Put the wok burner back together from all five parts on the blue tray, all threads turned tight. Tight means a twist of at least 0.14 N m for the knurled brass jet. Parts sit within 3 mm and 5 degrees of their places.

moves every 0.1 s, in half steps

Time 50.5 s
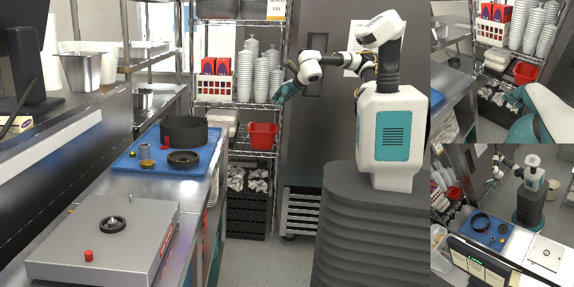C519 R567586633450587503499496600096t515488623i521606624m504606625r487607622l472604602e664542638

R496496495
R498492494
R498484494e502478496
R499470496e505446488
R499456496e505414481
R498446494501500502500e504402476
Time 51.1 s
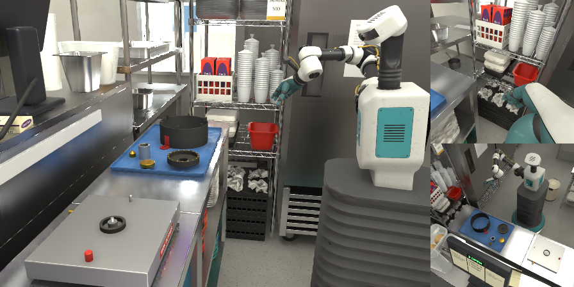C519 R568582633450587503499496600096t515488623i521606624m504606625r487607622l472604602e664533636

R498438494e504398473
R498440494e502410477
R497446497e500422484
R497448497e498430488
R497448497e498432491
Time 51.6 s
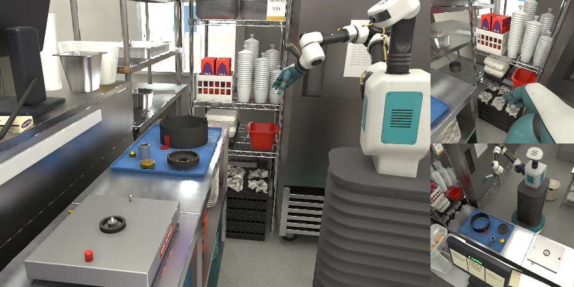C519 R568569633450586503499496600096t515488623i521606624m504606625r487607622l472604602e665509630

R497446497e497432490
R496448495e496436493
R496448495e498440494
R497450497e499444496
R497450497e499446498
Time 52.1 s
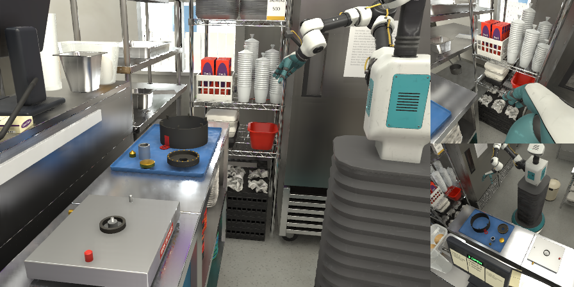C519 R568558633450586503499495600096t515488623i521606624m504606625r487607622l472604602e664492626

R497450497e497444500
R497450497e497444500
R497450497e497446500
R497448497499500498500e498448501
R497446497e498450501
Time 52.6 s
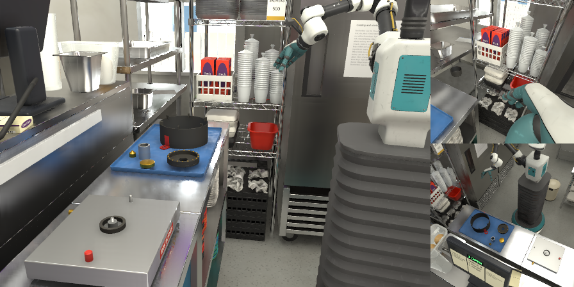C519 R567546633450586503499496600096t515488623i521606624m504606625r487607622l472604602e663476624

R497448497e500452503
R497454497e498454504
R497464497e496462508
R497476497e499478508
hold
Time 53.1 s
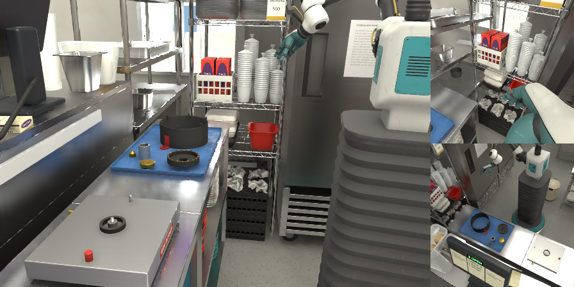C519 R567536633450587503499496600096t515488623i521606624m504606625r487607622l472604602e661464624

hold
hold
hold
hold
hold
hold
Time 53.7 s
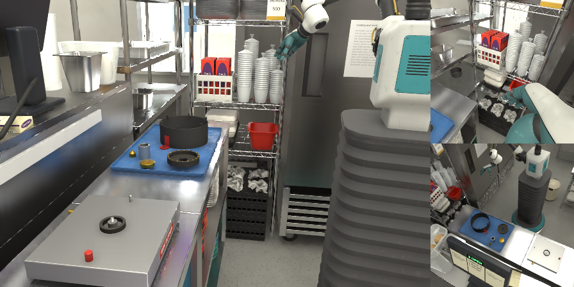C519 R567536633450587503499496600096t515488623i521606624m504606625r487607622l472604602e661464624

Ri501500500r500489501l500498501
Ri502500500m501500500r500458494l502476507
Rm502500500r502436467l506446496
Ri502500500m502500500r503448447l507438468
Rr502475453l504461454
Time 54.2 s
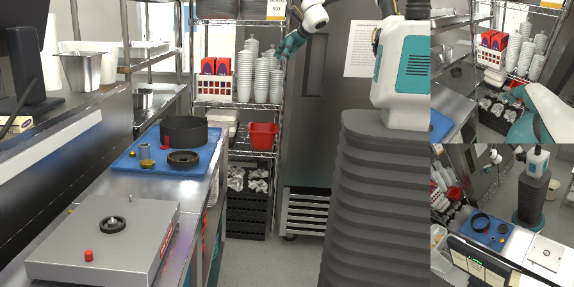C519 R567536633450587503499496600096t515488623i523605624m506606625r490540581l478542588e661464624

Rr501496475l501488464
Rr500500493l500500483
Rr500500498
Rr500501498l501500496 B501499503
B505496511
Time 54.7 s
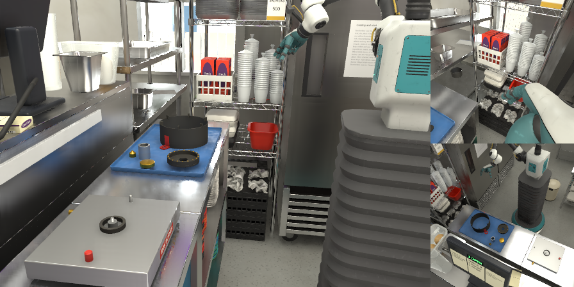C519 R567536633450587503498496600096t515488623i524605624m506606625r490540567l478539560e661464624

Rr500500499 B510492524
B515487536
B519484548
B524481557
B528478566
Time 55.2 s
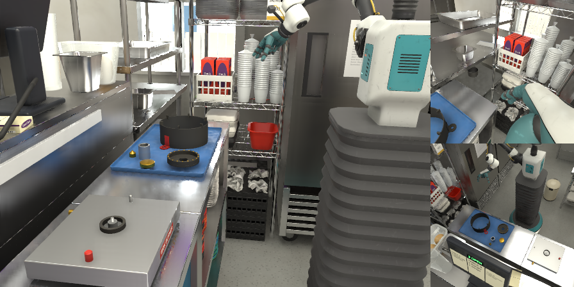C519 R542536630450587495483496598096t515488623i524605624m506606625r490540566l479539559e640465634

B531475573
B533474579
B535474583
B536473583
B535473581
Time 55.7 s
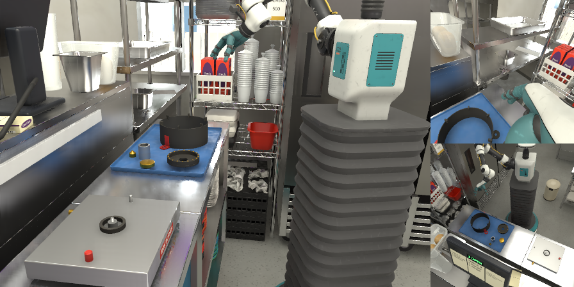C519 R500536615454587481456496590096t515488623i524605624m506606625r490540566l479539559e594464645

B534474580
B533476577
B530477571
B527479564
B522482554
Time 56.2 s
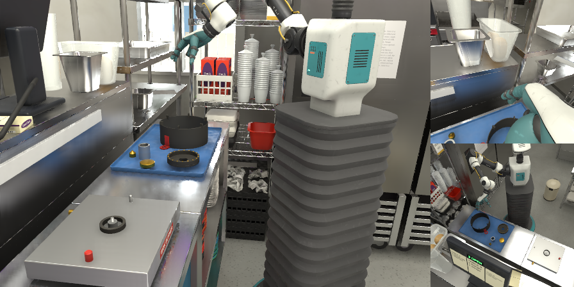C519 R466536591460587470435496576096t515488623i524605624m506606625r490540566l479539559e549463644

B518485544
B513489532
R507494496 B508493520
hold
hold
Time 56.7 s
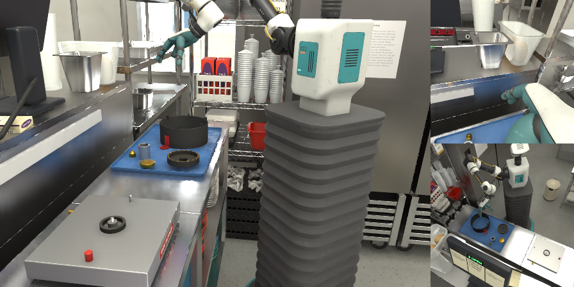C519 R457536581463587467428496570096t515488623i524605624m506606625r490540566l479539559e531464641

hold
hold
hold
hold
hold
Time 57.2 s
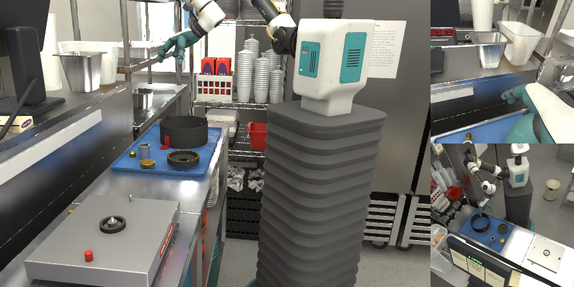C519 R458536581463587467429496570096t515488623i524605624m506606625r490540566l479539559e531465641

hold
hold
hold
hold
R499500496499502498500t500501500i500499500m500499500
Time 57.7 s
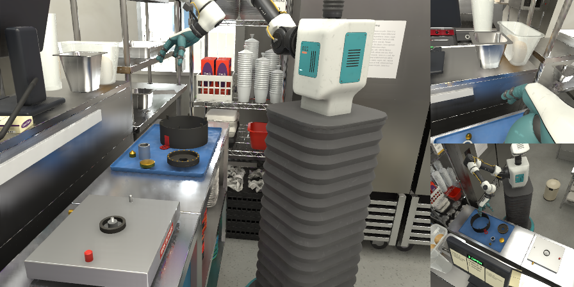C519 R458536581463587467429496570096t515488623i524605624m506606625r490540566l479539559e531464641

R488508492488510495500t500512501i500485501m500488500
R476518486473518489500
R461532480455530480500t500514501i500487500m500488500
R450544477443540474500t500511500i500489500m500488500
R447554476438546471500t500512500i500488500m500488500
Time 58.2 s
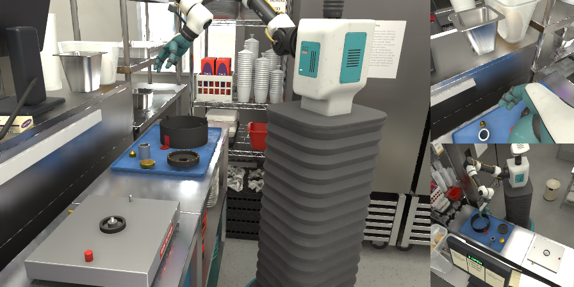C519 R450543578465579449446528580067t515505624i524586625m506589625r490540566l479539559e525467639

R448558475435548471500t500513500i500488500m500488500
R454560476435548471500t500512500i500490500m500488500
R458560477435548471500t500509500i500495500m500493500
R464560481435548471500t500502500i500497500m500495500
R469560484435548471500t500502500m500497500
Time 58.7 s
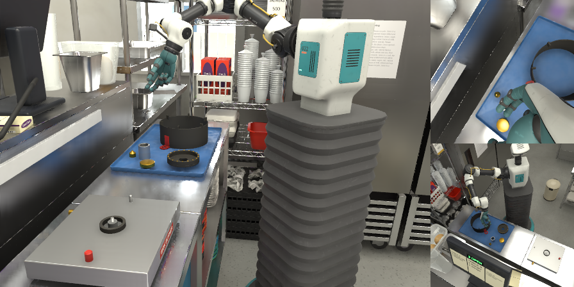C519 R439557572457555428489576564042t515518624i524574625m506576625r490540566l479539559e515478639

R474560487434548474500t500502500i500498500
R478560489434548474500t501511498i499493499m500494498r500501498l500500498
R482558494434550476500t500503500i500498500m500498500r500501500l501500500
R487554497435548478500t500499500i500501500m501500500r500500501l500500501
R493544504441546481500m500502501
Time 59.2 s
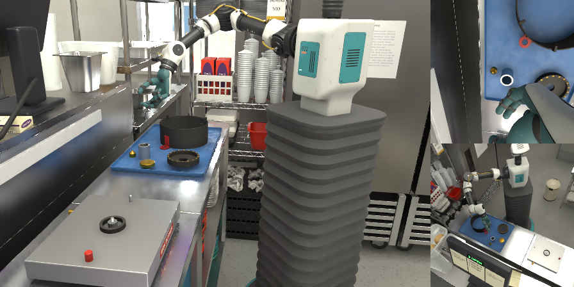C519 R433570570436526428524596514035t515522624i524572625m506572625r490540566l479539559e511496645

R498532504452538485500
R501518502470524491500i500501500m500501500
hold
hold
R503496497
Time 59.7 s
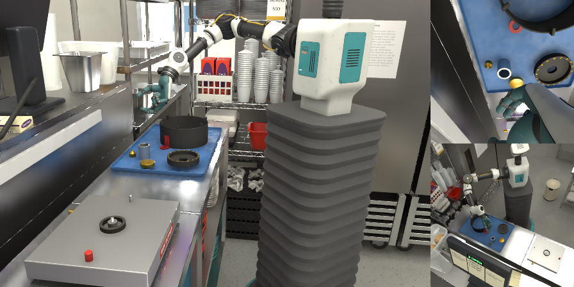C519 R433573571427517434529595493038t515520624i524573625m506573625r490540567l478539560e513505649

hold
R503502503492506499500
R502514512478518495500
R504524520461536490500
R506528526449550488500
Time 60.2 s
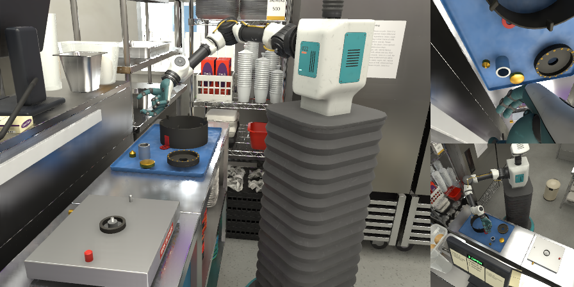C519 R432576574419511443531591473038t515520624i524573625m506573625r490540567l478539560e516511653

R507524525449552488500
R508514516462538492500
R508504506479524496500
R504500502487516497500
R504498499486514496500
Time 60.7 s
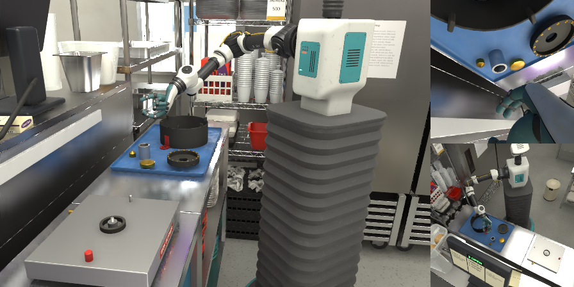C519 R433579579407504464525580445038t515520624i524573625m506573625r490540567l478539560e523525658

R503500503486516496500
R504500505486516496500e522534508
R505506509489516496500
R509508508489516496500e526542507
R508506506488518495500e522536505
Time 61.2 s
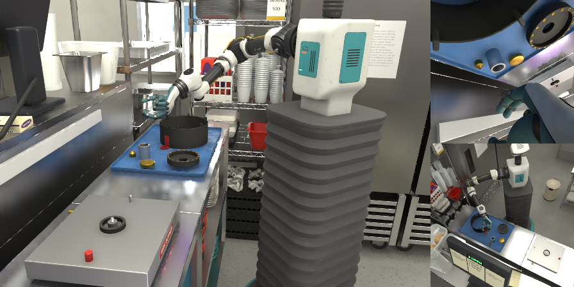C519 R434581581403504476519572434038t515520624i524573625m506573625r490540567l478539560e527532659

R505500503485520491500e523540502
R505500503483522488500e528558500
R506502501481524487500
R507506499481524487500
R504506499483526486500
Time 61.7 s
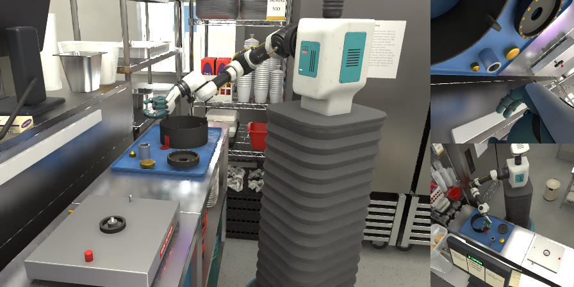C519 R435582583401511493512560421038t515520624i524573625m506573625r490540567l478539560e534545658

R496510495479528481500
R487514487476530471500
R479520478471530464500
R467526473469530456500
R452536470467532444500
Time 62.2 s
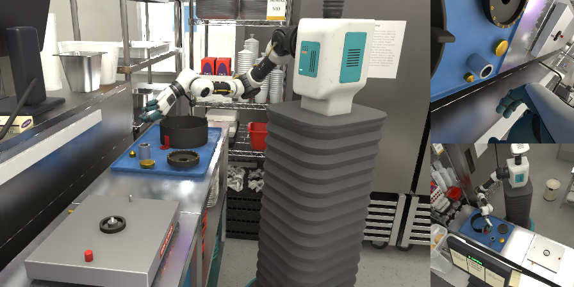C519 R431588581408538512505539408038t515520624i524573625m506573625r490540567l478539560e536570644

R439544467464532434500
R440550464462532425500
R447550466464532421500
R459544469464532418500
R474536472468532420500
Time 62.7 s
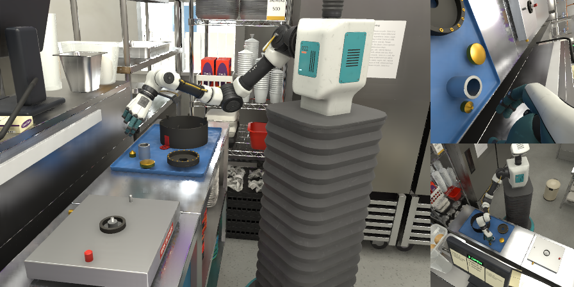C519 R420602573453587511494510401038t515520624i524573625m506573625r490540567l478539560e517577615

R491528476471530420500
R504520479476526429500
R512512483482522443500
R513504487490514462500
R511500494495508481500
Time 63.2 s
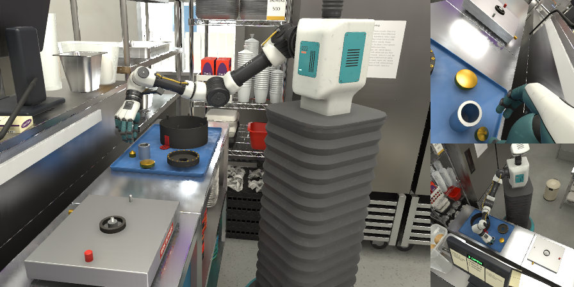C519 R422607568499600500479500402038t515520624i524573625m506573625r490540567l478539560e503568601

hold
hold
hold
hold
R502496499
R500506500
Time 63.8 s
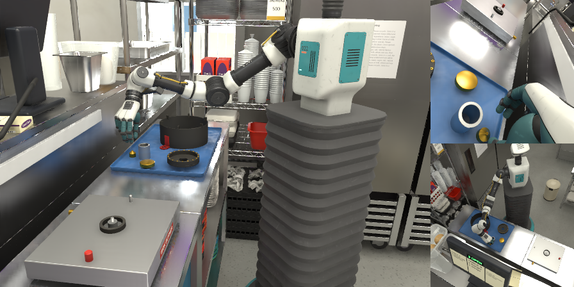C519 R422607568500600500478500402038t515520624i524573625m506573625r490540567l478539560e503568601

R497528505
R494552508
R495566507
R498564501
R504552499
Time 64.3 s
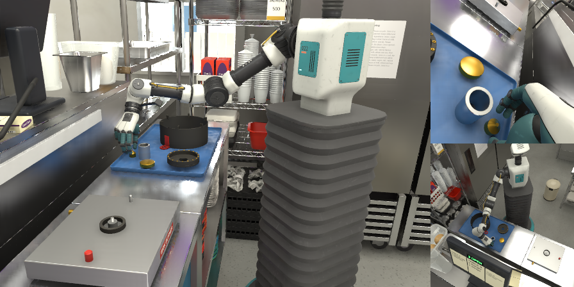C519 R420621569501600500478500402038t515520624i524573625m506573625r490540567l478539560e502567598

R504532499
hold
hold
R504496499
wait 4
R506492498
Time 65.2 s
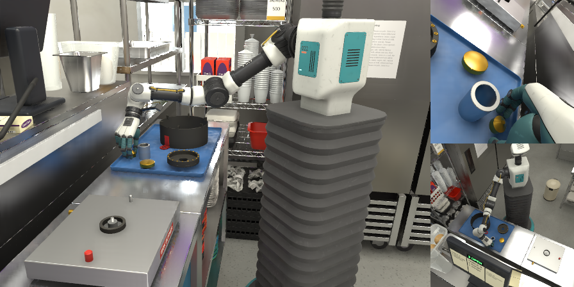C519 R421624570500600500478500402038t515520624i524573625m506573625r490540567l478539560e502567597

hold
hold
hold
Rt500505500i500495500m500495500
hold
Ri500495500m500495500
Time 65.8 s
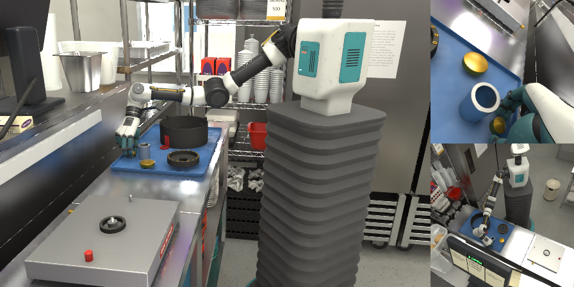C519 R421623569500600500478500402030t515524624i524569625m506569625r490540567l478539560e502568597

Rt500504500i500495500m500495500
Rt500503500i500495500m500495500
Rt500504500i500495500m500495500
Rt500504500i500495500m500495500
Rt500504500i500495500m500495500
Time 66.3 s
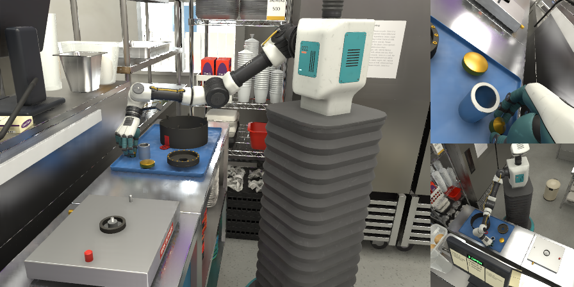C519 R421623569500600500478500402020t515528625i524563626m506563626r490540567l478539560e502568597

Rt500501500i500499500m500499500
Rt500507498i499498499m500498499r500500499l501500499
Rt501514496i499495498m500495497r500500497l501500497
Rt501518494i499492497m499492496
R504492499t501516495r500500497
R504474499t501517495i499491497m499491496r500500497l501500497
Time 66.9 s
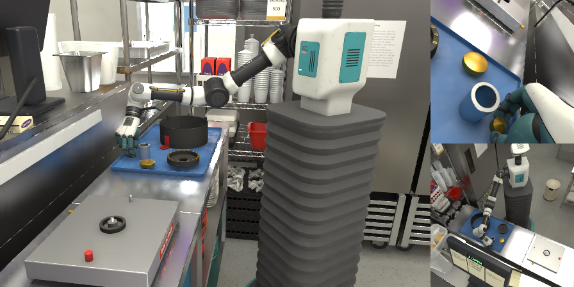C519 R421623569500600500478500402017t515530624i524562625m506562625r490540564l479539557e502568597

R504452499m500491497r500500497
R505426496501498502500r500500497
R511410488500494500500r500500497l500500498
R522410467500484500500
R535422445500474500500r500501497l500500498
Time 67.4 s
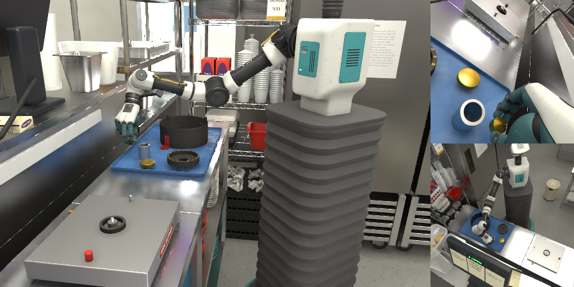C519 R422608567500600500482500402017t515530624i524561625m506562625r490540559l479539554e502567600

R544442430500466500500
R545456429499466498500
R538472443499472498500r499501499l500501499
R527480460500480500500
R516488479500488500500
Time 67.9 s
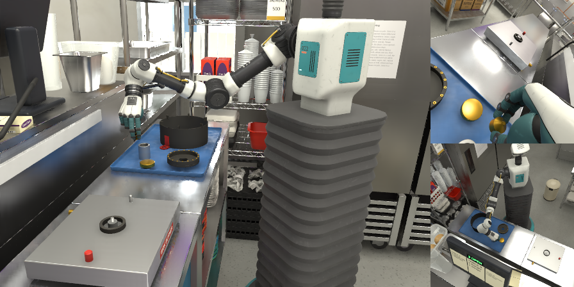C519 R431599553500600500505500400017t515530624i524561625m506562625r490541557l479540552e502568592

Rr500501499l500501499
hold
hold
hold
B504505504
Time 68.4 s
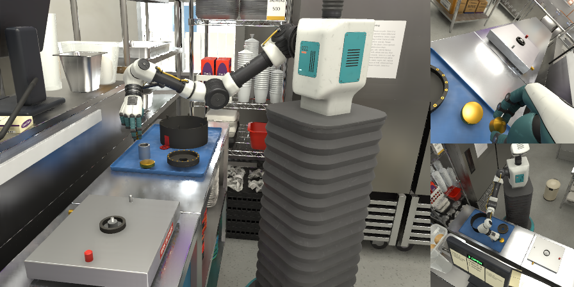C519 R431599552500600500508500400017t515530624i524561625m506562625r490542556l478541551e502568591

B510514512
B517526521
B524536529
B530544535
B534550541
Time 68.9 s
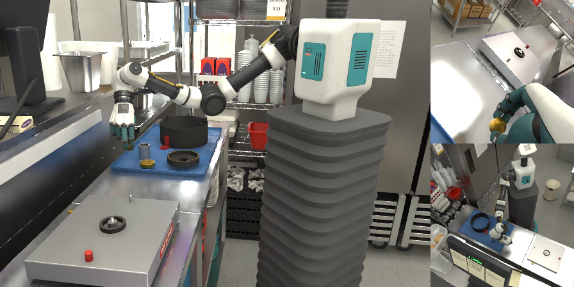C519 R431599517500600500517500401017t515530624i524561625m506562625r490542556l478541551e498568567

B536555545
B537556546
B537557547
B536554545
B533550541
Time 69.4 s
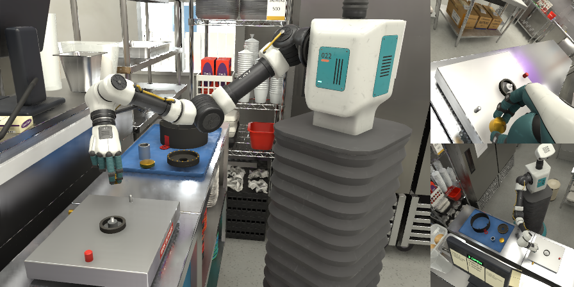C519 R437599458500600500533500405017t515530624i524561625m506562625r490542556l478541551e495568518

B530545537
Rt503517495i498492498m500491496r500501499l500501500 B523535529
B517525521
B510515512
hold
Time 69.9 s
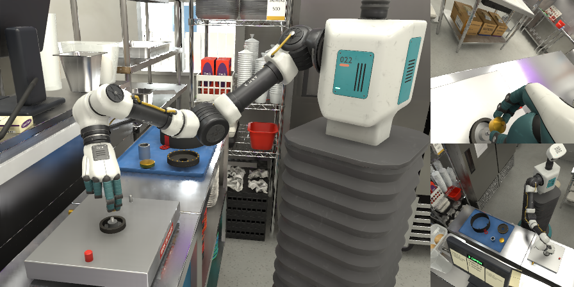C519 R444599428500600500540500408017t517530624i524562626m507562625r490543556l478542551e497568490

hold
hold
hold
hold
Rt500517495i498491497
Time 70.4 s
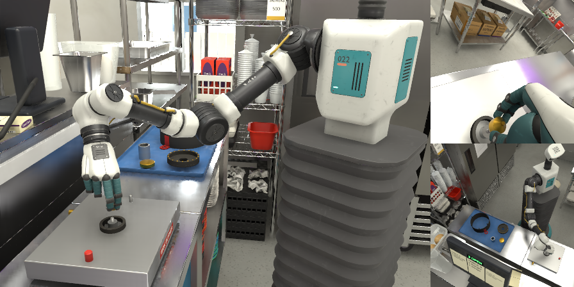C519 R444599429500600500540500408017t517530624i524562626m507562625r490543556l478542551e497568489

hold
hold
hold
hold
hold
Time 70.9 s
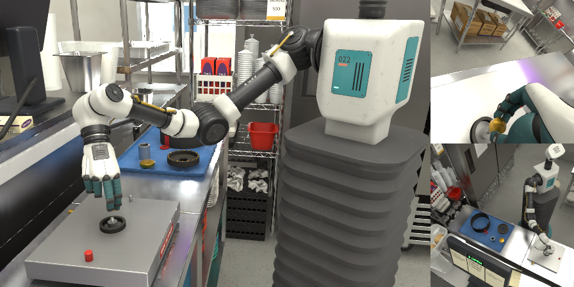C519 R444599429500600500540500408017t516530624i524561625m507562625r490543556l478542551e497568489

R500508500
R498518501499500498500
R497524503
R500518503499502498500
R501510502
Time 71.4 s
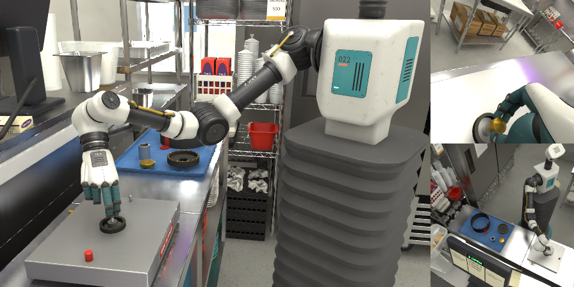C519 R443603429502600499539499408017t516530624i524561625m507562625r490543556l478542551e497568489

hold
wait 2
R503496500500498500500
R503498500
hold
R504500499
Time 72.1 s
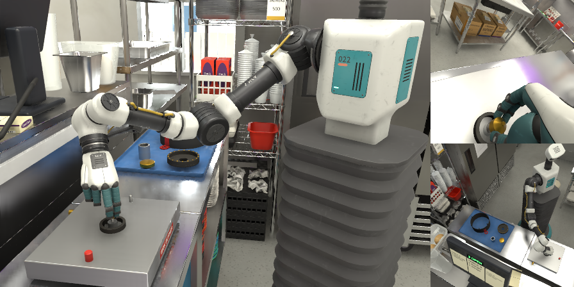C519 R443604429502600499540498408017t516530624i524561625m507562625r490543556l478542551e498568489

R504502499
R504502499
R503502500
R503502500
R503504500
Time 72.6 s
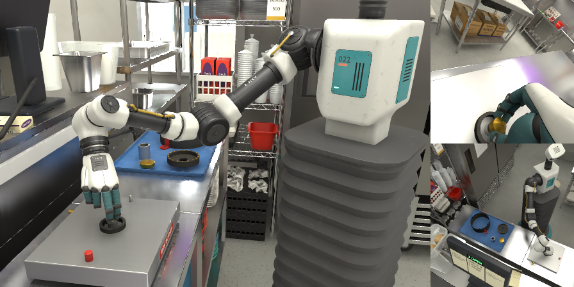C519 R443606429502600499540498408017t516530624i524561625m507562625r490543556l478542551e498568488

R503504500
R503502500
R503500500
R503498500500500500500
hold
hold
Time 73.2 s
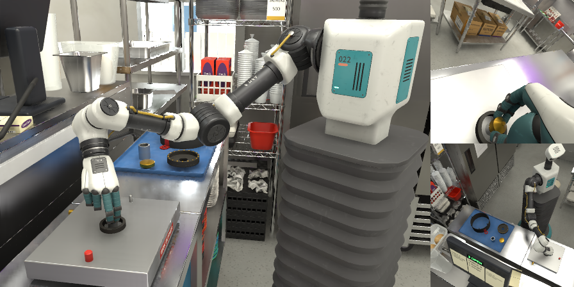C519 R443607429502600499540498408017t516530624i524561625m507562625r490543556l478542551e498568488

R503498500500522500500
R503498500502550499500
R504498502503582500500
R504500502503604500500
R504500502503618500500
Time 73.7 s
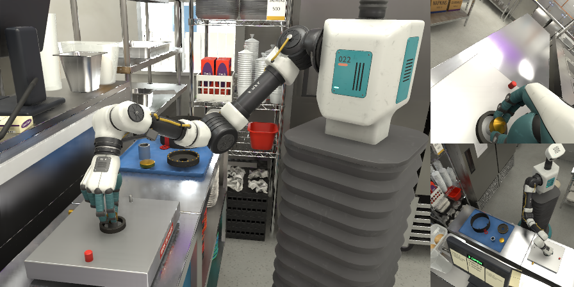C519 R443607429502600500487500401017t515530624i524561625m507562625r490543556l478542551e504577496

R503500500502622499500
R503500500502624499500
R503498500503624500500
R503500500503622500500
R503500500504624499500
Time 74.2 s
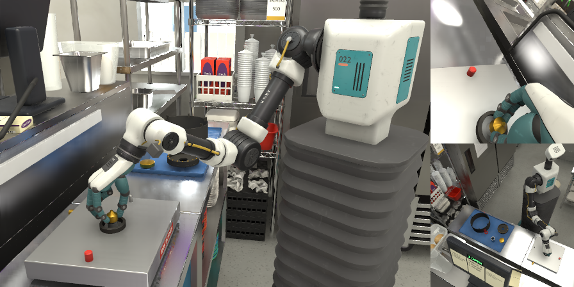C519 R443607429502600498410501455017t515530624i524561625m507562625r490543556l478542551e520587488

R504500502504624499500
R504500502504624499500
R504500502504622499500
R504500502504622499500
R503500500504622499500
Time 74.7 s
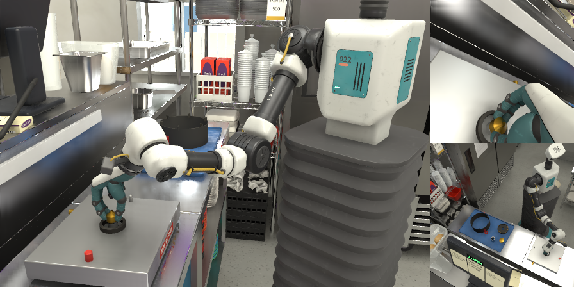C519 R443607429502600498413503550017t515529624i524561625m507562625r490543556l478542551e525581468

R503500500504622499500
R503498500504610499500t503517495i499493498m499491497
R504498502504596499500
R504498502503580497500
R504498502502552499500
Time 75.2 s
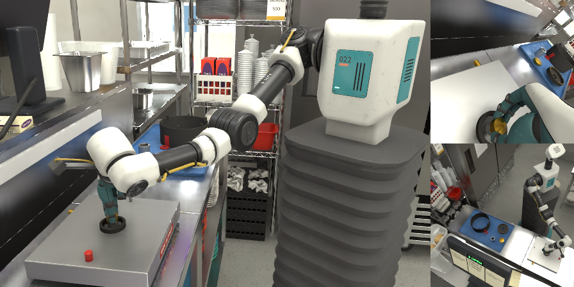C519 R443607429502600499475501597017t514529624i524561625m506562625r490543556l478542551e514561454

hold
hold
hold
R503496500
hold
hold
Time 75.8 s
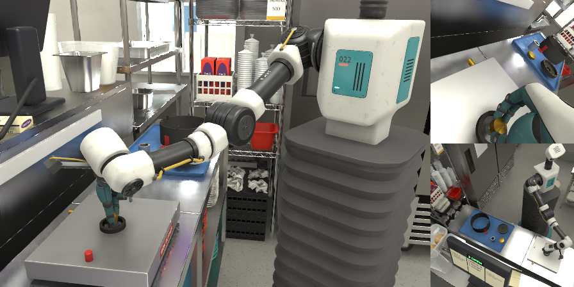C519 R443607429502600499479501598017t515529624i524561625m506562625r490543556l478542551e512557453

Rt504517495m499491496
hold
hold
hold
hold
R503498500500494500500t503516496i499494498m500492497
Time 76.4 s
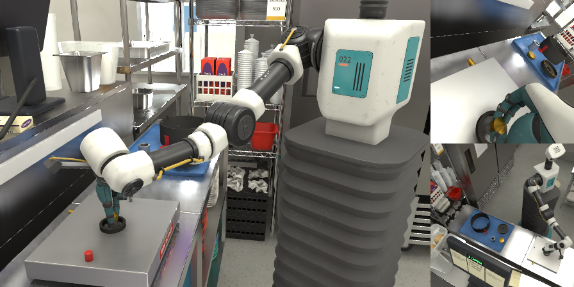C519 R443607429502600499479501598017t515529624i524561625m506562625r490543556l478542551e512557453

R503500500500486500500t501507498i499497499m500497499
R503500500498464501500t500499500i500501500m500501500
R503500500498440501500t500497500i500503500m500503500
R503500500498414501500t500496500i500504500m500505500
R504498502498396501500t499496500i500504500
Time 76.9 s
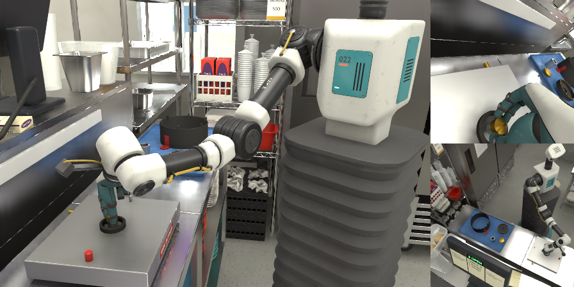C519 R442607429502600499447502585023t516526624i524564625m506565625r490543556l478542551e518569458

R504496502498382501500
R504496502497372503500t499500500i500503500m500502500r500499502l500500502
R504496502497366503500t500501500r500498506l501498505
R503496500497366503500r500499504l501497506
R503496500497368503500r500499507l500499503
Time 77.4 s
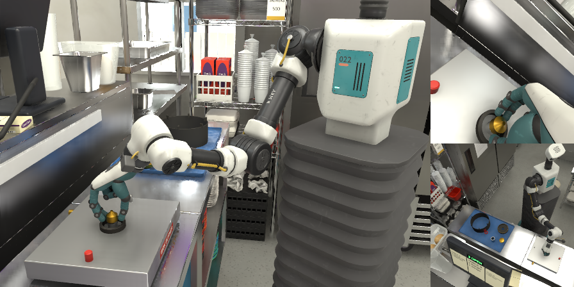C519 R443607429502600499400502500028t515525624i524568625m506568625r490541560l478540555e526586476

R502496499497368500500l500500502
R503496500497372500500m501500500r500499505l500500502
R503496500496372501500r500500502
R503496500496372501500r500500501
R503496500497376500500l501500501
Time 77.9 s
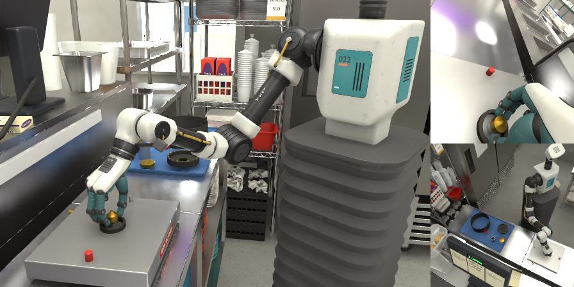C519 R443608430501600500450501414028t515525624i524568625m507568625r490540566l478540558e513584496

R502494499497378500500
R502494499496380498500
R502494499496382498500l500499501
R503494500496394498500
R503494500497406500500
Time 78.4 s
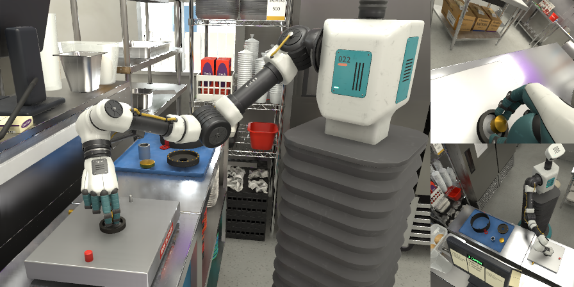C519 R442608429502600500541499409028t515525624i524568625m507568625r490540566l479539559e498568488

R503494500497428500500
R506494501498448501500
R507494502500468500500
R505494503501482502500
R504494502
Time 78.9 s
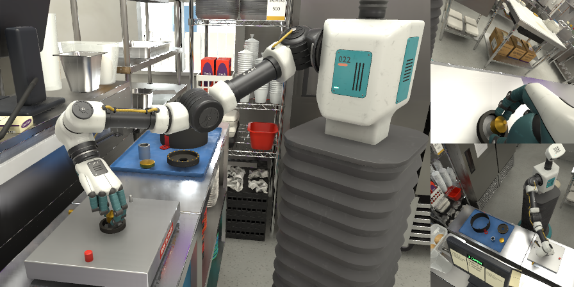C519 R443607429502600499573498432028t515525624i524568625m507568625r490540566l479539559e493554476

hold
R504496499500500500500
hold
hold
R504496502
hold
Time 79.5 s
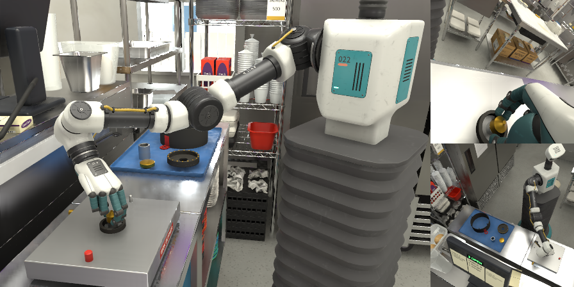C519 R443607429502600499574498433028t515525624i524568625m507568625r490540566l479539559e493553475

hold
R504496505
hold
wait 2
R506496501500502500500t500505500i500495500m500495500
R506496501500504500500
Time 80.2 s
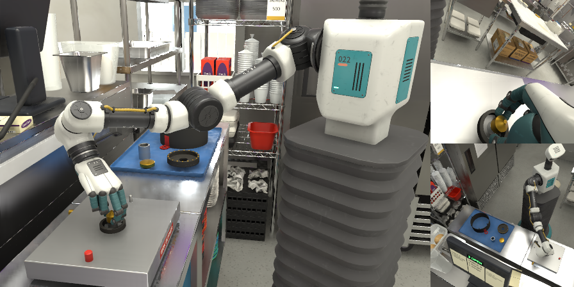C519 R443607430502600499574498433026t515526624i524567625m507567625r490540566l479539559e493554475

R506496501500506500500t500505500i500495500m500495500
R504496502500506500500t500504500i500495500m500501500
R503496500500508500500t500502499i500498499m500498499
R501496502500512500500t501508498i499496499m499495498r500500499l500501499
R503498500501526502500t501511496i499494498m499492497r500500497l501500497
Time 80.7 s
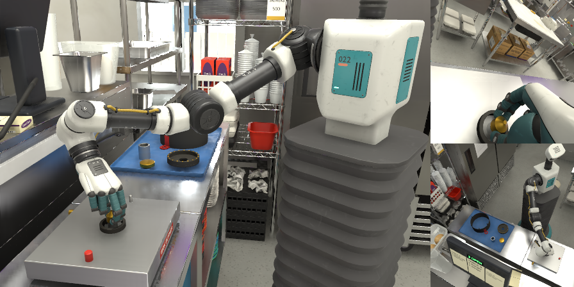C519 R443608429503600499570498428019t515530624i524563625m507565625r490540566l479539559e494557477

R504496502501544502500t501509497i499495498m499494498l501501497
R504496502501566502500t501510497i499493498m500494498r500500497
R504496502500584500500t501511497m500494498r500500497l501500498
R503496500502596499500t501513496i498492497m500493497l500500498
R503496500502608499500t502515495i498491497m500492497r500500497l500500498
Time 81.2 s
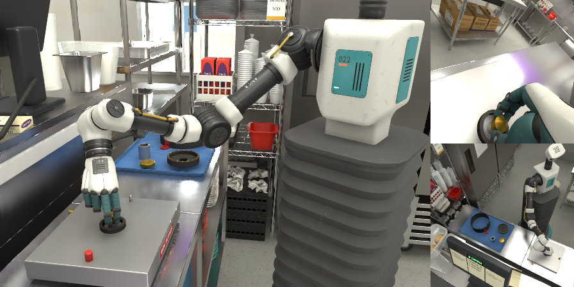C519 R443608430502600500524499403017t515531624i524563625m506564625r490540561l479539555e500572493

R503496500503614500500r500500497l500500498
R503496500503620500500t501509498i499494499m500495499l500501498
R502494499502624499500t501511497i498493498m500494498r500501497l500501498
R502494499502626499500t501513496i498492497m500493497l500501498
R503496500503624500500t501515495i498491497
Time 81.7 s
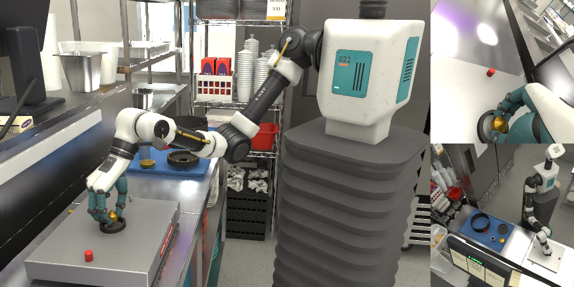C519 R443608429503600499434501425017t515531624i524563625m506563625r490541557l479541552e516586495

R501496502504628499500t501513496i499493498m500494498r499501499l500501499
R501494502504630499500t501514496i498492498
R501494502504634499500t501512496i498493498r499502499
R501494502506636501500t501511497i498494498m500495498
R501494502507638499500t501510497m500496498
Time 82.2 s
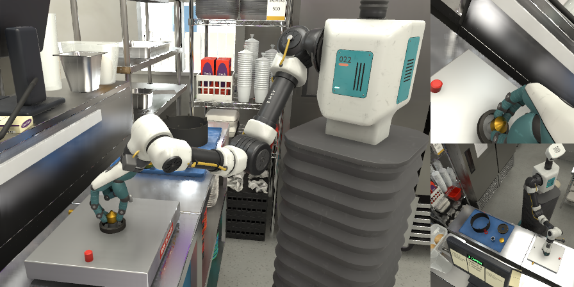C519 R443608429503600498402503519017t515531624i524563625m506563625r490543556l478542551e526584473

R501494502506636501500t501511497
R504494502504622499500t501514496i499493498m500495498
R504494502503606500500t501516495i499493498m500494498
R504494502503590500500
R504494502503578500500t501513496m500495498
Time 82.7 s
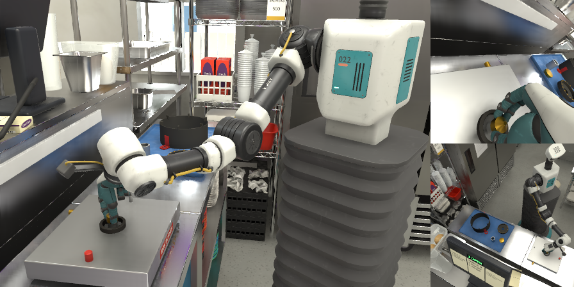C519 R443608429502600499459502591017t515531624i524562625m507563625r490543556l478542551e516565456

R504492502502550499500t501510497i499495499m500496499
R504492502500522500500
hold
Rt502511497
R504494502t502510497
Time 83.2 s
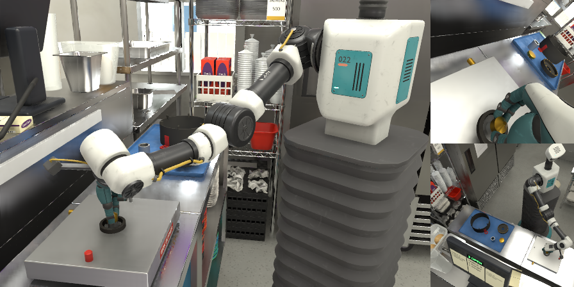C519 R443607429502600499480501598018t515530624i524562625m507563625r490543556l478542551e512557453

R504494502500496500500t501505499i499498499m500498499
R504494502500490500500t499500500i500501500m500501500
R504494502500472500500t499498500i500503500m500503500
R504494502498450501500t499496500i500504500m500505500
R504496502497424500500
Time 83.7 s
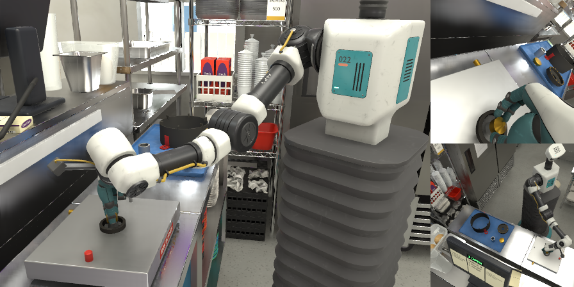C519 R443607429502600500465501593023t515527624i524565625m507566625r490543556l478542551e515563455

R503498500497402500500
R503498500498388501500i500502500r500499502l500499501
R503498500497376503500r500498506l500499503
R504496502497370503500r500499505
R503496500497364503500r500499503l501498506
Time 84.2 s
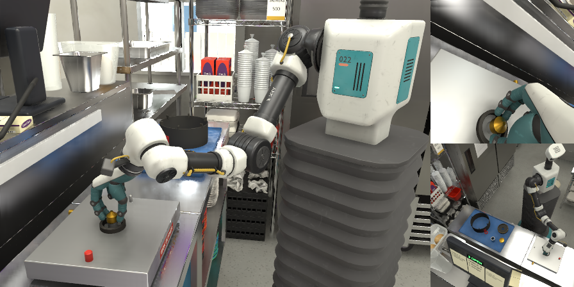C519 R443607429503600499409503541028t515525624i524568625m507568625r490541559l478541553e526583470

R503496500497364503500r500500502l501499503
R503496500497368503500r500500502l500500503
R503494500496370501500r500500502l500500502
R502494499497374500500i499500500r500500502
R502494499497374500500r500500502
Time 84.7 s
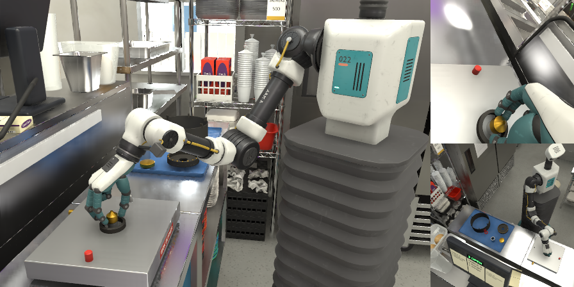C519 R443607429502600500427501432028t515525624i524568625m507568625r490541563l478539558e518587492

R502496499497374500500r500500502l501500501
R503496500496374498500
R503494500496376498500
R503494500496380498500r500499501
R502492499496388498500
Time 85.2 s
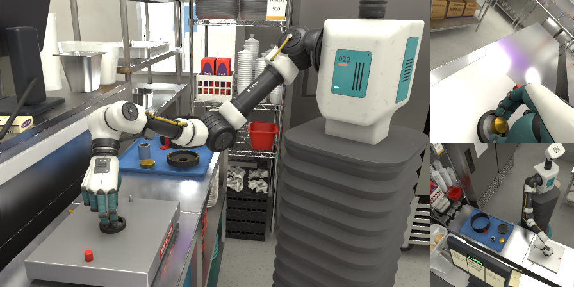C519 R443607429502600500518500402028t515525624i523568625m507568625r490541565l479539559e501574493

R502492499497402500500
R503492500497414500500
R504494502498434501500
R506494501498450501500
R504496502498470501500
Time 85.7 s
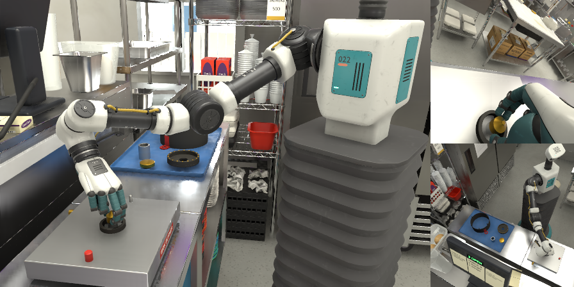C519 R443607429502600499573498432028t515525624i523568625m507568625r490540566l479539559e493555476

R504496502500482500500
hold
R506494501
hold
hold
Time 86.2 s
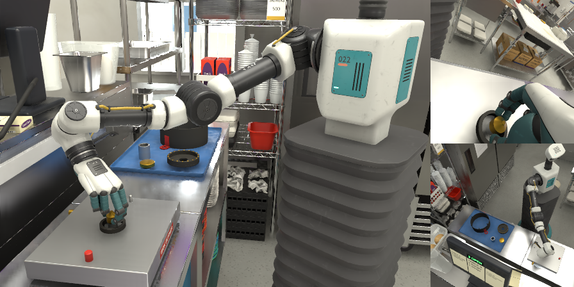C519 R443607429502600499578498438028t515525624i523568625m507568625r490540566l479539559e492549472

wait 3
R506496501
hold
hold
Rt500505500i500495500m500495500
R506494501500504500500
Rm500495500
R507496502500506500500t501500500i500495500m500495500
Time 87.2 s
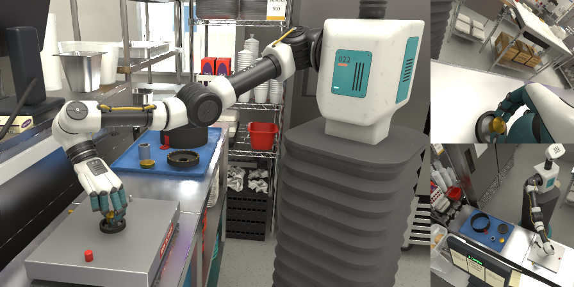C519 R443607429502600499577498437021t514528625i523564625m507564625r490540566l479539559e492551473

R507496502500508500500i501500500m500495500
R507496502500512500500m500495500
R504496502501526502500t501506499i500498499m500499499
R503498503501544502500t502514497i499494499m499497498r500501498l500500498
R503498503501566502500t502520494i498491497m499494496r500500497
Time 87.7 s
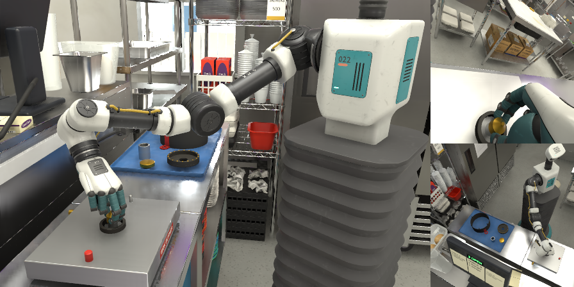C519 R443607429502600500566499425018t514529624i524562625m507562626r490540566l479539559e495560479

R505496503502580499500m499492496l501500497
R506496501502592499500i498491497m500491496r500500497
R506496501502602499500t504516495r500500497l501501498
R506496501500614500500l500500498
R506498501500620500500r500500497l500500498
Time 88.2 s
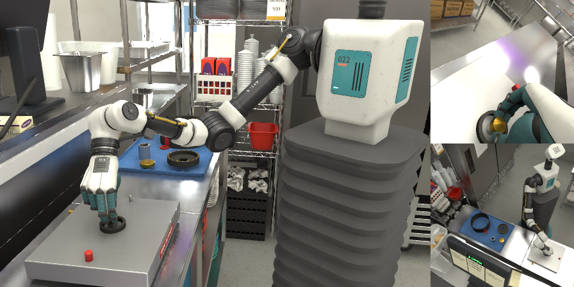C519 R443607429502600500497500400016t513531624i523562625m507562625r490540561l479540555e504577497

R506498501502622499500
R504498499503624500500t505516495i499490497r500501497l500501498
R504498499504624499500
R504498499504624499500
R504498499504624499500r500501498l500501498
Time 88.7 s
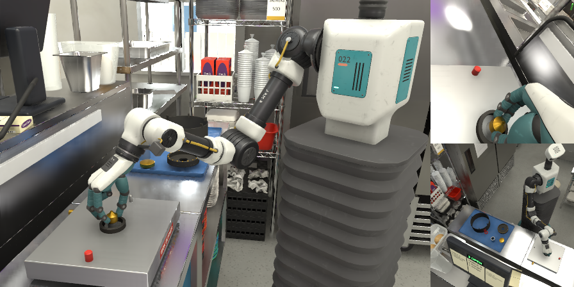C519 R443607429503600498415502447016t514531624i524562625m507562625r490541558l478541553e521588489

R504498499504626499500
R506498498506624501500
R506498498506624498500
R504498499506624498500r500502499
R504498499506624498500
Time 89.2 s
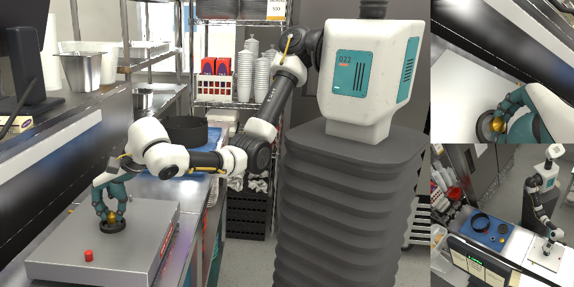C519 R443607429502600498410503543016t514530624i524562625m507561625r490542556l478541551e525581468

R504496499506620498500
R504496499504608499500
R503496497503596500500
R504496499502576499500
R504496499502546499500
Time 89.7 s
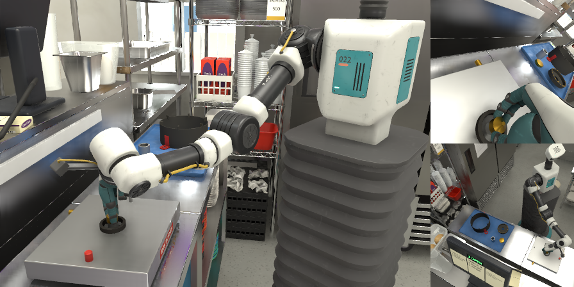C519 R443607429502600499472501596016t514530624i524562625m507561625r490543556l478541551e514561454

hold
hold
hold
R503496500500494500500t502511497i499494498m499495498
R503496500500484500500t500502500i500499500m500499500
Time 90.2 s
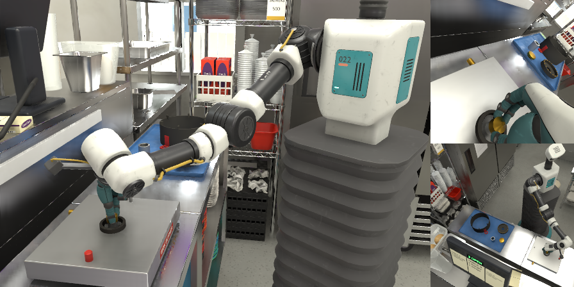C519 R443607429502600500478501597017t515530624i524562625m506561625r490543556l478541551e512557453

R503496500498462501500t500498500i500502500m500502500
R503498500497440500500t500496500i500504500m501504500
R503498500497414500500t500496500i500504500m500504500
R503498500498394501500t500497500m500503500
R504496502497380503500t500499500m500502500
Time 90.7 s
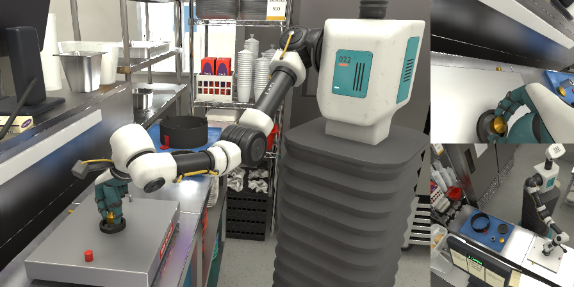C519 R443608429503600499426503567026t514525624i524567625m507566625r490543556l478541551e521573461

R504496502497370503500
R503494503497364503500i500501500m500502500r500498504l500500503
R503496500497364503500l500499503
R503496500497366503500r500498507l500499504
R502496499497368503500r500500504l501498505
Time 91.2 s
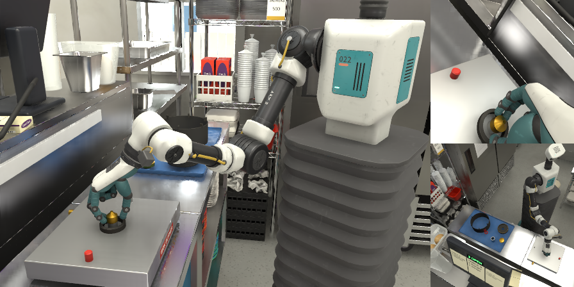C519 R443608429502600500406502466028t514525624i524568625m507568625r490541561l478540555e525587481

R502494499496372501500i499500500m500501500r500500504l500500503
R502496499497374500500l500500502
R503496500497374500500r500500502l500500502
R503496500497376500500
R503494500496374498500r500500502
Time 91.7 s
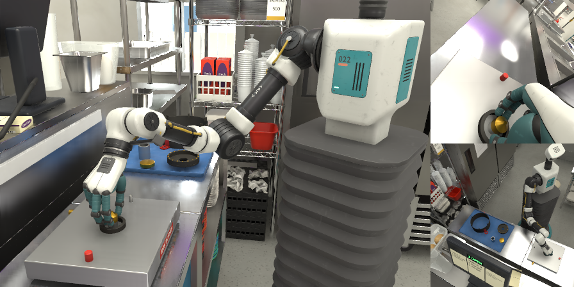C519 R443608429501600500478501402028t514525624i523568625m507569625r490541565l478540559e510582497

R502494499496378498500r500499501
R500494500496382498500l501499501
R502494499497396500500r500499501
R504494499497408500500
R506492501497424500500
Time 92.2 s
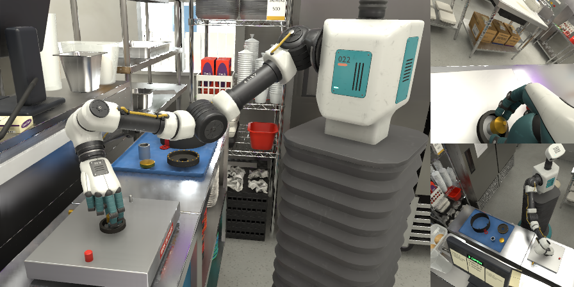C519 R443608429502600499560498420028t514525624i523568625m507569625r490540566l479539560e496564484

R504492502497442500500
R504494502500460500500
R506496501500476500500
R506494501501486502500
hold
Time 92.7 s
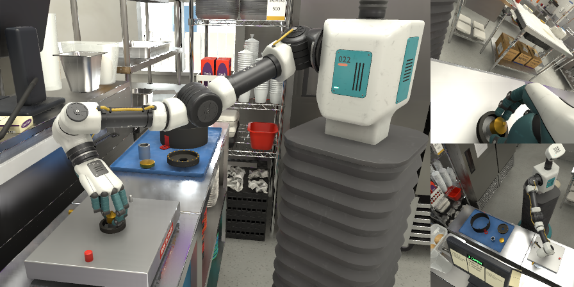C519 R443607429502600499579498438028t514525624i523568625m507569625r490540566l479539560e492550473

hold
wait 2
R506496501500502500500t501505500i500495500m500495500
R506496501500504500500
R504496502500506500500i500495500m500495500
R504496502500506500500t500499500i500495500m500495500
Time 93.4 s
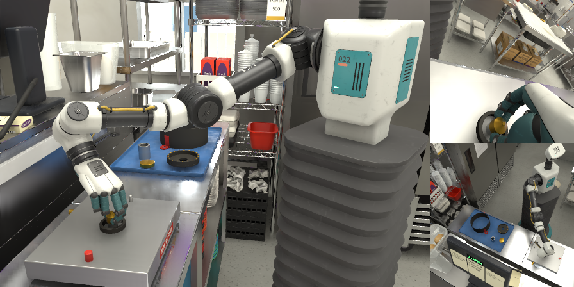C519 R443607429502600500577498437021t515528625i523563625m507564625r490540566l479539560e493551473

R506496501500508500500i500495500m500495500
R506496501500512500500t500503499i500498499m500499499
R503498503500526500500t501512497i499497498m499498498r500500498l500501498
R501498504500544500500t502519495i499496498m499496497r500500497l500500497
R503498503501564502500t503519495i499493498m499493497l501500497
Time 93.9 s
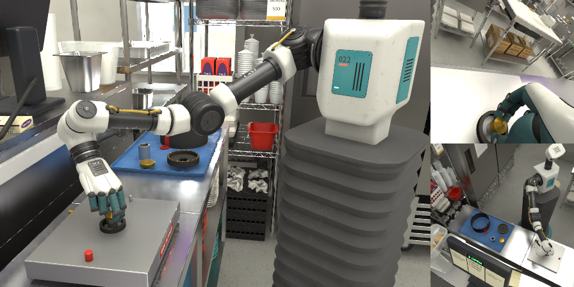C519 R443608429502600500566498425018t514529624i524562625m506563625r490540565l479539558e494559479

R506496501501580502500r500500497l501500497
R506496501502592499500t503515496m500491497r500500497
R506496501502604499500l500500498
R504498499502612499500r500500497l500500498
R504498499503618500500
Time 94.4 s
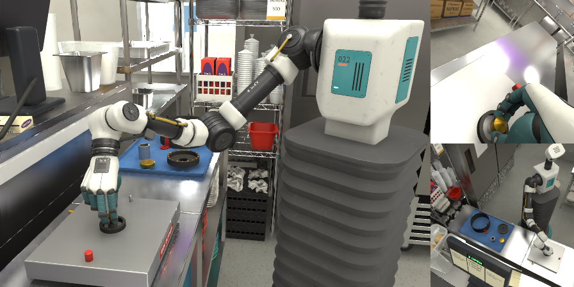C519 R443608429502600500497500400017t514530624i524562625m507563625r491540561l479539555e504577497

R504498499502622499500i498492497r499500497l500501498
R503498500503626500500
R503498500503626500500
R504498502504624499500r500501498l500501498
R504498502504626499500
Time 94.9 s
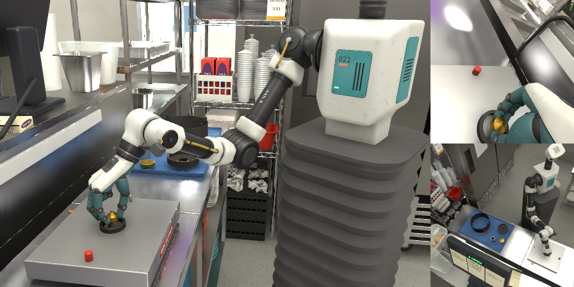C519 R443608429502600498415501448017t515530624i523562625m507563625r490540558l479540552e521588489

R504498502506624498500
R504498502506626498500r500502499l500501499
R504498502506626498500
R504498502507626499500
R503498500507624499500
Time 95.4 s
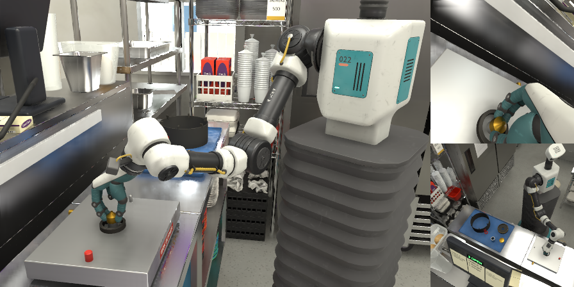C519 R443608429502600498410503544017t516530624i523562625m507562625r490542556l478542551e525581468

R503498500504618499500
R504496502503606500500t500516495m499493497r499501500
R504496502502596499500
R504496502502576499500t500514495i499493498m500494497
R504496502502546499500t500515495
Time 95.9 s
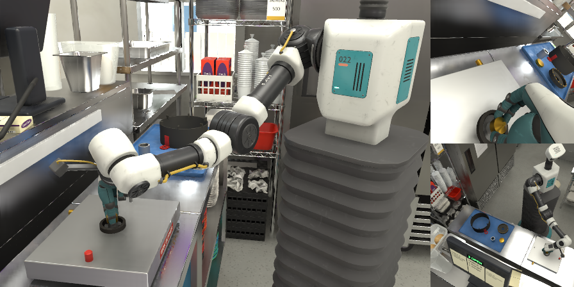C519 R443608429502600499472502596017t515529624i523561625m506562625r489543556l478542550e514560454

Rt500511497i500495499m500496498
hold
Rt501513496m499494498
Rt501512497m500495499
R504496502500494500500t500505499i499498499m500498499
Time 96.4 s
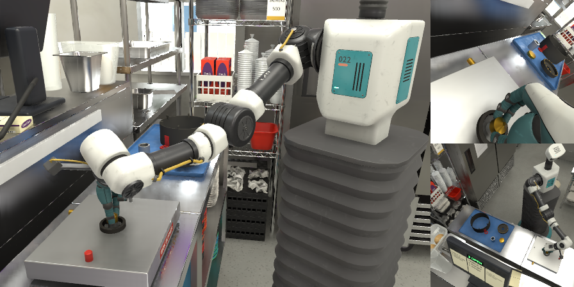C519 R443608429502600499480501598018t515529624i524561625m506562625r489543556l478542550e512557453

R504496502500488500500t500499500i500501500m500501500
R504498502498468501500t500497500i500503500m500503500
R504496502498444501500t500497500i500504500m500504500
R504498502498418501500
R503496500498400501500m500502500
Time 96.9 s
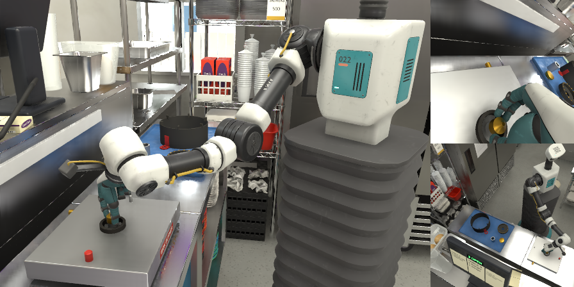C519 R443608430502600499450502587025t515525624i524565625m507566625r489543556l478542550e518568458

R503498500496386501500i500503500m500502500r500498503l500499504
R503496500496374501500r501497504l500499503
R503496500497366503500r500499505l501498506
R503496500497364503500r500499503l501499502
R503496500497366503500r500500502l500500502
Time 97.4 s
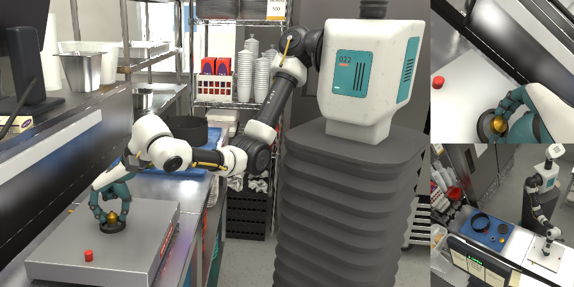C519 R443608430503600499400503493028t515525624i524568625m507568625r490541561l478540556e526586476

R503494500497368503500r500500502l500500502
R502494499497372503500r500500502
R502496499496374501500t500501500r500500502
R502496499497374500500r500500502l501500502
R503496500497374500500r500500502
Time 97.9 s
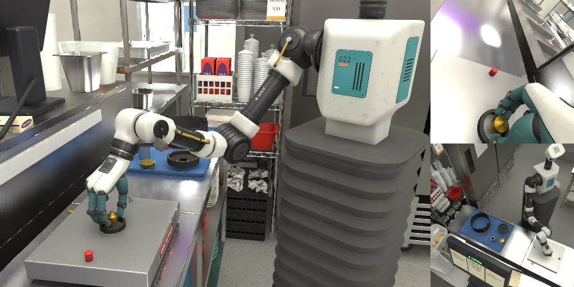C519 R443608429501600500455501411027t515525624i524568625m507568625r490541564l478540558e514585496

R503494500496376498500r500500502
R503494500496380498500l500499501
R503494500496382498500
R502494499497388500500
R502494499497402500500
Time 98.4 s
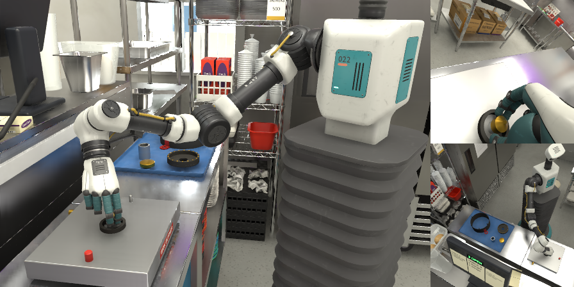C519 R443608429502600500545499411027t515526624i524568625m507568625r490540566l478539560e498569489

R504494499497420500500
R504494502497438500500
R504494502498456501500
R504494502500472500500
R506494501501484502500
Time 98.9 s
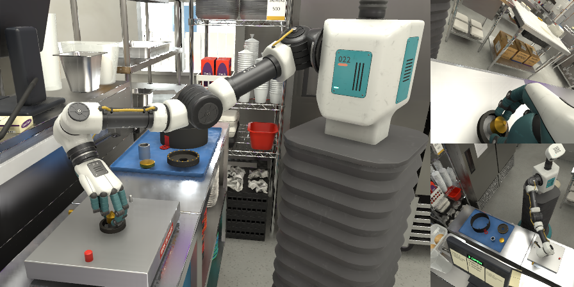C519 R443608429503600499577497437027t515526624i524568625m507568625r490540566l478539560e493552474

R504494502501492502500
hold
hold
hold
R506496501500502500500t500505500i500496500m500496500
R506496501500504500500
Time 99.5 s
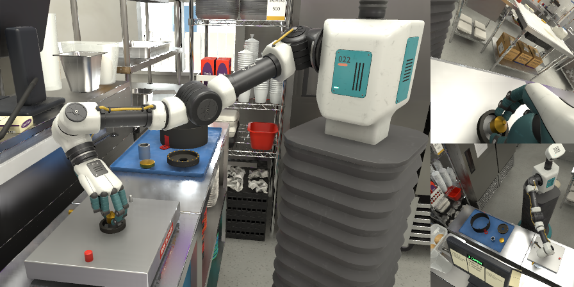C519 R443608429502600500578498438023t515528624i524566625m507566625r490540566l478539560e492549472

R506496501500506500500t500505500m500496500
R507496502500506500500t500499500i500496500m500496500
R505496503500508500500t500499500i500496500m500501500
R504496502500512500500i500496500
R503496503500526500500t501502500i499500500m500499500
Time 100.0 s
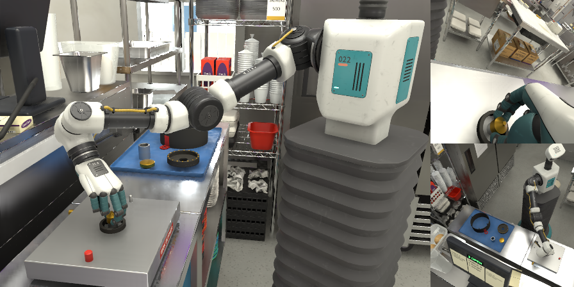C519 R443608429502600499574498432021t515528625i524562625m507565625r490540566l478539560e493553475

R503496503501544502500t501508498i499498499m500495499r500500499l501501499
R504496502501564502500t501513496i498495498m499493498r500500497l501500497
R504496502502580499500t501515496i499493498m499492497
R503496500502592499500t502516495i499492497m499491496r500500497l501500497
R503496500502604499500r500500497l501500497
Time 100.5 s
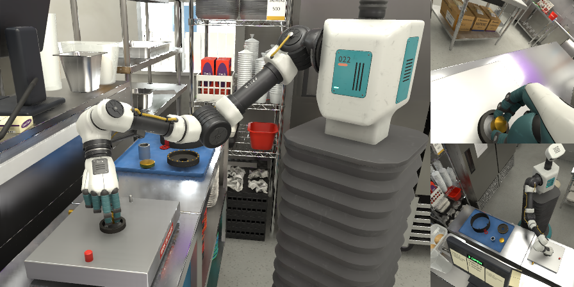C519 R443608430502600500524499403016t515532624i524562625m506564625r490540562l479539556e499571490

R504496499503612500500t502514496
R504496499500620500500t501511497i498494498m500493498r500500497l500500498
R504496499500622500500t501510497r500501497l500500498
R503496500502626499500t501512496i498493498l500500498
R503496500504624499500t501514496i498492498m500491497r500501497l500501498
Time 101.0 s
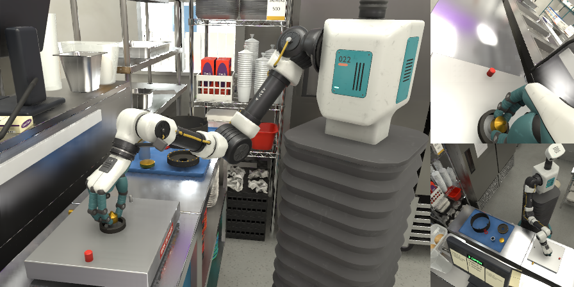C519 R443608429503600499434501425017t515531624i524563625m506564625r490541558l479539553e515585496

R503496500504624499500
R501496502504626499500t501511496i499493498m500493497r500501498
R501496502504626499500t501511497l500501499
R501496502504624499500r499501499
R504496502506624501500t501511497i498494498m500495498r499501499l500501499
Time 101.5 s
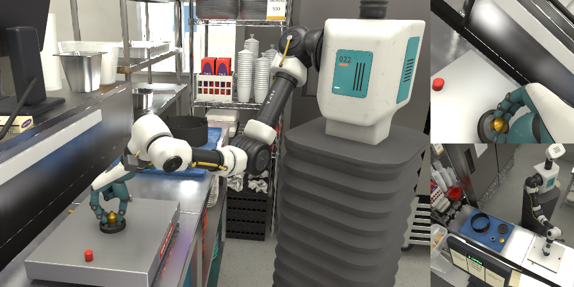C519 R443608429503600498401503516017t515531624i524562625m506563625r490542556l478541551e526586475

R504496502506624501500
R504496502504624499500l500501500
R503496503504618499500t500512496m500494498r500501500
R504494502504606499500t500514496i499492498m500493498
R504494502503594500500t500516495
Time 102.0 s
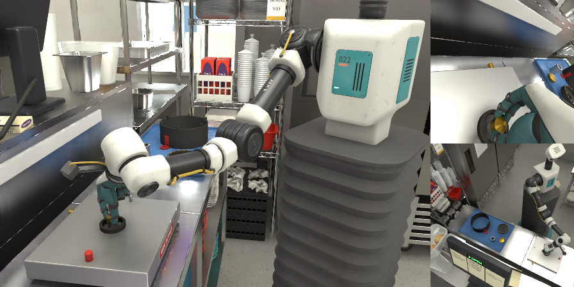C519 R443608429502600500453501588017t515531624i524562625m506563625r490543556l478542551e518569458

R505494503502576499500m500493497
R505496503500546500500
R505496503499518498500
hold
hold
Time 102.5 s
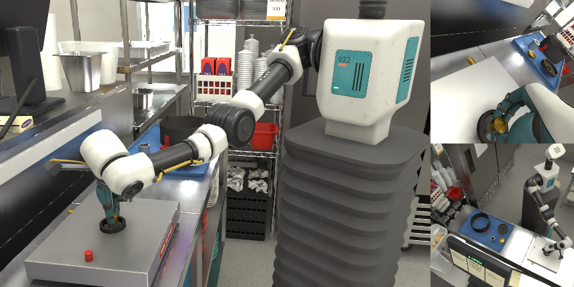C519 R443608429502600499480501598016t515531624i524562625m506563625r490543556l478542551e512557453

R504496502500500500500
hold
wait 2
Rt501515496m500494498
R505496503500492500500t500507498i499497499m500497499
R505496503500484500500t500499500i500501500m500501500
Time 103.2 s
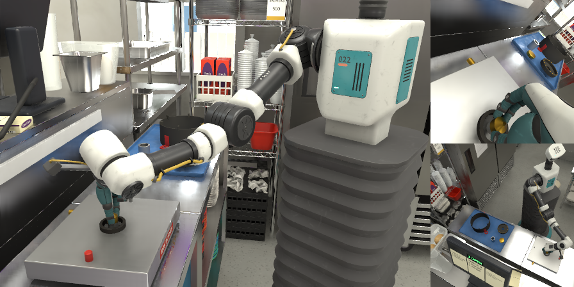C519 R443608429502600500480501598017t515530624i524562625m506563625r490543556l478542551e512557453

R505496503497462500500t500498500i500503500m500502500
R504496502497438500500t499496500i500505500m500505500
R504498502496412501500
R503498500497396503500m500502500
R503498500497384503500i500502500m500501500r500499502l500499501
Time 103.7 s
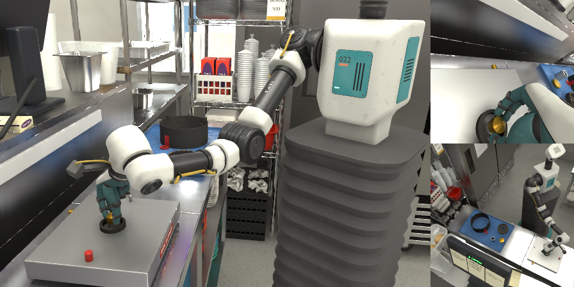C519 R443608429502600499433503574026t515526624i524567625m506567625r490543556l478542551e521574461

R503496500498378501500r500497503l501498503
R503496500498376501500r500497505l501498506
R503496500497376503500i499501500r500499506l500500504
R503496500497384503500r500500505l500500502
R503496500497400503500m500501500r500499503l500500502
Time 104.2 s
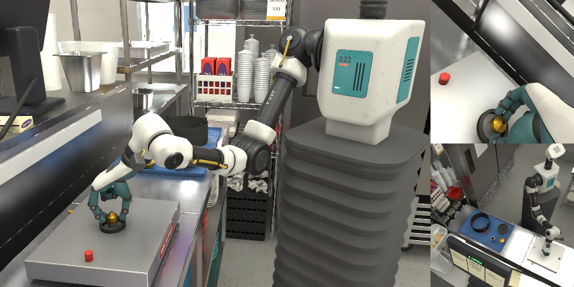C519 R443608429502600499401502486028t515525624i524568625m506568625r490540563l478540556e526587479

R503496500498424501500r500500502
R503496500498444501500r500500502
R502496499499466498500l501500501
R503496500499480498500l501500501
Rr500500501
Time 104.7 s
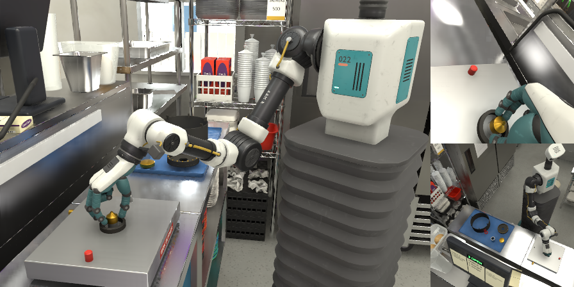C519 R443608429502600499416501446028t515525624i524569625m506569625r490540565l479540558e521588489

Rl500499501
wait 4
R502498499
hold
hold
R502496499
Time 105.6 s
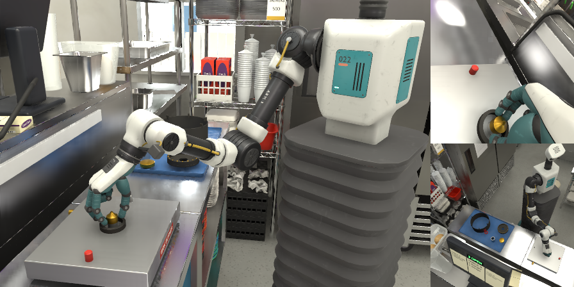C519 R443608429502600499417502445028t515525624i524569625m506569625r490540566l478539559e521588489

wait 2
Rt500505500i500496500m500496500
R503496500500502500500
R503496500500504500500t500505500i500496500m500496500
R503496500500506500500t500499500i500496500m500495500
R503496500500508500500t500499500i500496500
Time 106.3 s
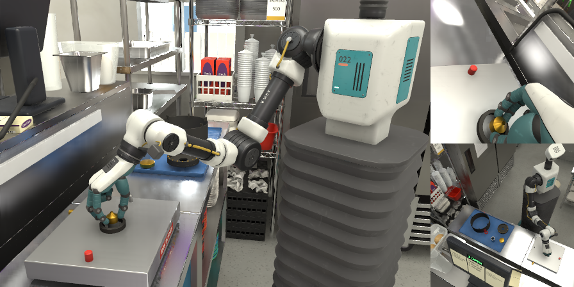C519 R443608429502600499415502447021t515528625i524564625m506563625r490540566l478539559e521588489

R503496500500512500500i500498500m500495500
R503498500501524502500t502516496i499494498m500494497r500500499l501500499
R503498500501540502500t503531488i498487495m500488493r500500497l501501498
R503496500503558500500t505542480i497481492m499482490l501501497
R503496500502574499500r500500497
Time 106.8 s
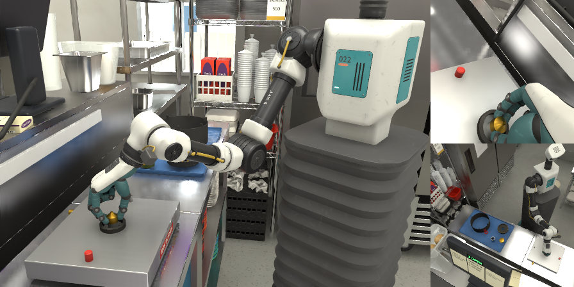C519 R443608429502600499403502474016t515531624i524561625m506562624r490540564l479540557e524588483

R501496502503582500500t504533486i497485494m499484493r500500497l501500498
R501496502503582500500t504530488i498487495m500486494r500500497l500500498
R501496502503574500500t504528489r500500497l500500498
R501496502502566499500t506530487r500500497l500500498
R501494502502560499500t508534485i497486495m500483492l500501498
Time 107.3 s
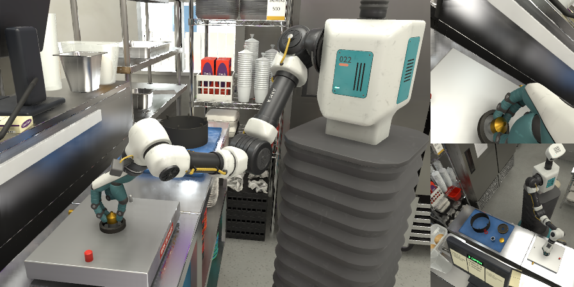C519 R443608429502600499406503533015t510531624i525560624m506562625r490540560l479540554e526583470

R503494503503558500500t510537483i496484494m499481491r500501497l500501498
R503494503503558500500t512539481i496484493m499480490l500501498
R503496503503558500500
R502494506502558499500t515538481r500501499l500501499
R504494505500558500500
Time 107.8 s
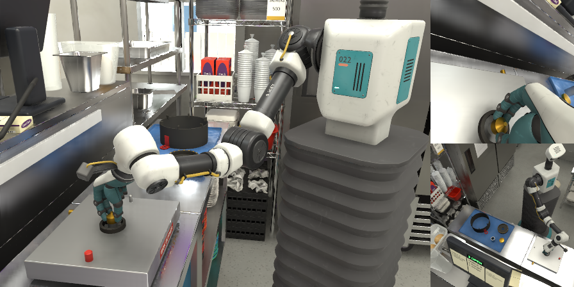C519 R443608429502600500430502572013t507532623i524559624m506562625r490541557l478541551e522575462

R504494505500546500500
R504494505500532500500t518538480r499501499
R504494505500522497500
R504494502500496500500t521538481m499479489r500501499
hold
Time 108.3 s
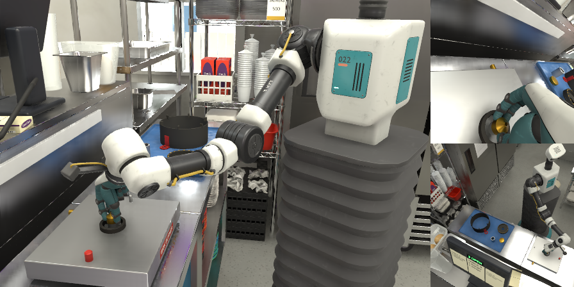C519 R442608429502600500444501583012t505533623i524558624m506563625r490542556l478542551e519570458

Rt522538480i496485493r500501500
hold
Rt523538480i496484493
Rt516529489i497489496m499485493
Rt505509498i499497499m500495498
Rt500499500i500501500m500501500
R504492502t500497500i500503500m501503500
R504486502t501494500i500506500m500505500
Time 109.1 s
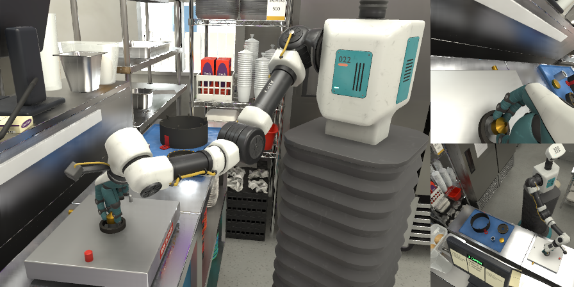C519 R442608429501600500441501581017t505530623i525560624m506565625r490543556l478542551e520571459

R504466502t506481500i501519500m500518499r500500503l500500503
R497448505497500503500t508476500i498527500m500519500r500498506l501498505
R471442518489500514500t507483501i498519501r500499504l500499503
R442454537479500528500t504493501i498508501r500497504l501498505
R421480549472500538500r500498504
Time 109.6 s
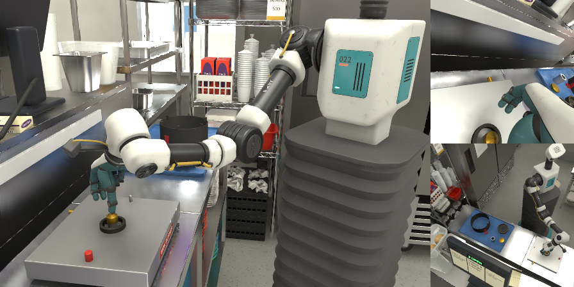C519 R437598432493600493441501581062t514508624i524586625m506584625r490541561l478540556e517572462

R418504552472500541500t501501500
R442526537480500529500t501501500i500499500l500500502
R471532518488500517500r500501501l500500501
R494522505r500501501
hold
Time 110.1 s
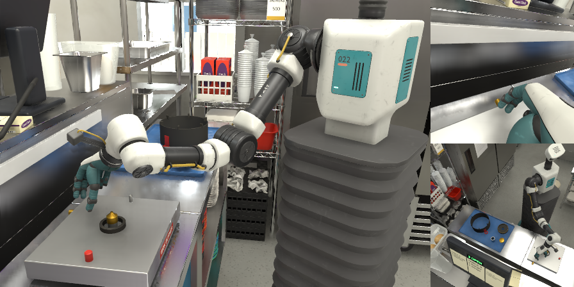C519 R424603438473594479441501580060t515509624i524584626m506585625r490540565l478539559e516578473

R503498500
hold
hold
B500499496
B499498487
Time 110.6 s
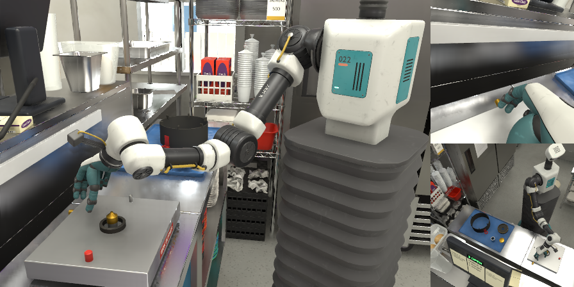C519 R424603440473594480441501581060t515509624i524584626m506585625r490540566l478539559e516578473

B498497474
B496495461
B495493448
B494491438
B494490430
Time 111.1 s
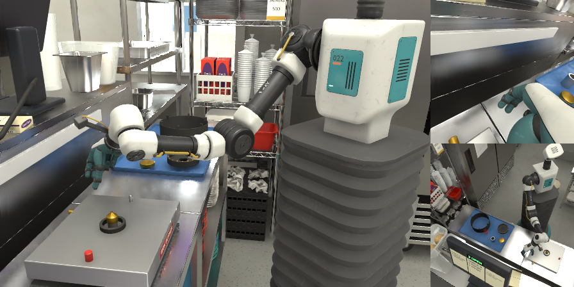C519 R419603473470594484456501590060t515509624i524584626m506585625r490540566l478539559e515579489

B493490424
B493490420
B493490420
B493489421
B493490424
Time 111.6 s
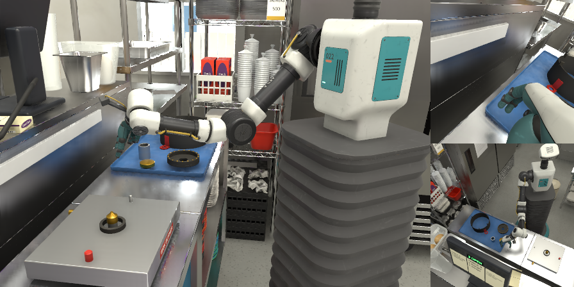C519 R423603529467594493482501598060t515509624i524584626m506585625r490540566l478539559e520579517

B494491432
B495492439
B496493451
B496495462
B498497475
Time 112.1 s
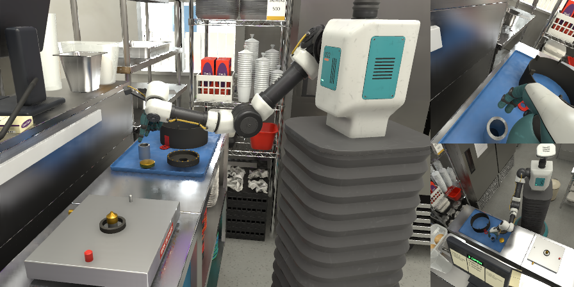C519 R434603565466594500501501600060t515509624i524584626m506585625r490540566l478539559e528578536

B499498488
hold
hold
hold
hold
R504496499
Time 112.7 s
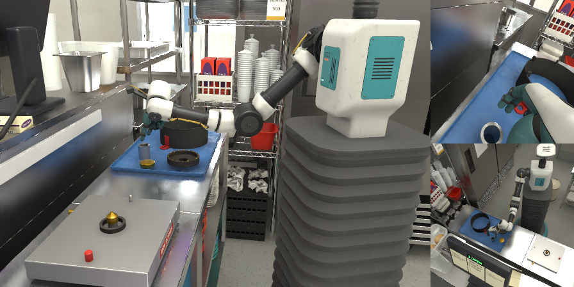C519 R435603567466594500502501600060t515509624i524584626m506585625r490540566l478539559e529578538

hold
hold
hold
R499516493
R497538490500498500500
R498556491
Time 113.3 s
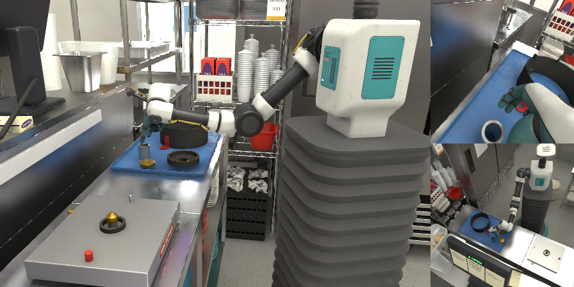C519 R434607566466594500502501600060t515509624i524584626m506585625r490540566l478539559e529579537

R499556496
R502546499
R502530499
R503514497
hold
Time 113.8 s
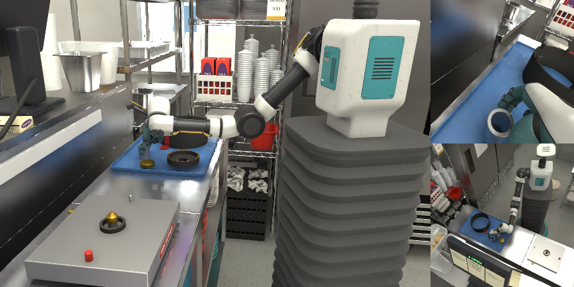C519 R434617566466594500501501600060t515509624i524584626m506585625r490540566l478539559e531580537

hold
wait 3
Rt500505500i500496500m500495500
hold
Rt500505500i500495500
Rt500504500i500495500m500495500
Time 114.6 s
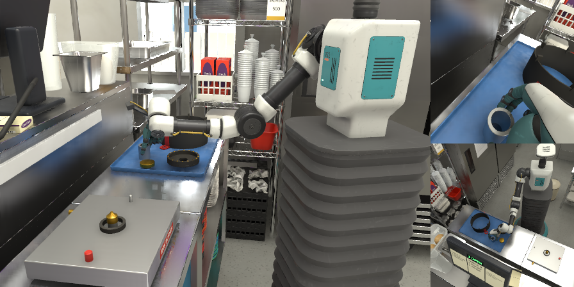C519 R434617565466594500501501600052t515514624i524580626m506580625r490540566l478539559e531580537

Rt500504500i500495500m500495500
Rt500504500i500495500m500495500
Rt500504500i500494500m500495500
Rt500504500i500494500m500495500
Rt500504500i500494500m500495500
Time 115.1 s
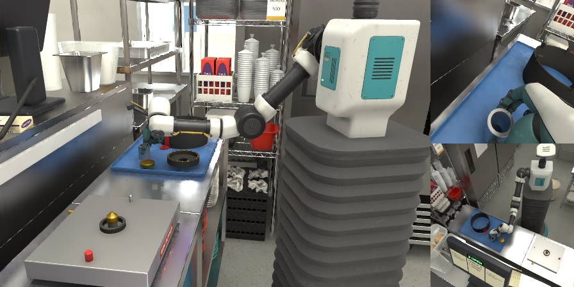C519 R434617565466594500501501600040t515518624i524573626m506573625r490540566l478539559e531580537

Rt499500500i500498500m501500500
Rt500506499i500497499m500499499
Rt501512498i499495499m500496499r500500497l500500497
Rt502516497i499492498m500494498l501500497
Rr500500497
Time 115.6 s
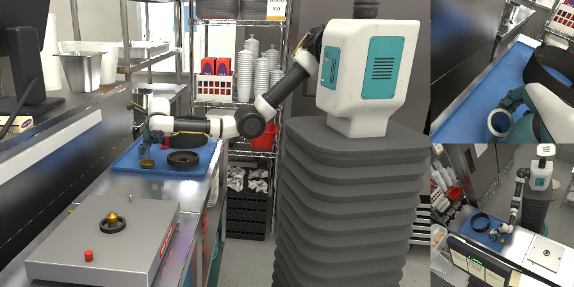C519 R434617565466594500501501600038t515519624i524572626m506572625r490540563l478539557e531580537

R502482499t501515497i499491498m500493498r500500497l501501498
R502460499l501501498
R502428499r500500497l500500498
R504404499t502515497r500500497l500500498
R506390501
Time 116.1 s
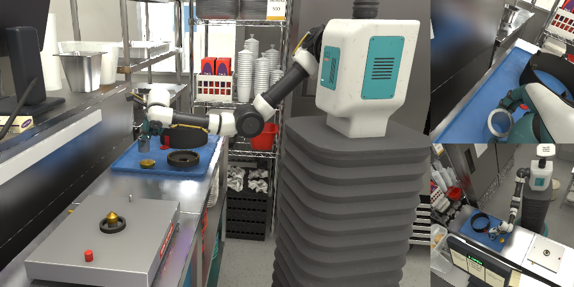C519 R434607565466594500501501600037t515520624i524572626m506572625r490540560l479540554e529579537

R506390501r500501497l500501498
R506404501
R504424499499502498500
R504452499r500501499l500501499
hold
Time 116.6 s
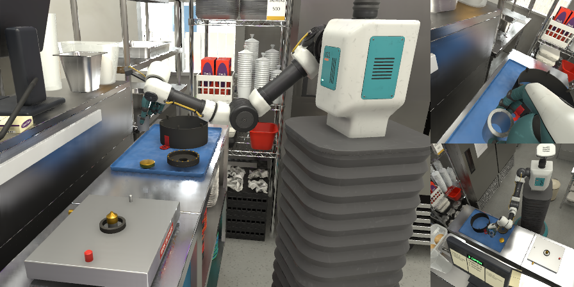C519 R435587566467594499502501600037t515520624i524572626m506572625r490541557l478541552e524574537

hold
Rr499501499l500500499
hold
B500500501
B500503507
B499509519
B498516534
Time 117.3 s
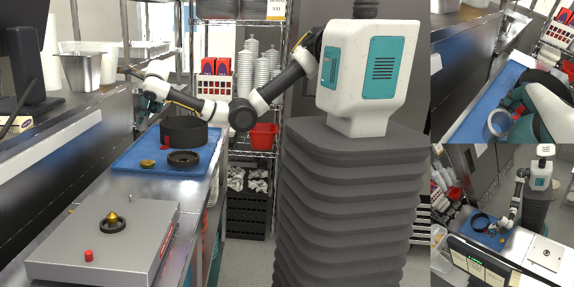C519 R434587562467594498500502600037t515520624i524572626m506572625r490542556l478542551e524574534

R505492491501500502500 B497522547
R505492491 B497527558
B496531568
B495533575
B494535579
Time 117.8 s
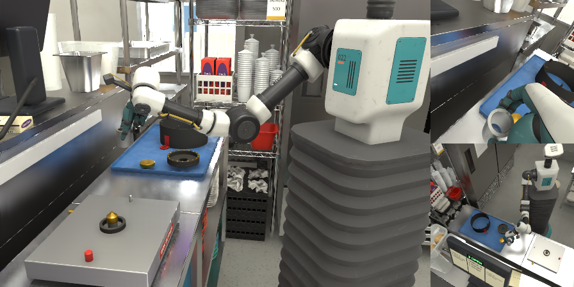C519 R428587512467594492479501598037t515520624i524572626m506572625r490542556l478542551e522574505

B494536580
B495535579
B495533573
B496530566
B497525555
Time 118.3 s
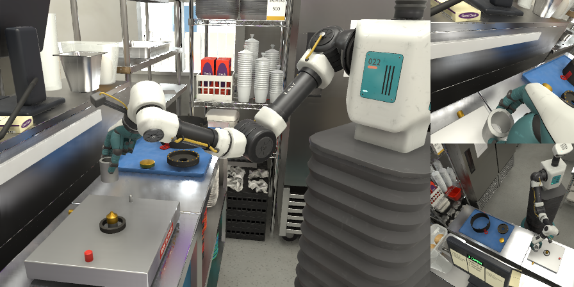C519 R437587451471594484454501589037t515520624i524572626m506572625r490542556l478542551e529574469

B498520545
B498514531
B499507517
hold
hold
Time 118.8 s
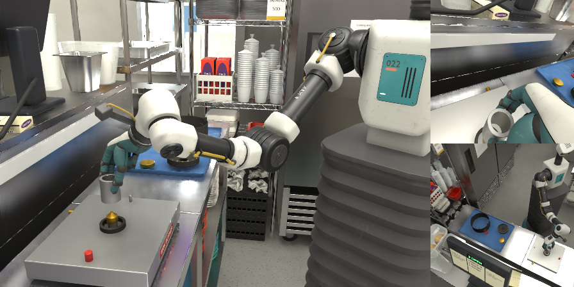C519 R444587430472594481445501584037t515520624i524572626m506572625r490542556l478542551e533574457

hold
hold
hold
hold
hold
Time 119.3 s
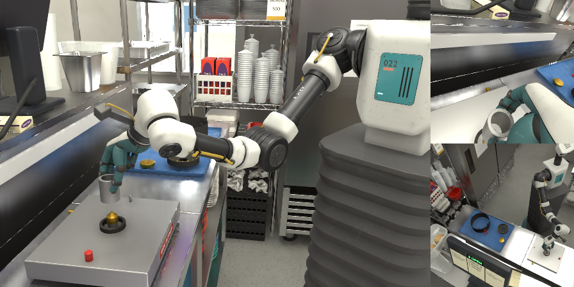C519 R443587430472594481445501584037t515520624i524572626m506572625r490542556l478542551e534574457

hold
hold
R503514500
R502534499502500499500
R503552497
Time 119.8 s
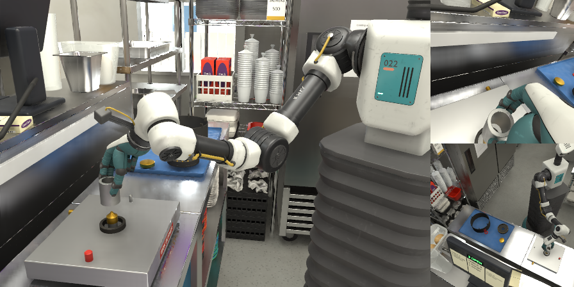C519 R443590430473594481445501584037t515520624i524572626m506572625r490542556l478542551e534575457

R503554497
R504550499
R503538500
R503518500
hold
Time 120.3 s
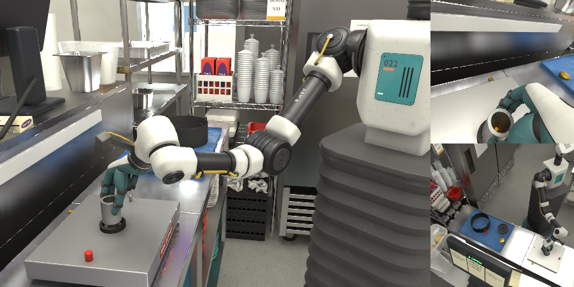C519 R443601430473594481445501584037t515520624i524572626m506572625r490542556l478542551e536577459

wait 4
R503494500
hold
hold
hold
R504496499
R504498499500498500500
R504500499
R504502502
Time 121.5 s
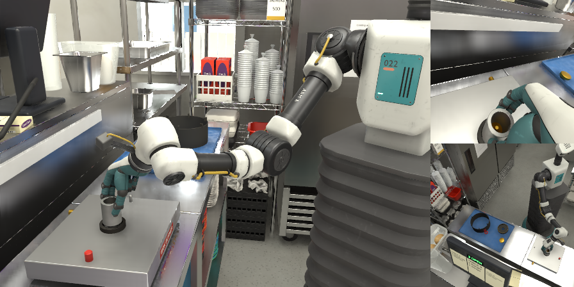C519 R443601430473595481445501583037t515520624i524572626m506572625r490542556l478542551e536577459

R503502500
R503502500
R503504500
R503504500
R503506500
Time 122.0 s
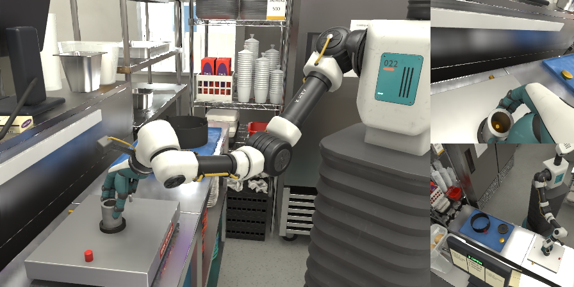C519 R443603430474595481444501583037t515520624i524572626m506572625r490542556l478542551e537578459

R503504500
R504504499
R504502499
R503500500
R503498500
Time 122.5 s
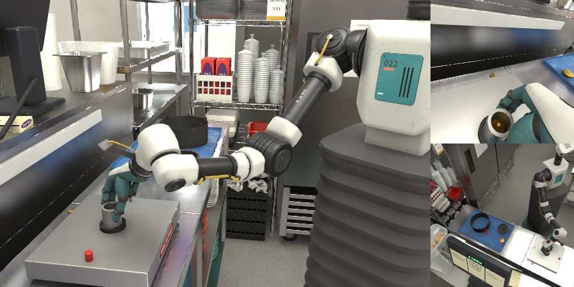C519 R443605430473595481445501583037t515520624i524572626m506572625r490542556l478542551e537578459

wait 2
Rt501508499i499496499m500497499
R503490500t499500500i500499500m500499500
R503470500t500498500i500502500m500502500
R503442500t500496500i500504500m500504500
R503410500t500491500i500512500m500511500r500499502l500499501
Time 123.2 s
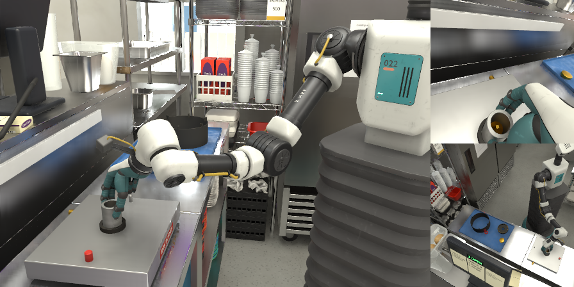C519 R443601430473594481445501583042t515517624i524574626m506574625r490542556l478542551e536577459

R504398502m500510500r500498506l501497503
R512434505t500495500i500507500r500499505l501498505
R520488509t500499500
R526550513503502500500r500500502
R526582513501502502500r500500502l500501503
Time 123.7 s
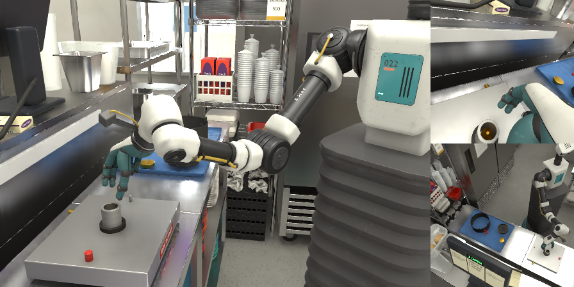C519 R446592431473595481445501583059t515510624i524584626m506583625r490541561l478539556e536577459

R524582511
R519560508r500500502l500500503
R511530504r500500502
Rr500500502
Rr500500502
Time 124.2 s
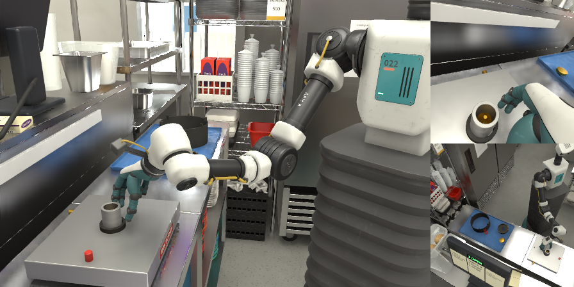C519 R449605433473594482445500584059t515510624i524584626m506583625r490541565l478539559e541583462

Rl501500501
hold
Rt500499500i500502499
Rt500488500i500514497m500508499r500499505l500499501
Rt498472496i498527493m499521496r499509529l501499514
Rt498462488i497536487m498538488r496544548l497519540
Rt501467484i497532485m498537486r498583535l492561539
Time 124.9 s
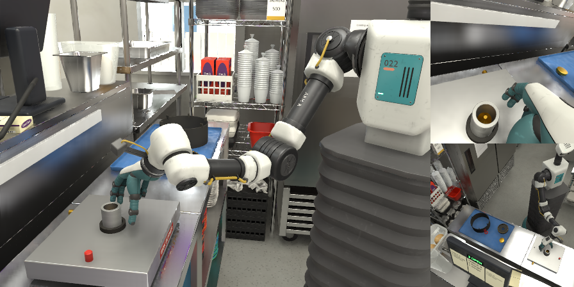C519 R449605433473594482445500584096t514485622i522609619m505604621r489548595l479538577e541582462

Rt501479485i499521488m499524489r499583509l489582513
Rm499512492l493565489
Rl498532480
Ri500501499r500504497l501510489
Rl500506493 B498499497
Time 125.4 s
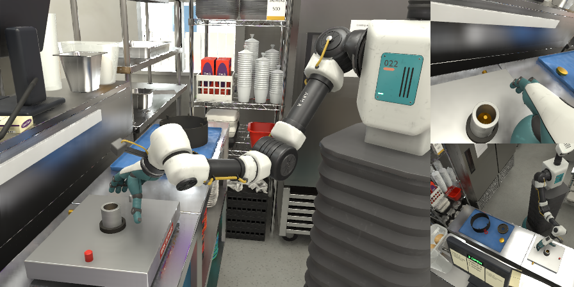C519 R449605433473594482445500584096t515464607i521630607m504630608r488631604l470621588e541582462

B493495486
B485490471
B477485455
Rt500499499 B470481442
B465478432
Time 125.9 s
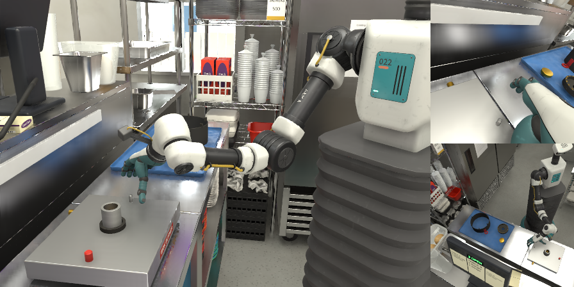C519 R449605462471594485455500590096t515464607i521630607m504630608r488631604l469625583e544583482

B462477427
B460476423
B461477424
B465479431
B469481439
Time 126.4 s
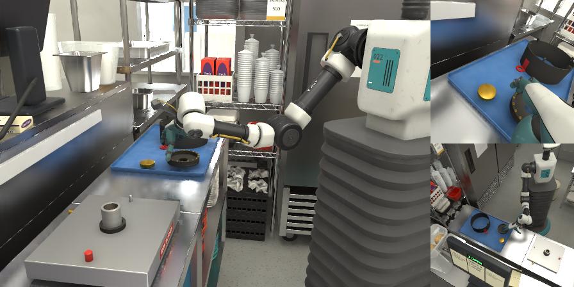C519 R462605528468594493480501598096t515464606i521630607m504630608r488631604l469625583e558583521

B475484449
B482488464
B490493480
hold
hold
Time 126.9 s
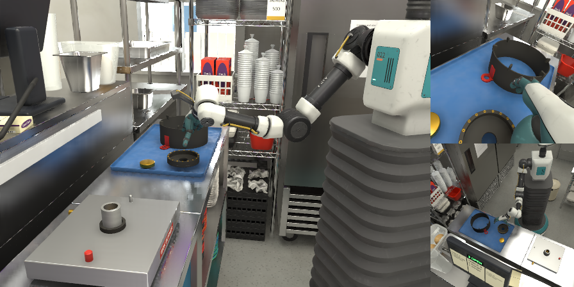C519 R473605555467594496491501600096t515464606i521630607m504630608r488631604l469625583e567582537

hold
hold
hold
hold
hold
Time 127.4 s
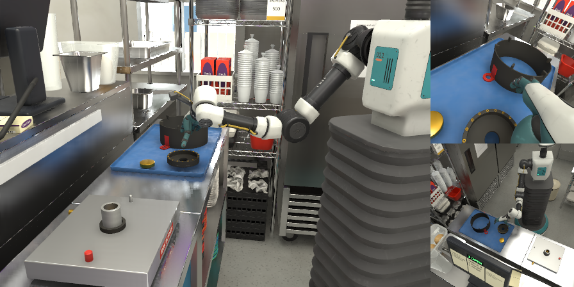C519 R472605554467594497491500600096t515463606i521630607m504630608r488631604l469625583e567583537

hold
hold
R499522493t500504505i500494505m500495505r500495505l502496505
R500548490t500505505
R501570492r500495504l501496505
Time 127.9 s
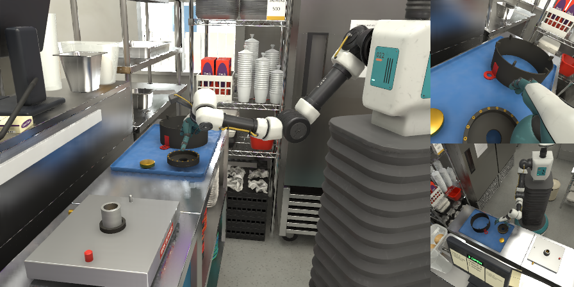C519 R471609553467595497491500600096t515466609i521626611m504627611r488627608l470622587e568583536

R501568494t501501501i500499501m501500500
R503558497t500503501i500498501m500499500r500499501
R503542497t500501501i500499500
R503520497t500502501i500497502m500498502
Rt500505503i500496503m500497502
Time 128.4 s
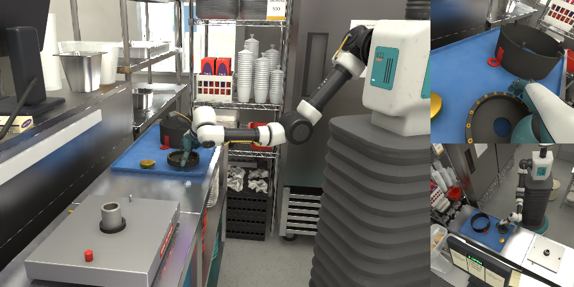C519 R471622553467594497491500600096t515470612i521623612m504625613r488625610l470621589e569584536

Rt500499500i500502499m500501500
Ri500502499m500501500
Rt500497499
R503496500t500504502i500495504m500495504r500494504l501495505
Rt500505503
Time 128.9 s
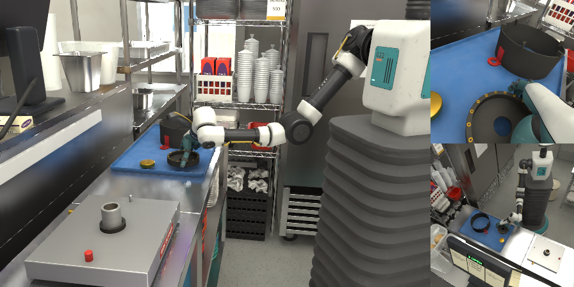C519 R471622553467594497491500600096t515470612i521623613m504624614r488624611l471620590e569584536

Ri500494504m500494504r500494504l501495505
Ri500494504m500495504r500495503l501495504
Rm500495503r500496503l500495504
Rt500501501i500495503m500495503r500496503l500495504
Rt500503502i500500499m500494503r500496503l500495504
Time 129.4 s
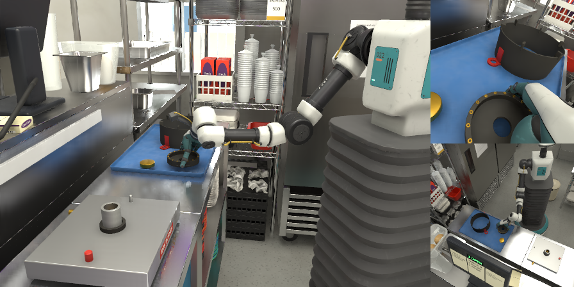C519 R471622553467594497491500600096t515475616i521616619m504615620r488616616l472611597e570584536

Rt500504502i500501499m500495503r500495503l500495504
Rt500505503m500495503r500495503
Rt500505503m500501500r500495503l500494504
Rr500495502l500495503
Rt500504501i500498501m500496501r500499501l500501499
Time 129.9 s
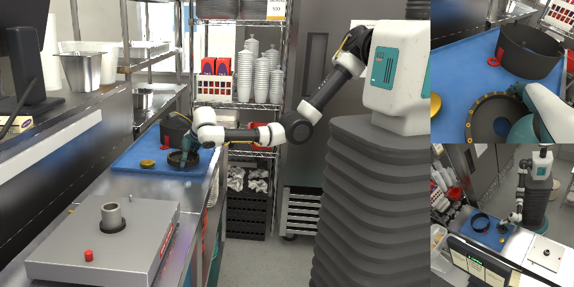C519 R471622553467594497491500600096t515480619i521617618m504614622r488610620l472603603e570584536

Rt501513504i499493503m500491502r500497501l500503498
Rt501523505i499487504m500488502r500495501
R502490499t501525505i499487504m500488502
R502480499t500525505i500487505m500486503r500494502l500499501
R502460499t498524504r501495501
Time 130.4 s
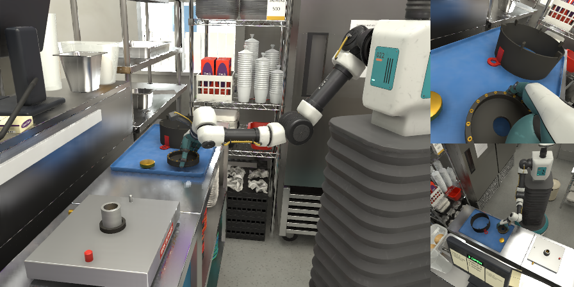C519 R471622553468595497491500600096t516485620i521614618m503613623r487609620l472606601e569584536

R502436499t498523504i500486505m501485503
R496414493501498502500t498523504r501494502
R492396481500496500500
R479394465500492500500
R467402447500490500500
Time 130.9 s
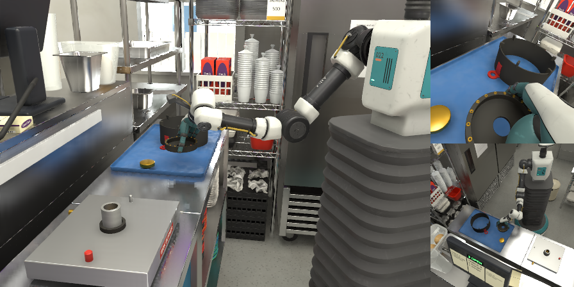C519 R469604550468595496489501599096t516485621i521614619m503613623r487610621l472605602e565581533

R459420438500488500500t497522504i499486505r502492502
R458432433500488500500
R464444444500488500500
R475456456498490501500
R487470475
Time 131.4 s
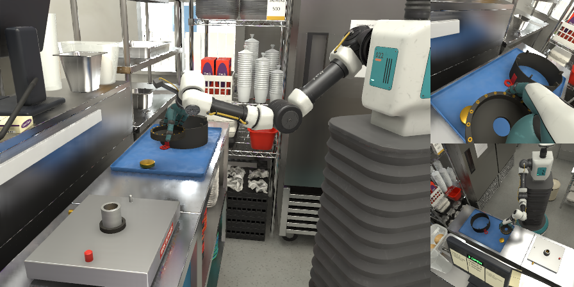C519 R460591536469595493480501598096t515484621i521615619m504613623r487609621l472605602e557570524

R495482488
R502488496
hold
hold
B501500503
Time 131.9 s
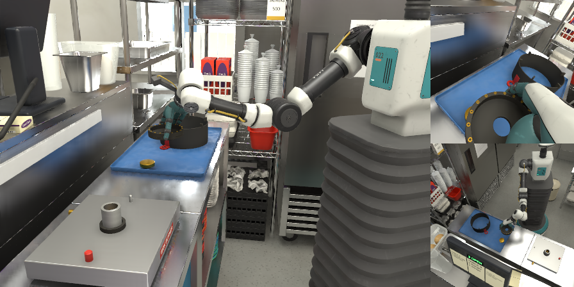C519 R459590535468594492479501598096t515484621i521615619m504613623r487610621l472605602e556569523

Rt497521503m501484502 B505499513
B510499528
B515499544
B519499556
B523498565
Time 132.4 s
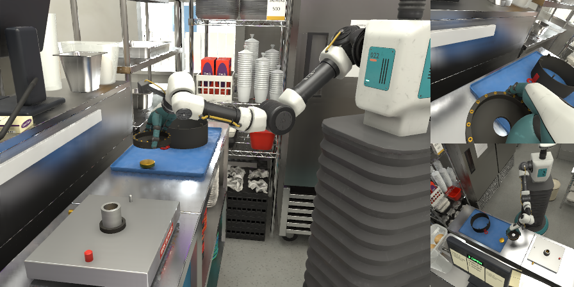C519 R449590510470594487466501594096t515485621i521615619m504613623r487610620l472605602e548569513

B526498573
B527498578
B526499578
B525499575
B523499568
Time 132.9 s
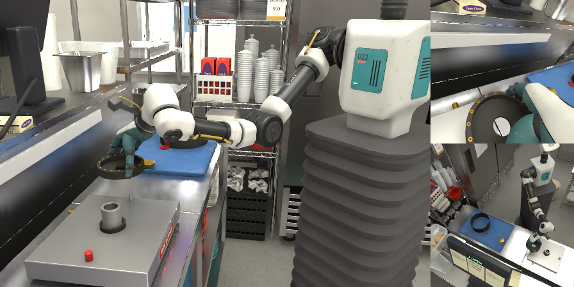C519 R440590455474594480442501581096t515485621i521615619m504613623r487610620l472605602e536569486

Rt497519503i498485505m501483503r503491502 B521498560
B517498548
B512499533
B506500519
hold
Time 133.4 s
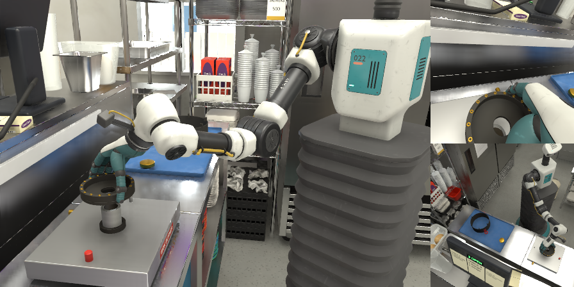C519 R442590429477595477432501573096t515485621i521615619m504613623r487610620l472605602e532570469

hold
hold
hold
Rt496518503
hold
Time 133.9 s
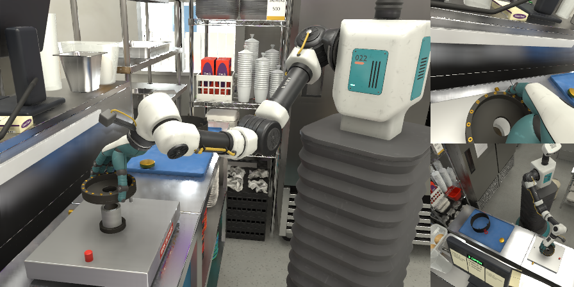C519 R442590429477594477432501573096t514485621i521615619m504613623r487610620l472605602e531569469

hold
hold
hold
hold
hold
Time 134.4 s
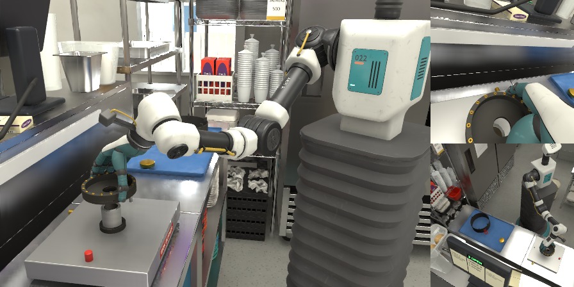C519 R442590429477594477432501573096t514484621i521614619m504612624r487609620l472605602e531569469

R505502496
R506512492500500503500t498518503r502491503
R508516491
R509512495500498503500
R504502499r502489503
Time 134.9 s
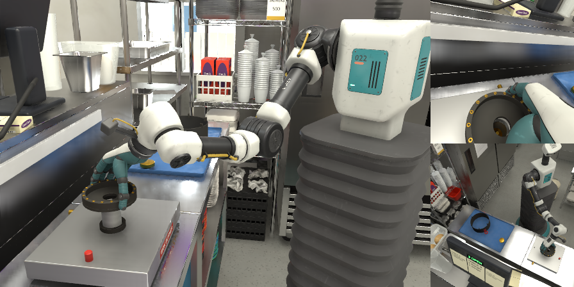C519 R443594428476594476431501573096t514484621i521614619m504612624r487609621l472605602e533570469

R504498502498500501500
hold
R504490502
hold
R504490502503500500500
R503492500504498499500
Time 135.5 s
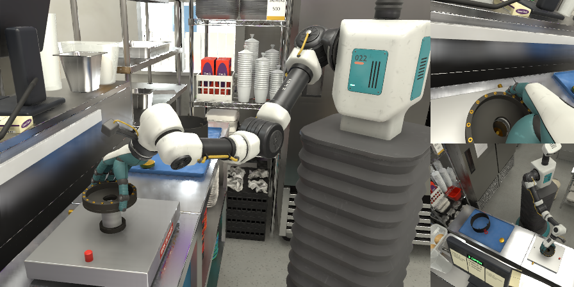C519 R442595428475594476431500573096t514484621i521614619m504612624r487609621l472605602e533571470

hold
R504494499
R504496502
R504498502
R504498502
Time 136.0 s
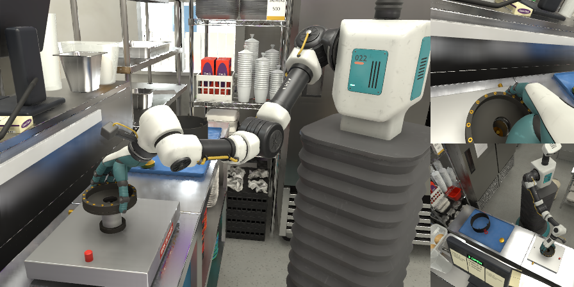C519 R442596428476594477431500572096t514484621i521614619m504612624r487609621l472605602e533571469

R504498502
R506500501
R504500499t499518503i498486504m501483502
R504500499
R503498500
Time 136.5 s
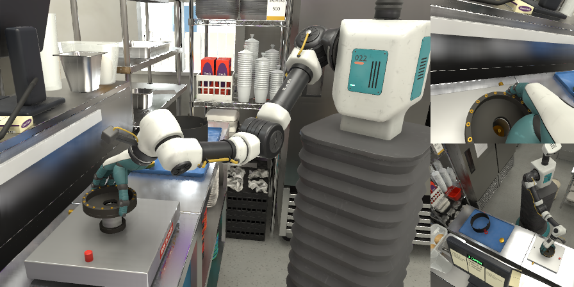C519 R442597428476594477431500572096t515484621i521614619m504612624r487609621l472605602e533571470

R504498502
R504498502
R504498502
Rt496518503
hold
hold
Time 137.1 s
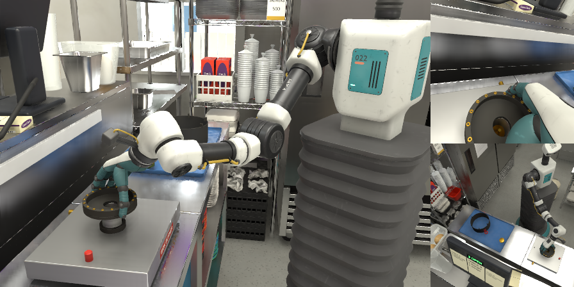C519 R442599428476594477431500572096t516484620i521614619m504612624r487608621l472605602e533571470

R503498500t497513503i499490504m501487503r502492502
R503492500t499504501i500497501m500496501r501497501
R503472500t500499499i500501499m500501499r500501499l500501499
R504446505500498500500t500497498i500503498m500503498r500503498l500503498
R497428528502486499500t504495497i499505496m500505496r500505497l500504497
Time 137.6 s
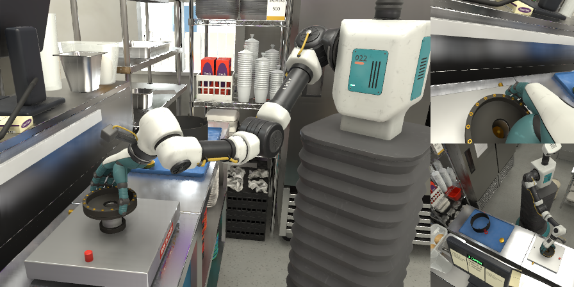C519 R442595428476594477431500572096t516482619i521615618m503614623r487610620l472604602e533570469

R491436559505472496500t501487493i500511493m500512490r500517488l500514489
R480462589506458495500t501489494i500506496r500514490
R476482603508452494500t496493496i500504498m501507494
R481496588506456495500t497498498l499505495
R489496563505468496500t498499499l499503497
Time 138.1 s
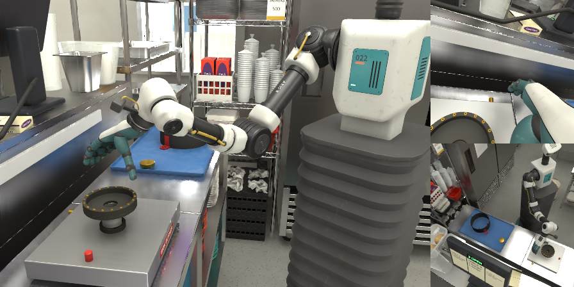C519 R438587446487596476412500548096t515470613i521624613m504625613r487625610l472618591e526577486

R497494531503482497500m500499500
hold
hold
hold
hold
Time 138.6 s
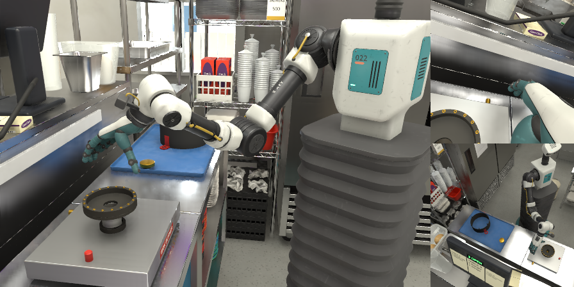C519 R438586450490597476409501541096t515469612i521624613m504624613r487625609l471620589e524578491

hold
hold
R501498502
R501498502
hold
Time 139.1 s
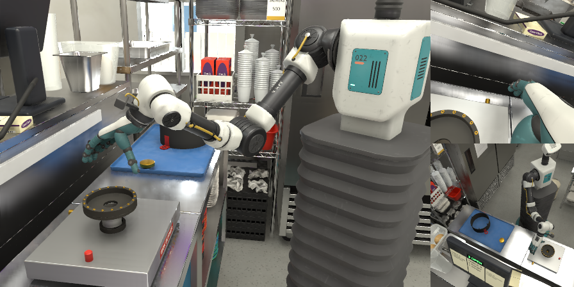C519 R437587450490597476409501541096t515469612i521624613m504624613r487625609l471620589e524578491

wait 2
Rt500502501i501498502m500499501r500498501
Rt501507505i502492506m501495504r500475507l500494506
Rt501512508i503486509m502489508r501435497l503462517
Rt497516509i502487508m502485510r502423471l507428502
Rt500512506i501488506m501487508r503442454l508427469
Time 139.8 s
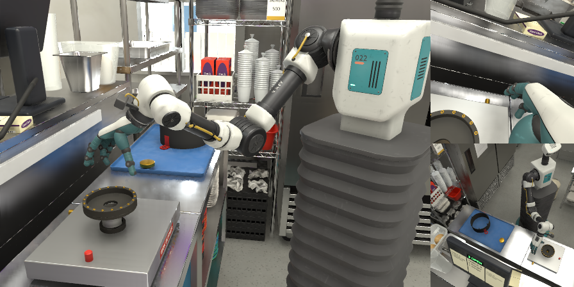C519 R437587450490597476409501541096t515480620i523612621m506615621r488564608l474582606e524578492

Rt501508503i500494503r502477462l505457454
Rt501503502r501495483l502488468
Rr500499493l500500488
Rr500499496l500501497 B500500499
Rr500500498l500500498 B498498492
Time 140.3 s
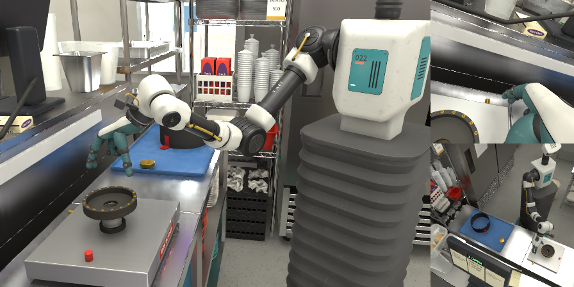C519 R437587451490597476409501541096t515488623i523606624m506607625r490540568l478539561e524578492

Rr500500498 B494495477
B490491460
B486488446
R504496507 B483486435
B481485429
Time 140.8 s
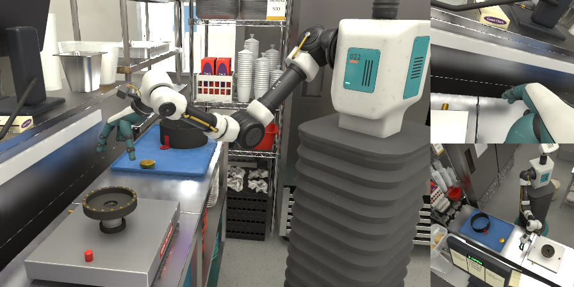C519 R433587483487597478416501554096t515488623i523606624m506607625r490540566l478539560e526578512

B481485426
B482485429
B483487435
B486489447
B490492460
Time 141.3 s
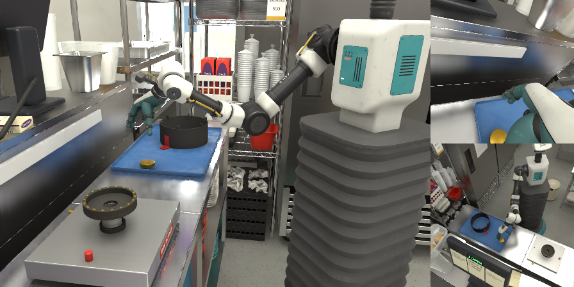C519 R439587537482597481431501572096t515488623i523606624m506607625r490540566l478539560e535578542

B495495477
hold
hold
hold
hold
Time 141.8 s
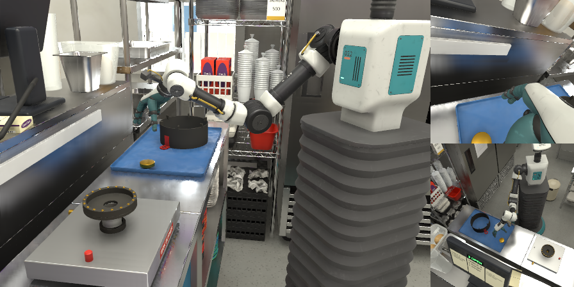C519 R440587544481597482434501575096t515488623i523606624m506607625r490540566l478539560e537578546

hold
hold
hold
R503496497
hold
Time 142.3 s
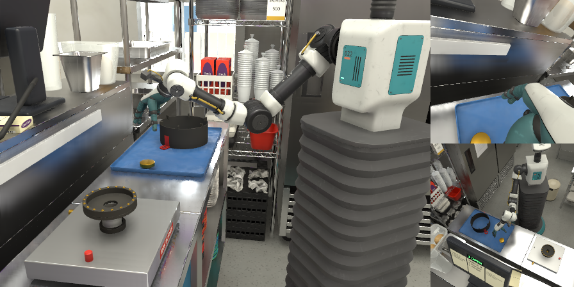C519 R441587545481597482434501575096t515488623i523606624m506607625r490540566l478539560e537578547

hold
hold
R504518499t500504501i500494501m500495500
R506540498t500512501i500483501m500487500
R505562496
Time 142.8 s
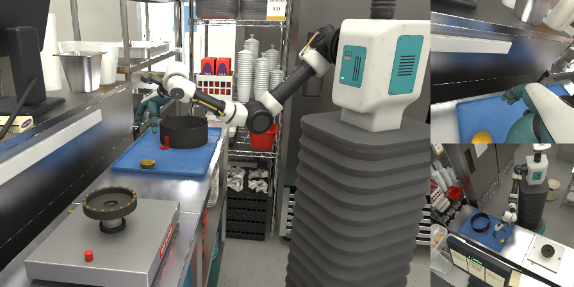C519 R441590545481597482434501575093t515492624i523599625m506601625r490540566l478539560e538579547

R505568496t500513500i500493500m500488500
R503570497t500505500i500497500m500495500
R504572499t500505500m500495500
R503568500t501507500i500495500r500500499l501500499
R504570499t500502500i500499500m501500500l501500500
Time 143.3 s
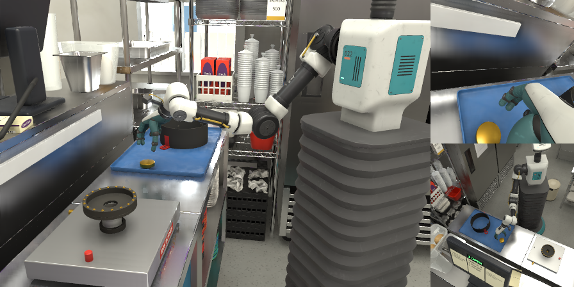C519 R441607545481597482434501575069t515505624i523588625m506589625r490540566l478539560e543583547

R503566497m500499500
R503562497
R503546497t500499500m500499500
R503530500
R503514500
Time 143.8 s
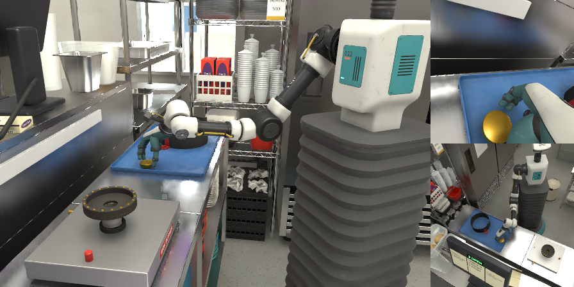C519 R441621544481597482434501575068t515506624i523588625m506589625r490540566l479539560e546585547

hold
hold
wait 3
R502494496
hold
hold
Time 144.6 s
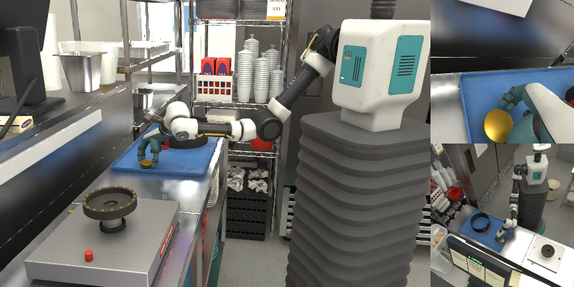C519 R441622544481597482434501575068t515506624i523588625m506589625r490540566l479539560e546585547

hold
Rt500505500i500494500m500495500
hold
Rt500505500i500494500m500495500
Rt500505500i500495500m500495500
Rt500504500i500495500m500495500
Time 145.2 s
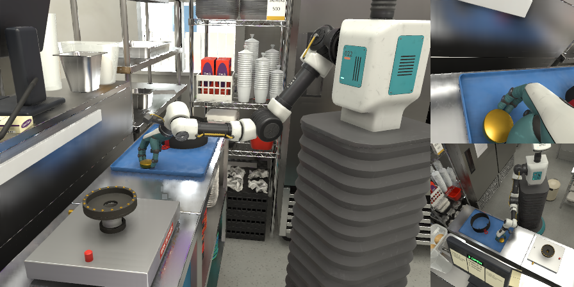C519 R441622544481597482434501575054t515512624i523581625m506582625r490540566l479539560e546585547

Rt500504500i500495500m500495500
Rt500504500i500499500m500495500
Rt500504500i500501500m500495500
Rt500500501i500499500m500499500
Rt500507499i500496500m500498499l500501499
Rt501514498i500493499m500495498r500500497l500500498
Rt501518497i499492499m500492498l501500497
R502492499i499492499r500500497l501500497
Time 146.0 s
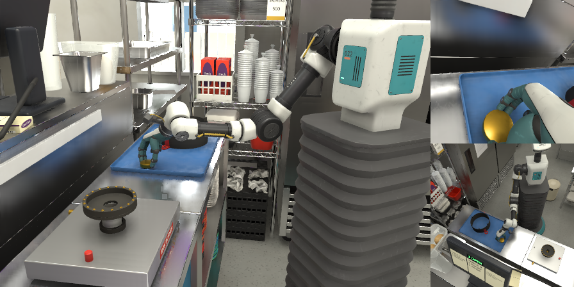C519 R441622544481597482434501575046t515516624i524577625m506578625r490540564l479539558e546585547

R503470500t501517497i499490499m500490498r500500497
R502442499r500500497l501500498
R499408493500502500500r500500497l500500498
R499390480500506500500i499491499m500491498r500500497l500500498
R494384458500514500500
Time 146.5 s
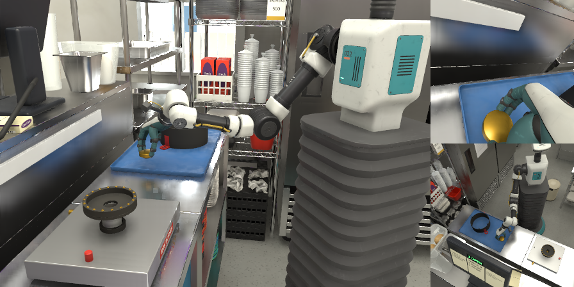C519 R440609543481597483435501576045t515516624i524576625m506577625r490540560l479539554e543583546

R488390438500520500500r500501498l500501498
R484404423500524500500
R484414423500524500500
R488432435500520500500t502518497r500501498l500501499
R492450455500514500500
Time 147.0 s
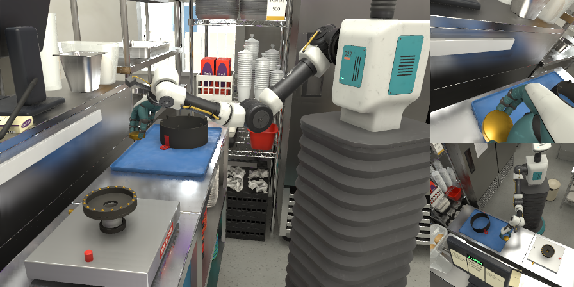C519 R437588528478597486449501586046t515516624i524576626m506577625r490541558l478540552e534571528

R498470476500508500500
Rr499502499l500501499
hold
hold
hold
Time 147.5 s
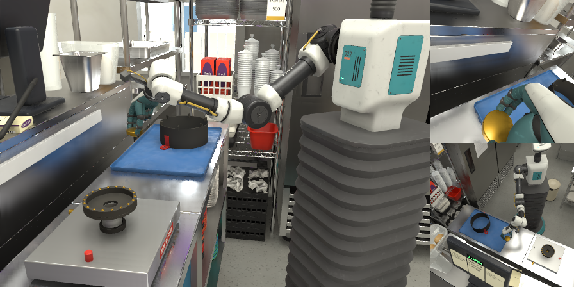C519 R436585525478597487453501588046t515516624i524576626m506577625r490543556l478542551e532568525

hold
R504496499
R504496499
R504496499
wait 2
B501501504
B503503515
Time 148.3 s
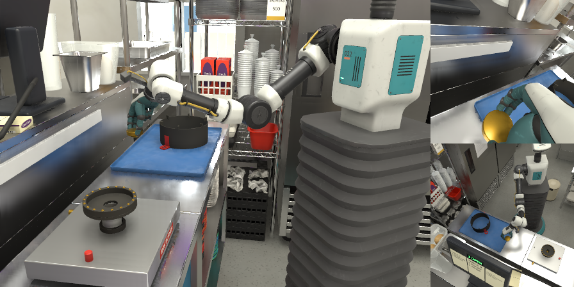C519 R436585524478597487452501588046t515516624i524576626m506577625r490543556l478542551e532568525

B507507531
B510512547
B513515561
B514517569
B515518574
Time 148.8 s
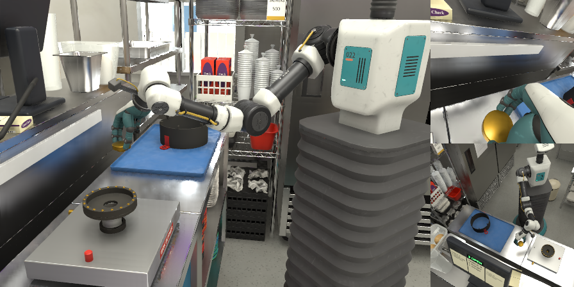C519 R434585486481597483438501578046t515516624i524576626m506577625r490543556l478542551e529568503

B515519574
B514517569
B513515560
B510512549
B507508533
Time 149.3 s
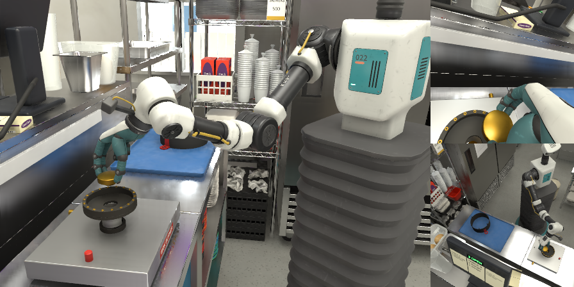C519 R442585434485597479422501562045t515516624i524576626m506577625r490543556l478542551e530568473

B503504516
hold
hold
hold
hold
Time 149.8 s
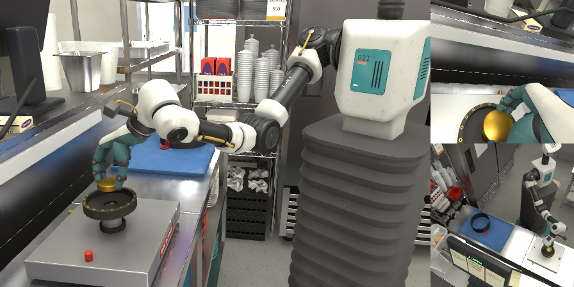C519 R443585430485597479420501560045t515516624i524576626m506577625r490543556l478542551e531568470

hold
hold
hold
hold
hold
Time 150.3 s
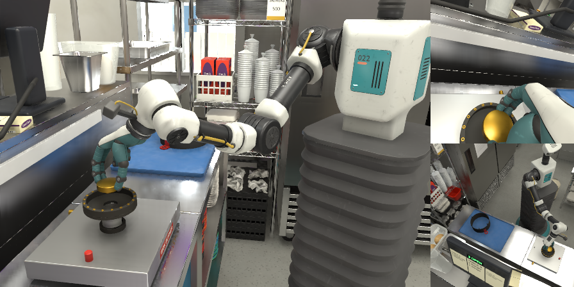C519 R443585429485597479420501560045t515516624i524576626m506577625r490543556l478542551e531568470

R503512503498500501500
R503530503497500503500
R503540503
R501530502
R501516502
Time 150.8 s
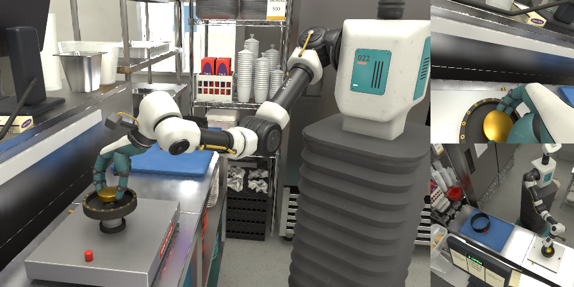C519 R443592429485596477420501560045t515516624i524576626m506577625r490543556l478542551e532571472

hold
hold
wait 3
R504492502
hold
hold
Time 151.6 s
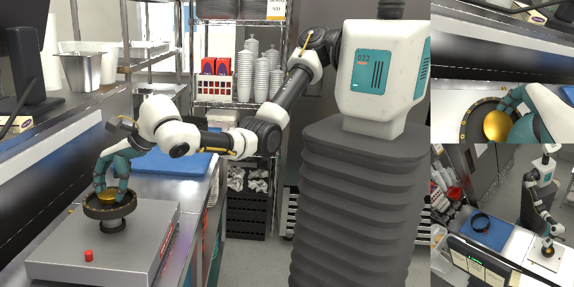C519 R443592430485596477420501560045t515516624i524576626m506577625r490543556l478542551e532571472

hold
R503494500
R502496499
R502498499
R503500500500498500500
R503500500
R503502500
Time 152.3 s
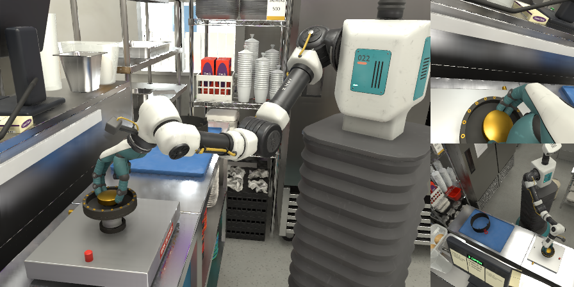C519 R443593429485596477419501559045t515516624i524576626m506577625r490543556l478542551e532571472

R503500500
R504500502
R506500501
R504502499
R504500499
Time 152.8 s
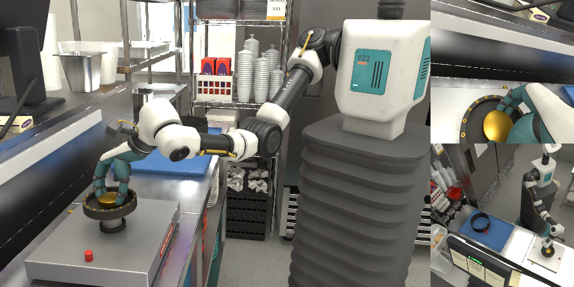C519 R443595429485596477419501559045t515516624i524576626m506577625r490543556l478542551e532572472

R503500500
hold
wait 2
Rt501509499i500495499m500496499
R503492500t501500500i500499500m500499500
R503474500t500498500i500502500m500502500
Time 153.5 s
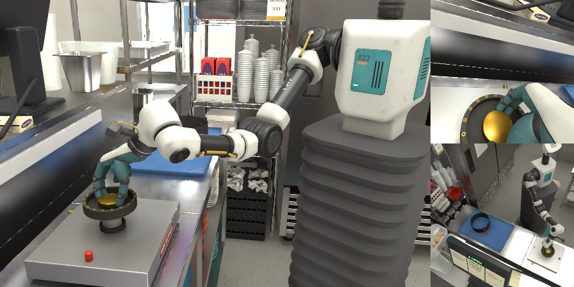C519 R443595429485596477419501559047t515514625i524577626m507577625r490543556l478542551e532572472

R502452506t500496500i500505500m500505500
R496438527499494496500t500493500i500509500m500509500r500499502l500499501
R486444553500488490500m500507500r501497503l501497503
R473462584502480483500t500496500r500498506l500499504
R467482602502474480500t500499500r500499504l501499503
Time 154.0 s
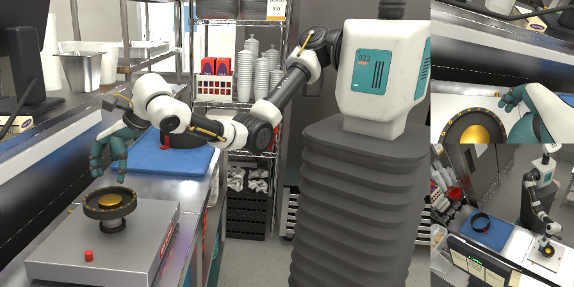C519 R440585440494597477415507552062t515508625i524585626m507585625r490540560l478540554e526570477

R465494612502472477500r500500503l501500506
R466498610502472477500r500501504
R470506602502474480500
R474518588502478483500r500500502
R484530557501484489500r500500502
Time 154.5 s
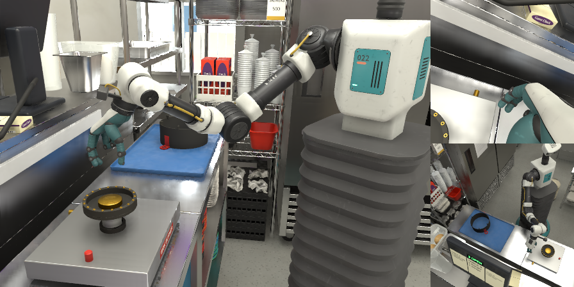C519 R432587464514597479408521534062t515508625i524585626m507585625r490541565l479540559e514570500

R493532532r500499501
R500522510500498497500
hold
R503498500500500500500
R503496500
hold
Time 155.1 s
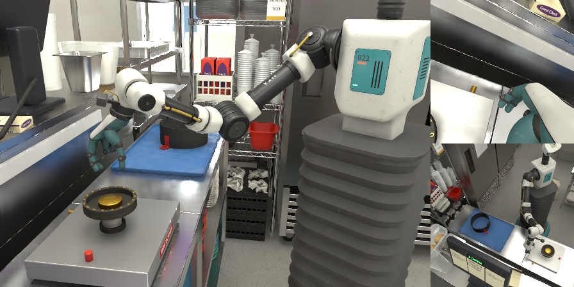C519 R432592466517596479408523531062t515508625i524585626m507585625r490540566l479540559e513570504

Ri500501500
Rt500495501i499506501m499503501r500500504l500499501
Rt500488500i498513500m499510501r499502527l501497513
Rt500483499i498517499m498517500r496528552l499509538
Rt500485498i498511499m498517499r497558550l494541547
Ri499508498r499560529l491562531
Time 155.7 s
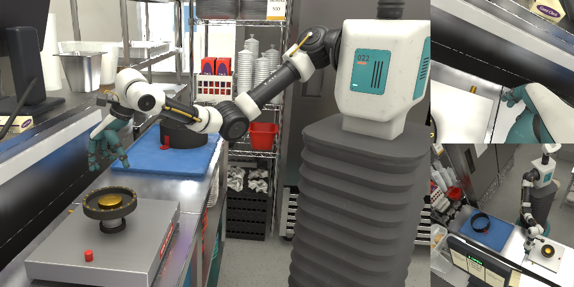C519 R432591466517596479408523531095t515492624i522603625m505601626r487563616l478547597e513570504

Rr500542506l494553508
Rm500502500r501516498l499528495
Rr500508499l501510495
Rl500506497 B499499497
B497494489
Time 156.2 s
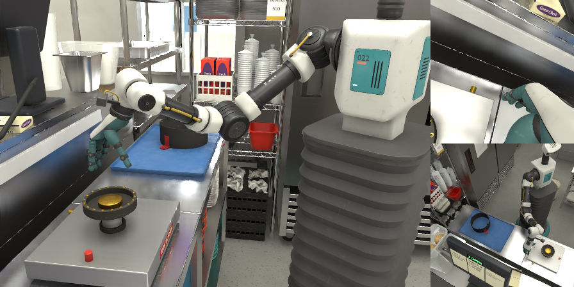C519 R432591466517596479408523532096t515488623i521604625m504606625r488607622l473600604e513570504

B495488477
B492481464
B488475452
B485470442
B483466433
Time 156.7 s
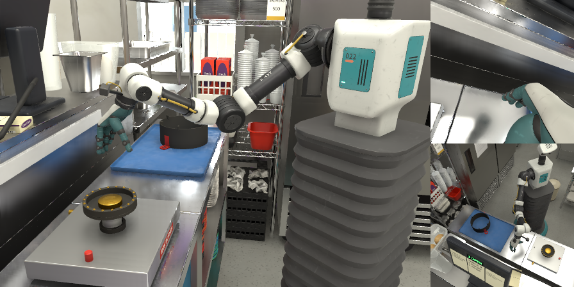C519 R426592502514596477413523544096t515488623i521604625m504607625r488607622l472604603e512570529

B481463427
B480461423
B479460420
B479460421
B479460422
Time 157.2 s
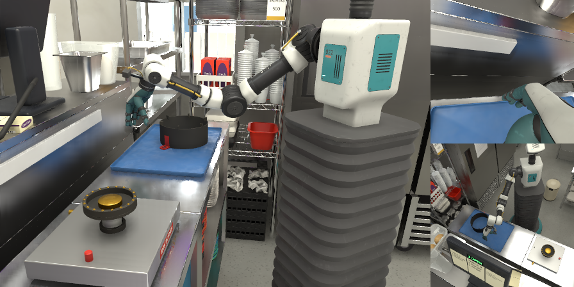C519 R429592573507596474428523566096t515488623i521604625m504607625r488607622l472604603e520570575

B481463427
B483467434
B486471443
B488475452
B491481462
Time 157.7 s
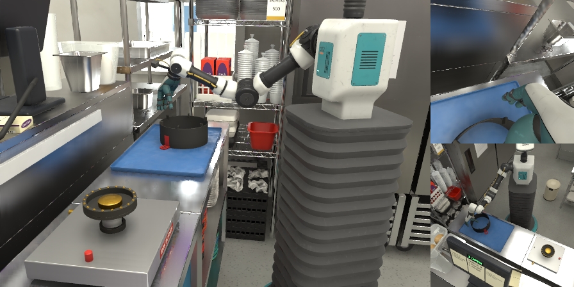C519 R447591629501596473445523580096t515488623i521604625m504607625r488607622l472604603e535570610

B494487474
B497494488
hold
hold
hold
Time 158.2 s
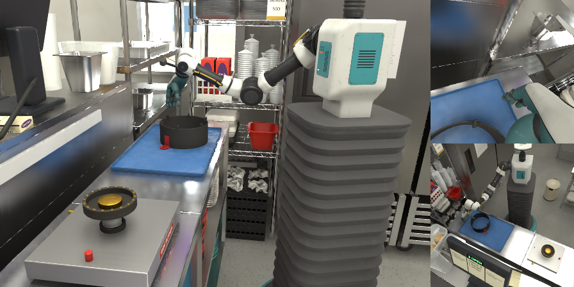C519 R452591639500596473449523583096t515488623i521604625m504607625r488607622l472604603e539570617

hold
hold
hold
hold
hold
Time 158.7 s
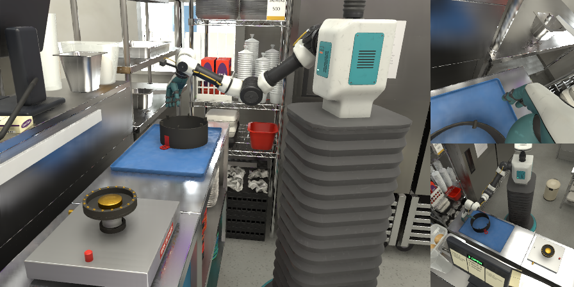C519 R452592640500596473449523583096t515488623i521604625m504607625r488607622l472604603e539570618

hold
R508516501t500509501i500491500m500490500r500490500l500493504
R515538506500502500500t500511501i500489500m500488500r500488500l500491505
R515560506t500515501i500488500m500488500r500489500l500490505
R508564504t500512500i500489500m500488500r500489500l501490504
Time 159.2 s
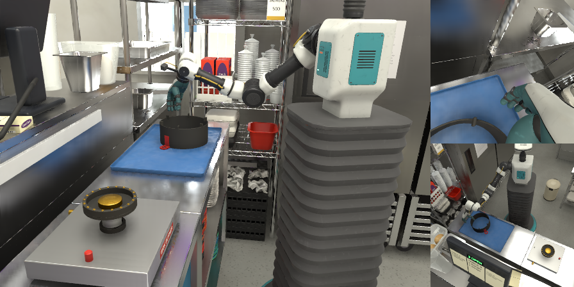C519 R454598641500596473449523583080t515499624i521593625m504595625r488596622l472595607e542572618

R504568499t500512500i500487500m500488500r500489500l501490502
R503568497t500513500i500488500m500488500r500489500l500489501
R502564496t500512500i500488500m500488500r500489500l500489500
R503558497t500511500i500488500m500488500r500488500l500489500
R503544497t500509500i500489500m500488500r500488500l500488500
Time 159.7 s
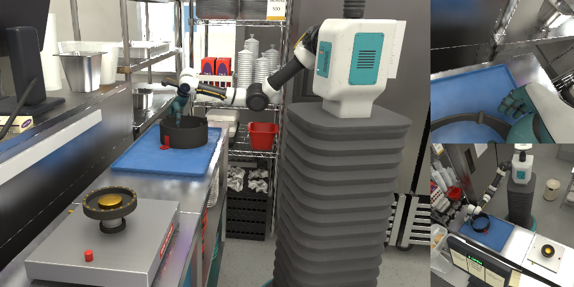C519 R454614641500596473449523583043t515517624i521574625m504577625r488579622l473578609e545576616

R504530499t500509500i500495500m500495500r500489500l500496500
R503514497t500503500i500497500m500495500r500494500l500496500
Rt500503500m500497500r500496500l500498500
Ri500498500m500498500
R502496499t500508498i500495499m500498499
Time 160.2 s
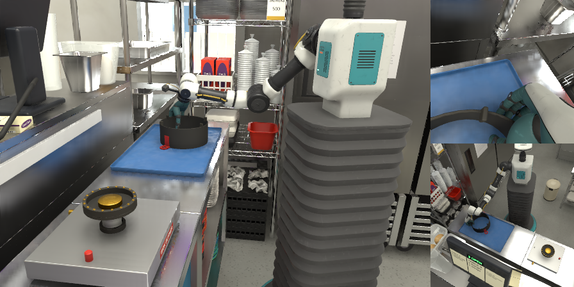C519 R454619641500596473449523583028t515525625i521568625m504568625r488568622l472570609e546577616

Rt500503499i500498499
Rt499500500i500501500m500499500
Rt500501501i500497501m500496501r500494500l500495500
Ri500498501
Rt500504500i500495500m500495500r500494500l500495500
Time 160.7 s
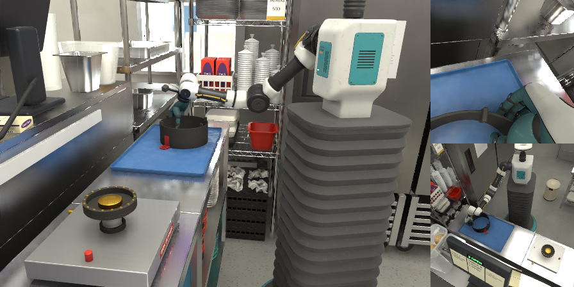C519 R454619641500596473449523583020t515529624i521564626m504565626r488563622l472566609e546577616

Rt500504500i500494500m500494500r500494500l500494500
Rt500504500i500494500m500494500r500494500l500494500
Rt500504500i500494500m500495500r500494499l500494500
Rt500504500i500494500m500494500r500494499l500494500
Rt500504500i500494500m500494500r500494500l500494500
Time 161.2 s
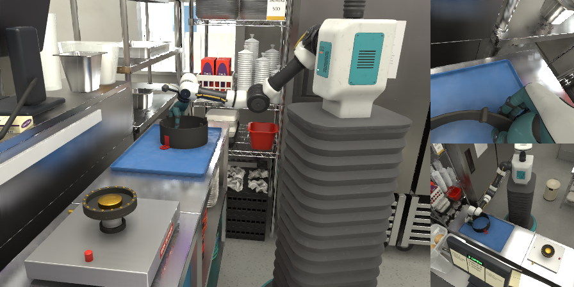C519 R454619641500596473449523583007t515534624i521556626m504557626r488555621l472558609e546577616

Rt500504500i500494500m500494500r500496500l501495500
R503496497t500505500i500499499m500498499
R503492497t500505500i500500499m500500499
R505484496t500506498i499493498m500496498r500496500l500496500
R503476497t502521491i498484494m500492497
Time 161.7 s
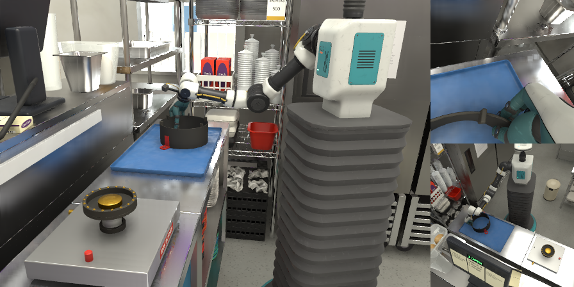C519 R454618641500596473449523583000t516539625i521553626m504554625r488550622l473552610e546577616

R503468497t504534481i498476488m501488494
R502464499t505538477i498473486m501487493r501494497
R502462499r501493497
R502458499
R503458500t505538478i497474487
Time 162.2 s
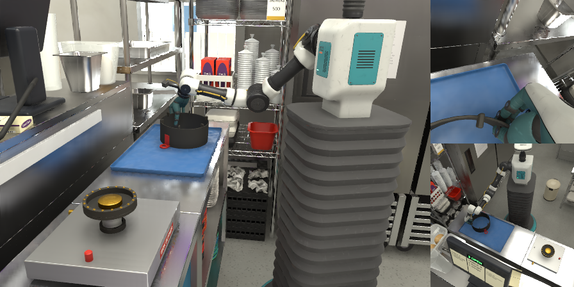C519 R454614641500597474449522583000t516540624i521551626m505552625r487548622l472549610e546577616

R501456502
R501458502
R502452499
R503442497
R500426497491502495500
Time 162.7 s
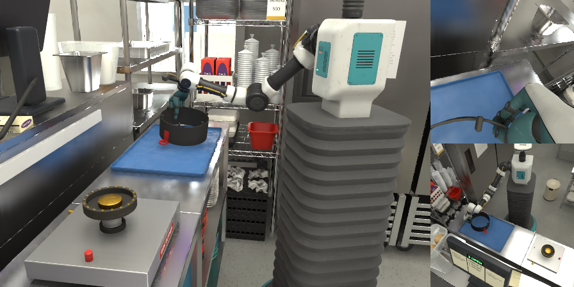C519 R454605641498597477449519584000t516540624i521552626m505553626r486548622l472549610e545576617

R500414497486504493500
R497408497482506491500r503493496
R497412497480506488500
R496418498479508486500
R496430498477508485500
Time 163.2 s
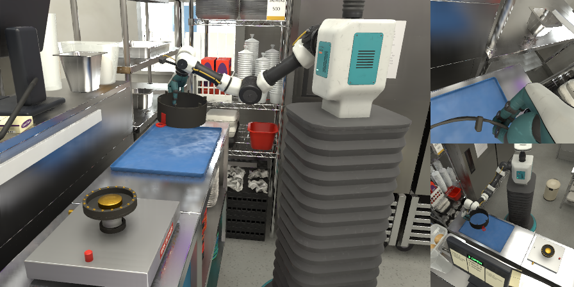C519 R453588641500596470454526585000t516540624i522552626m505553626r488549622l472549610e538568618

R497444497477508488500
R497454497481506490500
R500466497482504491500
R503478497485502491500t504537479r501493496
R504486499486500493500
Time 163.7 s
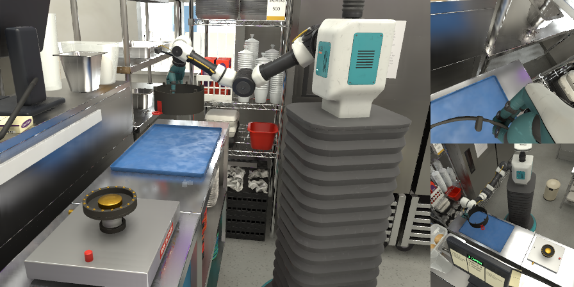C519 R452580640504592462459536584000t516540624i522552626m505553626r488549622l472549610e532561618

R504488499488500495500
R504488499488500495500
hold
hold
hold
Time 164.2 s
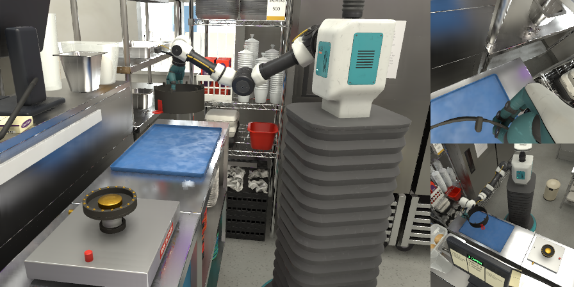C519 R452581640505592460460539583000t516540623i522552626m505553626r488549622l472549610e532560618

hold
B501502503
R504488499489500496500 B505507511
B511516524
B517525537
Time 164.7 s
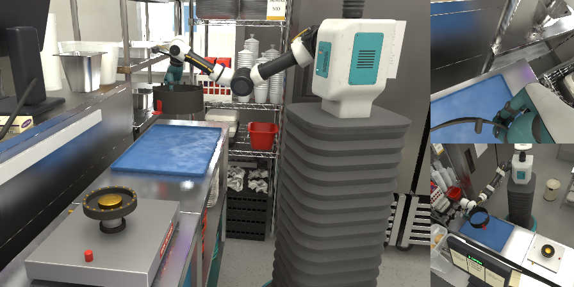C519 R448580634506591459457539581000t515540623i522552626m505554626r488550622l472549610e528560613

B521534550
B525541560
B529548569
B531552575
R506486501492500496500 B532554579
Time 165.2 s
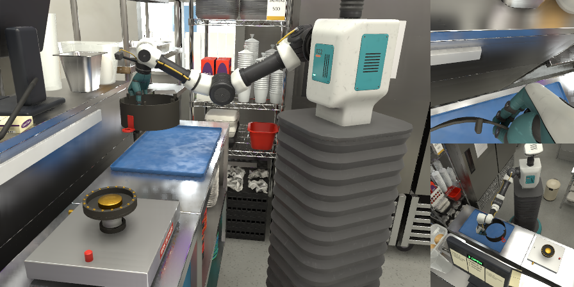C519 R424581571515591462441539570000t515540623i522552626m505554626r488550622l472549610e506560570

B532555581
B532555580
B532554579
R506488501493500495500 B530550573
B527545566
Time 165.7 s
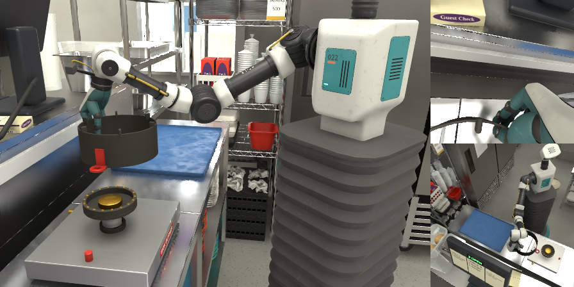C519 R414580489525591467423539551000t516540623i522552626m505554626r488550622l472549610e494560512

B524539558
R506488508492500494500 B519531546
R503488510492500494500t505536480m500485493r501492495 B515523534
B509514521
hold
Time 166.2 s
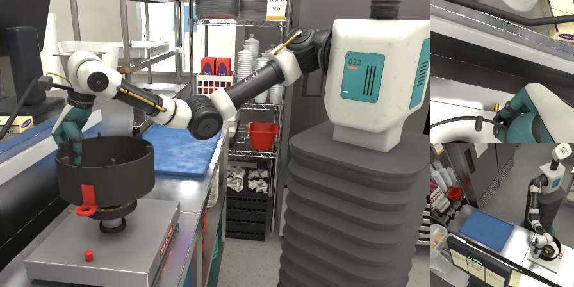C519 R418580444528591471416538539000t516540623i522553626m501553626r487548621l472549610e494561480

R501488507494500492500
Ri496472486r501495498
hold
R508486491495498491500
hold
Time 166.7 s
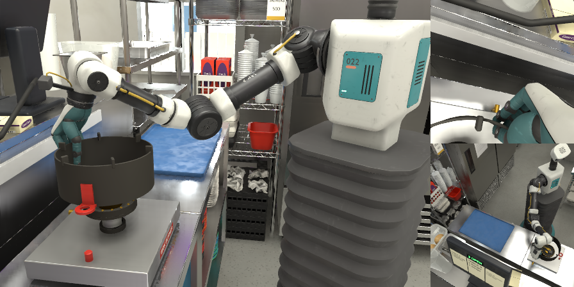C519 R418581445528591470416538538000t516540624i522552626m501553626r487547621l472549610e494561480

Rt504536480m504485492
R503488503497500490500
hold
R504488507497500490500
hold
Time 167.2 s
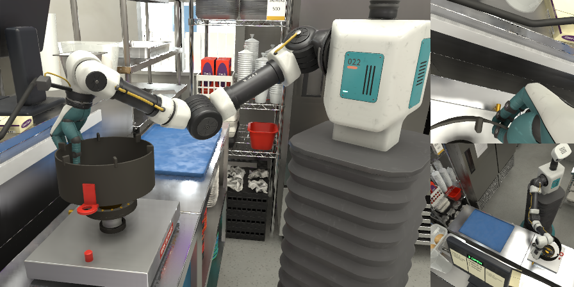C519 R418580444529591471416539538000t517540624i522552626m505554626r487548621l472549610e494560479

R504488502494500492500
R506488498495502494500
R512488498498506494500
R516496497498510494500
R517504499498510494500t502536480m500484491
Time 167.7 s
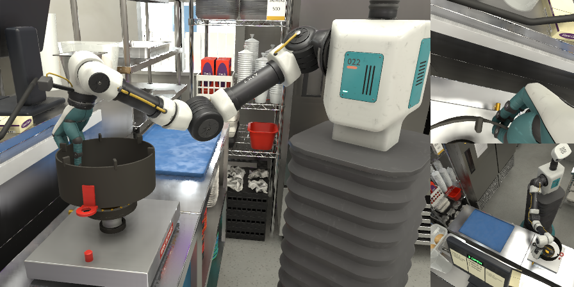C519 R419581444527592470417538541000t517540624i522552626m505553626r487548621l472549610e495562479

R513522500498508494500
R510536500
R504548499
R503548500
R503540500
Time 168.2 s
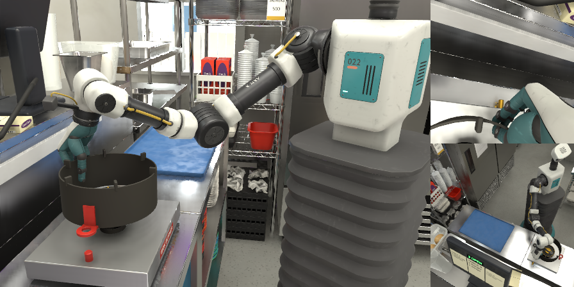C519 R420592443525592471418536544000t516540624i522552626m505554626r487548621l472549610e498567480

R504530502
R504514502
hold
hold
hold
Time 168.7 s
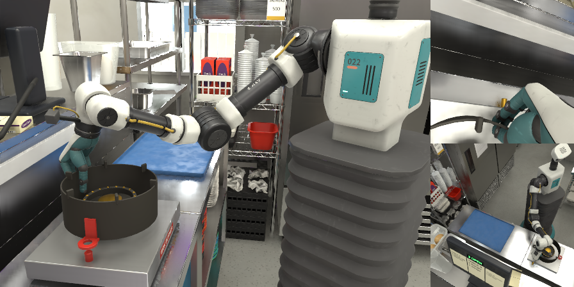C519 R421597443525592471418536544000t516540624i522552626m505554626r487548621l472549610e500569481

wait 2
R503490500
R503494500
R503496500
R503496500
R503494500t502536481i496472485m500483490
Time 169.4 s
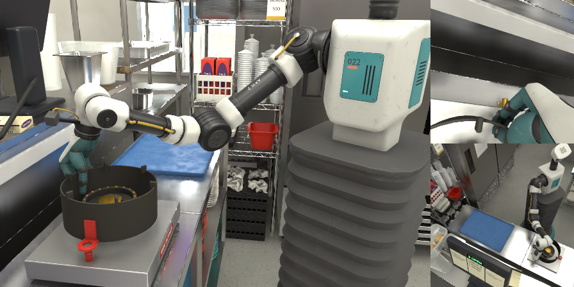C519 R420599443525592471418536544000t516540624i522552626m505554626r487548621l472549610e500569481

R504492499
R504494502
R504498502
R504500502
R503500500
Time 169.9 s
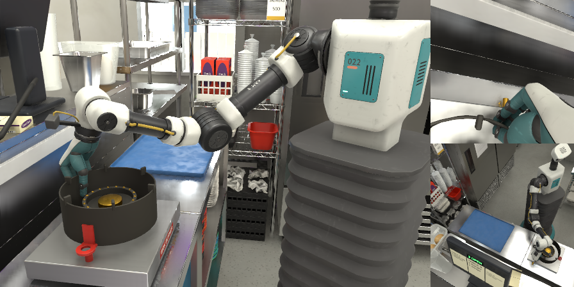C519 R420600443525592471418536544000t516540624i521553626m503553626r487547621l472549610e500569481

R503500500
R503502500496500493500
R503506497498500491500
R503508497501500492500
R503506497
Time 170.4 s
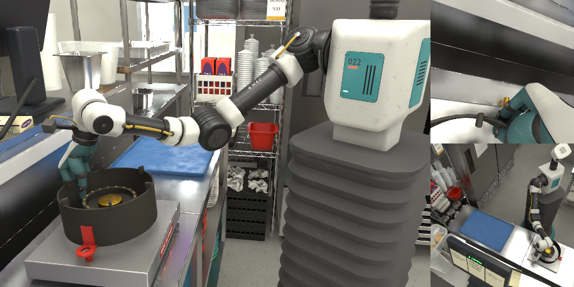C519 R420602443528592472419538545000t516540624i521552626m503552625r487546620l472549610e499568478

R504486502495500494500
hold
hold
R504490502497500497500
hold
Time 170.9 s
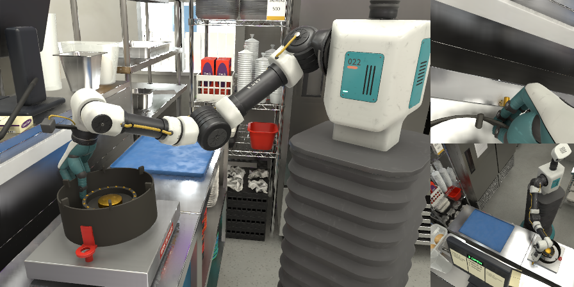C519 R420602443528592472419539544000t516540624i521552626m503552626r487546620l472549610e499568479

Rt501536480i497472485r501497499
R506488501497500497500
R504484499
R504480499
R502476499
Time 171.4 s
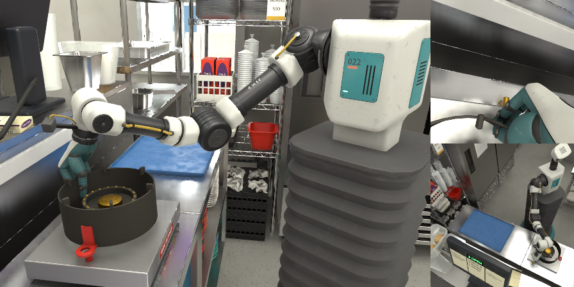C519 R420601443528592473419538545000t515540624i521552626m503552626r487547621l472549610e499568478

R503474500
R503476500498500494500
hold
hold
hold
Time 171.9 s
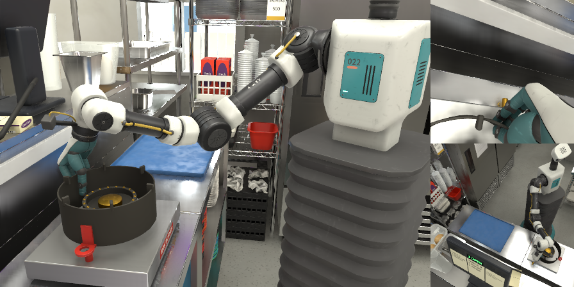C519 R420599443526593474418536545000t515540624i521553626m503553626r487547621l472549610e499568478

R501486502
R503482500494498492500
hold
R503484500494496492500
R504488502495496491500
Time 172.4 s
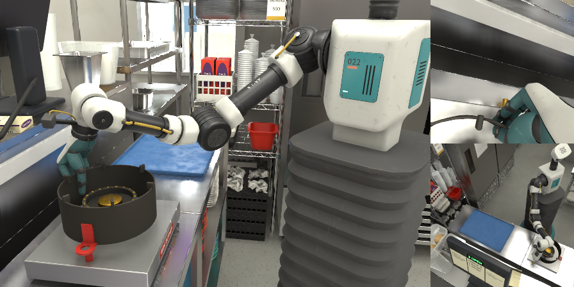C519 R420599442527593474418536544000t515540624i521553626m503553626r487547621l472549610e499568478

R501488502495496491500
hold
hold
R504486502
hold
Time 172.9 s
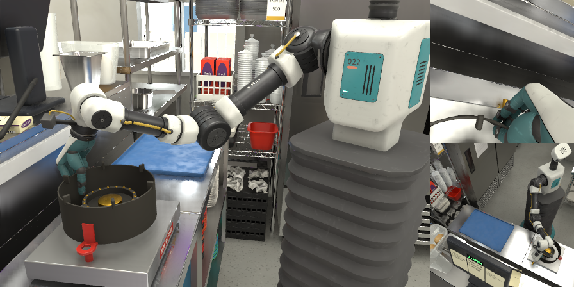C519 R420598442527593474417536543000t515540624i521553626m503553626r487547621l472549610e499567478

hold
R504490502
R504492502495498494500t501535481i497470484m502483490
R506494501
R506494501
R506494501495498491500
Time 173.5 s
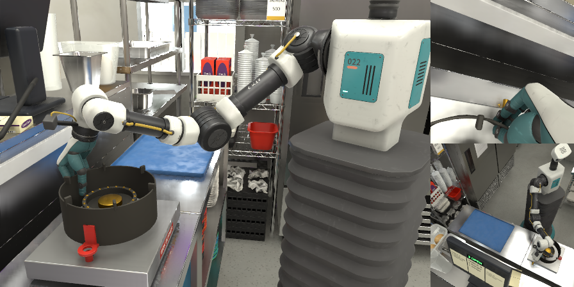C519 R420599442527593475416535542000t515540624i521553626m503553626r487547621l472549610e500568478

R504494502
R503494500
R503496500
R504498502
R504500502
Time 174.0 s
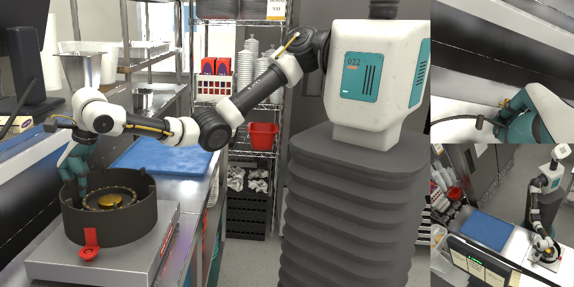C519 R420601442527593475416536541000t515540624i521553626m503553626r487547621l472549610e500568478

R504500502
R504500502494500492500
R504498502
R504498502492500494500
R503496503
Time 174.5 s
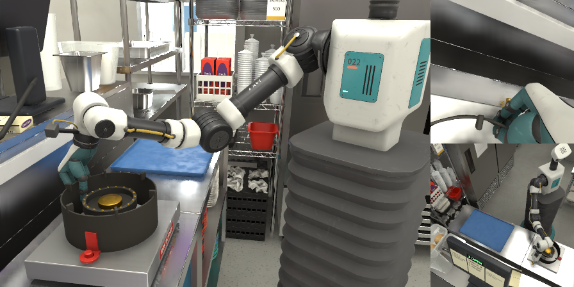C519 R420604442527593474416536541000t515540624i521553626m503553626r487547621l472549610e501569479

R504496505
R503496503
R504498502
R504498502i497470484r501497499
R506498501
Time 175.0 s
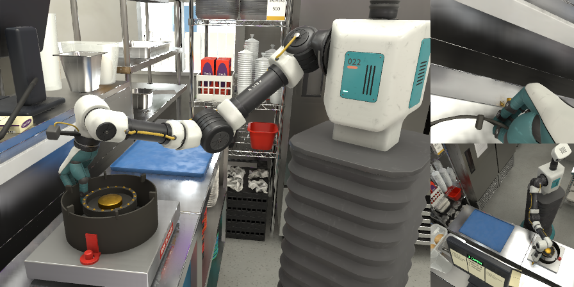C519 R420605443526593473416536541000t516540624i521553626m503553626r488547621l472549610e501570479

hold
R501488502
R503488500
hold
hold
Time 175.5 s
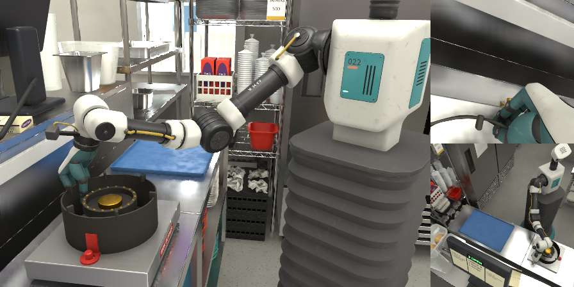C519 R420605443527593474416536541000t515540624i521553626m503553626r488547621l472549610e501570479

R504488502
hold
R506496501501500502500t500530485i497475488m502485492r500498499
Rt499513495i499489496m501493497r500499500
R506494501t500499500i500501500m500501500r500501500l500501500
Rt500497500i500504500m501504500r500503500l500503500
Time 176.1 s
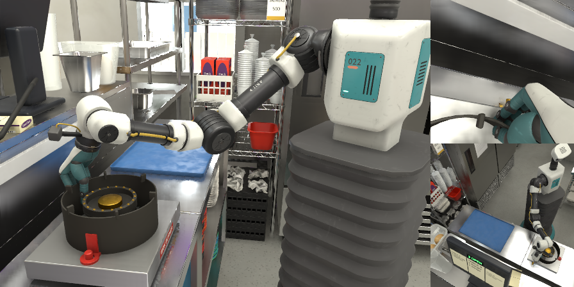C519 R420605443524594475415533542000t516538624i522553626m503552626r487547621l472550610e501571479

R506492501t500496500i500507501m500506500r500504500l500505500
R504478499t500488500i500515500m500509499r499517500l500516500
R503460500t500489500i499513499m501511500r500514500l500513500
R501432502t500494500i499506498m501508500r501509500
R504414502m501504500r501505500l500506500
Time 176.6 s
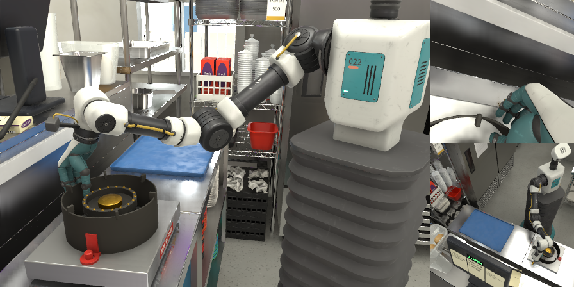C519 R420599443526593474416535541024t515527624i521568626m504565625r487563621l472564610e500568479

R503410500i500498500
R503420500
R503448500
R503472500
hold
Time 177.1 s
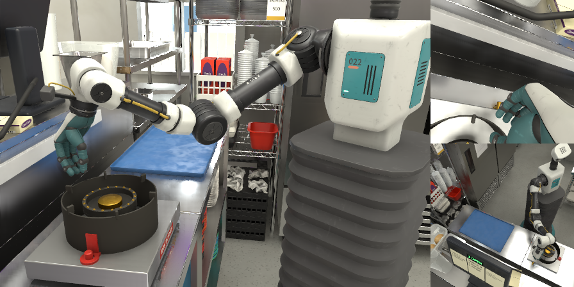C519 R420584443526593474416535541023t515528624i521566626m504566625r488566621l472568610e496563477

hold
hold
R514476501t500490500i500510499m500510500r500511500l500510500
R527454501502500506500t500481500i500519499m500517500r500516501l500516500
R542440501509500514500i500517500m500517500l501514500
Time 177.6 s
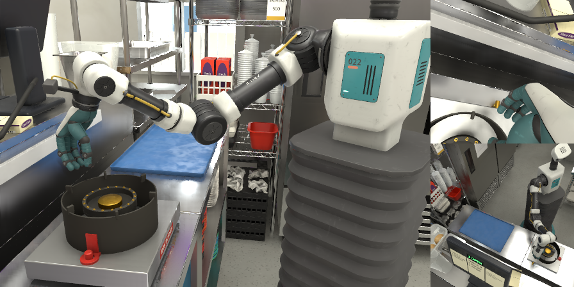C519 R423579443524594475415533542047t515516624i521578625m504578625r488577622l472580610e496563477

R554446503516500523500r500511500
R558460502520498528500l500505499
R557472503523498531500
R552482501521498529500
R547486500520500528500
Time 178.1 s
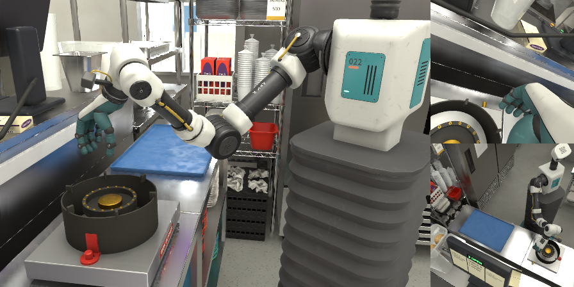C519 R434572444502600491410506544060t515509624i521584626m504584625r488585622l472587609e505572473

R537490501515500521500
R527492501513500515500
R515494503
R508496501503500503500
hold
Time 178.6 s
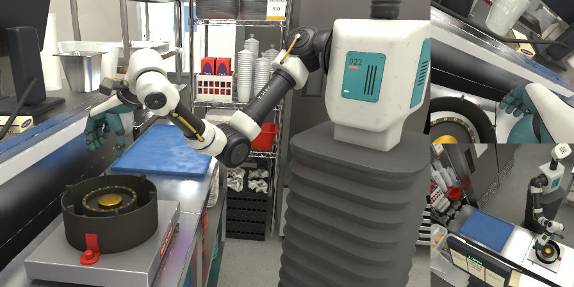C519 R438571444493600498410495544060t515509624i521584626m504584625r488585622l472587609e511577471

hold
hold
hold
hold
hold
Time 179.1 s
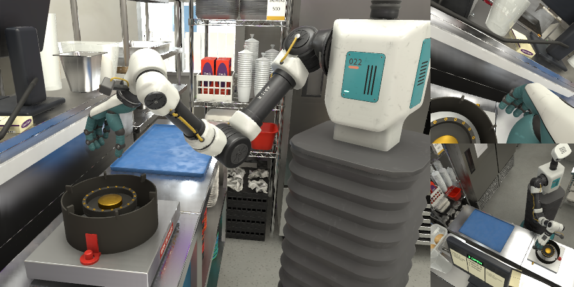C519 R438571444493600497410495544060t515509624i521584626m504584625r488585622l472587609e511577471

hold
hold
hold
hold
hold
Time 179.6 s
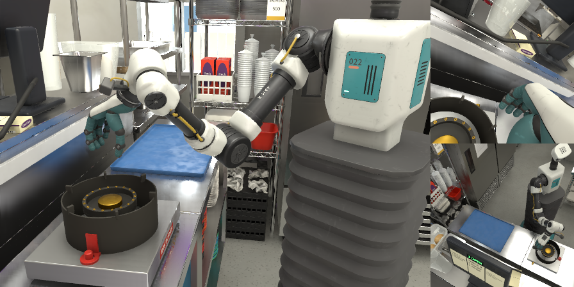C519 R438571444493600497410495544060t515509624i521584626m504584625r488585622l472587609e511577471

done
